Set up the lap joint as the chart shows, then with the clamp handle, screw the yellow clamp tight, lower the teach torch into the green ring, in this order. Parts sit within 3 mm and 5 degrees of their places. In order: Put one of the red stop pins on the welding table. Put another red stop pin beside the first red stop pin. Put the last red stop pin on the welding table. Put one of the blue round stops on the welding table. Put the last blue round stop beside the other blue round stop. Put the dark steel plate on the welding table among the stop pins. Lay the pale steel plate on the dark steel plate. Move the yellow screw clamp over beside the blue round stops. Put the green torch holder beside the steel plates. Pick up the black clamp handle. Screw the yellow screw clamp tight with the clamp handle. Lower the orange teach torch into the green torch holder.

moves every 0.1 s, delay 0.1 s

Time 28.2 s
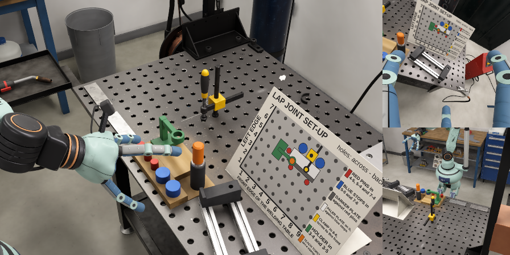C542 R482657397576556533541498409142t500418647i571541647m429541647e361610424

hold
B504502500
B513509500
B524517500
B535524500
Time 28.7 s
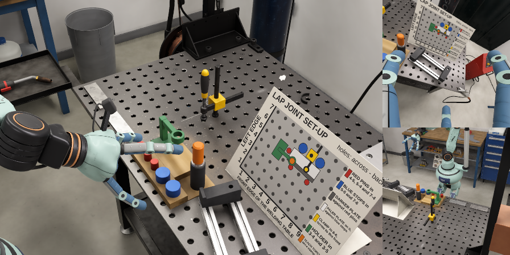C542 R483657399576556533541499409142t500418647i571541647m429541647e362610426

B541529500
B543530501
B541529501
B535524500
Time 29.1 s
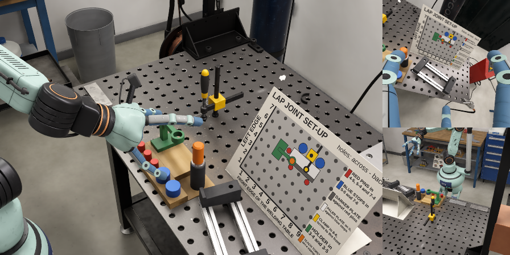C542 R493657420576556533541498409142t500418647i571541647m429541647e371610444

B524517500
B512509500
hold
hold
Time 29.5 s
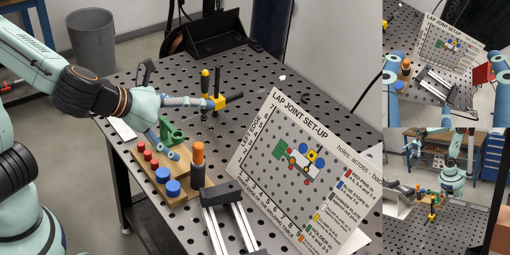C542 R498657431576556533541498409142t500418647i571541647m429541647e377610457

hold
hold
hold
hold
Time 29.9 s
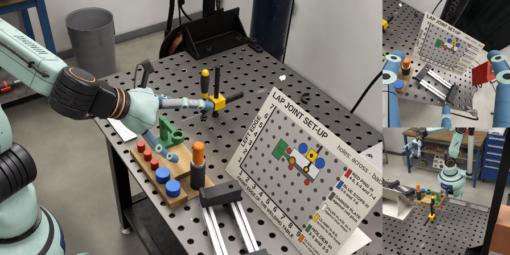C542 R498657430576556533541498409142t500418647i571541647m429541647e377610456

hold
R500501500
R500505500e500504500
R500511500e500511501
R500518500e501518501
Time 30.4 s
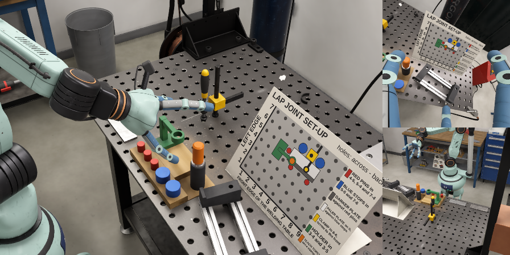C542 R498659430576556533541498409142t500418647i571541647m429541647e377611456

R500523500e501520501
R500525500e502520501
R500524500e502520501
R500521500e502520502
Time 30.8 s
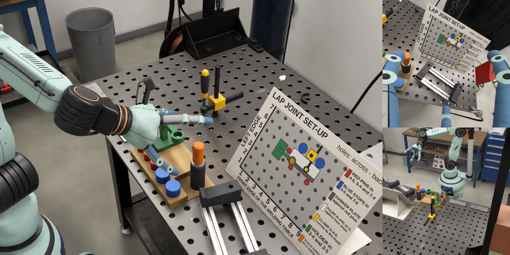C542 R498669430576556533541498409142t500418647i571541647m429541647e378619457

R500520500e502520502
R501519500e502520503
R501520500e503521503
R500522501e503522504
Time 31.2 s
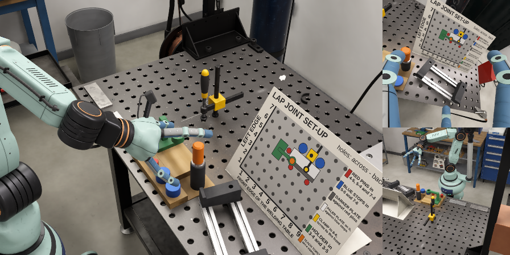C542 R498678430576556533541498409142t500418647i571541647m429541647e379627458

R500520500e503522505
R500518500e504522506
R500515500e504524508
R499507500e503517507
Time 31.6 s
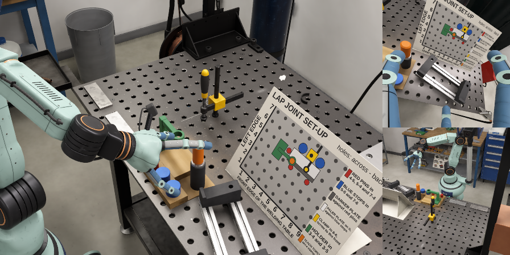C542 R498686430576556533541498409142t500418647i571541647m429541647e380637460

hold
hold
hold
hold
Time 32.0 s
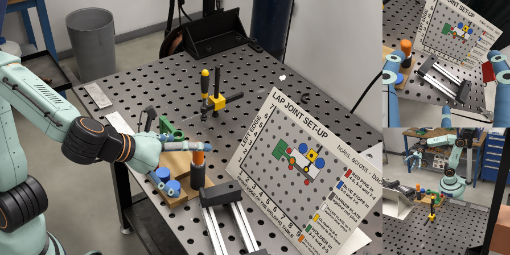C542 R498687430576556533541498409142t500418647i571541647m429541647e381641462

R497504506498499501500t500502500i498499500m502499500
R496506509t500512500i490494500m510494500
R497503506499499500500i490494500m510494500
R499501501t500510500i491495500m509495500
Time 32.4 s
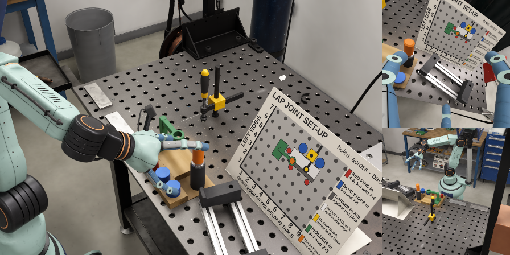C542 R496688432575557533542497409133t500425647i565537647m435537647e379641462

Rt500507499i491495499m509495499
Rt500506500i491495500m509495500
Rt500505500i491495500m509495500
Rt500506500i490494500m510494500
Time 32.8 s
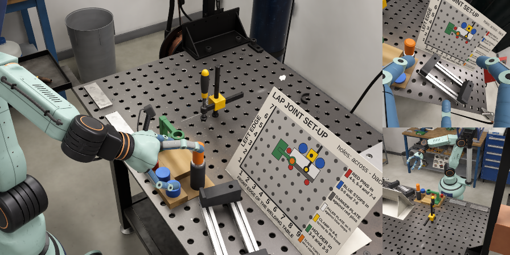C542 R496688432575557533542497409110t500435647i554531647m446531647e378641462

Rt500507500i490494500m510494500
Rt500508500i490494500m510494500
Rt500508500i490494500m510494500
Rt500508500i490494500m510494500
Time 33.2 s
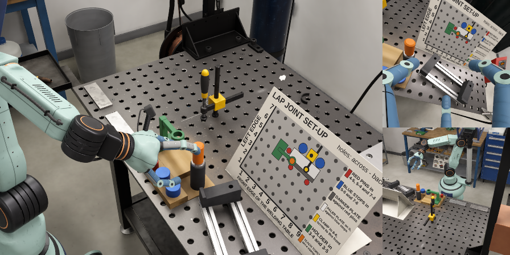C542 R496688432575557533542497409087t500443647i543524647m457524647e378641462

Rt500508500i489494500m510494500
Rt500508500i489494500m511494500
Rt500511500i495497500m505497500
Rt500512500i495497500m505497500
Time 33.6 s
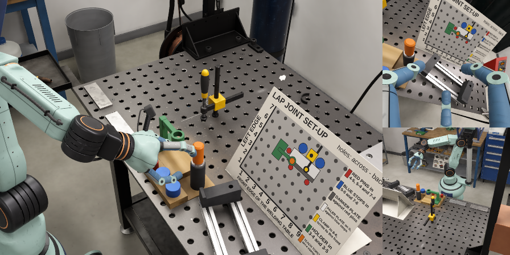C542 R496688432575557533542497409062t500453647i531518647m469518647e378641462

Rt500512500
Rt500502499i496498499m504498499
Rt500509497i486492495m514492495
Rt500502499i498499499m502499499
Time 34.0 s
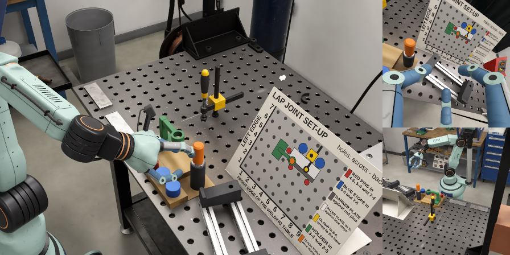C542 R496688432575557533542497409049t500464646i527515646m473515646e378641462

R503503505499500501500t500510498i492495497m509495497
R507507513498499501500t500501501i507504502m493504502
R511512524497498501500t500500502
R513518535495496502500
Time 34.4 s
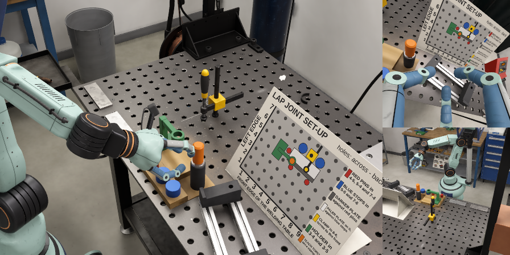C542 R499691436574559532543495410037t500471645i522513645m478513645e377641460

R505522545492494503500t500499501
R493525550490493504500
R480524550489491505500
R471523549489490506500
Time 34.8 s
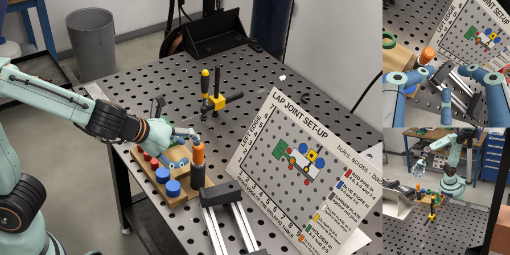C542 R499701456568567531551487415046t500469647i527515646m473516646e372639449

R467521547489489506500
R465522548489488506500
R466523545490489507500
R465526545490488507500
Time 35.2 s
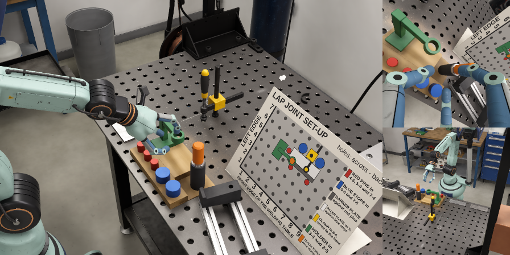C542 R484711476557577528565478428046t500469647i527515646m473516646e369639433

R464529542491488507500
R463530540492489507500
R466532534493490506500
R471534528494491505500
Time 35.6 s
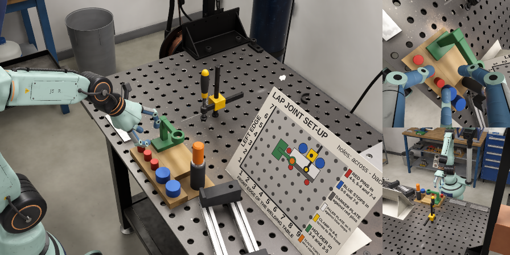C542 R469723494546585525578475443046t500469647i527515646m473516646e380638421

R481530518496494504500
R491524509498497503500
R497514502
R499505500
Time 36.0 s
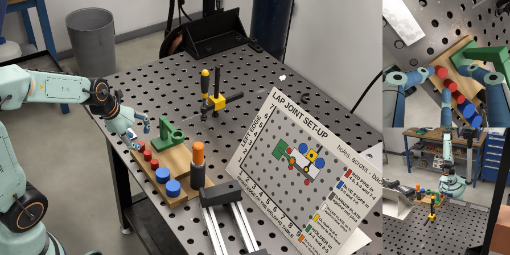C542 R462735500540589524583476450046t500469647i527515646m473516646e390637424

hold
hold
R502505501t500503500i499499501m501499501
R503511501t500505500i496498501m503498501
R503515501499500500500t500505500i496498500m504498500
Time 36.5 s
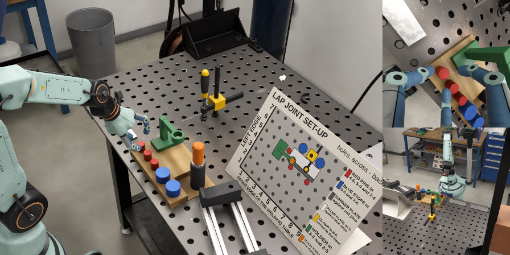C542 R462736501540589524583476450046t500469647i527515646m473516646e391637426

R502516500t500505500i495497500m505497500
R500514500t500505500i495497500m505497500
R500511500t500505500i495497500m505497500
R500507499t500505500i495497500m505497500
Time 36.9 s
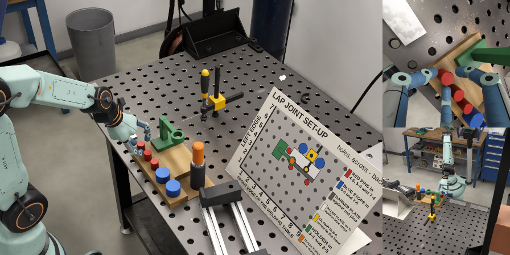C542 R463743501539589523583476450034t500476647i522513647m477513647e394637430

Rt500505500i499499500m505497500
Rt500505500m505497500
Rt500503500m505497500
Rt500502499i497498499m502499499
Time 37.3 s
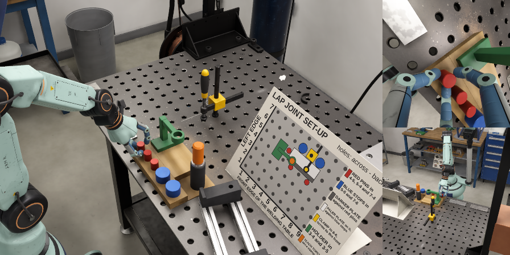C542 R463744501540589523583476450025t500481647i520511647m483510647e395637430

Rt500506497i490494496m508496496
R500498500t500511494i484491492m513492492
R500492500t500512495i484491492m515491492
R500485502500499500500t500512495m515492492
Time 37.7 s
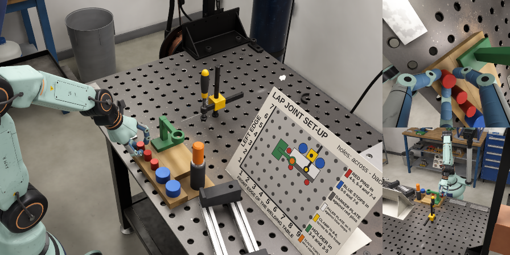C542 R463744500539589523583476450022t500482646i518510647m484509647e395637430

R500483511500498500500t500512494m516491491
R499486524500496500500t500513494i485491492m517491490
R498489540499494501500i485492492
R498490552498491502500
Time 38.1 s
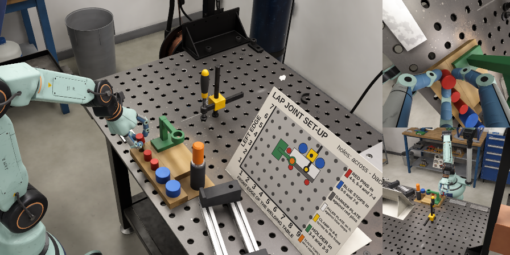C542 R463738505539589524585476453020t500483646i517509646m484509646e395637429

R497492559498490502500
R496495561499490502500
R497497562499489502500
R497499563499489501500
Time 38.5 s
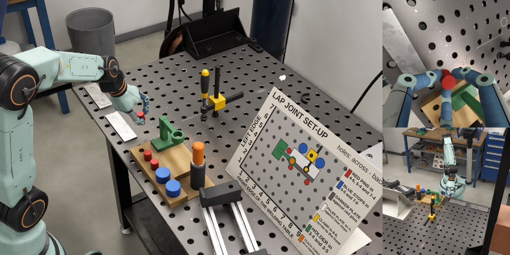C542 R462735530533591526591477465020t500483646i517509646m484509646e406639443

R497500562499489501500
R497500563500489502500
R497502563500489502500m516489490
R497505561500489501500
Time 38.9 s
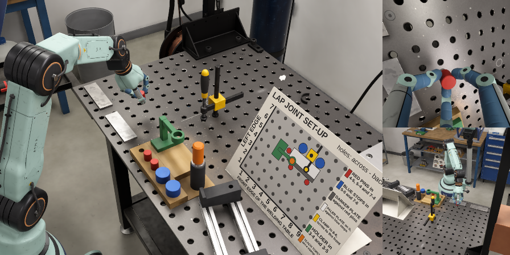C542 R461735557526592528596479481020t500483646i517509646m484509646e414645463

R497509557501490501500
R498512547501492501500
R499514530501495500500i485493493
R500515514
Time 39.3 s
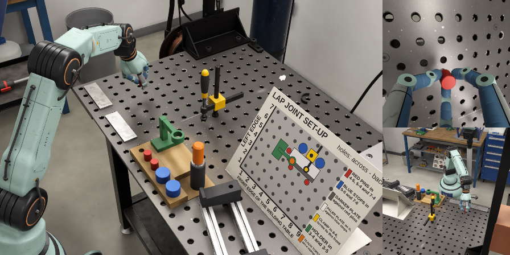C542 R459739581519593531598481495020t500483646i517509646m484509646e419656483

R501509504501499500500
R501503500
hold
hold
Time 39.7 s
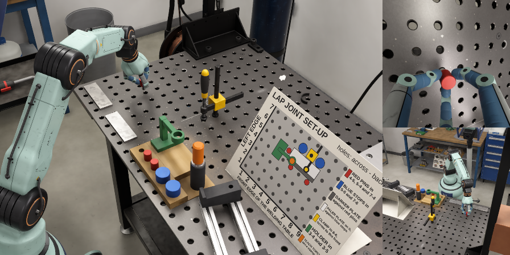C542 R459743585519593531598481497020t500483646i516509646m484509646e420659486

R502503501497500501500
R504507502494500502500
R504510502494500502500
R503510501496500501500
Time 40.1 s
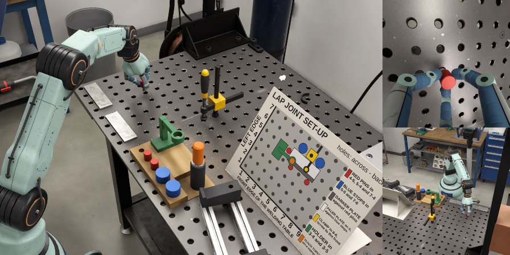C542 R460745585517595528598483498020t500483646i516509646m484509646e421661489

R502510500
R501511500
R500510500
R500508500
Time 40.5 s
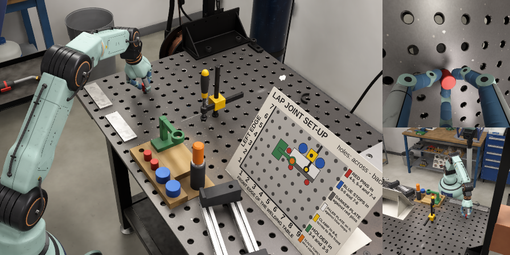C542 R461750585516596524599484499020t500483646i516509646m484509646e422664492

R500505500i486493494m517489490
hold
hold
Rt500509496i490495495m513492493
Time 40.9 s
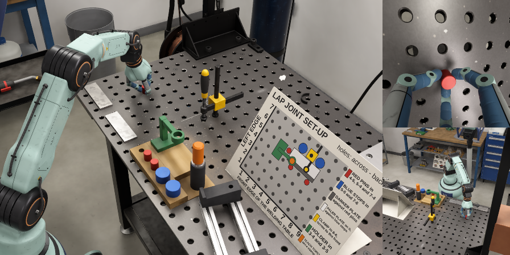C542 R461752585516596524599483499021t500482646i517510647m483509647e422664492

Rt500503499i496498499m504497498
Rt500499500i501501500m499500500
Rt500497500i503502500m497502500
Rt500495500i504503500m496502500
Rt500491500i507504500m493504500
Rt500493500i504503500m495504500
Ri503501500
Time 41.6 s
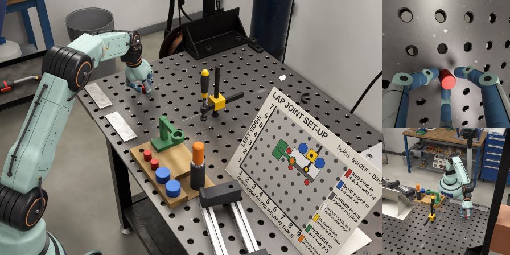C542 R461752585516596524599483499034t500475647i522513647m478512647e422664492

Rm499501500
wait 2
R500491500t500496500i504503500m496502500
R500482498
R499477487500502500500t500496500i503502500
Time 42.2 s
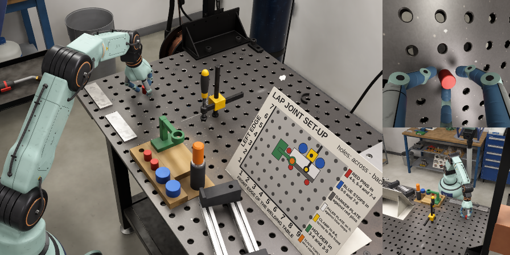C542 R461751585516596524599483499039t500472646i524514647m476514647e422664492

R499478473500504499500
R500483457501506498500
R499490446502507498500
R499492440502508498500
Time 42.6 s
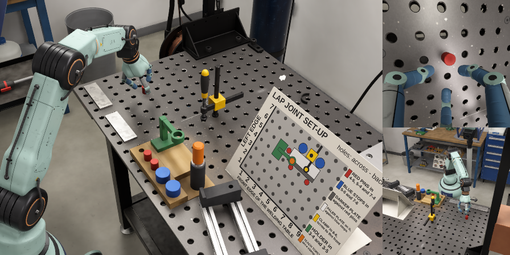C542 R461742575519595524598482493047t500468646i527516647m473516647e419655481

R499493439502508498500
R499494440502508498500
R499493439501508498500
R500492440501508498500
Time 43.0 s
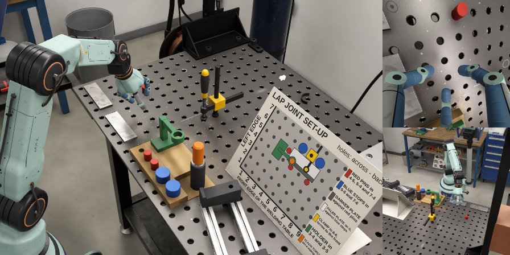C542 R460738549526593526596479481047t500468646i527516647m473516647e413643459

R502492440502509499500
R505492440502509499500
R509492440502508498500
R513491443502508498500
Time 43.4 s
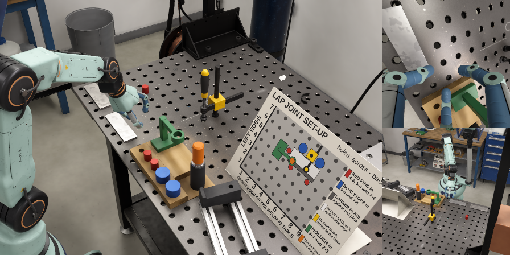C542 R461735522531591526592478469047t500468646i527516647m473516647e403638438

R516491443502508498500
R516495450501507498500
R516501458501506498500
R511508474500504499500
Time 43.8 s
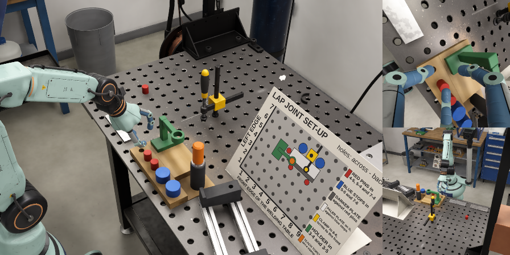C542 R466732498537589527588477458047t500468646i527516647m473516647e388637426

R506513488500502499500
R502510496
hold
hold
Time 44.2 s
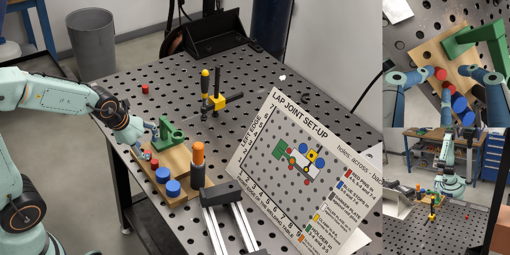C542 R469736491539588526586476455047t500468646i527516647m473516647e385637427

hold
R501505500t500505500i495497500m505498500
R500510500
R500514500m505498500
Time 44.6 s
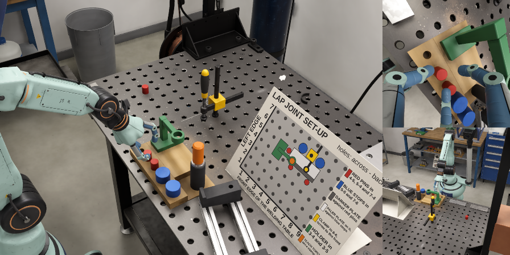C542 R469736491539588526586476455045t500469646i526515647m473515647e386637428

R500515500t500505500i495497500m504497500
R500515500t500505500i495497500m504497500
R500511500m504497500
R500506500t500505500i495497500m505497500
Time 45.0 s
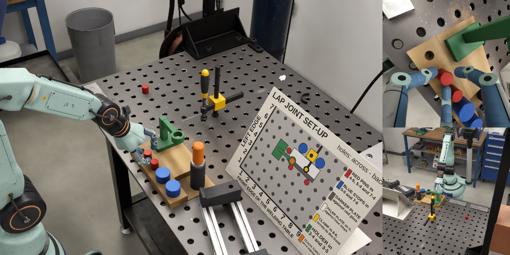C542 R469743491539588526586476455032t500476646i520512647m479512647e389637430

Rt500505500i499500500m505497500
Rt500505500m505497500
Rt500501500i498499499m501499499
Rt500504498i491495496m507496496
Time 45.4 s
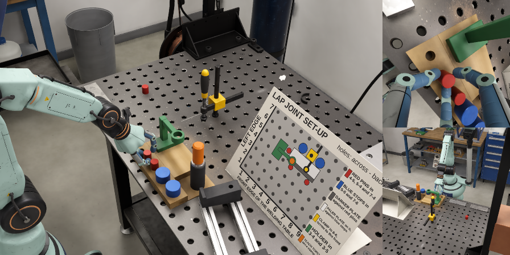C542 R469744491539588526586476455025t500481647i519511647m483510647e390637431

Rt500507496i486492494m511494494
R500499500t500509496i486492494m512493494
R500492500i488493494m512493494
R500485501t500509496m513493494
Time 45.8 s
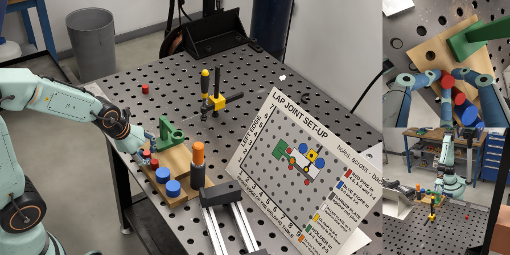C542 R469744491539588526586476455021t500481646i516509646m483509646e390637431

R499481508499499501500i490494495
R497479518499498501500t500510495i489493494m514493493
R495478533499496501500t500511495i488493494m515491492
R493477545499493501500t500512494i486492492m516490491
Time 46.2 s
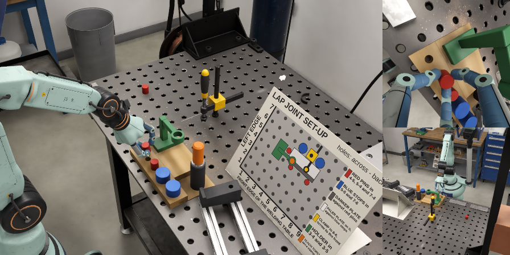C542 R468737495538589526587476456021t500481646i515509646m484509646e388637428

R491483553498492502500
R490491558498491502500
R490501560499491502500
R490507560500491502500
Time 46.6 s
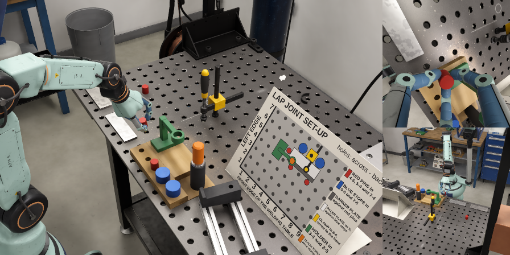C542 R465730516533591526591477466020t500481646i514508645m483509646e399637434

R490511558500490502500i488492494
R490512557499490502500
R491512558499491501500
R491512558500491501500
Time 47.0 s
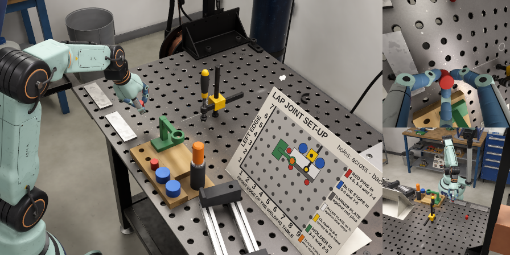C542 R461734542527592528596479480020t500481646i515508646m484509646e410641452

R492512551501492501500
R493513543501493501500
R496515528501495501500
R499515512
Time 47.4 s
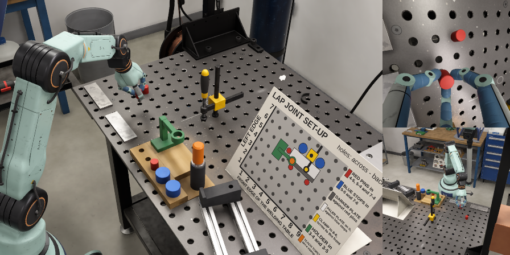C542 R457739565522593530598480491020t500481646i515508646m484509646e416648470

R500509503
hold
Rt500513494m516489490
hold
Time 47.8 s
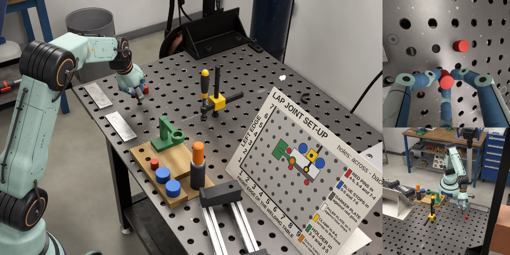C542 R457744568521593531598481493020t500481646i515508646m484509646e417650473

R501500500
R501502501497500502500
R501505502495500504500
R501508502495500503500
R500510500497500502500
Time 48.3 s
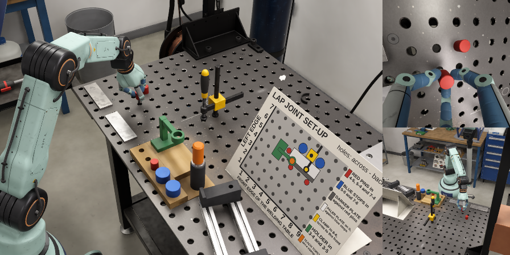C542 R457745568518594528598483494020t500481646i515508646m484509646e418651475

R499510500
R500510500
R500509500
R500507499
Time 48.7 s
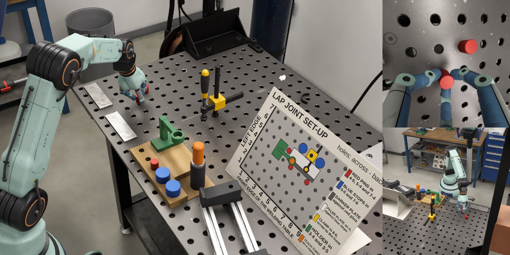C542 R457749568516595525599485494020t500481646i515508646m484509646e419653478

R500504499
hold
R500500500t499513494i488493494m515488491
hold
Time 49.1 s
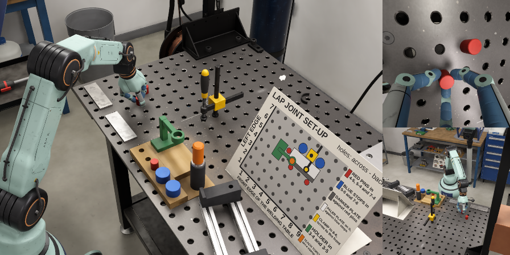C542 R457751568516595526599485494020t500481646i515508646m484509646e419653478

Rt499510496i491495496m512491494
Rt500503499i497498499m504497498
Rt500499500i501500500m499501500
Rt500497500i503501500m497502500
Rt500495500i504502500m496502500
Rt500493500i508505500m494504500
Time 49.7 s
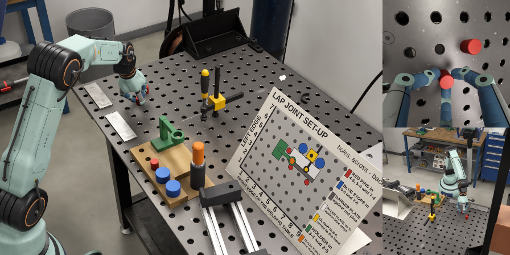C542 R457751568516595525599485494024t500479646i516509646m482510646e419653478

Rt500495500i506504500
Rm497502500
hold
hold
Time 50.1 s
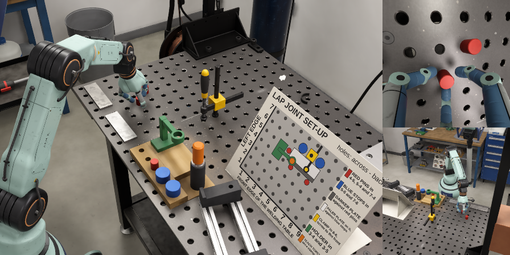C542 R457751568516595525599485494037t500473646i523513646m477513646e419653478

R500490500t500495500i504503500m496502500
R500481497
R501477484500502499500
R503478468501505499500
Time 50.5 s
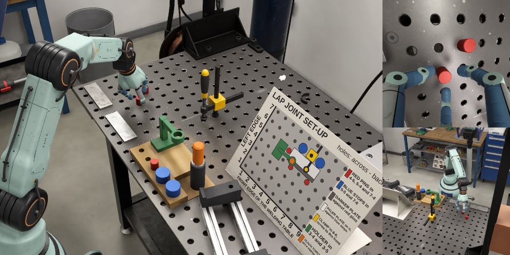C542 R457746567517595525599485494045t500469646i526515646m474515646e419652477

R505483452501508498500
R505489442501510498500
R506492436501511497500
R506492435501511497500
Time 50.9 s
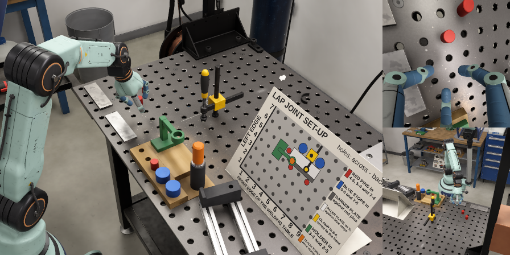C542 R459739546523594525597482481047t500468646i527516646m473515647e414644460

R506492437501511498500
R507492437501511498500
R510492437502511497500
R513492438502511497500
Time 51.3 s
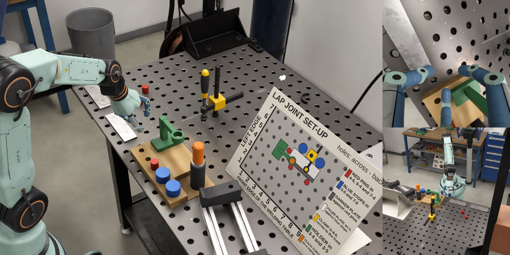C542 R462736518530592524592479466047t500468646i527516646m473515647e403638439

R518491440501510497500
R522490442501510497500
R524493447501510497500
R523499455501509497500
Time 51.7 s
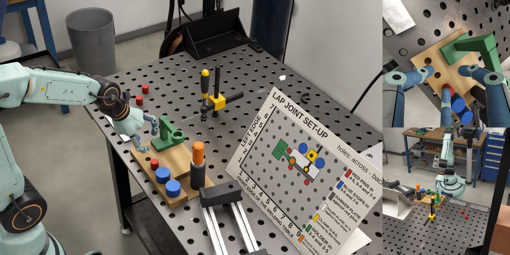C542 R470732492538590523584477452047t500468646i527516646m473515647e388637427

R516508471
R508514486500502499500
R504510496
R502504498
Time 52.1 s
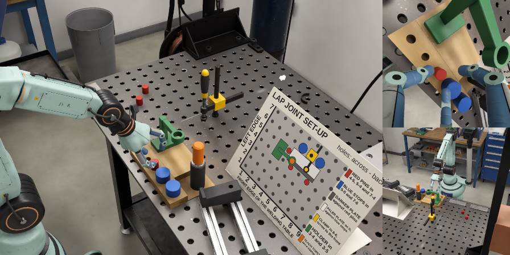C542 R475735482541589522581476446047t500468646i527516646m473515647e382637430

hold
R500500500
hold
R500501500t500504500i496498500m504498500
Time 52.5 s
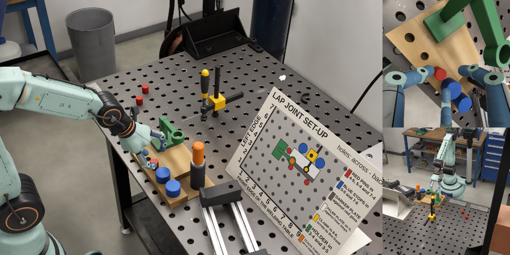C542 R475735482541589522581476446047t500468646i527516646m473515647e383637431

R500505500500501500500
R499510500t500504500i496498500m504498500
R499514500t500504500i496497500m504498500
R500516500t500504500m504498500
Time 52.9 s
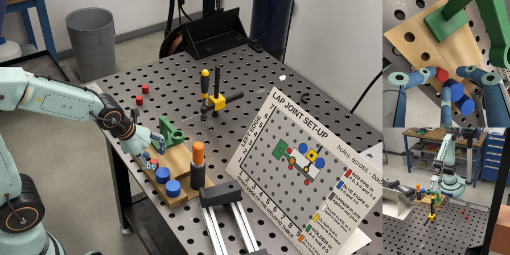C542 R475738482541589521580476445039t500472646i523514646m476513647e384637431

R500515500t500504500i496498500m504498500
R500511500t500504500i496498500m504498500
Rt500504500i496498500m504498500
Rt500504500i496498500m504498500
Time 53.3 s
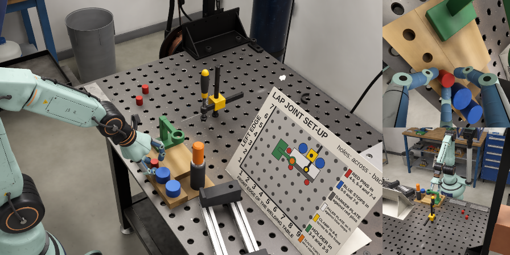C542 R475744482541589521580476445029t500477646i519512646m481511647e388637433

Rt500504500i501500500m504498500
R500501500t500504500i501500500m504497500
Rt500502499i495497498m504498498
Rt500505497i489494495m508495495
R500499500t500508496i485492493m511493493
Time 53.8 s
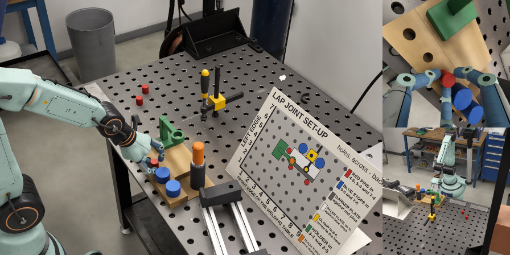C542 R475744482541589521580476445025t500481647i519511647m484510647e388637433

R500492500i488493494
R500484501
R496480506500499500500t500510496i489493495m512494494
R491479514500498501500t500509496i490494495
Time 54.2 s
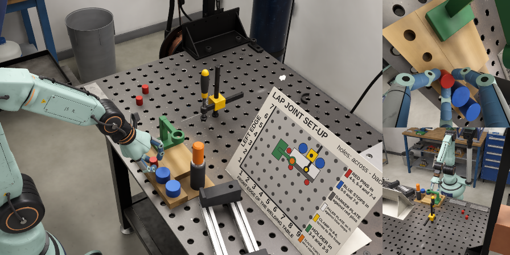C542 R475741482541589521580476445021t500481646i516509646m484509646e386637432

R483490529499495501500t500510496i489493495m512493494
R477501543499493502500t500511495i488493494m514491493
R478506553498491503500t500512494i487492493m514491492
R484506559498490503500
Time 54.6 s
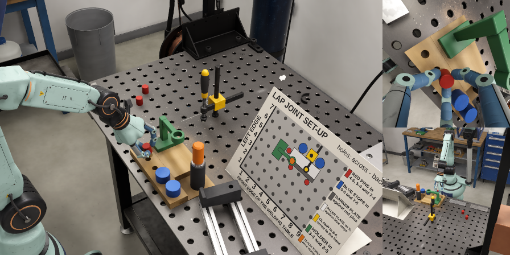C542 R468736493539590522584476451020t500481646i515509645m485509646e388637428

R492505561499490502500
R499503562499490502500
R506501563500490502500
R511501562500490502500
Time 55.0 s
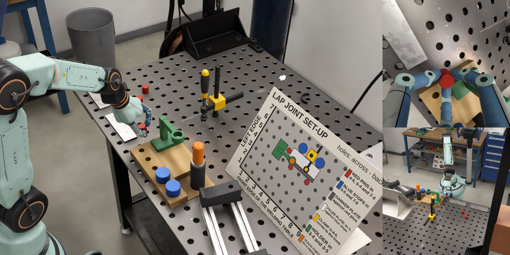C542 R465738519533591524590477464020t500481646i515509645m485509646e403638439

R512502556500490502500
R510504548500492502500
R507509531500495501500m513490492
R504513515501497500500
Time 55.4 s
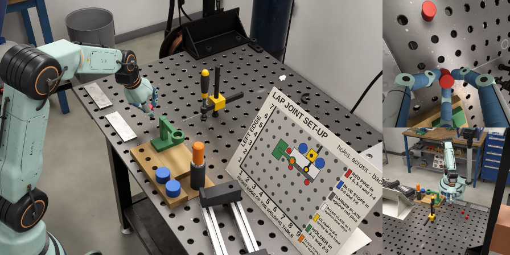C542 R469740543526593526595480476020t500481646i515509645m485509646e414643457

R501510505
hold
hold
hold
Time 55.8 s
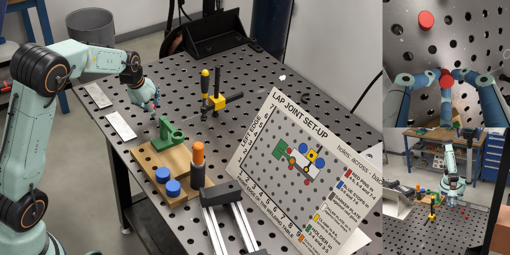C542 R470744547525593528596480479020t500481646i515509645m485508646e416645461

R501501500496500503500
R501502501493500506500
R502505501492500507500
R501507501493500506500
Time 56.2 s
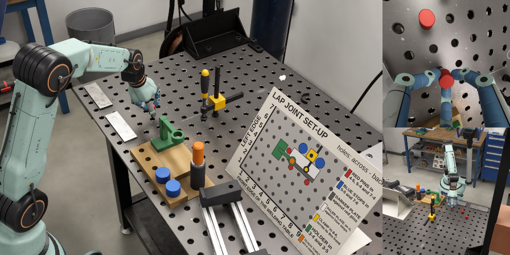C542 R470744547521595523596483480020t500481646i515509645m485508646e418646464

R500510500t500513494i488492494m513490492
R500511500499500501500
R500511500
R500510500
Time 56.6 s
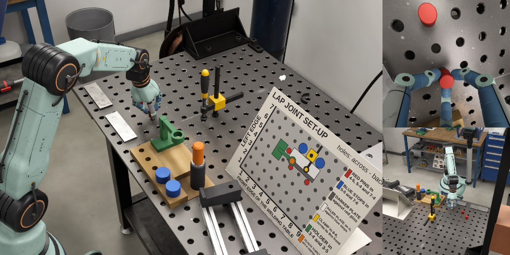C542 R470748547516597517597488481020t500481646i515509645m485508646e420649468

hold
hold
hold
R500500500t500507497i494496497m507495496
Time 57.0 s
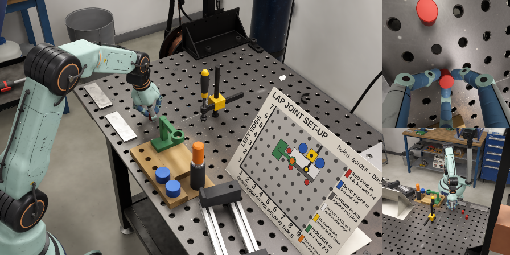C542 R470751547516597517597488481020t500481646i515509646m485508646e421649469

Rt500499500i499500500m501500500
Rt500498500i502501500m498501500
Rt500496500i504502500m497502500
Rt500494500i506503500m494504500
Rt500494500i506504500m494504500
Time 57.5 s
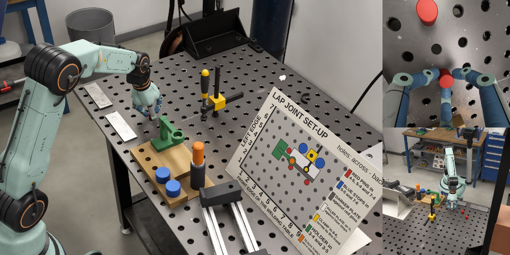C542 R470751547516597517597488481026t500477646i518510646m482510646e421649469

Rt500497500
hold
Ri501500501
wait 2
R500491500t500487500i511506500m489507500
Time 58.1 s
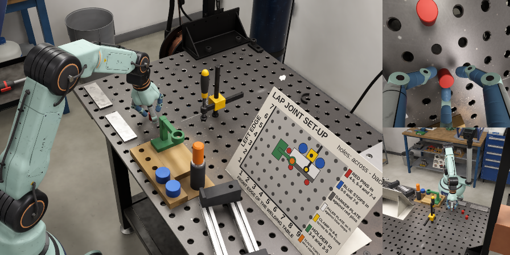C542 R470751547516597517597488481037t500473646i523513647m477513646e421649469

R500482498t500486501i512507500m488507501
R497477486500502500500t500488500
R494478472500504499500t500495500
R492482456501506498500
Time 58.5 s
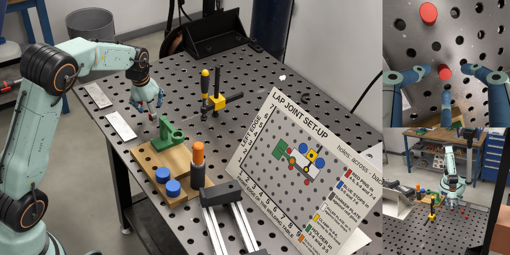C542 R470745545516597517597488480061t500461647i533519647m467519647e419647465

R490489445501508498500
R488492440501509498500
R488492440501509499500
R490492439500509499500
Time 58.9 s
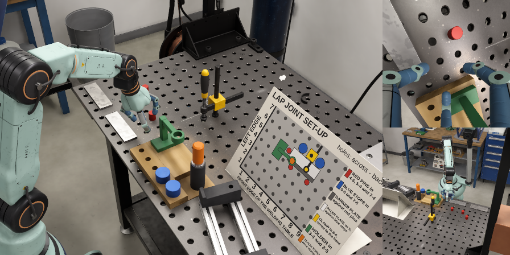C542 R465739523521596517594485469065t500459647i535520647m465520647e408640447

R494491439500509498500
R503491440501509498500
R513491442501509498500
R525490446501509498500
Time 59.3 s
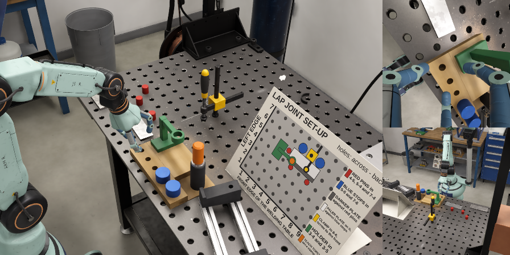C542 R463735497526595517589484457065t500459647i535520647m465520647e392637430

R534490452500509498500
R539495460500507498500
R536501469500506498500
R525508480
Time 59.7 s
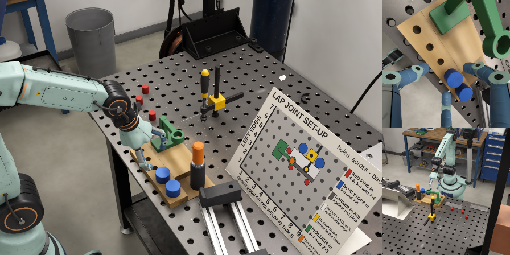C542 R475731476530594516582483446065t500459647i535520647m465520647e383637433

R511514491
R504511497499501499500
hold
hold
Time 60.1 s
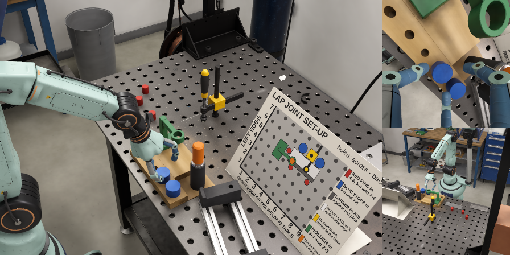C542 R482735471531594515580482443065t500459647i535520647m465520647e388637438

hold
R500505500t500505500i495497500m505497500
R499510500
R499514500501500500500t500505500
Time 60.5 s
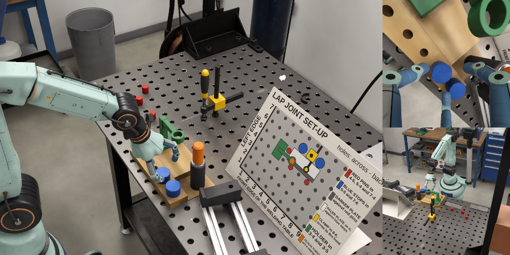C542 R482736471532594514580481443064t500460647i535520647m466520647e388637438

R500516499t500505500i495497500m505497500
R500515499t500505500i495497500m505497500
R500512500t500505500i495497500m505497500
Rt500505500i495497500m505497500
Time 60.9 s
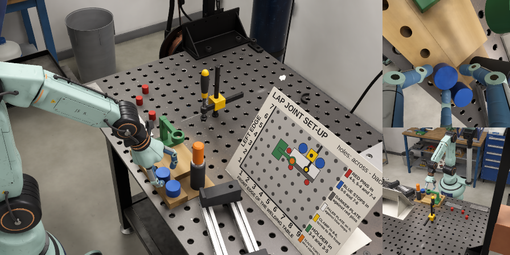C542 R482742470532594515580482443049t500467647i528516647m472516647e391637439

R500502500t500505500i499500500m505497500
Rt500505500m505497499
Rt500503499i493496498m506497498
Rt500510496i483490493m514492493
Rt500513494i479487490m518489491
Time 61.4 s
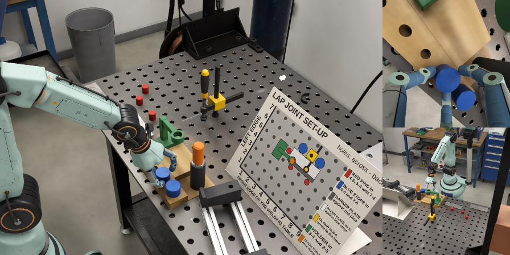C542 R481744470532594515580482443042t500472647i527516647m476514647e392637439

Rt500513495i480488491
Rt500515494i479488490m519489490
R500498500t500517494i477487489m522488489
R500491500t500519492i475485487m524486487
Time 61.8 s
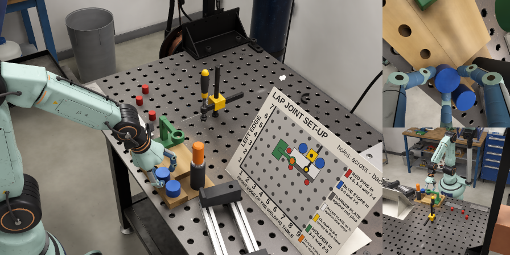C542 R482744470532594515580482443039t500472646i525515647m477513646e392637439

R500483501
R499474506500499500500m524487487
R499467512500498500500
R499457519499496500500
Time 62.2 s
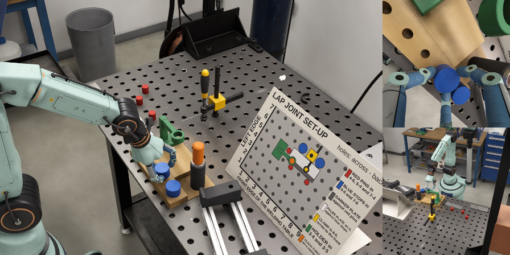C542 R482738472532594515580482443039t500472646i524514646m477512646e389637438

R499449526499495501500
R498447531500495501500
R499447535500494501500
R498452541500493501500
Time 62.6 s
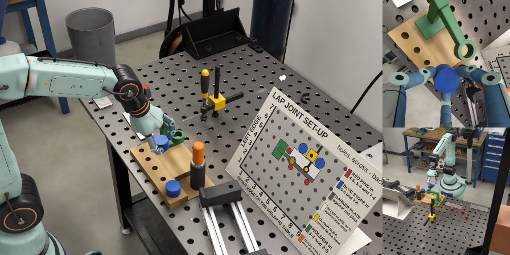C542 R481717482530594516584482449039t500472646i524514646m477512646e386637434

R498459549500492501500
R498471556500490501500
R498484560500489501500
R498499563500489501500
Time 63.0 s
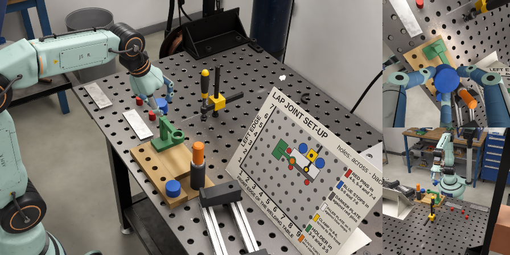C542 R481700502527595518589482459039t500472646i524514646m477512646e396637435

R497511562500489501500i477485488m525488488
R497522559500490500500
R498529556501490500500
R498533556501490501500
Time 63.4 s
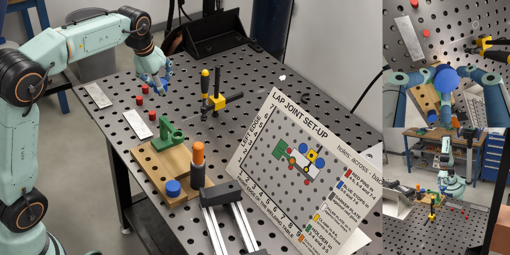C542 R480704528523595520595483473039t500472646i524514646m477513646e410640448

R498533554501490501500
R498535554501490500500
R498535552501491500500
R498536552501491500500
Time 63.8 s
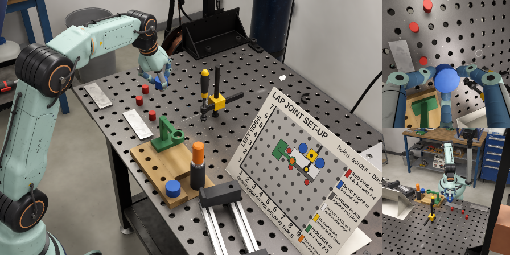C542 R479719552519595523598484488039t500472646i525514646m477513646e419647465

R498535552501491500500
R498534547501491500500
R499532539502493500500
R500527525502495499500
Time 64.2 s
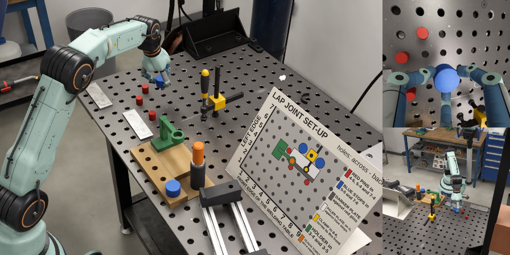C542 R478734574515596525599484500039t500472646i525514646m477513646e426659483

R500520511
R500511503
hold
R500499499500500500500
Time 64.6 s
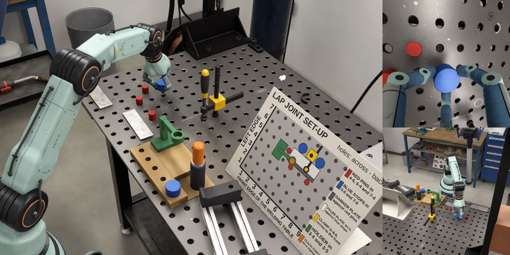C542 R478743581515595527599484504039t500472646i525514646m477513646e428665489

hold
hold
R501504499500500501500
R501510499500500502500
R501513499
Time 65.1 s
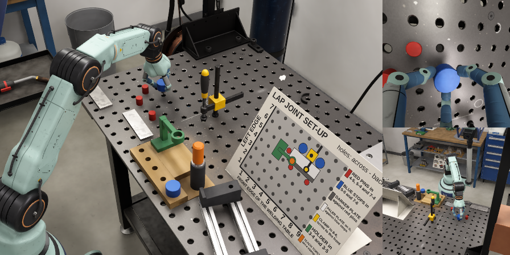C542 R478744581514595527599484505039t500472646i525514646m477513646e428665489

R500512499
R500511499
R500509500
R500504500
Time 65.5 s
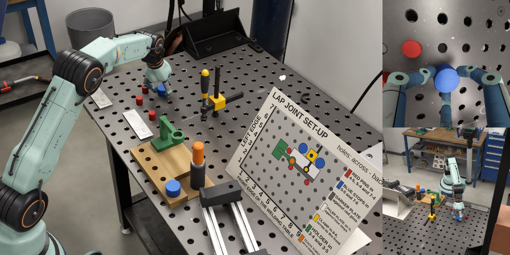C542 R478750581513595527599485505039t500472646i525514646m477513646e429667490

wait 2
R500500500t500515494i482489492m519491491
Rt500505498i494496498m507497498
Rt500499500i501500500m499500500
Rt500497500i502501500m497502500
Rt500495500i504502500m496502500
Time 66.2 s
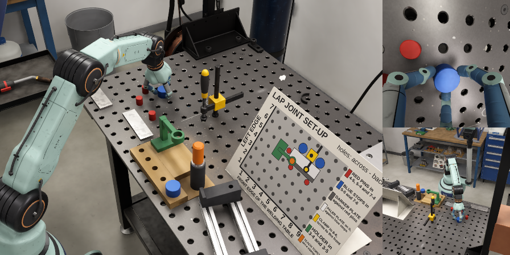C542 R478751581513595527599485504041t500471646i526514647m476513647e429667490

Rt500493500i506504500m492505500
Rt500495500m494504500
Ri502502500
hold
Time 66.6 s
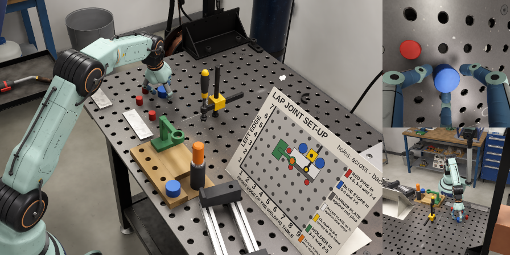C542 R478751581513595527599485504055t500464646i531518647m470517647e429667490

hold
R500490500t500495500i504502500m496503500
R500479499
R500466498
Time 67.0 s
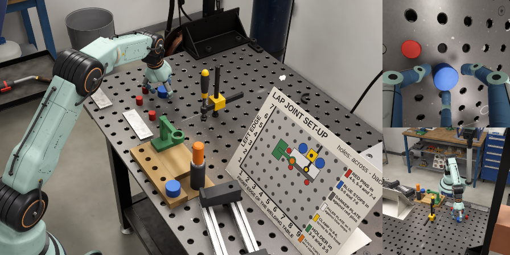C542 R478748581513595527599485504060t500462646i533519647m467519647e429667490

R500456496499501500500m498501500
R501448486499503500500
R503449473500505500500
R505458457500508500500
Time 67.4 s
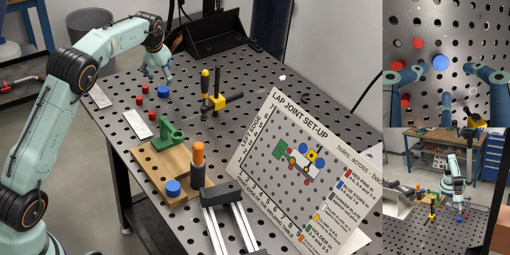C542 R479729577514595527599485502066t500459646i535520647m465521647e427662486

R505472446499510500500
R506483440499511500500
R506492438499512500500
R507495436499512500500
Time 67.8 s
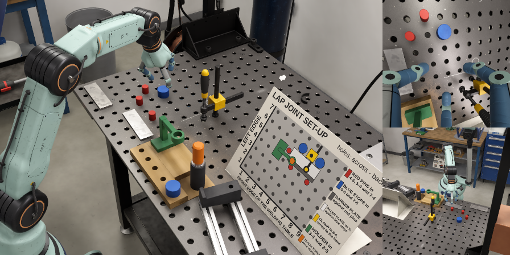C542 R481717553518595524598485487066t500459646i535520647m465521647e421649469

R506496436499512500500
R506496437499512500500
R507496437499512500500
R507496437499512499500
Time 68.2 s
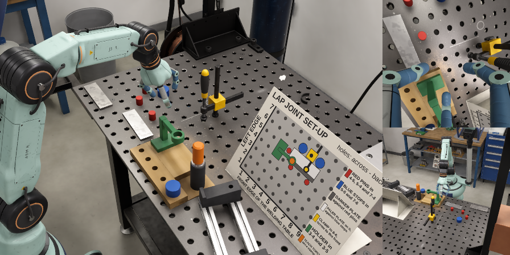C542 R483715526522595521594485470066t500459646i535520647m465521647e412641451

R506496436499513499500
R506495436499513499500
R507495435499512499500
R507496437499512499500
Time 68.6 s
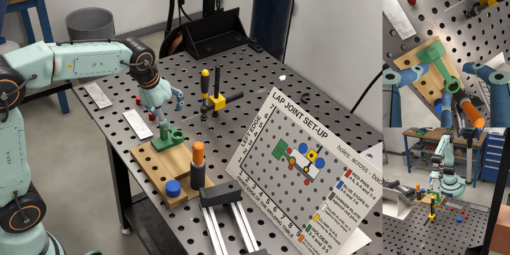C542 R486713498527595517587484453066t500459646i535520647m465521647e400637439

R507497437500512499500
R507501439500512498500
R507508444500511498500
R506521453499509499500
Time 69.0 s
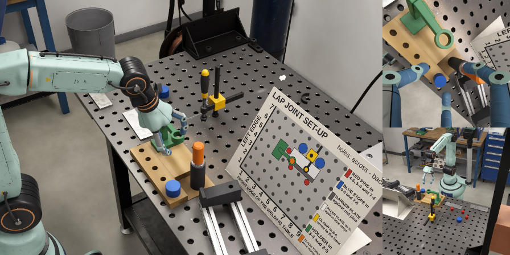C542 R488713471532594514577483439066t500459646i535520647m465521647e387637437

R504533465499507499500
R503539480
R502540490499502500500
R501534496
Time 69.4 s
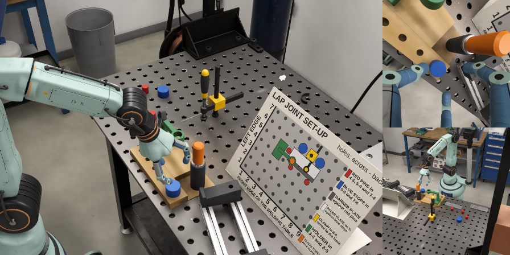C542 R490727459534594511572482433066t500459646i535520647m465521647e386637441

R500523499
R499512500
hold
hold
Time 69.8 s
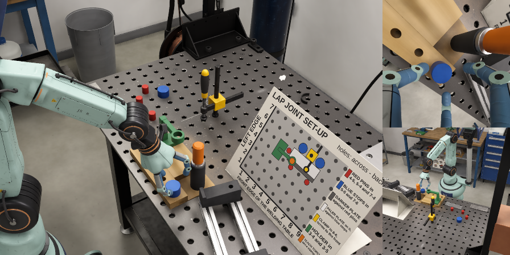C542 R489735458533594510571482432066t500459646i535520647m465521647e391637441

hold
R500505500t500505500i495498500m504497500
R499510500
R499514500i495498500m505497500
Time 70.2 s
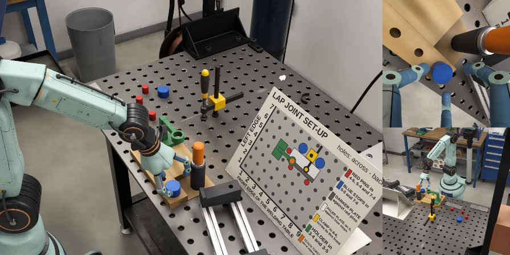C542 R489737458533594510571482432062t500461646i534519647m466520647e391637441

R500516500t500505500i496497500m505497500
R500515499t500505500i496497500m505498500
R500511499i496497500m505498500
R500506500t500505500i496497500m505497500
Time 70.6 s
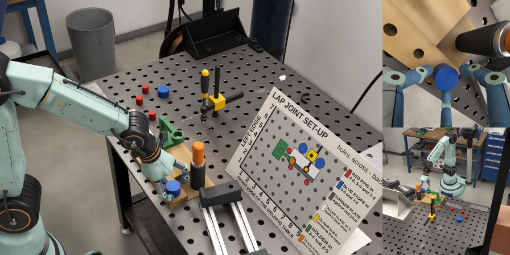C542 R489743458533594510571482432050t500467646i528516647m472516647e395637442

Rt500504500i495497500m505497500
Rt500504500i499500500m505497500
Rt500505500i500500499m501500499
Rt500504499i493496498m506496498
Rt500511496i482490493m516491493
Rt500517492i474485487m524485487
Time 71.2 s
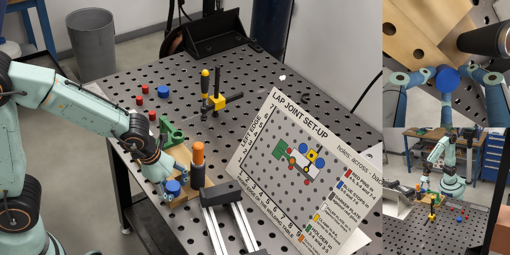C542 R489744458533594510571482432042t500472647i526515647m476515647e396637442

Rt500519492i474485487m525485487
R500499500t500518492
R500492500
R500484500
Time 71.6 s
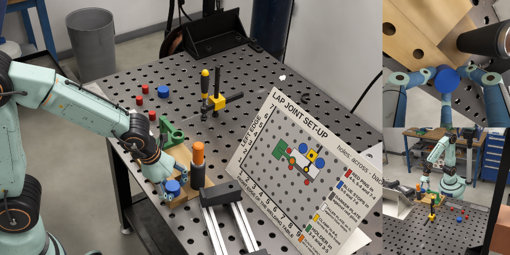C542 R489744458533594510571482432039t500473646i524514646m476514646e396637442

R499474500i477487488
R499466501
R500456504
R500448509500499500500
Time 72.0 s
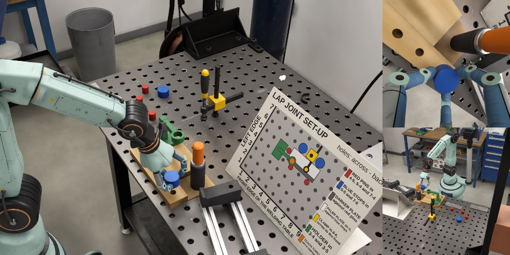C542 R489731458533594510571482432039t500473646i524514646m476513646e390637441

R500448520500497500500
R500453533500495500500
R501466546500494501500
R501479556500492501500
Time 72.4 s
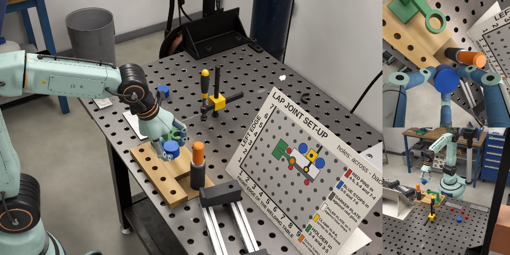C542 R489710469533594511575481436039t500473646i524514646m476513646e385637438

R500493559500492501500
R500501561500492501500i478486489m526487487
R500506561500491501500
R500507563501491501500
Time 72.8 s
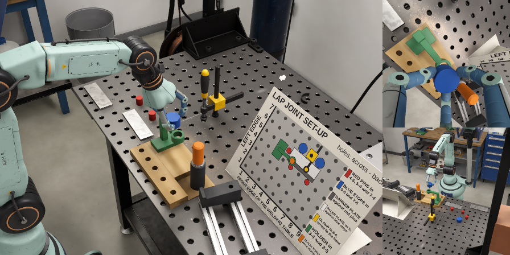C542 R490708494530594513582482445039t500473646i524514646m476513646e396637438

R500507562501491501500
R500506562501491501500
R500507562501491501500
R500507563501491500500
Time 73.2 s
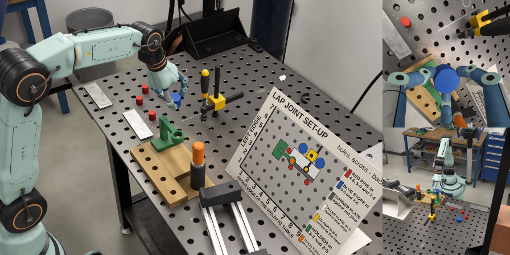C542 R490711521527595517588483456039t500473646i524513646m476513646e410640448

R500508562500491500500
R500511559501491500500
R500518553501492500500
R500526543501494500500
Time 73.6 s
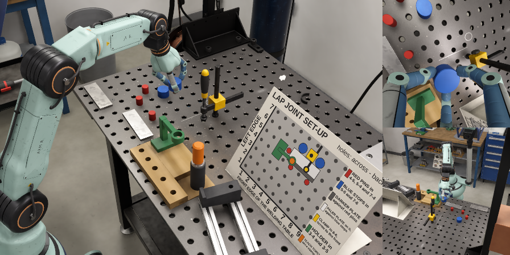C542 R490716547524595520593483468039t500473646i524513646m477513646e421647464

R500534532501496500500
R500538522501497500500
R501539511501498500500
R501538504
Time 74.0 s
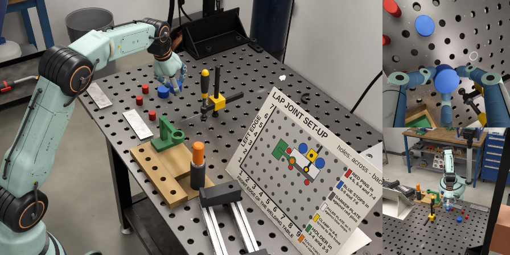C542 R490731560522595521595484473039t500473646i524513646m477513646e426655475

R500530500
R500521499
R500510499
hold
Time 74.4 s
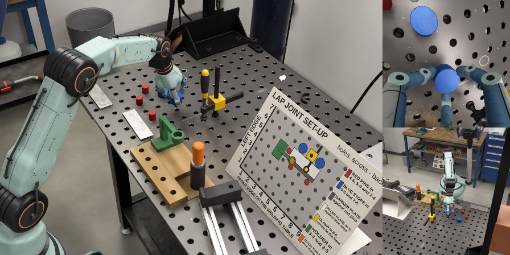C542 R491743560522595522595484473039t500473646i524513646m477513646e428657478

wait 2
R500499500
hold
R500502500
R501507499500500499500
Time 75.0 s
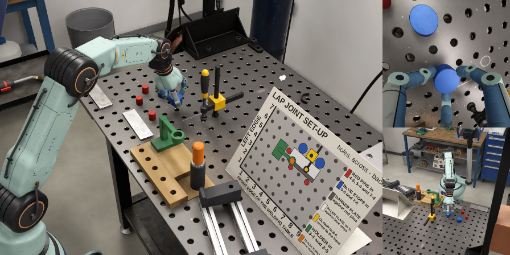C542 R491743560522595522595484473039t500473646i524513646m477513646e429657478

R501511499
R500512499
R500511499
R500510500
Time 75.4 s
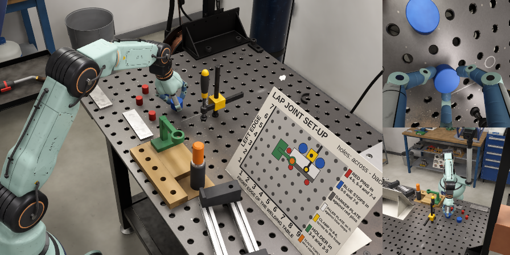C542 R491748560523595522595483473039t500473646i524513646m477513646e429658478

R500507500
R500503500
hold
hold
R500500500t500510497i488494496m513493495
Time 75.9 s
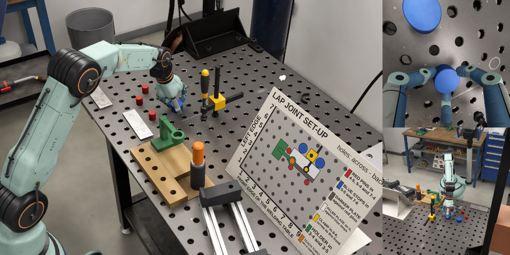C542 R491751560523595522595483473040t500472646i525514647m476514647e430659479

Rt500499500i499500500m501500500
Rt500498500i502501500m498501500
R500500500t500496500i503502500m497502500
Rt500493500i506503500m493504500
Rt500493500i506504500
Rt500496500i504503500
Ri501501500m499501500
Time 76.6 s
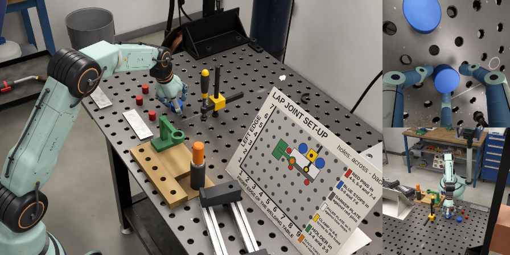C542 R491751560523595522595483473053t500465647i530517647m470517647e430659479

hold
hold
R500491500
R498483500499497499500
R488481502495484497500
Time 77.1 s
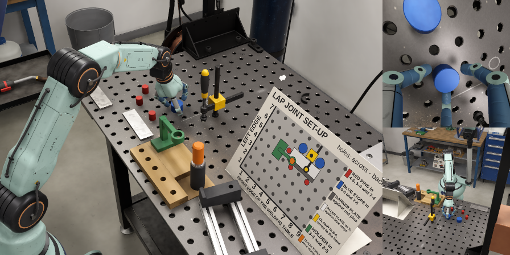C542 R491750560523595522595483473056t500464646i531518647m469518647e430659479

R478484504491470495500
R473485505489461493500
R471486505488458493500
R469487505488456494500
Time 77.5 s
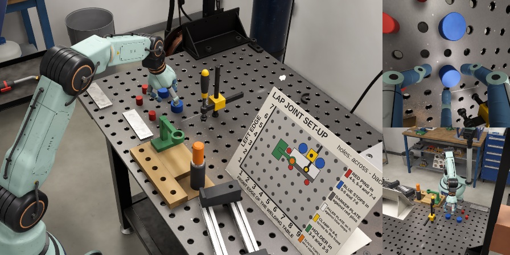C542 R483742561522596520596475513056t500464646i531518647m469518647e426656477

R469489505488455495500
R470493505489456495500
R470495505490457495500
R470497505490456496500
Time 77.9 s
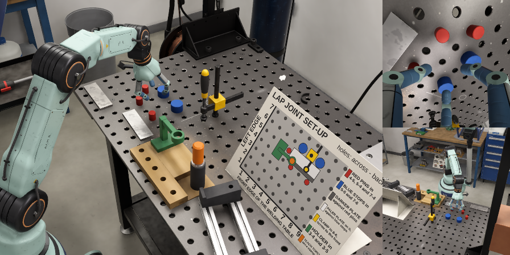C542 R470737563518597516564476573056t500464646i531518647m469518647e422654477

R469498505490455496500
R470500505491456496500
R469500505491455497500
R470500505491455498500
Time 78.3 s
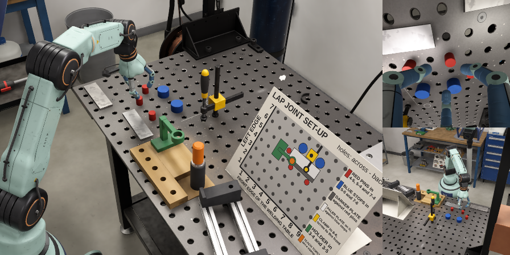C542 R457737565514598512503487599056t500464646i531518647m469518647e418653478

R470500505492455498500
R469500505493455498500
R469501504493455499500
R470501505493455499500
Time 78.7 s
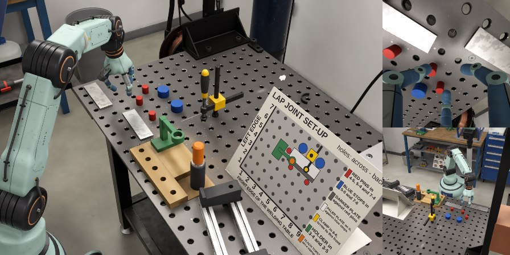C542 R443736568510599508440499580056t500464646i531518647m469518647e415653480

R470501505494454500500
R469502505495454500500
R470502505495455500500
R470503505495455501500
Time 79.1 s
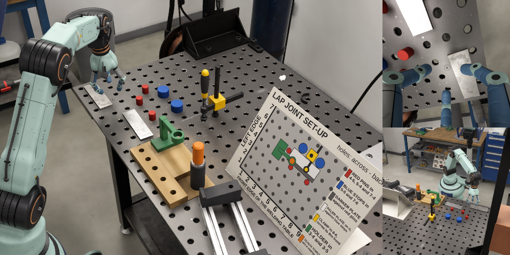C542 R430737570506600504403505524056t500464646i531518647m469518647e412654483

R470504505496454502500
R471507505497456502500
R473512504497461502500
R481516502498473502500
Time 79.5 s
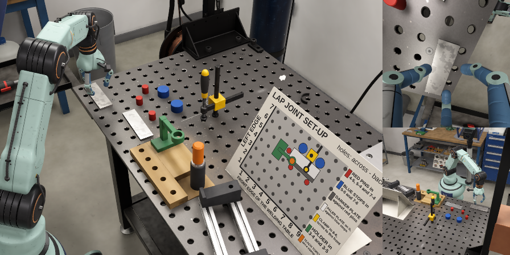C542 R417739572502600500409502458056t500464646i531518647m469518647e408655487

R491516501499486501500
R498510500
hold
hold
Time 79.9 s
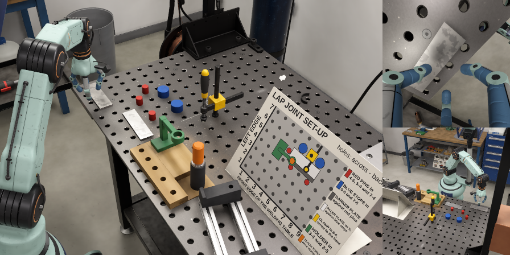C542 R412745573500600498423499436056t500464646i531518647m469518647e407657490

hold
Rt500481501i495497502m505497502
Rt500482501
Rt500482500
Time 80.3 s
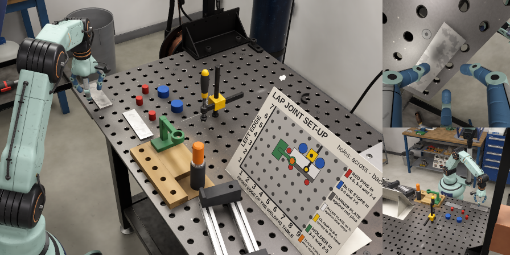C542 R412745573500600498423499436059t500455648i530517648m471517648e407657490

Rt500485499i495497501m505497501
Rt500488499i495497501m505497501
Rt500491500i494497501m506496501
Rt500496500i493496500m507496500
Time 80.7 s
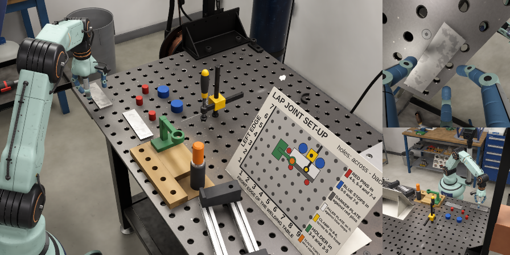C542 R412745572500600498423499436063t500436647i524514649m476514650e407657490

Ri492496499m508495499
Ri492495498m509495498
Ri491495498m509495498
Ri492495498m508495498
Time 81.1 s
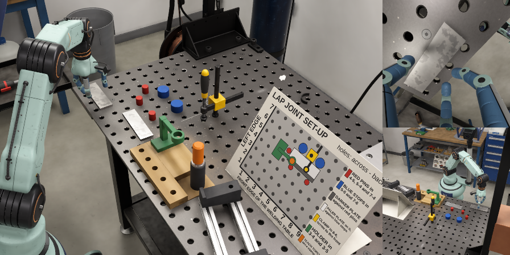C542 R412745572500600498423499436051t500434647i515509649m485509649e407657490

Rm505497498
hold
hold
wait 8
R500506502
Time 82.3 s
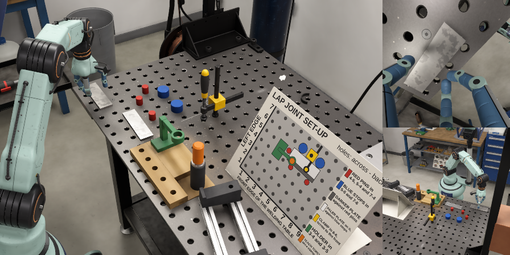C542 R412745572500600498423499436041t500434647i509505647m492505646e407657490

R500512504
R500515504
R500514503
R500514501
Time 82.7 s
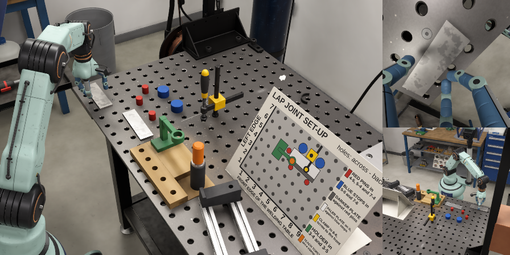C542 R412749574500600498423499436041t500434647i509505647m492505646e407659492

R500511500
R500506500
hold
Rm499500501
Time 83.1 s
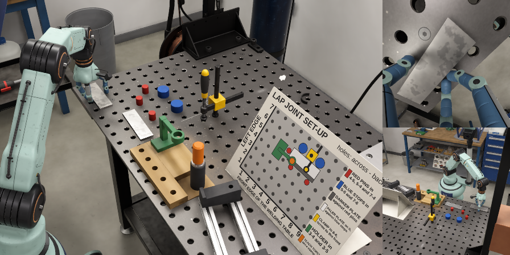C542 R412753574500600498423499436041t500434647i509505647m492505646e408660493

Rm499501502
R501501500499500500500t500512500i495497500m503498501
hold
Rm504497500
Rt500509500i492495495m507496496
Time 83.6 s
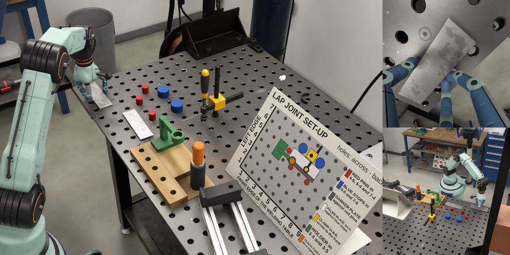C542 R412753574500600498423499436034t500441647i507504648m493504647e408660493

Rt500521498i479488483m520489485
Rt500533495i469482470m530483472
Rt500535494i467480467m531482469
Rt500535494i466479468m532481470
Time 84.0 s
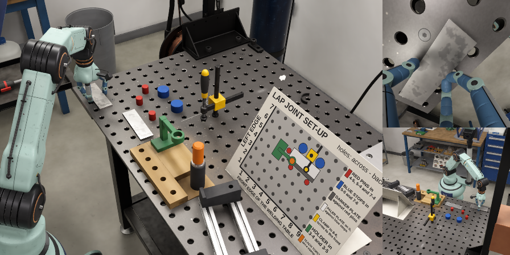C542 R412753574500600498423499436030t500443646i506505647m496503646e408660493

hold
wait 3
R500497501
R502492500
R511488498m531481470
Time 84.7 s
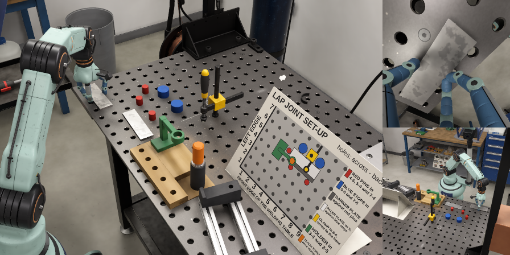C542 R412753574500600497423499436030t500444646i506504647m496503646e408660493

R522485494
R536480491
R546478488501500499500
R553481486
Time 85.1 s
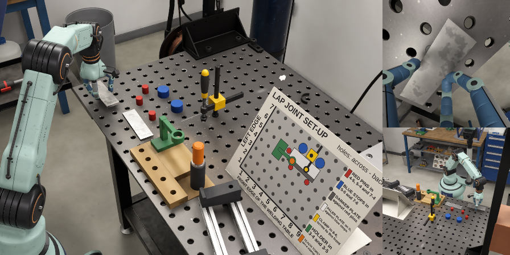C542 R421748572500600497423498436029t500444646i506504647m496503646e411659490

R557484485
R558487486
R558489485
R554494486
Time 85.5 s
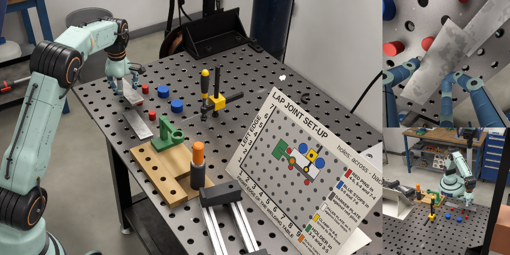C542 R445741565500600498423498436029t500444646i506504647m496503646e418658486

R547499487
R531506492
R516510496
R506507499
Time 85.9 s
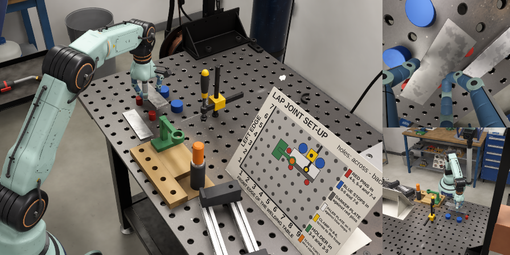C542 R465741560499600498423498436029t500444646i506504647m496503646e425660485

hold
hold
hold
hold
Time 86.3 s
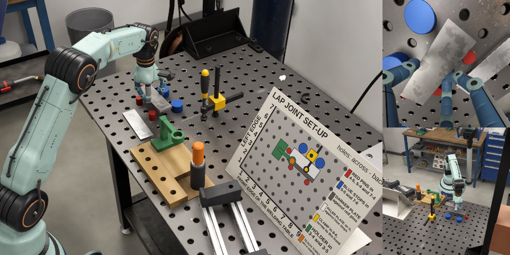C542 R466744559500600498423498436029t500444646i506504647m496503646e426661485

R499502501501502499500
R498507501501504499500
R499510501
R500511500501501499500
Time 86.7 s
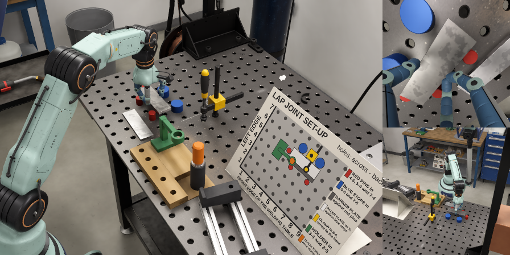C542 R466746560500600498421499439029t500444646i506504647m496503646e426661486

R500512500
R499511500
R499509500
R498506500
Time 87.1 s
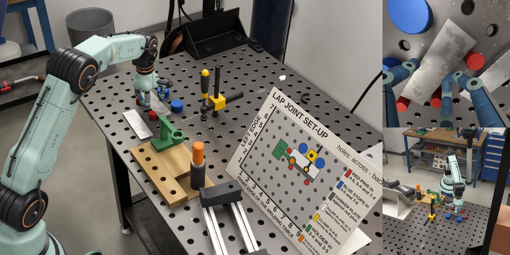C542 R466752560501600499421500439029t500444646i506504647m496503646e427662487

hold
R499500500
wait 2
R500501500500500500500t500486499i500499498m497501500
Rt500482498i503501500m495502501
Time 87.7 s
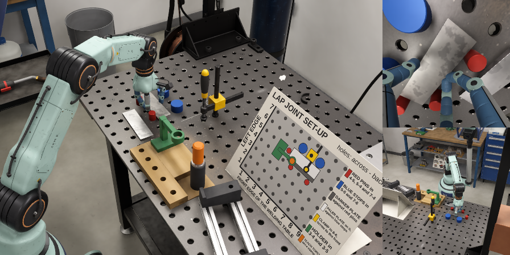C542 R465753560501600499421500439029t500444646i506504647m496503646e427663487

Rt500478496
R500501500t500484497
Rt500501501i502501501
Rt500509503i504501501m499502501
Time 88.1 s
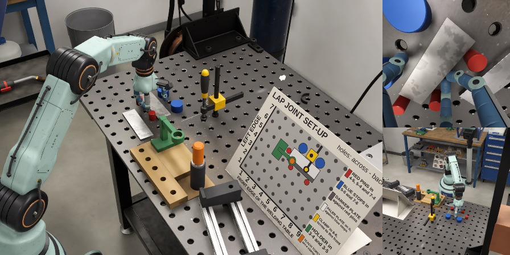C542 R465753560501600499421500439047t500422644i507504646m492504646e427663487

Rt500511502i505502501m498503501
Rt500507501i506503502m498504502
Rm497505502
hold
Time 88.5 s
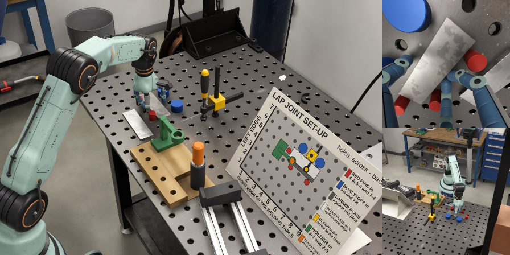C542 R465753560501600499421500439043t500432646i510505646m492505646e427663487

hold
R497502498
R493502495
R493503495
R495503497
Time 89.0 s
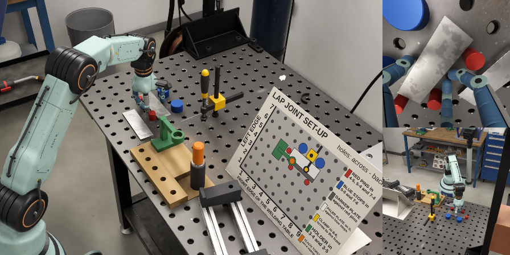C542 R464753559501600499421500439045t500433646i511506647m491507647e426662486

R497502498t500500501i495499499m501497499
Rt500498501i492500499m501497500
R500499500t500497501i490500498m501497500
R502495501t500497501i495500499
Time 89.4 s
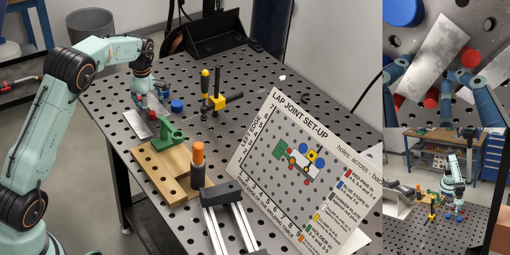C542 R463753558501600499421500439043t500430646i508505647m492504646e425661485

R502489501t500500501i500501500m501500500
R501483501t500505500i503500501m501502500
R500485501t500507500i503500501
R500493500t500505499i503500500
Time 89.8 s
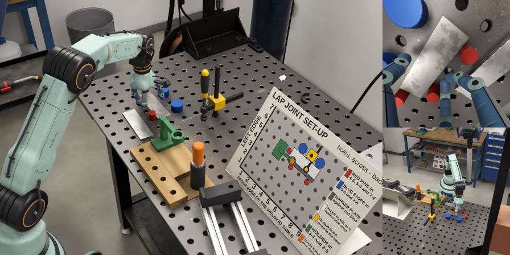C542 R463749559501600499421500439043t500429647i506505646m491503647e425660485

hold
hold
R498495495t500501500
R495489490
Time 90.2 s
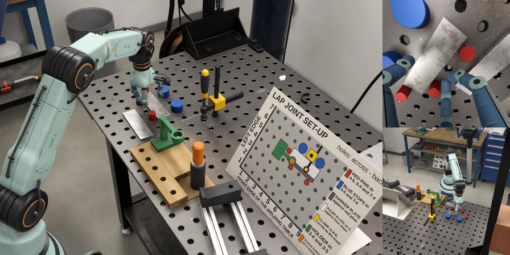C542 R463747559501600499421500439041t500434647i508505646m492505647e425660485

R491484480500501500500
R487482471
R483483461499501501500
R481488456499502501500
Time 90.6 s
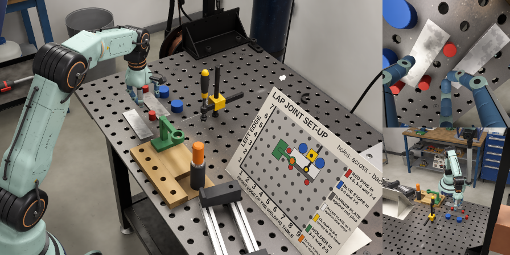C542 R460741551501600499420500440040t500435647i509505647m492505647e422653476

R483501462
R487512471499501501500
R493516484
R498515494
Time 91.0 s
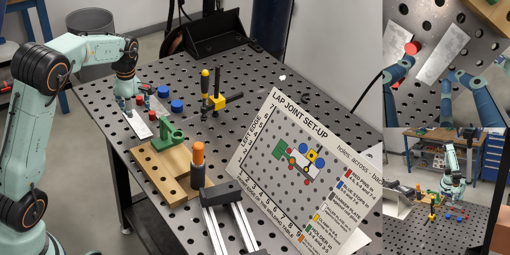C542 R452740535500600499419499441040t500435647i509505647m492505647e416645463

R500509499
R500503500
hold
hold
R499507501
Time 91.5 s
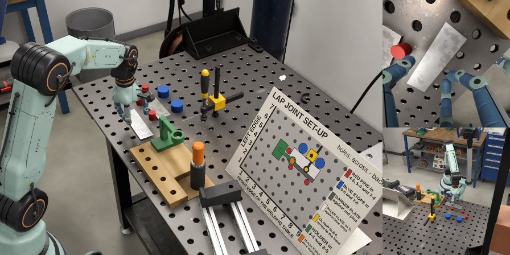C542 R452744533500600498419499442040t500435647i509505647m492505647e416645463

R499513501
R499515500
R499514500
R499513500
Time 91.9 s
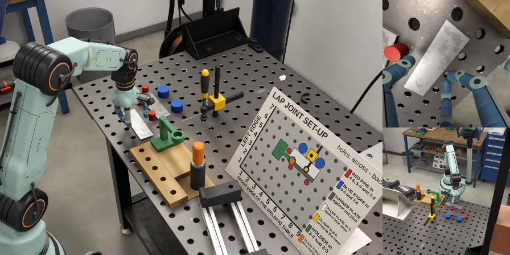C542 R451749534500600498419498441040t500435647i509505647m492505647e417646465

R500511500
R500507500
hold
Ri500500501
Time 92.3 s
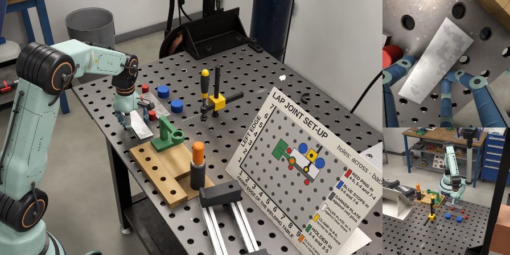C542 R451753533500600498419499442040t500435647i508505646m492505647e418647466

hold
Rt500511500i497498501m505497500
Ri496498500
Rt500510500i496498500
Rt500513500i488493492m513492491
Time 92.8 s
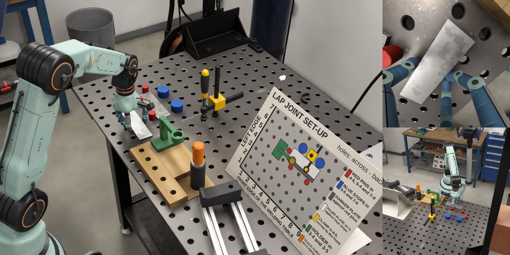C542 R451753533500600498419499442033t500442647i507504647m493504648e418647466

Rt500524497i476486479m525486478
Rt500534494i467481468m533481466
Ri470482471m532481468
Rt500534493i469481470m534480467
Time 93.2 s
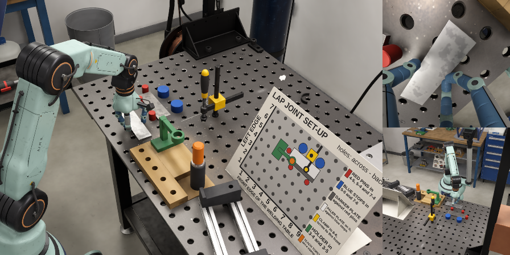C542 R451753533500600498419499442028t500445646i505504645m495503647e418647466

Rm533480468
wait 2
R501496500
R501491500
R501482502
R502475504
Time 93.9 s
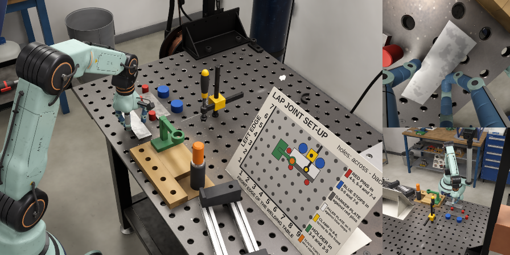C542 R451752533499600498419498442028t500446646i504504645m495503647e418647466

R508468514
R516467526500499500500
R523478539500498500500
R528494547500497500500
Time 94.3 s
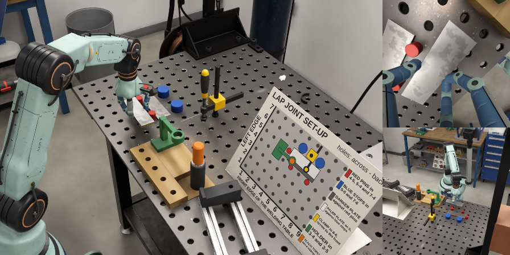C542 R455740539499600498419498441028t500446646i504504645m495503647e418648467

R527503545
R523506539501498499500
R515508525
R508509513
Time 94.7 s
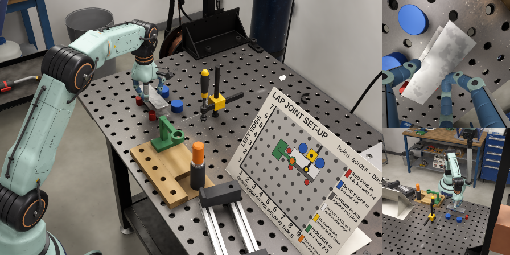C542 R466740558499600497421497438028t500446646i504504645m495503647e426660484

R504506505
hold
hold
R499498500501500499500
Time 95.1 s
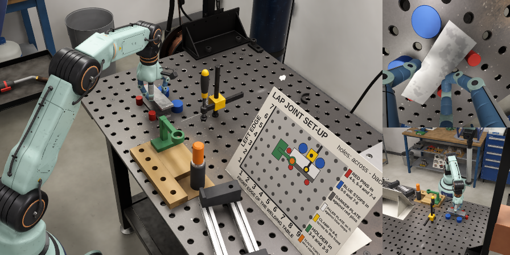C542 R469744561499600497422498438028t500446646i504504645m495503647e428664488

R499498500
hold
R500499499
R501503499501501501500
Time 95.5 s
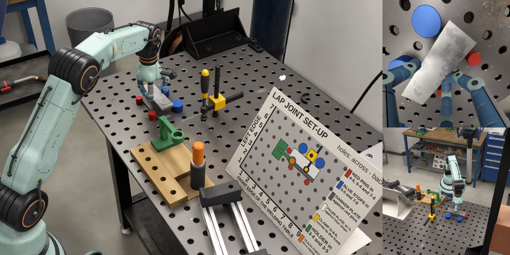C542 R468743562500600498422498438028t500446646i504504645m495503647e427664488

R502507499501501502500
R502511500
R501512500
R500510501
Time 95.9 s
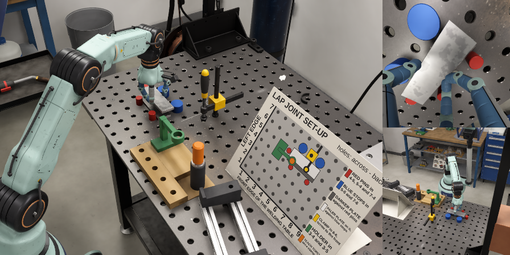C542 R469747561498600498421497439028t500446646i504504645m495503647e429665488

R501506501
R501503501
hold
hold
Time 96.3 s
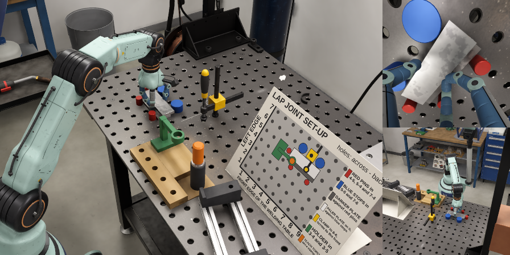C542 R469751562498600498421497439028t500446646i505504645m495503647e429666489

R500501500500500500500t500486499i503500501m501499498
Rt500482498i504501501m496502500
Rt500478496
R500500501500500500500t500486498
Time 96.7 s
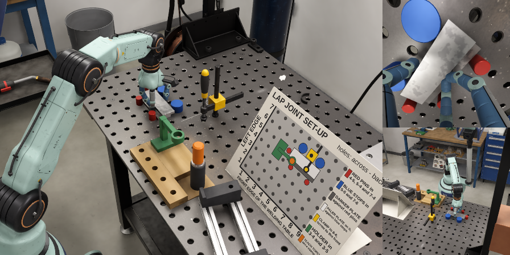C542 R469751562497600498421497439036t500438646i507504646m494503646e429666489

Rt500501501i502500501
Rt500508503i503499501
Rt500509502i503498501
Rt500506501i504497501
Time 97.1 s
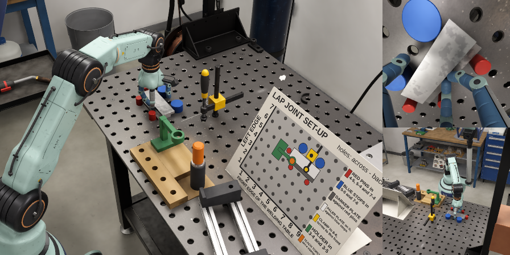C542 R469751562497600498421497439045t500429645i508506647m491505647e429666489

hold
Ri503497501
R501501500
Ri501498501
hold
R500499499i501499500
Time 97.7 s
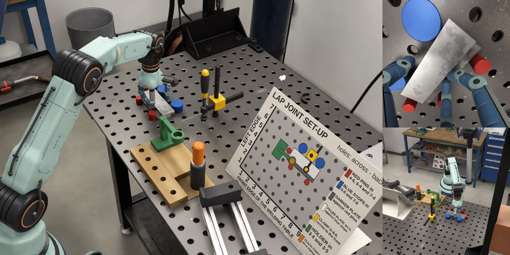C542 R469751562497600498421497439041t500435646i509504647m491505647e429666489

R499496499
R499490500i501500499
R499484500i500500498
R500480500i499501499
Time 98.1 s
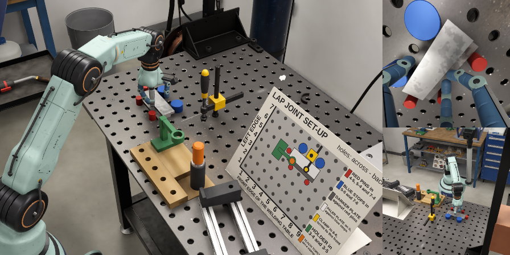C542 R469748562497600498421497439041t500435646i509504647m491505647e429665488

R500479500i499501500
R500486500
hold
hold
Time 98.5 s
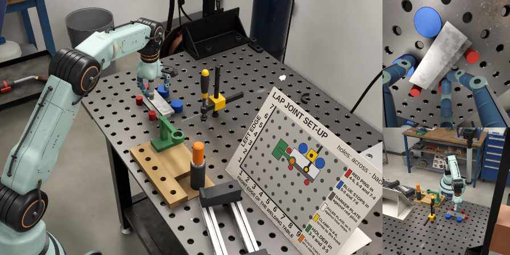C542 R469741562497600499421497439041t500435646i509505646m491505647e428664487

hold
R501501491
R504501481
R507501471
R508503463
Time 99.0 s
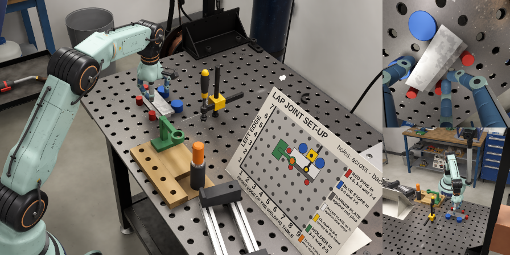C542 R469741558497600498421497439041t500435646i508505646m491505647e428661485

R508504459
R508504460
R506509471
R504515482
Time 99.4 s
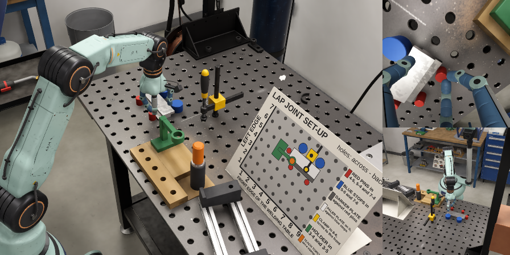C542 R473743541497600499421497439041t500435646i508505646m491505647e426654474

R502518493
R500518499
R498513503
R497506504
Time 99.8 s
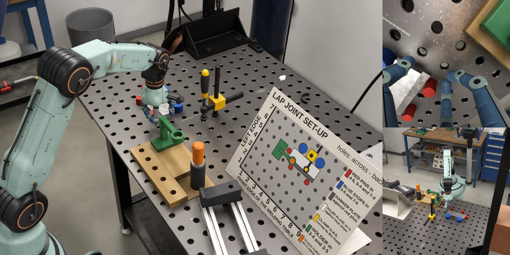C542 R474750537497600499421497439041t500435646i508505646m491505647e427654472

R497501504
R498500504
R499500503
R499500503t500495501
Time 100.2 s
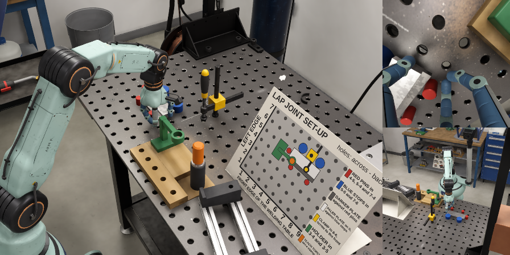C542 R472751538497600498421497439040t500435646i508505646m491505647e427654474

Rt500495501
Rt500495501
R501500498t500493500
R502497496t500492499
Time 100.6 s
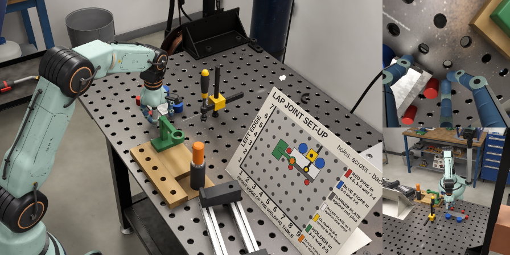C542 R472751539497600498421497439042t500432647i508505646m491505647e427655474

R502489497t500493498
R501481499t500503499
R500479500t500508500
R500481500t500509500
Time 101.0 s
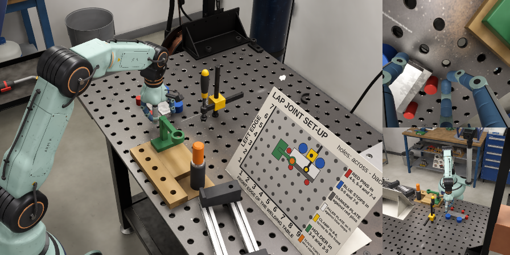C542 R473747538497600499421497439047t500425646i508505646m491505647e426653472

R500489500
hold
Rt500501500
hold
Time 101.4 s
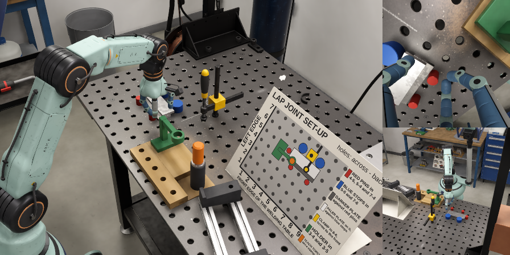C542 R473742538497600498421497439041t500434646i508505646m491505647e425652471

R500499500
R500495500e499496500
R500489500e499489500
R500482500e498482500
R500477500e498479500
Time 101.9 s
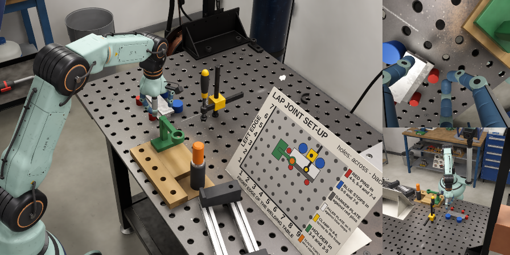C542 R473739538497600499421497439041t500435646i508505646m491505647e425650471

R500474500e498478500
R500476500e498478500
R500478500e499479500
R500479500e499480500
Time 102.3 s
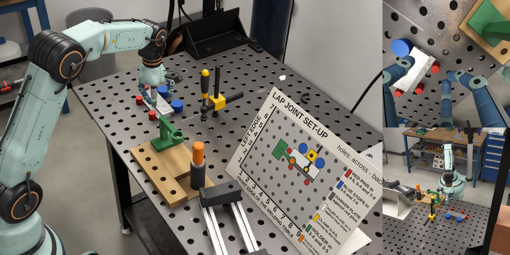C542 R473728538497600498421497439041t500435646i508505646m491505647e424641471

R501480501e499481500
R501480501e500480501
R500480500e500479500
R500480500e499479500
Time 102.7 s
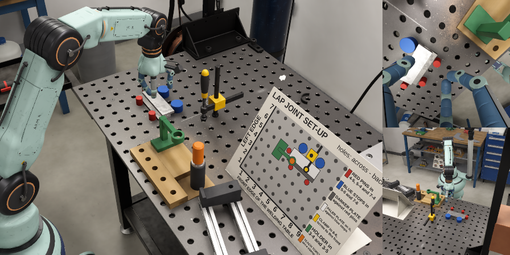C542 R473719538497600499421497439041t500435646i508505646m491505647e424632472

R500481500e500479501
R500488500e501481502
hold
hold
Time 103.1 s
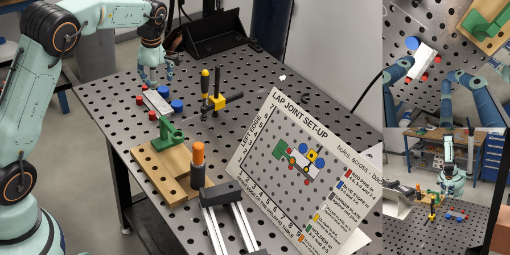C542 R473712538497600499421497439041t500435646i508505646m491505647e424623472

hold
hold
R500499500
R501499500500502500500t500513501i513507501m488507501
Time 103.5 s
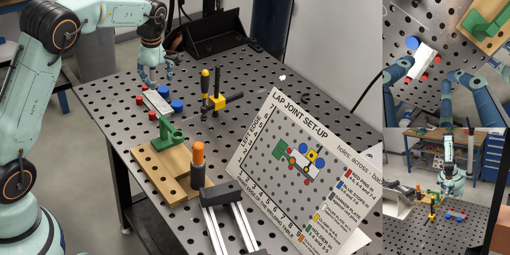C542 R473712538497600499421497439041t500435646i508505646m491505647e424623472

R504498501500510499500t500519500i518511500m482510500
R508496502501520499500t500517500i517510500
R513494504502531499500t500512500
R518492505503540498500t500512500
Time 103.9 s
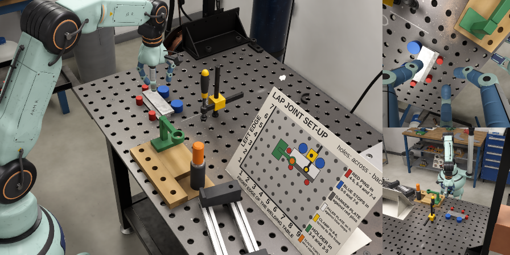C542 R475711538498600499413498451051t500451647i522513646m478513647e425623472

R520491505503544498500t500512500
R520491505503545498500t500512500
R520490506504546499500t500505498i492495497m508495497
R520490506505546500500t500504500i500499500m500501500
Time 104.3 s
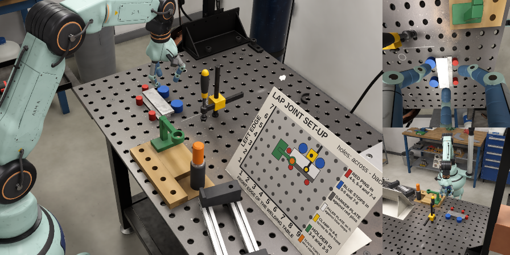C542 R483707540502600503401502512049t500465647i527516646m473515647e427625473

R520490505506546500500t500506499i493496498m507496498
R520489505506546500500t500513497i488493495m512493495
R520488506506546501500t500500501i503502501m497502501
R520489506507546502500t500496501m493504502
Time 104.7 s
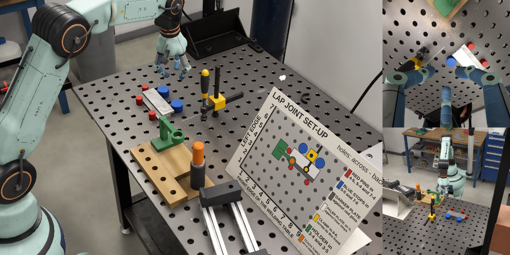C542 R492703543507599508431499573033t500473645i520511644m480511645e429627474

R521489506508546502500
R520488505508545502500
R520488505508545503500
R519489505509544504500
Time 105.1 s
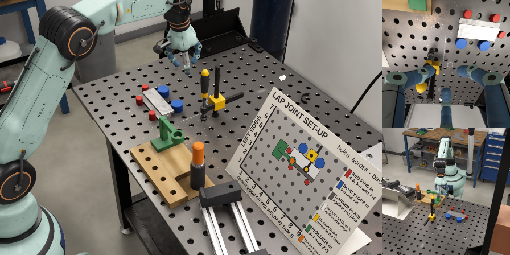C542 R501698545511599512494488599044t500469646i526515646m474515646e433629475

R520490506510545504500
R520491506510545504500
R520492506510544505500
R520493505511544506500
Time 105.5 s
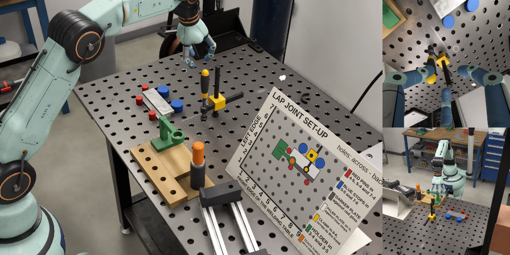C542 R509693548516597516557478579045t500469646i526515646m474515646e436633477

R520495505512545506500
R520497505512545506500
R519501505512543506500
R519505505512540506500
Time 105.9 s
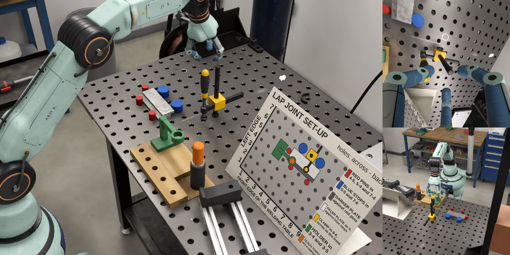C542 R518691550520596520594476523045t500469646i526515646m474515646e441638479

R514511504509528505500
R508515502506516503500
R502511501503507501500
hold
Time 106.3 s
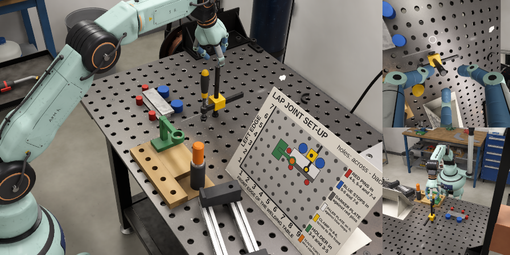C542 R524696552523595523596483477045t500469646i526515646m474515646e444641480

hold
R500500500
R501501499t500504500i497498500m503498500
R501508498t500505499i493496498m507496498
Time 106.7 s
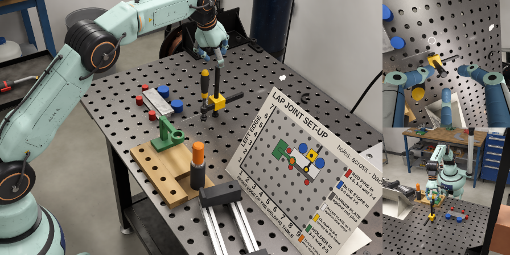C542 R524697552523594524595483475045t500469646i526515646m474515646e444641480

R501515497t500504500i497499500m503498500
R501521498t500507498i491495497m509495497
R501524499t500499501i501501501m499501501
R500523498t500499501i502501501m498501501
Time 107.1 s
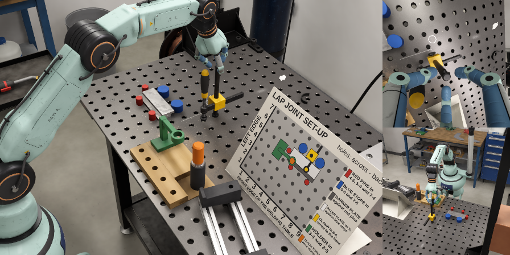C542 R525704551523594524595483475031t500476645i520512645m480511645e444640479

R498519497
R498510498
hold
R500500500
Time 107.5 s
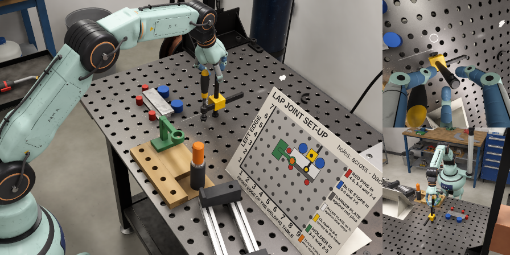C542 R524710550523594524595483475037t500473647i523513646m477513646e444640479

hold
Rt500506500i495497500m505497500
Rt500513500i490494500m510494500
Rt500513500i490494500m510494500
Rt500504499i497498499m503498499
Rt500507497i491495496m509495496
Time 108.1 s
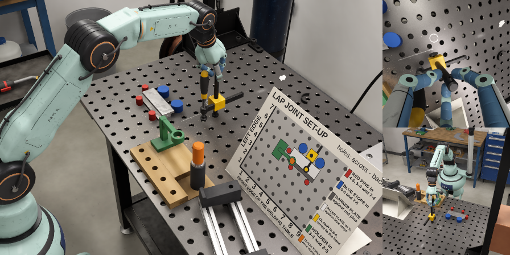C542 R524710550523594524595483475017t500485647i515509647m485508647e444640479

Rt500512493i483490490m516491490
Rt500519489i475485483m524486484
Rt500517490i474485482m522487484
Rt500511494i481489488m515492491
Rt500511494
Rm515493491
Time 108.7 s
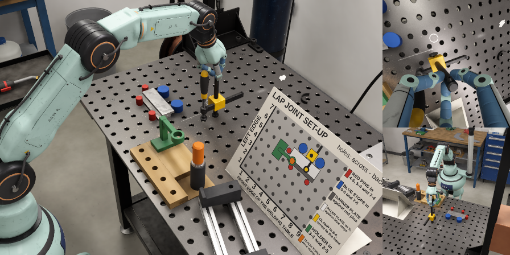C542 R524710550523594524595483475010t500488644i514508646m489505644e444640479

Rt500511495i482490489m514493492
Rt500512494i480489488m516493491
Rt500511495i481490489m514493492
hold
R500499499t500511494i480488488m516492491
Ri481489488m515493491
hold
Rt500512493i479488486m517492489
Rt500510494i481489488m515493491
hold
R500498500m515494492
R501497502
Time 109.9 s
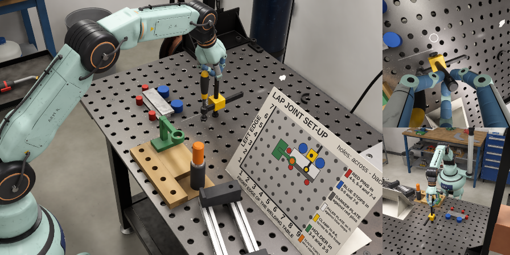C542 R524710550523594524595483475010t500488645i514508646m489506644e444640479

R501493502t500512494i480489487m516493491
R500487501t500514493i478487485m519492488
R500482501t500516491i476486482m522490485
R499480500t500517490i475485481m523490484
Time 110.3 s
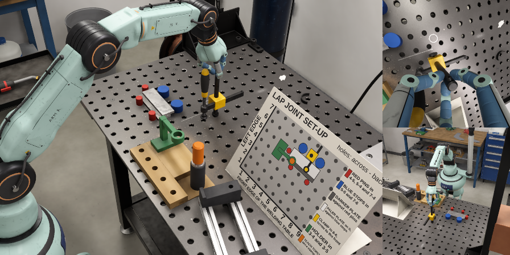C542 R525708551523595523595483475010t500488645i513508646m489505645e444641479

R497480500
R495485501m522491485
R490489503500500500500
R484491505499500501500
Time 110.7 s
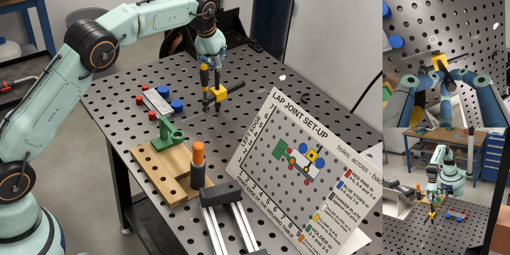C542 R524702551523594524595483475010t500488645i513507646m489505645e443640479

R478488508498500502500
R471486511497500503500
R464485515497500504500
R459486518496500504500
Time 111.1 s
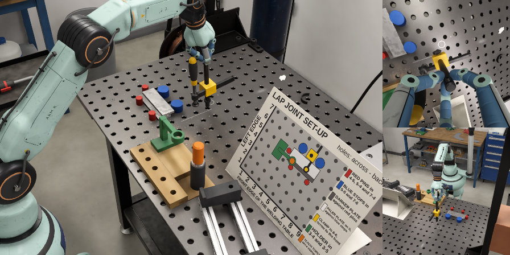C542 R513698556520596520596486476009t500488645i513507646m489505644e439638481

R457490519496500504500
R458495518496500504500
R463500515496500504500
R468504514497500503500
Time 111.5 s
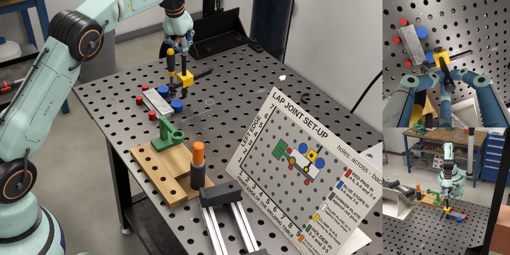C542 R495696564514598514597490476009t500488645i513507646m489505644e433636485

R475507511498500503500i475486482m523492485
R482507508498500502500
R488507505
R494505502500500501500
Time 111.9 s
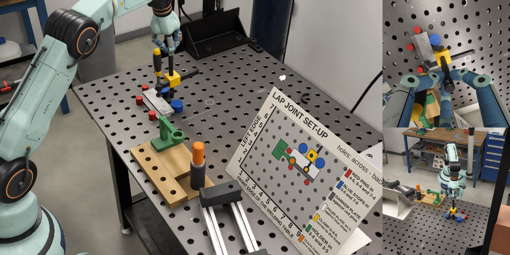C542 R485700569511599511597492477009t500488645i513507646m489505644e430637489

R498503500
R499503499
R499504499
R499503499
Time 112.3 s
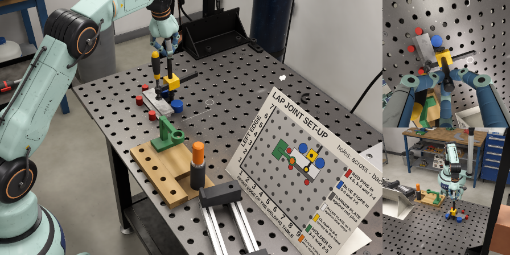C542 R485703569510599511597493477009t500489645i513507646m489505644e430637489

R500500499
R500500499
hold
Ri475485482m523493486
hold
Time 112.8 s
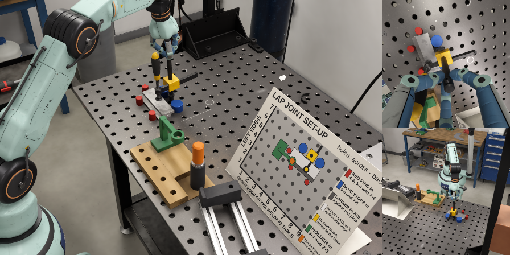C542 R485704569510599511597493477009t500489645i513507646m489505644e430637489

R499500497
R496499493
R494500489
R493500487
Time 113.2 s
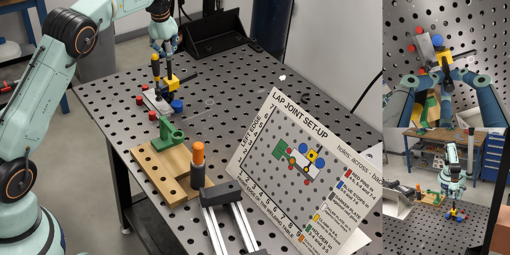C542 R484704567510599511597493477009t500489645i513507646m490505645e429636488

R494500487
R495500489m524493484
R495499491
R496498492
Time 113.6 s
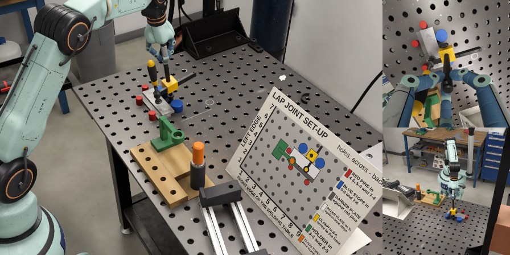C542 R481704562510599511597493477009t500489645i513507645m489506645e427631483

R497498493
R497497494
R497497495
hold
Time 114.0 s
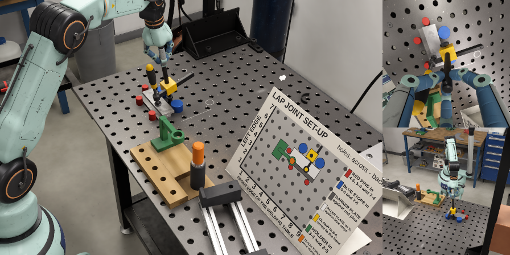C542 R480705560510599511597493477009t500489645i513507645m489506645e426628480

hold
Ri475487483m524492484
hold
R500496501
R502495505
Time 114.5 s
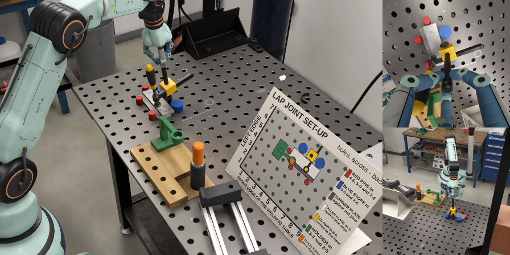C542 R479705559510599511597493477009t500489645i513507645m489506645e425628480

R503495508
R503497509
R504499510t501515491i475487483m524491483
R505500512
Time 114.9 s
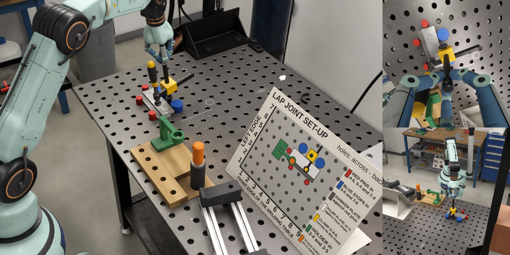C542 R481704562510599511597493477009t500489645i513507646m490507645e427631483

R505501513500502500500
R505504514500506500500i474488482m523490484
R504506511501508501500
R502508506501507501500
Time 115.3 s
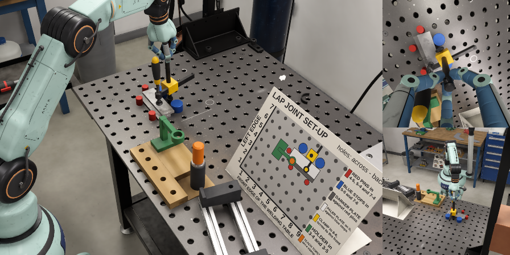C542 R483706568510599510596493473009t500489645i514506646m491507645e429636488

R501506502501505500500t501515491i472489481m522489484
hold
hold
hold
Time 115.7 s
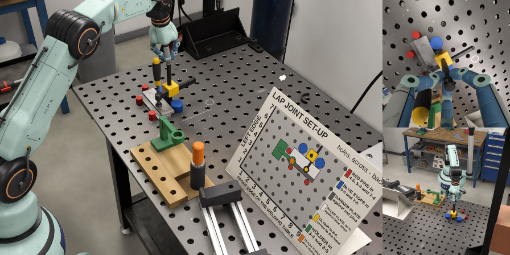C542 R484709570510599510594494465009t500489644i514506646m491507645e430639490

R500500500t501511494i478491487m517491489
Rt500504498i492497496m506497497
Rt500499500i501500500m499500500
Rt500497500i502502500m497502500
Rt500495500i504502500m496502500
R499500500t500490501i505504500m492504501
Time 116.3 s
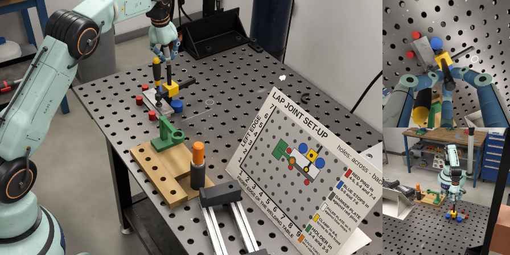C542 R484709570510599511594494466015t500487645i517507647m489508645e430638490

Ri504504500m492503502
R500500500i502503500
Rt500498501
Rt500499501
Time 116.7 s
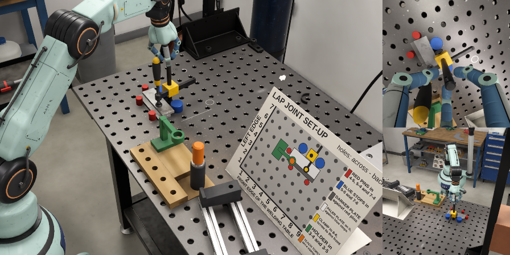C542 R484709570510599511594494466029t500478646i521511647m481512646e430638490

hold
hold
hold
hold
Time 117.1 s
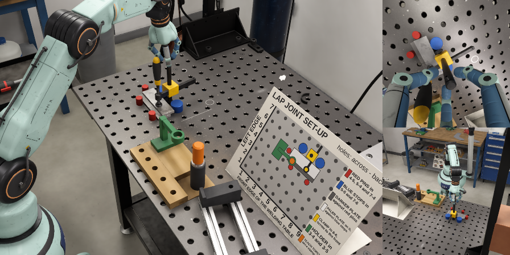C542 R484709570510599511594494466030t500477647i521511647m480512647e430638490

R500499500
R500495500t500488500i510506500m489506500
R501488501t500486500i511507500m488507500
R501480502i510506500m489506500
R501474501
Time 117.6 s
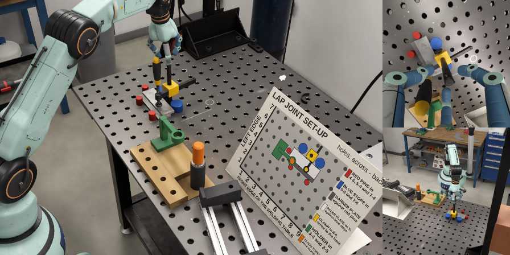C542 R484705570510599511594494466050t500466647i528516647m472517647e430638490

R500472492501501499500
R499473477502502497500
R497478462502503496500
R496486451503503495500
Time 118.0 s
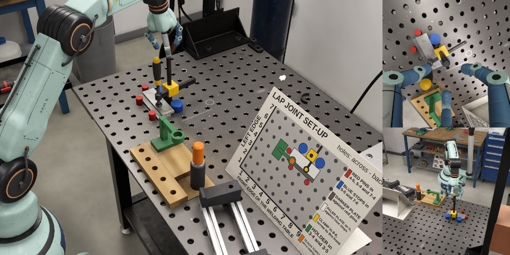C542 R484694564513598512593492464058t500463647i532518647m468519647e428633485

R495498445503504494500
R495511445503504494500
R496521448502504495500
R496526449502503495500
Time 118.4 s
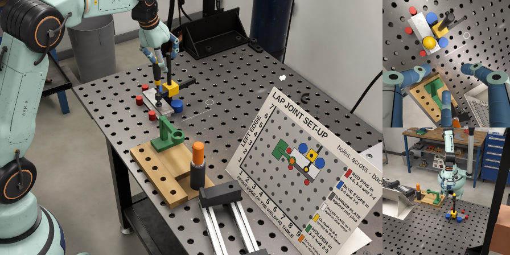C542 R482695541523596517590486458058t500463647i532518647m468519647e418617464

R495528448502503495500
R495527448503504495500
R496527452503503495500
R496526462502502496500
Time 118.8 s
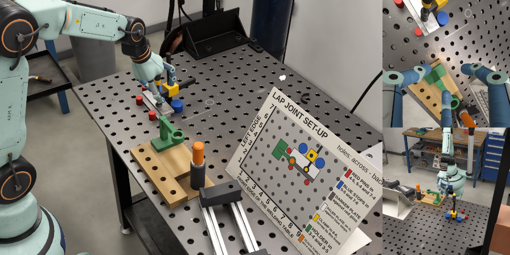C542 R480707519531593520586481453058t500463647i532518647m468519647e409611449

R497525474501502497500
R499520487
R500514495
hold
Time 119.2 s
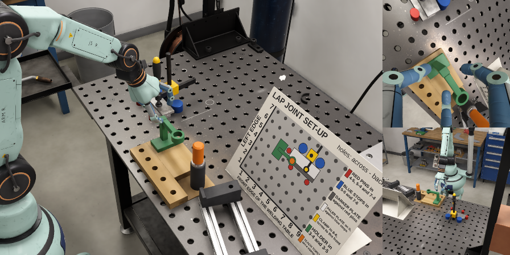C542 R479716509535591521585479451058t500463647i532518647m468519647e406609445

hold
hold
R501506500t500503499i497498499m503498499
R501513500t500507499i492495498m508495498
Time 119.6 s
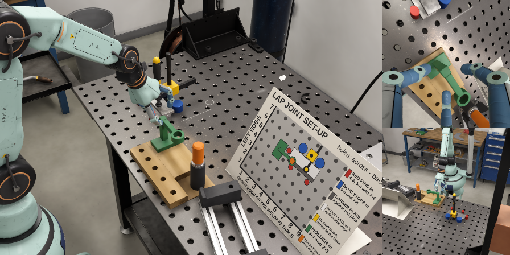C542 R479717509535591521585479451058t500463647i532518647m468519647e406609446

R501517500t500503499i497498499m503498499
R501518500t500499501i501501501m499501501
R502518501t500497501m497502501
R504516502
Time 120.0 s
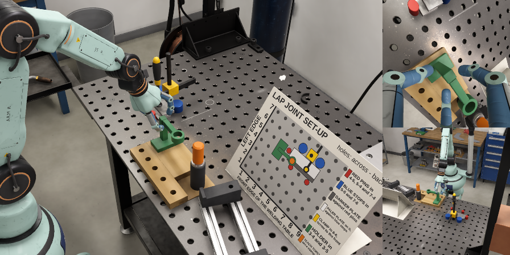C542 R480724509535592520585479451051t500466646i529516646m471517646e410611449

R505512503
R505510503
hold
R501502501
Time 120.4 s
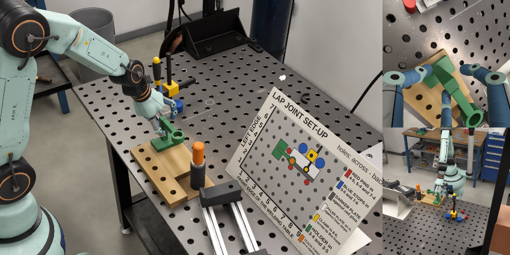C542 R482730510535592520585479451053t500465647i530517647m470517646e414612453

R500500500
hold
Rt500506500i494497500m505497500
Rt500512500i489494500m510494500
Rt500513500i489494500m510494500
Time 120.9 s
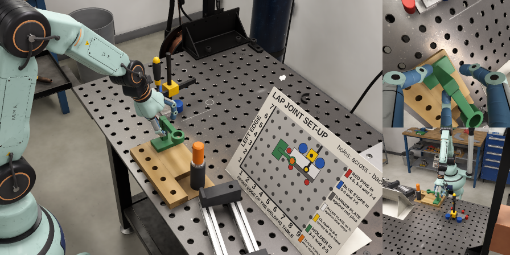C542 R482730510535591520585479451049t500468647i528516647m472516647e414613453

Rt500513500i489493500m510494500
Rt500512500i490494500m511494500
Rt500504498i495497497m505497498
Rt500510494i487492492m512493493
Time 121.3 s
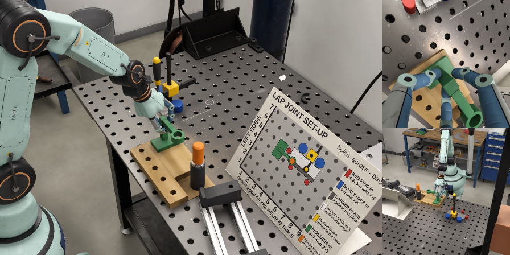C542 R482730510535592520585479451021t500482648i515509647m483510647e414613453

Rt500517490i481489486m520488486
Rt500520489i478487485m523485484
hold
Rt500520489i479488486m522483484
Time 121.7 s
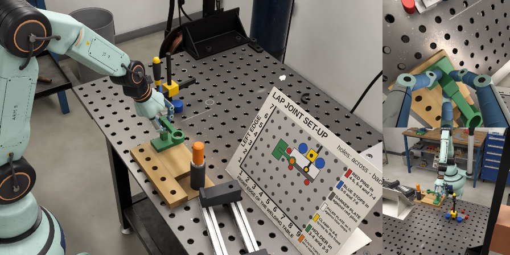C542 R482730511535592520585479451015t500483645i511506644m486510645e414613453

hold
hold
R499491499m522482484
R499483500
R497476505
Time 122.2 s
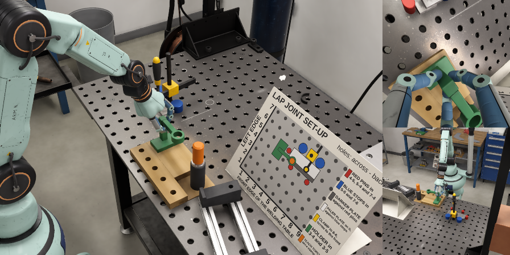C542 R482729510534592520585479451014t500483645i509505644m485510645e414612453

R492473512500500500500t500521489i484491488m525483482
R482477527499500500500
R473485540498500500500
R469492548498500501500m524481481
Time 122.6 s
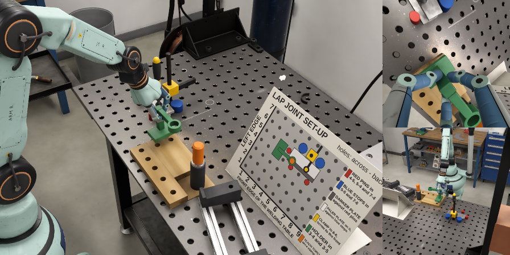C542 R478721516534592520585479451013t500484645i508505643m485509646e410611451

R467494551498500501500
R466495551498499501500
R466495550
R468495552498500500500
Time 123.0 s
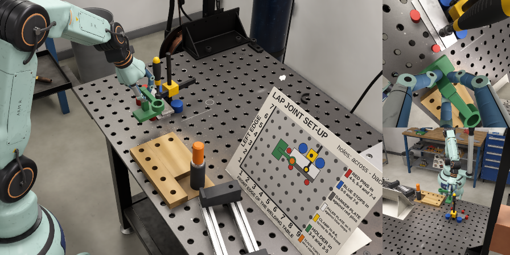C542 R465719538533593517585478452013t500484645i508505643m484509646e412614460

R470495553498500500500
R475497555498500501500
R481499556498500501500
R488501558t499520488i485491489m524480480
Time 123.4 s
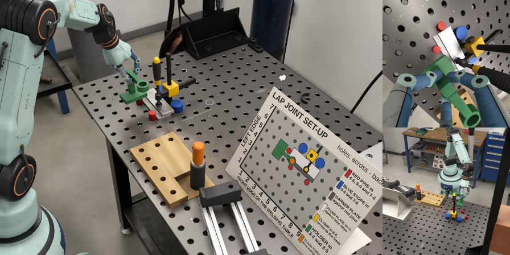C542 R453718561533593514585477452013t500484645i508505643m484509646e412621477

R494503558499499500500
R499505554499499500500
R501507546499500500500t499520488i486492490
R502510529
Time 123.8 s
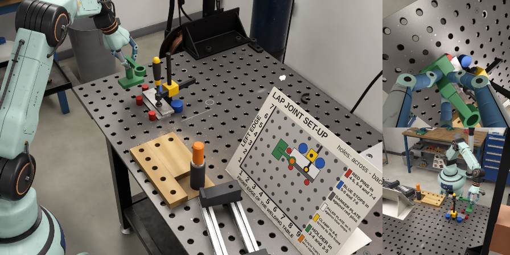C542 R450721586532594511585477453013t500484645i508505643m484509646e412635497

R502510511
R501505502
hold
Rt499521488i487493491
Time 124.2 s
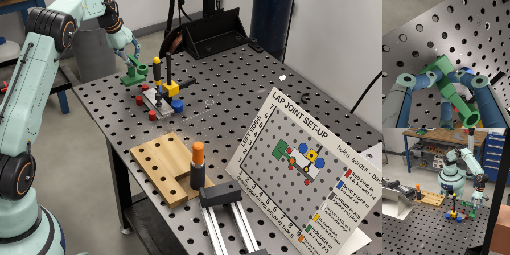C542 R450727594532594511585477453013t500484645i508505643m484509646e412644504

hold
R500497499499500500500t499520488m525479479
R501501499499501500500t499521488
R501505499500503500500t499520488i488493492
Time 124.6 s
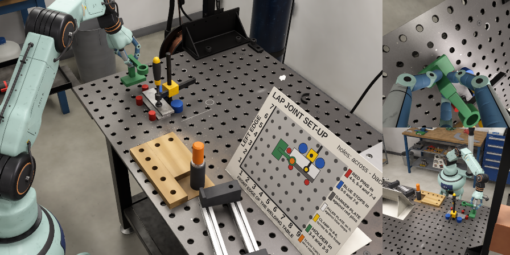C542 R450727594532594511585477453013t500484645i508505643m484509646e412644504

R501508499500503500500t499520489
R500509499t499520489
R499510499499501500500t499520489
R499509498t499520489
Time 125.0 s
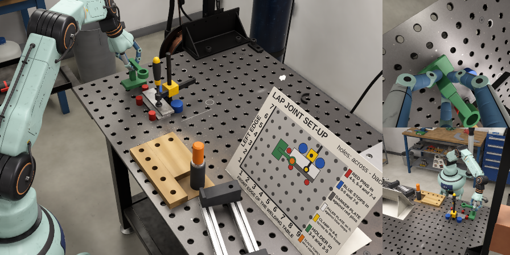C542 R451731594532594511584477450013t500484645i508505644m484509646e413646506

R499508498t499520489i489494493
R499506498t499520489
R499503499t499520489
Rt499520489m525479478
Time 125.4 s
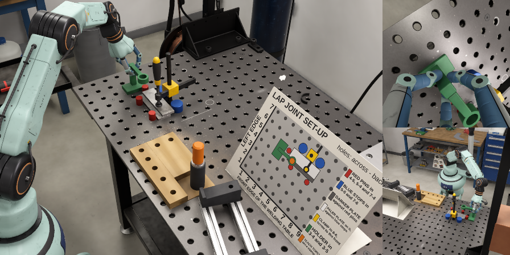C542 R451736594532594511583477449013t500484645i508505644m484509646e413647507

Rt498520489i490494493
Rt498520489i490494494
R500497499t498520489
Rt498520489i491494494
Rt498520489m525478478
Rt498520489i491495494
Rt498520489
Rt498520489i491495495
Rt498520489i492495495
Rt498520489
R499497499t498519489m526480478
R500500499500500500500t499509496i496498498m513489492
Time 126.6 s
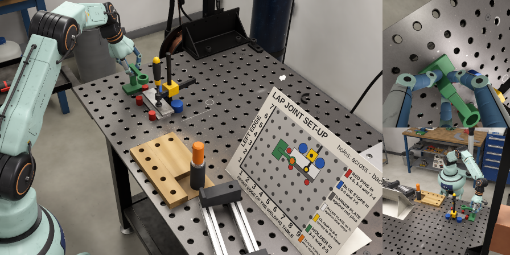C542 R451736594532594510583477449013t500484645i508505644m484509646e413647507

Rt500499500i501500500m500500501
R500500499t500498500i502501500m498501500
Rt500496500i504502500m497502500
Rt500488500i515509501m491506499
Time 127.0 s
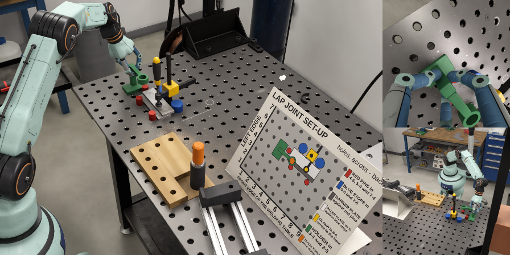C542 R451736594532594511583478449018t500481645i510506644m482509647e413647507

Rt500482501i518511502m486509500
Rt500487501m486509500
R500501500t500495501m494504501
Ri504502501m500501500
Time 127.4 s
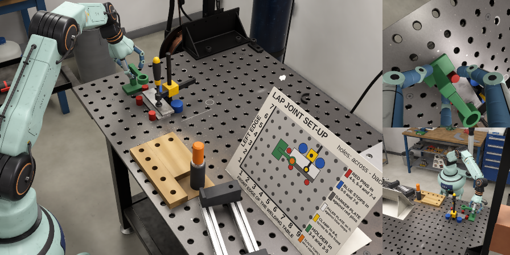C542 R451737594532594511583478449051t500465646i526516646m469518646e413647507

Rm503499500
Rm502499500
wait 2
R496492498t500505500i496497500m504498500
R493482495
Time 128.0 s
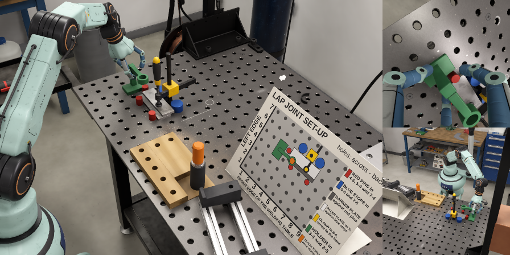C542 R451737594532594510583477449051t500466647i529517647m470517647e413647507

R494471495499499500500t500505500i496498500m504497500
R499461495498496500500t500503499i496498499m503498499
R507452490495487501500t500508497i490494496m510494496
R514449483492478503500t500501500i499500500m501499500
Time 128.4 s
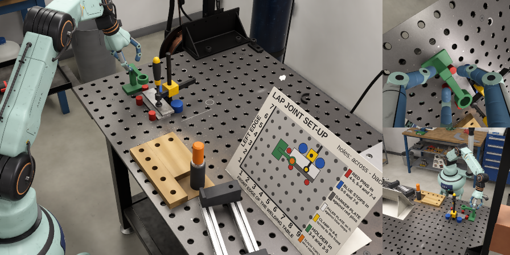C542 R449725592532594510584477452041t500472647i525514647m474515646e412642503

R521452475489469504500t500498501i502501501
R526462470487462504500
R528470469487458505500
R528475469488457506500
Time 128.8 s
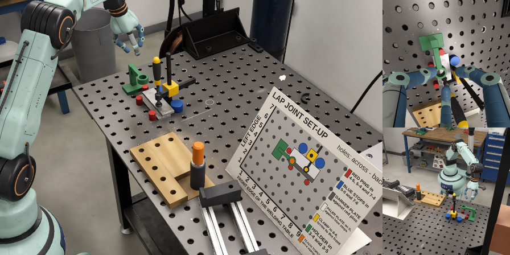C542 R456705582522597508597478496038t500472646i523513646m476513646e416634494

R528476468489457506500
R528477467491457507500
R528480468492457507500
R526486471494460507500
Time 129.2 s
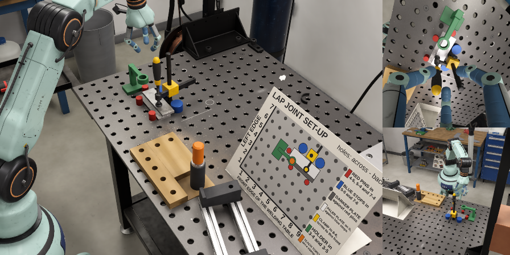C542 R468694568509600503581491558040t500472647i524514647m476513646e422632488

R518499480496472505500
R509511490498486503500
R502511497499495501500
hold
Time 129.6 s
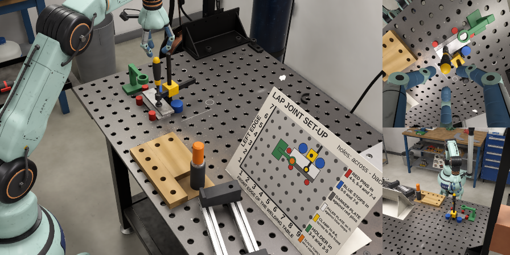C542 R475693558500600499551501586040t500472647i524514647m476514646e428633486

hold
hold
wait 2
R501501500
hold
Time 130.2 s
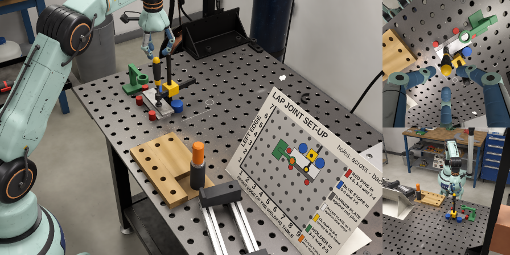C542 R475694558500600499550501587040t500472647i524514647m476514646e428633486

hold
R500500501
hold
R500501500
R500506500t500505498i493496498m506497498
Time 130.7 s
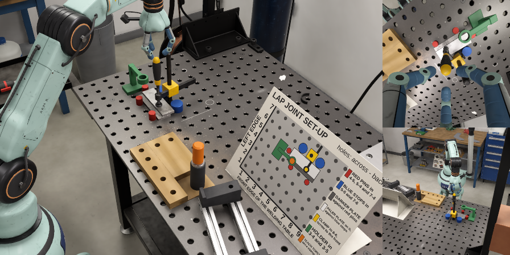C542 R475694559500600499550501587040t500472647i524514647m476514646e428634486

R500512500500501500500t500503500i498499500m502499500
R500517500t500507498i492495497m508496497
R500518500t500498501i501501501m499501501
R500517500t500499501
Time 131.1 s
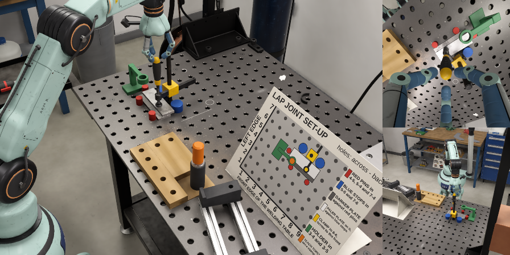C542 R475699559500600499551501586032t500476646i520512646m479512645e428634486

R500514500
R500508499
hold
hold
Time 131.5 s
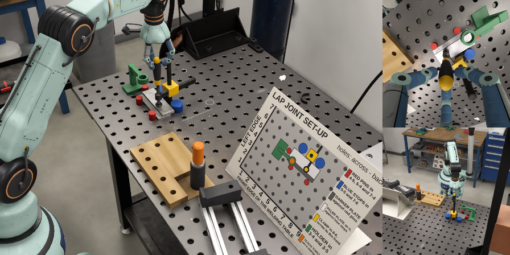C542 R475705558500600499551501586034t500475647i521512647m478513646e428634486

hold
Rt500505500i496498500m504498500
hold
Rt500506500i496497500m504498500
Rt500506500i496497500m504498500
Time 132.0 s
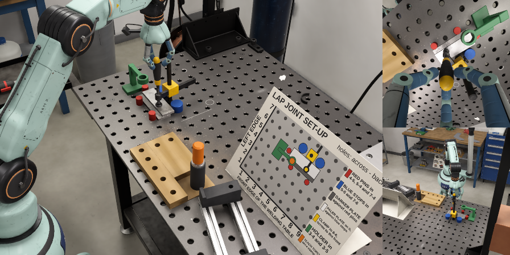C542 R475705558500600499551501586029t500478647i519511647m480512646e428634486

Rt500505500i496497500m504498500
Rt500500499i498499500m504498500
Rt500503498i497498498m502499499
Rt500507497i492496496m506496497
Rt500511496i488493494m510494495
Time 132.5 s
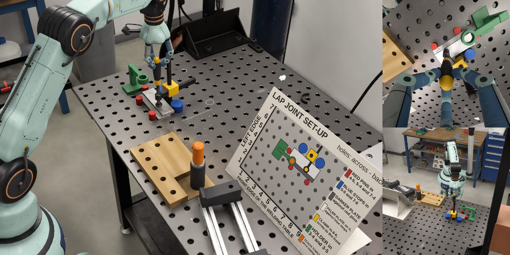C542 R475705558500600499551501586022t500481647i517510647m483510647e428634486

Rt500512495i487493493m512493493
R500500501500504501500i488492494m512493494
R500500501500523501500
R500500500499544500500m511493494
R500500500499554500500
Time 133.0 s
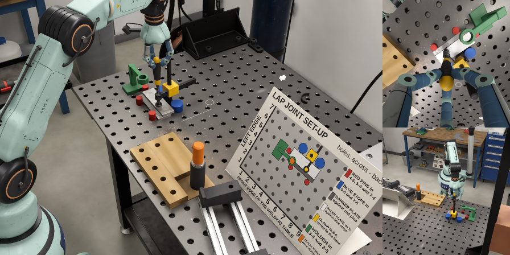C542 R475705558499600499562502578020t500482647i516509646m485510646e428634486

R500500501500556500500
R500500500500556499500
R500500500500556500500i487494493m510491494
R500500501500557500500
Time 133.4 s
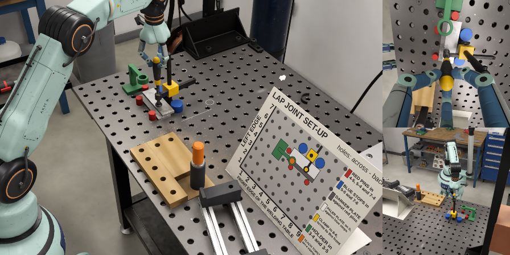C542 R475705558499600499600501509020t500482647i517508646m485510646e428634486

R500500500500556500500
R500500500499556500500
R500500500499556500500
R500500500500556500500
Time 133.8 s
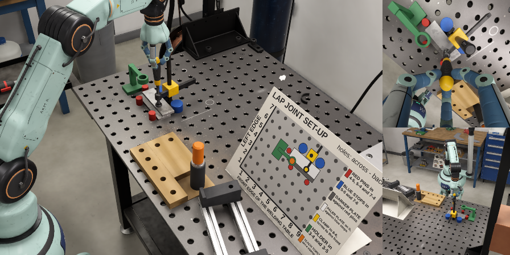C542 R475705559499600499573500432020t500482647i516509646m484510646e428634486

R500500500500556499500
R500500500500557500500
R500500500500553500500
R500500500499533500500
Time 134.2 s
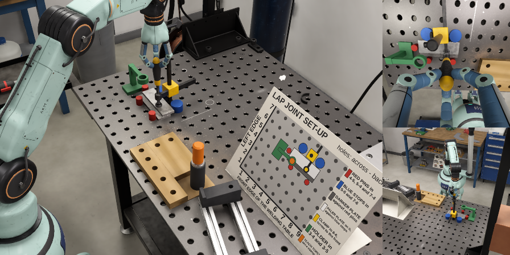C542 R475705559499600499498499400020t500482647i516509646m484510646e428634486

hold
R499499500500502500500
hold
R500500500
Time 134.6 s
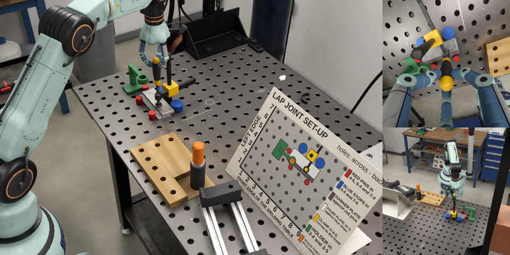C542 R475705559499600499469499405020t500482647i516509646m484510646e428634486

Rt500508497i491495496m508493496
Rt500503499i497498499m503498499
R500499500t500499500i501500500m499501500
Rt500497500i503502500m497502500
R500500500t500495500i504502500m496502500
Rt500492500i506504500m494503500
Rt500494500i504503500m496502500
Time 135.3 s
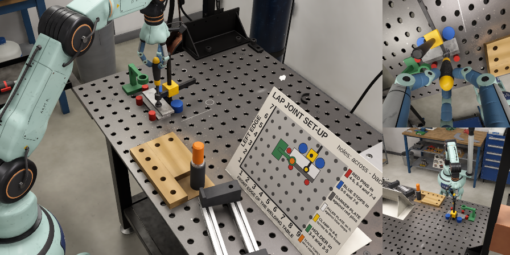C542 R475705559499600499469499405026t500479647i519510646m482511646e428634486

Rt500497500
R500500500500496500500m499500500
R500500500500475500500
R500500500500453500500
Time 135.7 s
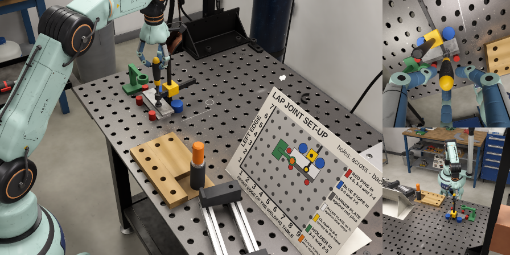C542 R475705559499600499471499404036t500474647i523513647m478513646e428634486

R500500500500443500500
R500500500500442500500
R500500500501441500500
R500500500501441500500
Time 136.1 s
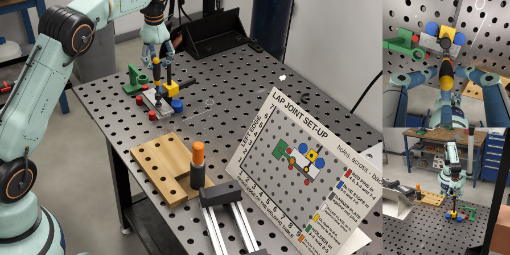C542 R475705559499600498546499411036t500474647i523513647m478513646e428634486

R500500500500440500500
R500500500500441500500
R500500500500442500500
R500500500500441500500
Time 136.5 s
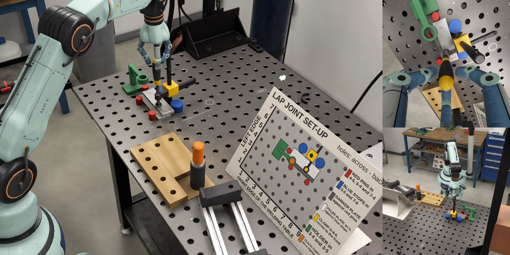C542 R475705559499600499598500479036t500474647i523513647m478513646e428634486

R500500500500441500500
R500500500500441500500
R500500500500441500500
R500500500500441500500
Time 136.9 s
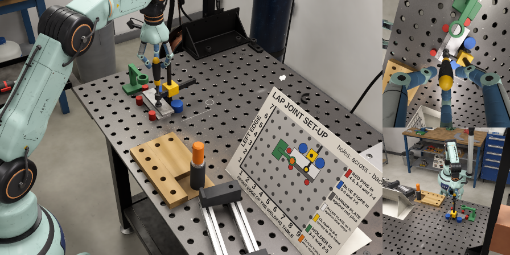C542 R475705559500600499579501562036t500474647i523513647m478513646e428634486

R500500500500440500500
R500500500500441500500
R500500500500442500500
R500500500500440500500
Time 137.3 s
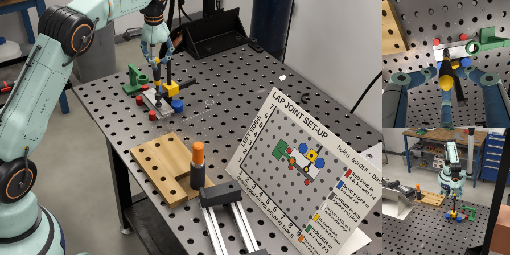C542 R475705559500600499503501600036t500474647i523513647m478513646e428634486

R500500500500441500500
R500500500500442500500
R500500500500442500500
R500500500500442500500
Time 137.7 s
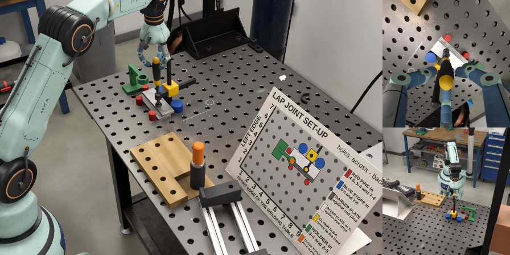C542 R475705559499600499424500565036t500474647i523513647m478513646e428634486

R500500500500442500500
R500500500501441500500
R500500500501440500500
R500500500500446500500
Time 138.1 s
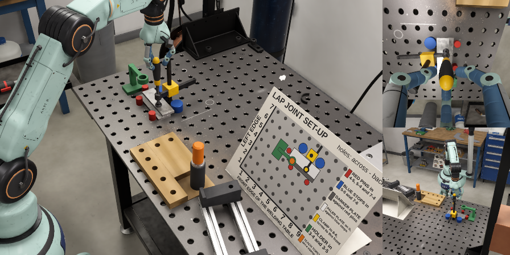C542 R475705559499600499402499482036t500474647i523513647m478513646e428634486

R500500500500466500500
R500500500500488500500
hold
hold
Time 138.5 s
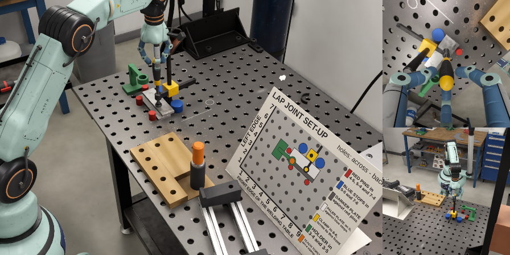C542 R475705559499600499424498436036t500474647i523513647m478513646e428634486

Rt500506500i496497500m504498500
R500501500
Rt500506500i496497500m504498500
Rt500506500i496498500m504497500
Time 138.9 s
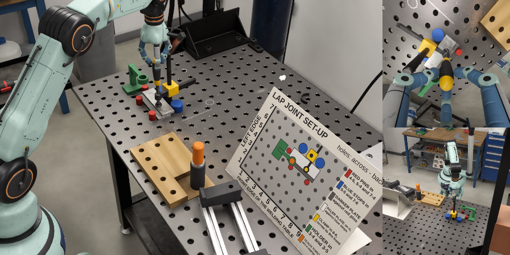C542 R475705559499600499424498436028t500479647i520511647m480512647e428634486

Rt500506500i496498500m504497500
Rt500506499i496498500m504497500
Rt500503499i497498499m502499499
R500500501t500506497i493495496m507496496
Rt500509495i488493493m512493493
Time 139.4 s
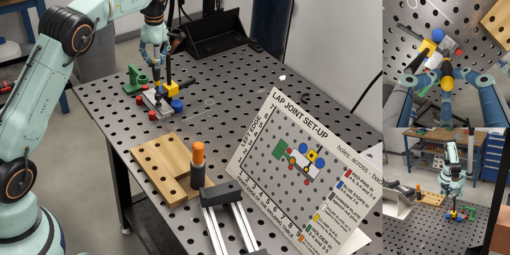C542 R475705559499600499424498436022t500483648i517510647m483510647e428634486

Rt500510495i487492493m513493493
R500500500500504500500m512493494
R500500500500524500500i488493494
R500500500500547500500
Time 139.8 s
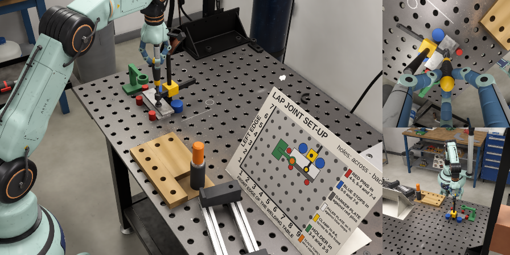C542 R475705559499600498422498437020t500484647i517509646m484510646e428634487

R500500499500557500500
R500500499500559500500
R500500500499558500500
R499500500499559500500
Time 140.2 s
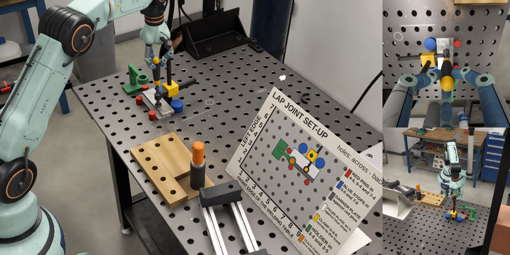C542 R475705559499600499400499509020t500484647i517509646m484510646e428634486

R499500500500558500500
R500499500500560500500
R500500500500559500500
R500500500500558500500
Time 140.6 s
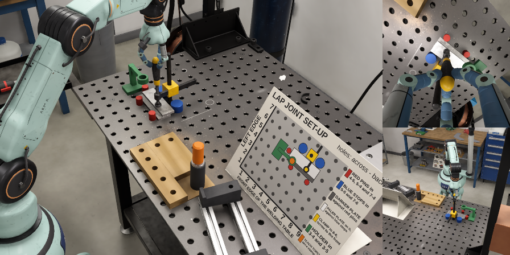C542 R475705559499600499444500583020t500484647i517509646m484510646e428634486

R500500500499560500500i487495493
R501500500499560500500
R500500501500560500500
R500500500500560500500
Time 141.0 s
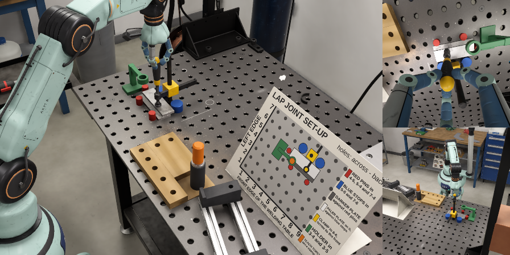C542 R475705559499600498528502596020t500484647i517509646m484510646e428634487

R500500500500558500500
R501500500500558500500
R500500500500559500500
R500500500500560500500
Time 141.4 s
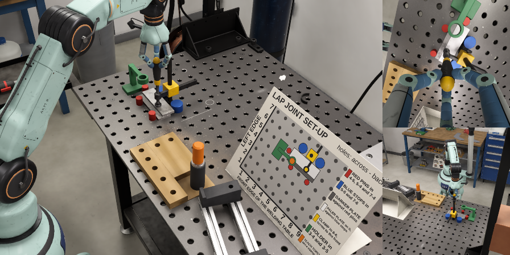C542 R475705559499600499592501540020t500484647i517509646m484510646e428634487

R500500500500559500500
R500500500500559500500
R500500500500559500500
R500500500500558500500
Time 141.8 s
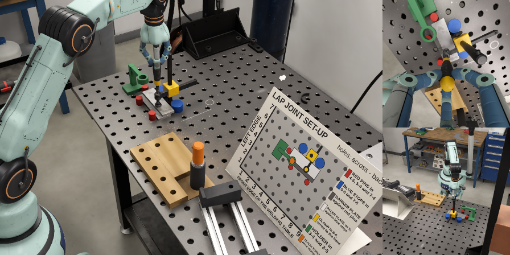C542 R475706559499600499588500453020t500484647i517509646m484510646e428634486

R500500500499559500500
R500500500499559500500
R500499500500559499500
R500499500500556499500
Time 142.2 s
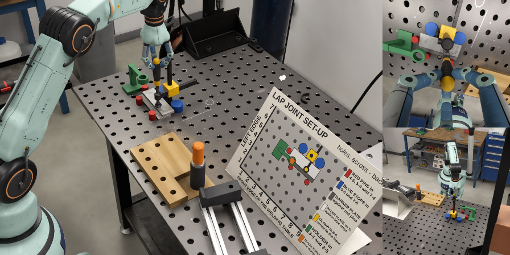C542 R475706559499600499522499402020t500484647i517510646m484510646e428634487

R500499500500536500500
hold
R500499499
hold
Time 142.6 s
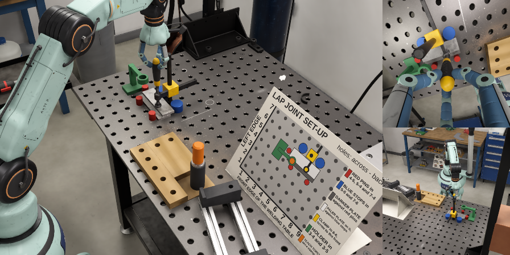C542 R475706559499600499468499405020t500484647i517510646m484510646e428634486

Rt500507497i490496496m508494496
R500499500t500502499i497499499m503498499
Rt500499500i501501500m499501500
Rt500497500i503501500m497502500
Rt500495500i504502500m496502500
Rt500491500i506504500m494503500
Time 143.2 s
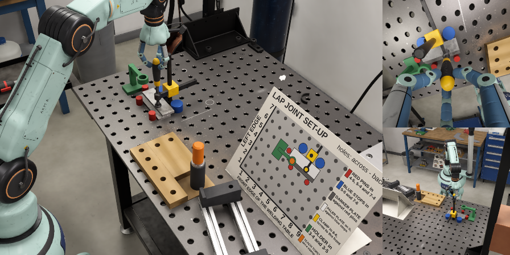C542 R475706559499600499469499405025t500481647i519511646m482511646e428634486

Rt500493500i503502500m496502500
Rt500496500m498501500
R500500500500496500500
R500500500500476500500
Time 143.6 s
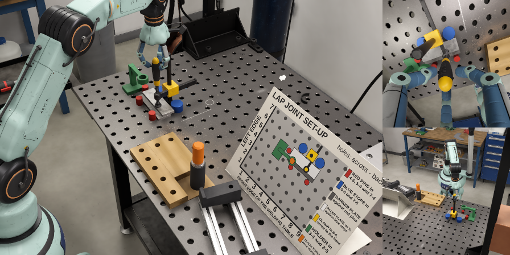C542 R475706559499600499469499405036t500474647i523513646m478513646e428634486

R500500500500454500500
R500500500500444500500
R500500500500442500500
R500500500500440500500
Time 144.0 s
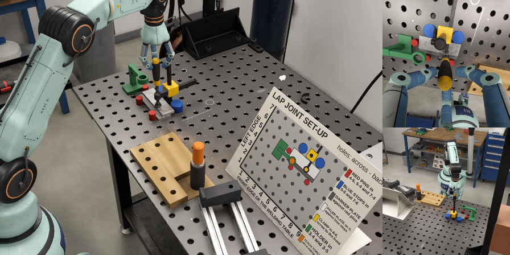C542 R475706559499600499536499407036t500474647i523513646m478513646e428634487

R500500500501441500500
R500500500501441500500
R500500500500442500500
R500500500500441500500
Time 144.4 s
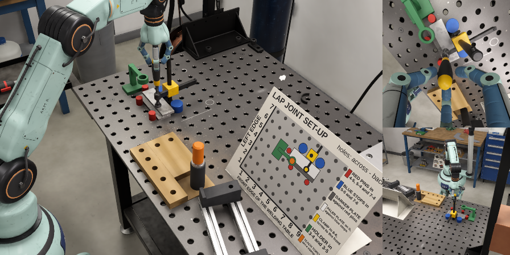C542 R475706559499600499595500468036t500474647i523513646m478513646e428634486

R500500500500442500500
R500500500500441500500
R500500500500441500500
R500500500500441500500
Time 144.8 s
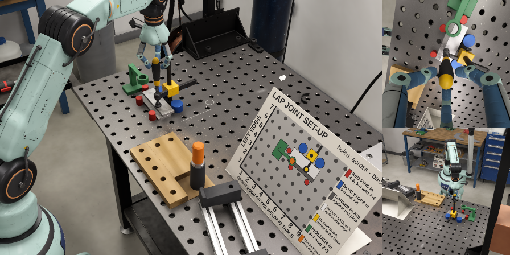C542 R475706559499600499585501553036t500474647i523513646m478513646e428634486

R500500500500441500500
R500500500500442500500
R500500500500440500500
R500500500500441500500
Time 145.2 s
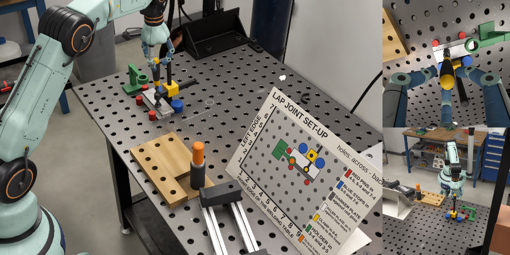C542 R475706559500600499513501599036t500474647i523513646m478513646e428634486

R500500500500441500500
R500500500500441500500
R500500500500441500500
R500500500500442500500
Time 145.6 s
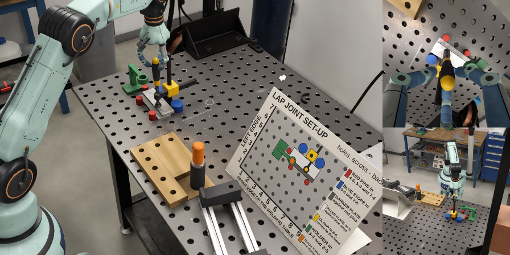C542 R475706559499600499432501573036t500474647i523513646m478513646e428634486

R500500500500441500500
R500500500500441500500
R500500500500441500500
R500500500501441500500
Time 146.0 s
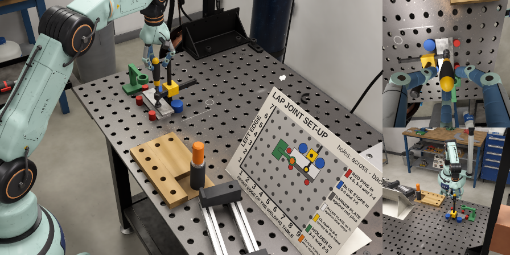C542 R475706559499600498400499494036t500474647i523513646m478513646e428634487

R500500500501445500500
R500500500500466500500
R500500500500488500500
hold
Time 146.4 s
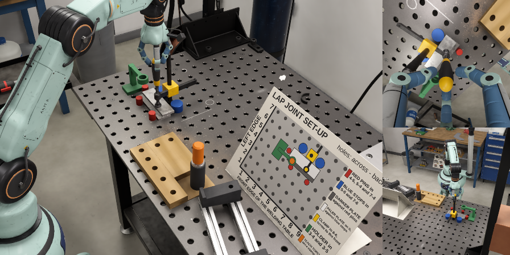C542 R475706559499600499423498436036t500474647i523513646m478513646e428634487

hold
R499500500t500506500i496498500m504497500
R498500501500504500500
R499500501500524500500t500506500i496498500
R500500500500547500500t500506500i496498500m504498500
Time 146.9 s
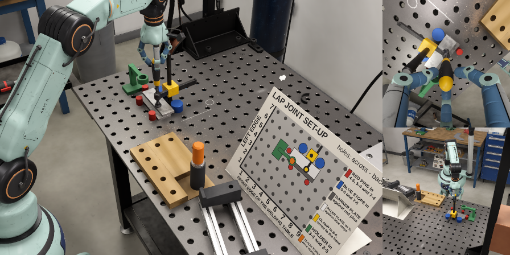C542 R475706559499600499422499437030t500478647i520512646m480512647e428634486

R500500499499557500500t500506500i496498500m504498500
R500500499499558500500t500506500i496498500m504498500
R500500500500559500500t500502499i498499499m502498499
R500500500500560500500t500505497i492497496m507495496
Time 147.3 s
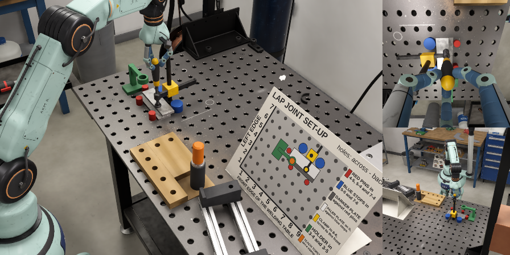C542 R475706559499600499400500508022t500484647i518510647m483511647e428634486

R501501499500559500500t500508495i487494493m511492493
R501500499500559500500t500510495i486494493m512492493
R500500499500560500500
R500500500500558501500t500509496i487495494
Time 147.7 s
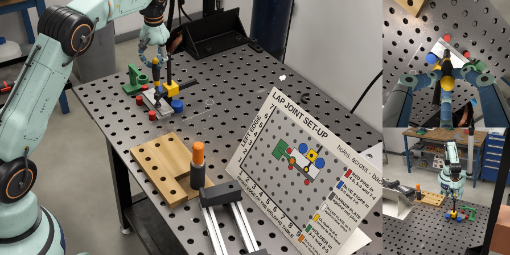C542 R475706558500600499444501583020t500484646i517509646m484510646e428634486

R500500500500560501500m511493494
R501500500499559500500
R500500500499559500500
R500500500500558500500
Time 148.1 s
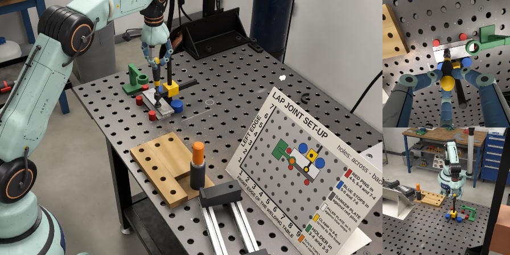C542 R475706558499600499529501596020t500484646i517509646m484509646e428634486

R500500500500559500500
R500500500500560500500
R500500500500559500500
R500500500500559500500
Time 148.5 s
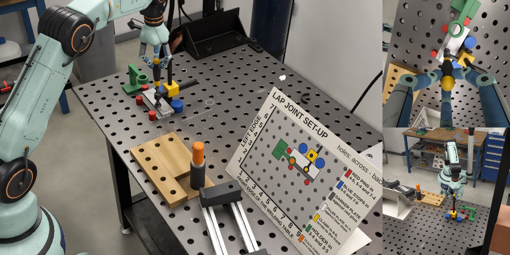C542 R475706558499600499592501539020t500484646i517509646m484509646e428634486

R501500500499559500500
R501500499499558500500i487496494
R501500499500558500500
R501500499500559500500
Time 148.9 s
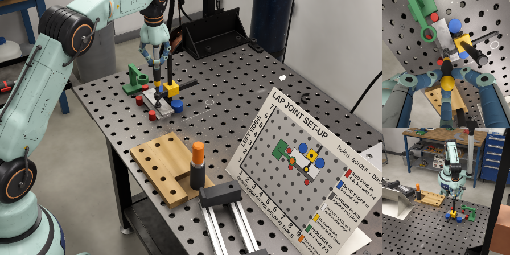C542 R475706559499600499589500454020t500484646i517509646m484509646e428634486

R501500499499559500500
R501500499499558500500
R501499499499558500500
R501499499500556500500
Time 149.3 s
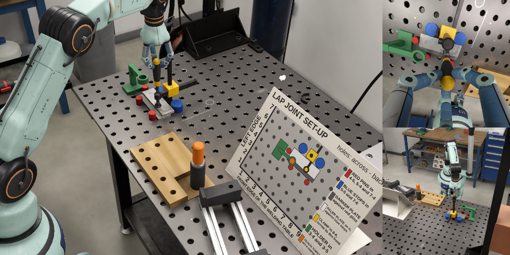C542 R475706559499600499521499402020t500484646i517509646m484509646e428634487

R500499499500536499500i487497494
hold
R500499499499502500500
hold
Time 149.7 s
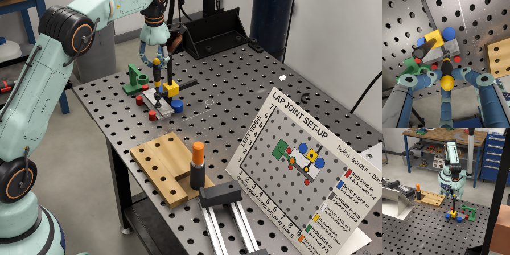C542 R475706559500600499469499405020t500484646i517509646m484509646e428634486

hold
Rt500507497i490498496m509495496
Rt500502499i497499499m503498499
Rt500499500i501501500m499501500
Rt500497500i503502500m497502500
Rt500495500i504503500m496503500
Rt500491499i506504500m494504500
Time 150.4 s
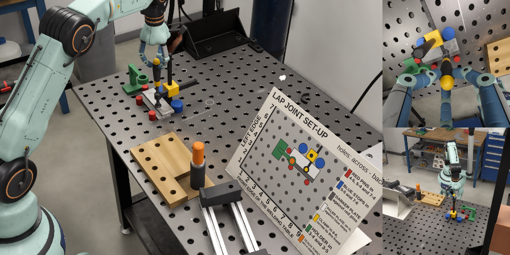C542 R475706559499600499468498405024t500482647i518510646m482510646e428635487

Ri503502500m496502500
Rt500496500m498501500
R500500500500496500500
R500500500501475500500
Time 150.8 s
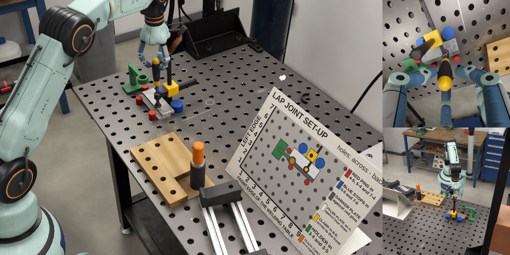C542 R475706559499600498468498405036t500473646i523513646m477513646e428635487

R500500500501453500500
R500500500500443500500
R500500500500441500500
R500500500500441500500
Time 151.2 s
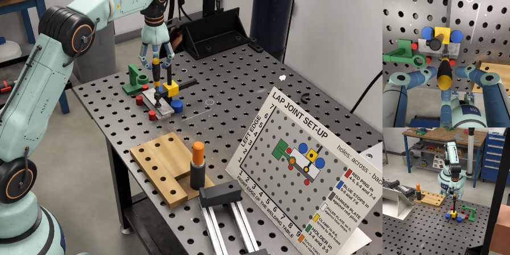C542 R475706559499600499525499403036t500474647i523513646m477513646e428634487

R500500500500441500500
R500500500500442500500
R500500500500440500500
R500500500501440500500
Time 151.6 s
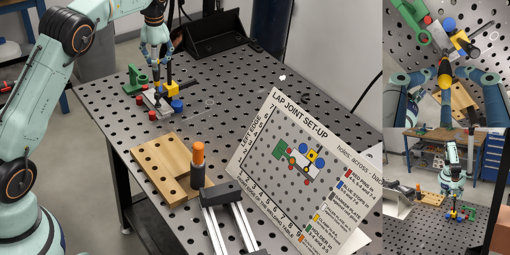C542 R475706559500600498590500457036t500474647i523513646m477513646e428634487

R500500500500441501500
R500500500500442500500
R500501500500440500500
R500500500500440500500
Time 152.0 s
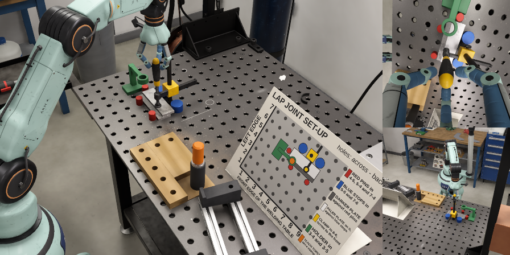C542 R475706559499600499590501543036t500474647i523513646m477513646e428634487

R500500500500441500500
R500500500500441500500
R500500500500440500500
R500500500500441500500
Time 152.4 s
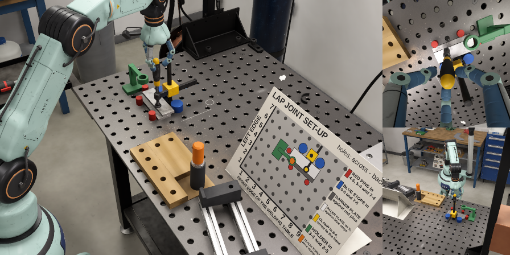C542 R475706559500600499523501597036t500474647i523513646m477513646e428634487

R500500500500442500500
R500500500500441500500
R500500500500442500500
R500500500500442500500
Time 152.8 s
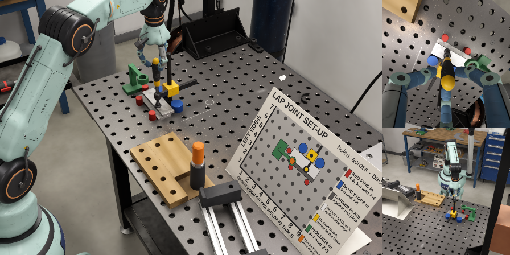C542 R475706559499600499439501579036t500474647i523513646m477513646e428634487

R500500500500441500500
R500500500500441500500
R500500500500441500500
R500500500501442500500
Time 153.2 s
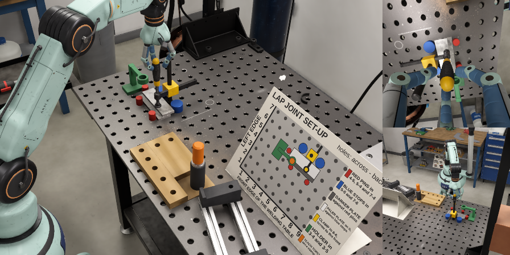C542 R475706559499600498400499503036t500474647i523513646m477513646e428634487

R500500500501446500500
R500500500500466500500
R500500500500487500500
R500500500500498500500
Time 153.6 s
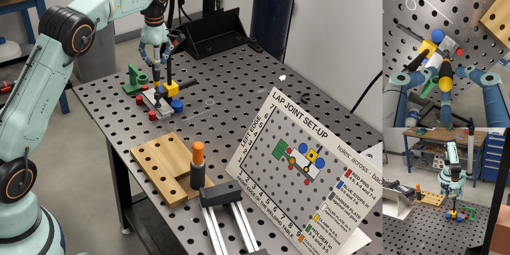C542 R475706559499600499423499436036t500474647i523513646m477513646e428634487

hold
Rt500505500i497498500m504498500
R499500501
R498500502t500505500i497498500
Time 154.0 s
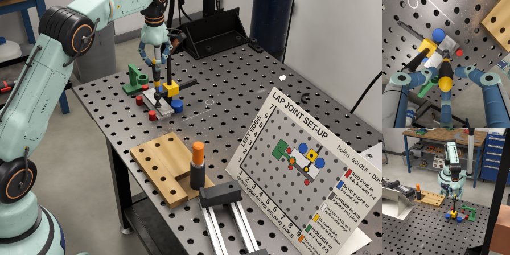C542 R475706559499600499424499435033t500476647i522512646m479512646e428634487

Rt500505500i496498500m504498500
R499500500500504500500t500505500m504498500
R500500500500524500500t500505500i496498500
R501500500500546500500t500500499i496498500m504498500
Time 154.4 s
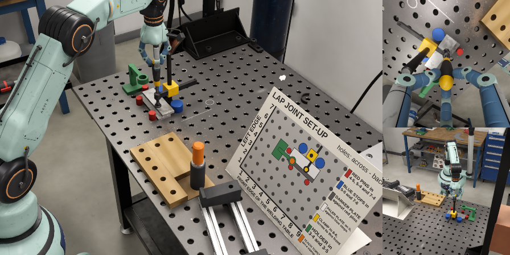C542 R475706559499600499420499440023t500481647i518510646m483510647e428634487

R501500499500557500500t500502499i499500500m501499500
R501500499500559500500t500510495i488495494m512492494
R501500499499559500500t500520491i478489487m521486486
R501500500499559500500t500524487i472486481m528482479
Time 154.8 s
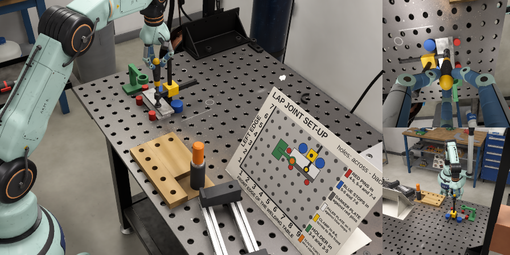C542 R475706559500600499402500519020t500482646i516509646m485510647e428634486

R500500499500560500500
R500500499500560500500m526482480
R500500499500560500500
R500500499500560500500m526481480
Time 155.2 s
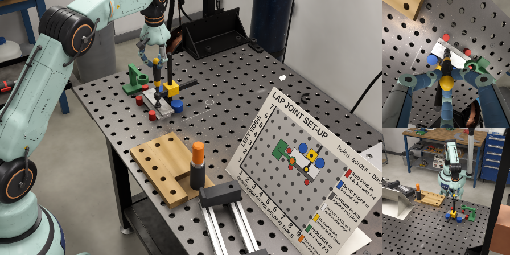C542 R475706559500600499453501588018t500484646i516509646m485510646e428634487

R500500499500559500500
R500500499500559501500
R500499499500559500500
R501499500500559500500
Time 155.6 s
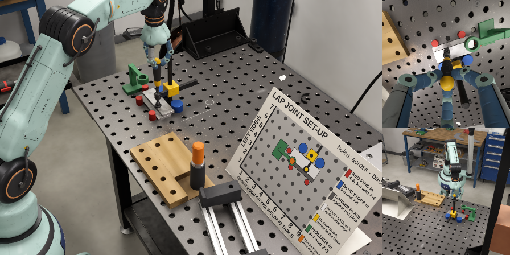C542 R475706559499600499537501593018t500484646i516508646m486511646e428634487

R501499500500560500500
R501499499500560500500t500521488i471489481m524479480
R501500499500560500500
R501499499500560500500i469491481m521477481
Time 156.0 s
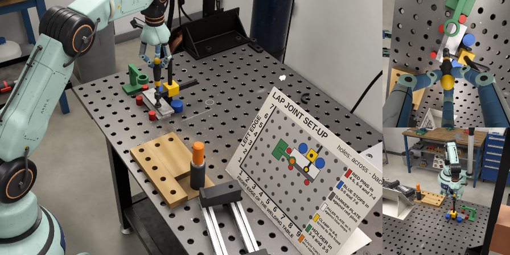C542 R475706559499600499596501529019t500484646i518506646m488512646e429635487

R501499499499560500500
R501499499499560500500
R501499499500559499500i467493481m519476481
R502499498500559499500
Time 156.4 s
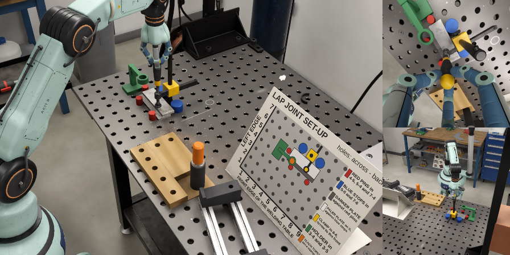C542 R475706559499600499583501445019t500483646i519505646m489512645e429635487

R502499498499560500500
R502499498499557500500t501522488i466495480m517476482
R502499497499544499500
R502499497499529499500t501523488i466497480m517475482
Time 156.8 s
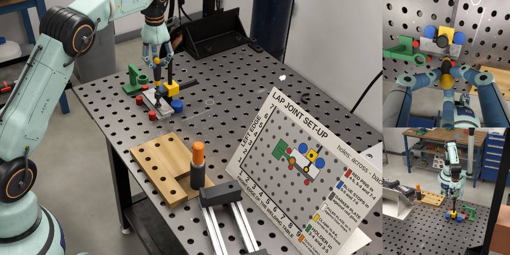C542 R475706560499600499515499401019t500482646i518505646m489511645e429635487

R500500499500499500500
Rt501523488m517474482
hold
hold
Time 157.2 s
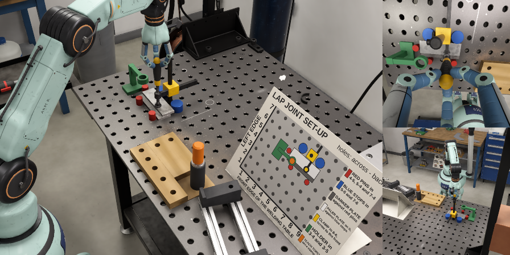C542 R475706560499600500511500401019t500482646i517506645m487510645e429635487

Rt501523487i467497481m518474481
R500500499500500500500
Rt501523487
Rt501523488
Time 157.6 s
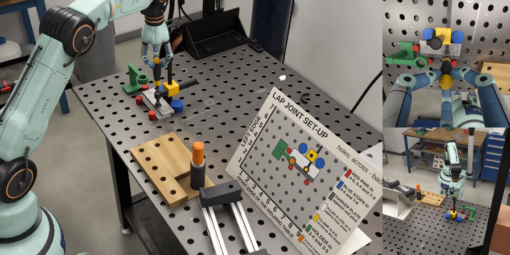C542 R475706560499600500511500401018t500482646i515508645m486509646e429635487

Rt501523488i470494482
Rt501523487i472493482
Rt501512494i486495492m513489492
Rt500501500i501499500m501500500
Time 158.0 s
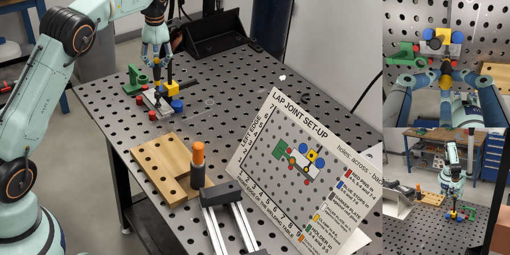C542 R475706560499600500511500401018t500482646i513510645m485507646e429635487

R500499498t500498500i503501500m499501500
Rt500497500i504502500m497502500
R500500499t500495499i506504500m494504500
Rt500495499i506503501m494504500
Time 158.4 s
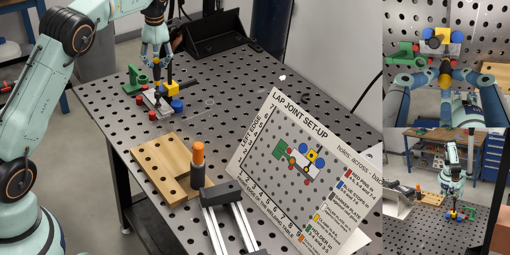C542 R475706560499600500511500401025t500478647i517511645m483509646e429635487

Rt500495499
Rt500498500
hold
Rt500501501i501500501
Rt500501500
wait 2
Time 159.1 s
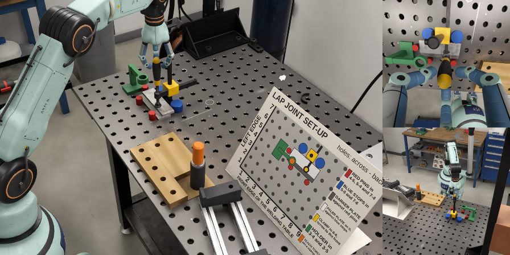C542 R475706560499600500511500401036t500474647i522513647m477512646e428635487

R500491500t500489500i510505500m491506500
R500481499
R502477493500498499500
R506477484501496498500
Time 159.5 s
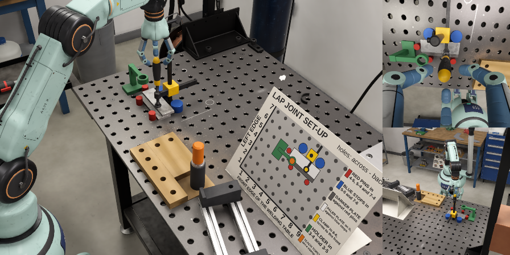C542 R475700559499600500512500401053t500465647i530517647m470517646e428634486

R512480467502492495500
R517483452502488492500
R519487444502486491500
R520492440501485491500
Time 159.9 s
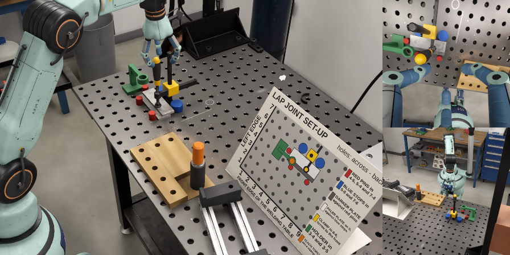C542 R481692543508600503525501403058t500463647i532518647m468518646e425625475

R521499440501485491500
R520504442501486490500
R520506441500486490500
R521507440499485489500
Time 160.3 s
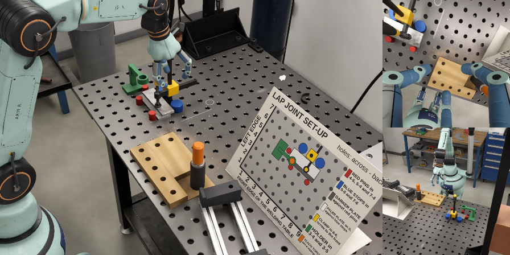C542 R490692518520598509546498411058t500463647i532518647m468518646e416614456

R521507441499486489500
R521507441498486489500
R521509441497486489500
R520511442497487489500
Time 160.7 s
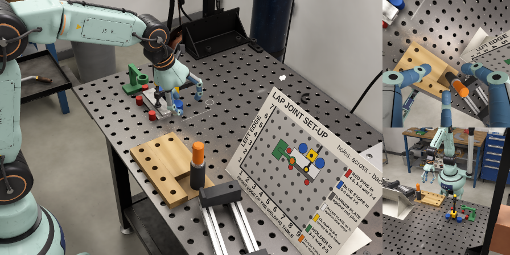C542 R499695492533594513564489424058t500463647i532518647m468518646e407609444

R518514448497489490500
R515518456497491492500
R510520473498494495500
R505518489499497497500
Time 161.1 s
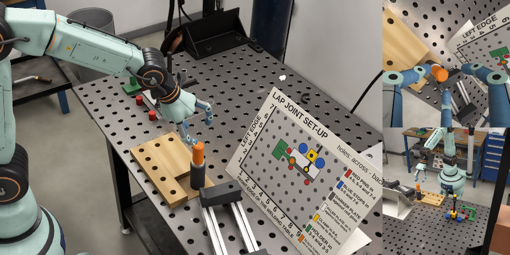C542 R506702471542589517573478435058t500463647i532518647m468518646e403608442

R502511497
hold
hold
hold
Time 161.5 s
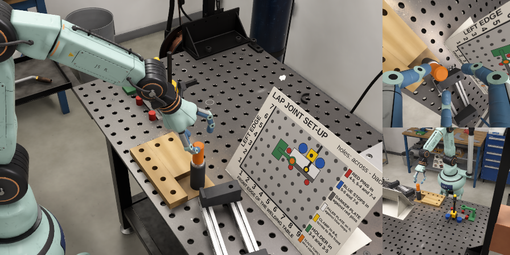C542 R507706469543589517574477436058t500463647i532518647m468518646e405609442

R500507500t500505500i495497500m504498500
R500514499
R500519499t500505500m504498500
R500520499t500505500i495497500m504498500
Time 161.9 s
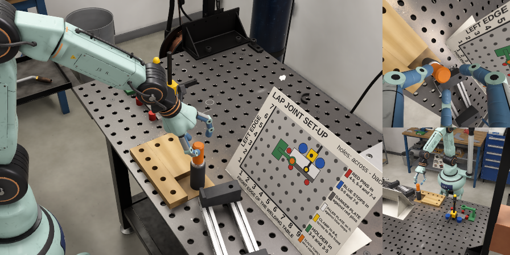C542 R507710469543589517574477436050t500467647i529516647m471517646e406609443

R500519500t500505500i495497500m503498500
R500515500t500505500i495497500m503498500
R500509500t500505500i495497500m503498500
Rt500505500i495497500m503498500
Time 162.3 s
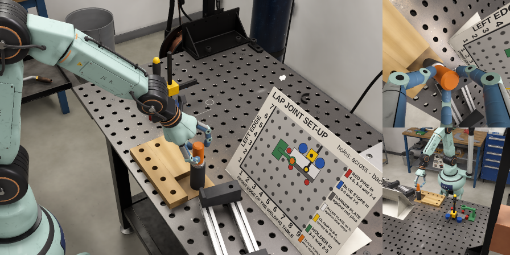C542 R507717469543589517574477436040t500473647i524513647m475515646e410610444

Rt500505500i500500499m503498500
Rt500505500m503498500
Rt500499500m503498501
Rm504498500
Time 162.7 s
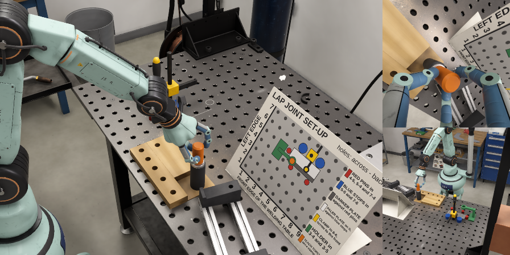C542 R507718469543589517574477436033t500478647i523513646m478513646e411610444

Rt500503499i496498499m502499499
Rt500509497i491495497m506496496
R500498500t500510497i491495497m507496496
R500490500t500509497i490494496m509495496
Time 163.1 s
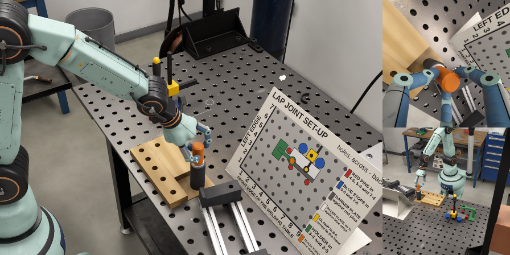C542 R507718469543589517574477436030t500478646i521513646m480511646e411610444

R500480500t500510496i489493495m511494495
R500471500t500511496i489492495m512493495
R500465500t500511495i488492494m513493494
R500463500t500513494i486491493m514492493
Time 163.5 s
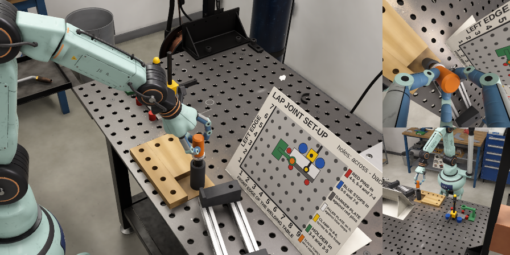C542 R507708469543589517574477436029t500479646i521513646m481511646e407609443

R500462502t500514494i484490492m516491492
R496465508500499500500t500515493m517490491
R490470518499497501500i484490492
R480481534499494501500
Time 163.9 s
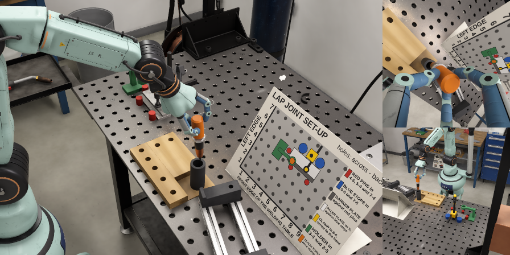C542 R506693471543589517574476437028t500480646i520512645m481512645e400608441

R472492548499491502500
R468497554499490502500
R468498556499490502500
R468499556500489502500
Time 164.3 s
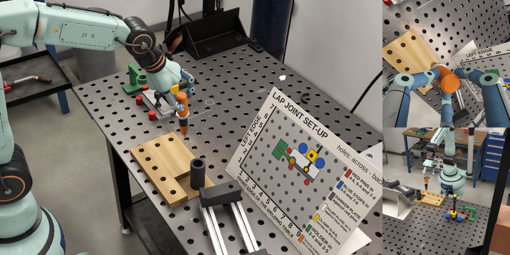C542 R494689492539590520582476447028t500480646i520512645m481512645e396607439

R467499556500489502500
R468498554500490502500
R468498555500490502500
R468499557500489502500
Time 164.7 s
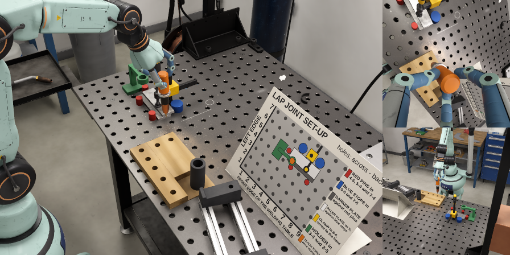C542 R481688516534591524589478460028t500480646i520512645m481512645e400608440

R470499557500489502500i484491492m516489491
R474498558501489501500
R477497560501489501500
R480497560501490502500
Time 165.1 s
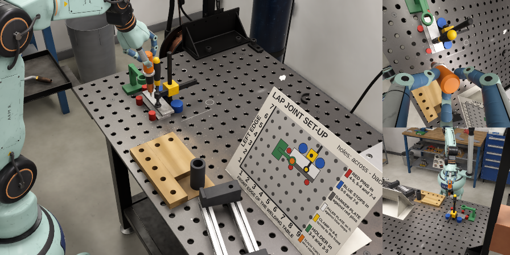C542 R469687541528592528594478475028t500480646i520512645m481511645e406610448

R483497561501490501500
R486498559501490501500
R489500550501491501500
R493507532
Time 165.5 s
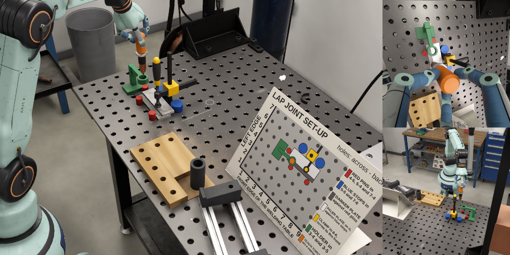C542 R462686566523592531597480489028t500480646i519512645m481511645e412616465

R497513516501497500500
R499510505
hold
R500500500501500500500
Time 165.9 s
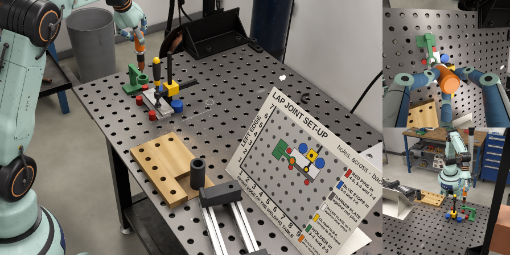C542 R460690573521592533598480492028t500480646i519512645m481511645e414619472

hold
R500501500
R500505501
R500511502499500500500
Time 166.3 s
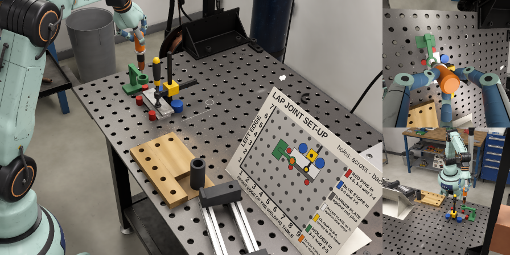C542 R460690573521592533598480492028t500480646i519512645m481511645e414619472

R501515502498500500500
R501517502
R500519501
R500520500
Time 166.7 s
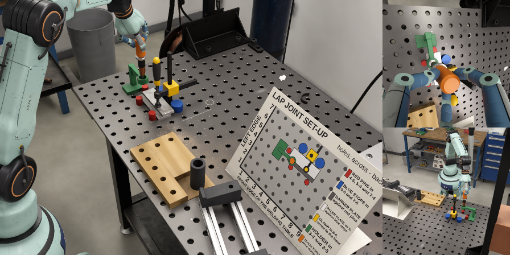C542 R461697574521593532598480493028t500480646i519512645m481511645e415620475

R500521500
R500521500
R500520500
R500520500
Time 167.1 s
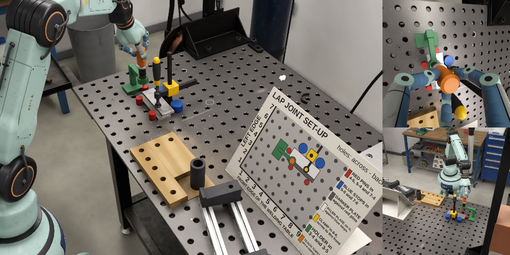C542 R461706574521592532598480493028t500480646i519512645m481511645e416622476

R500520499
R500518499
R500513500
R500509500
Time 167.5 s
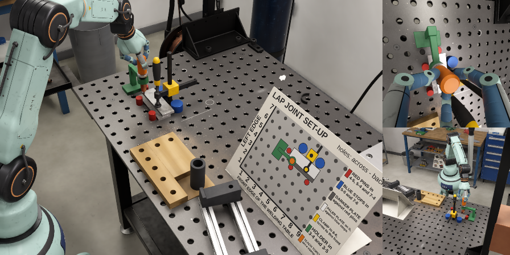C542 R461715574521593532598480493028t500480646i519512645m481511645e417623478

R500506500t499515493i485491494
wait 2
Rt499508497i492495497m508495497
R500500500t500499500i500500499m500499500
Rt500498500i502501499m498501500
Rt500496500i503502500m497502500
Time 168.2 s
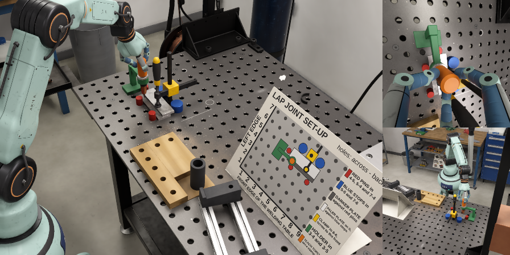C542 R461716574521592532598480493030t500478646i520513646m480512646e417624479

Rt500491500i507504500m493504500
Rt500490500i508504501m492504501
Rt500493500i504502501m495503501
hold
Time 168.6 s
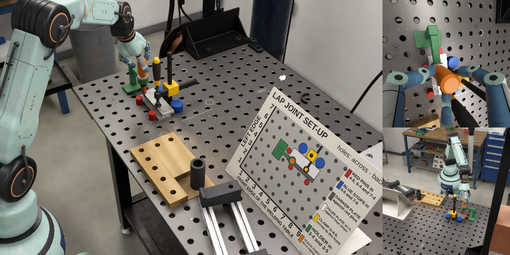C542 R461717574521592532598480493046t500469646i527517646m473516646e417624479

hold
Ri500499500
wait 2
R500492500t500492500i508504500m493504500
R499483499
R497477496
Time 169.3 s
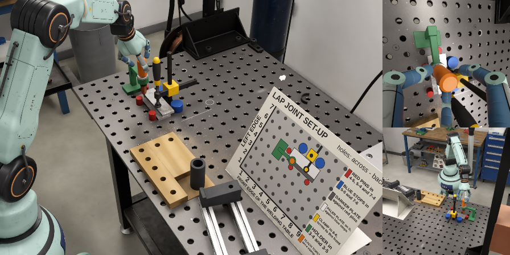C542 R461714574521592532598480493055t500464647i530517647m470518647e417624479

R495472491
R490468480
R485465470m499500500
R482465463
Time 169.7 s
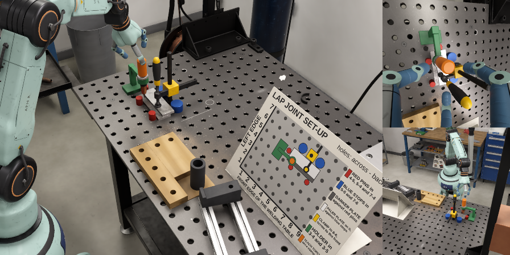C542 R457702567521592532598480492064t500460646i535520646m466520647e414619472

R480468460
R481474461
R483482465
R487489473
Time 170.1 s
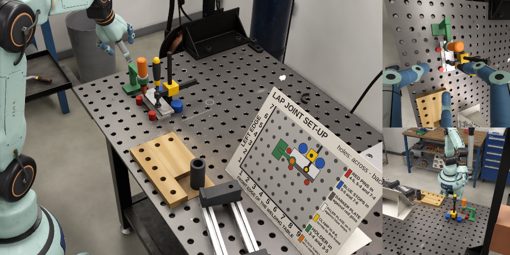C542 R449689551522592532598480492065t500460646i535520646m465520647e406611453

R491494482
R495497491
hold
hold
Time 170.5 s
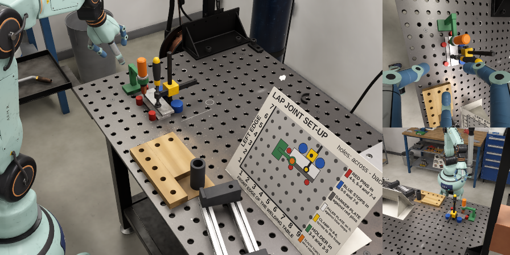C542 R446686545521592532598480492065t500460646i535520646m465520647e403609444

hold
hold
hold
hold
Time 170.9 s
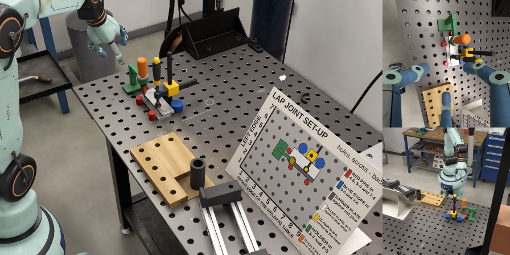C542 R446686545521592532598480493065t500460646i535520646m465520647e403609445

hold
hold
hold
hold
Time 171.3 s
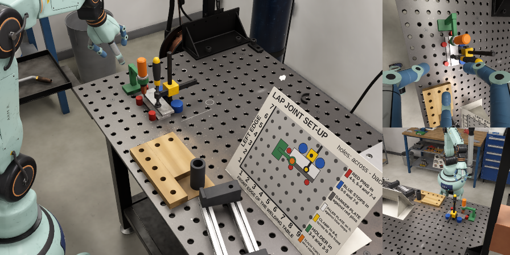C542 R446686545521592532598480493065t500460646i535520646m465520647e403609445

done
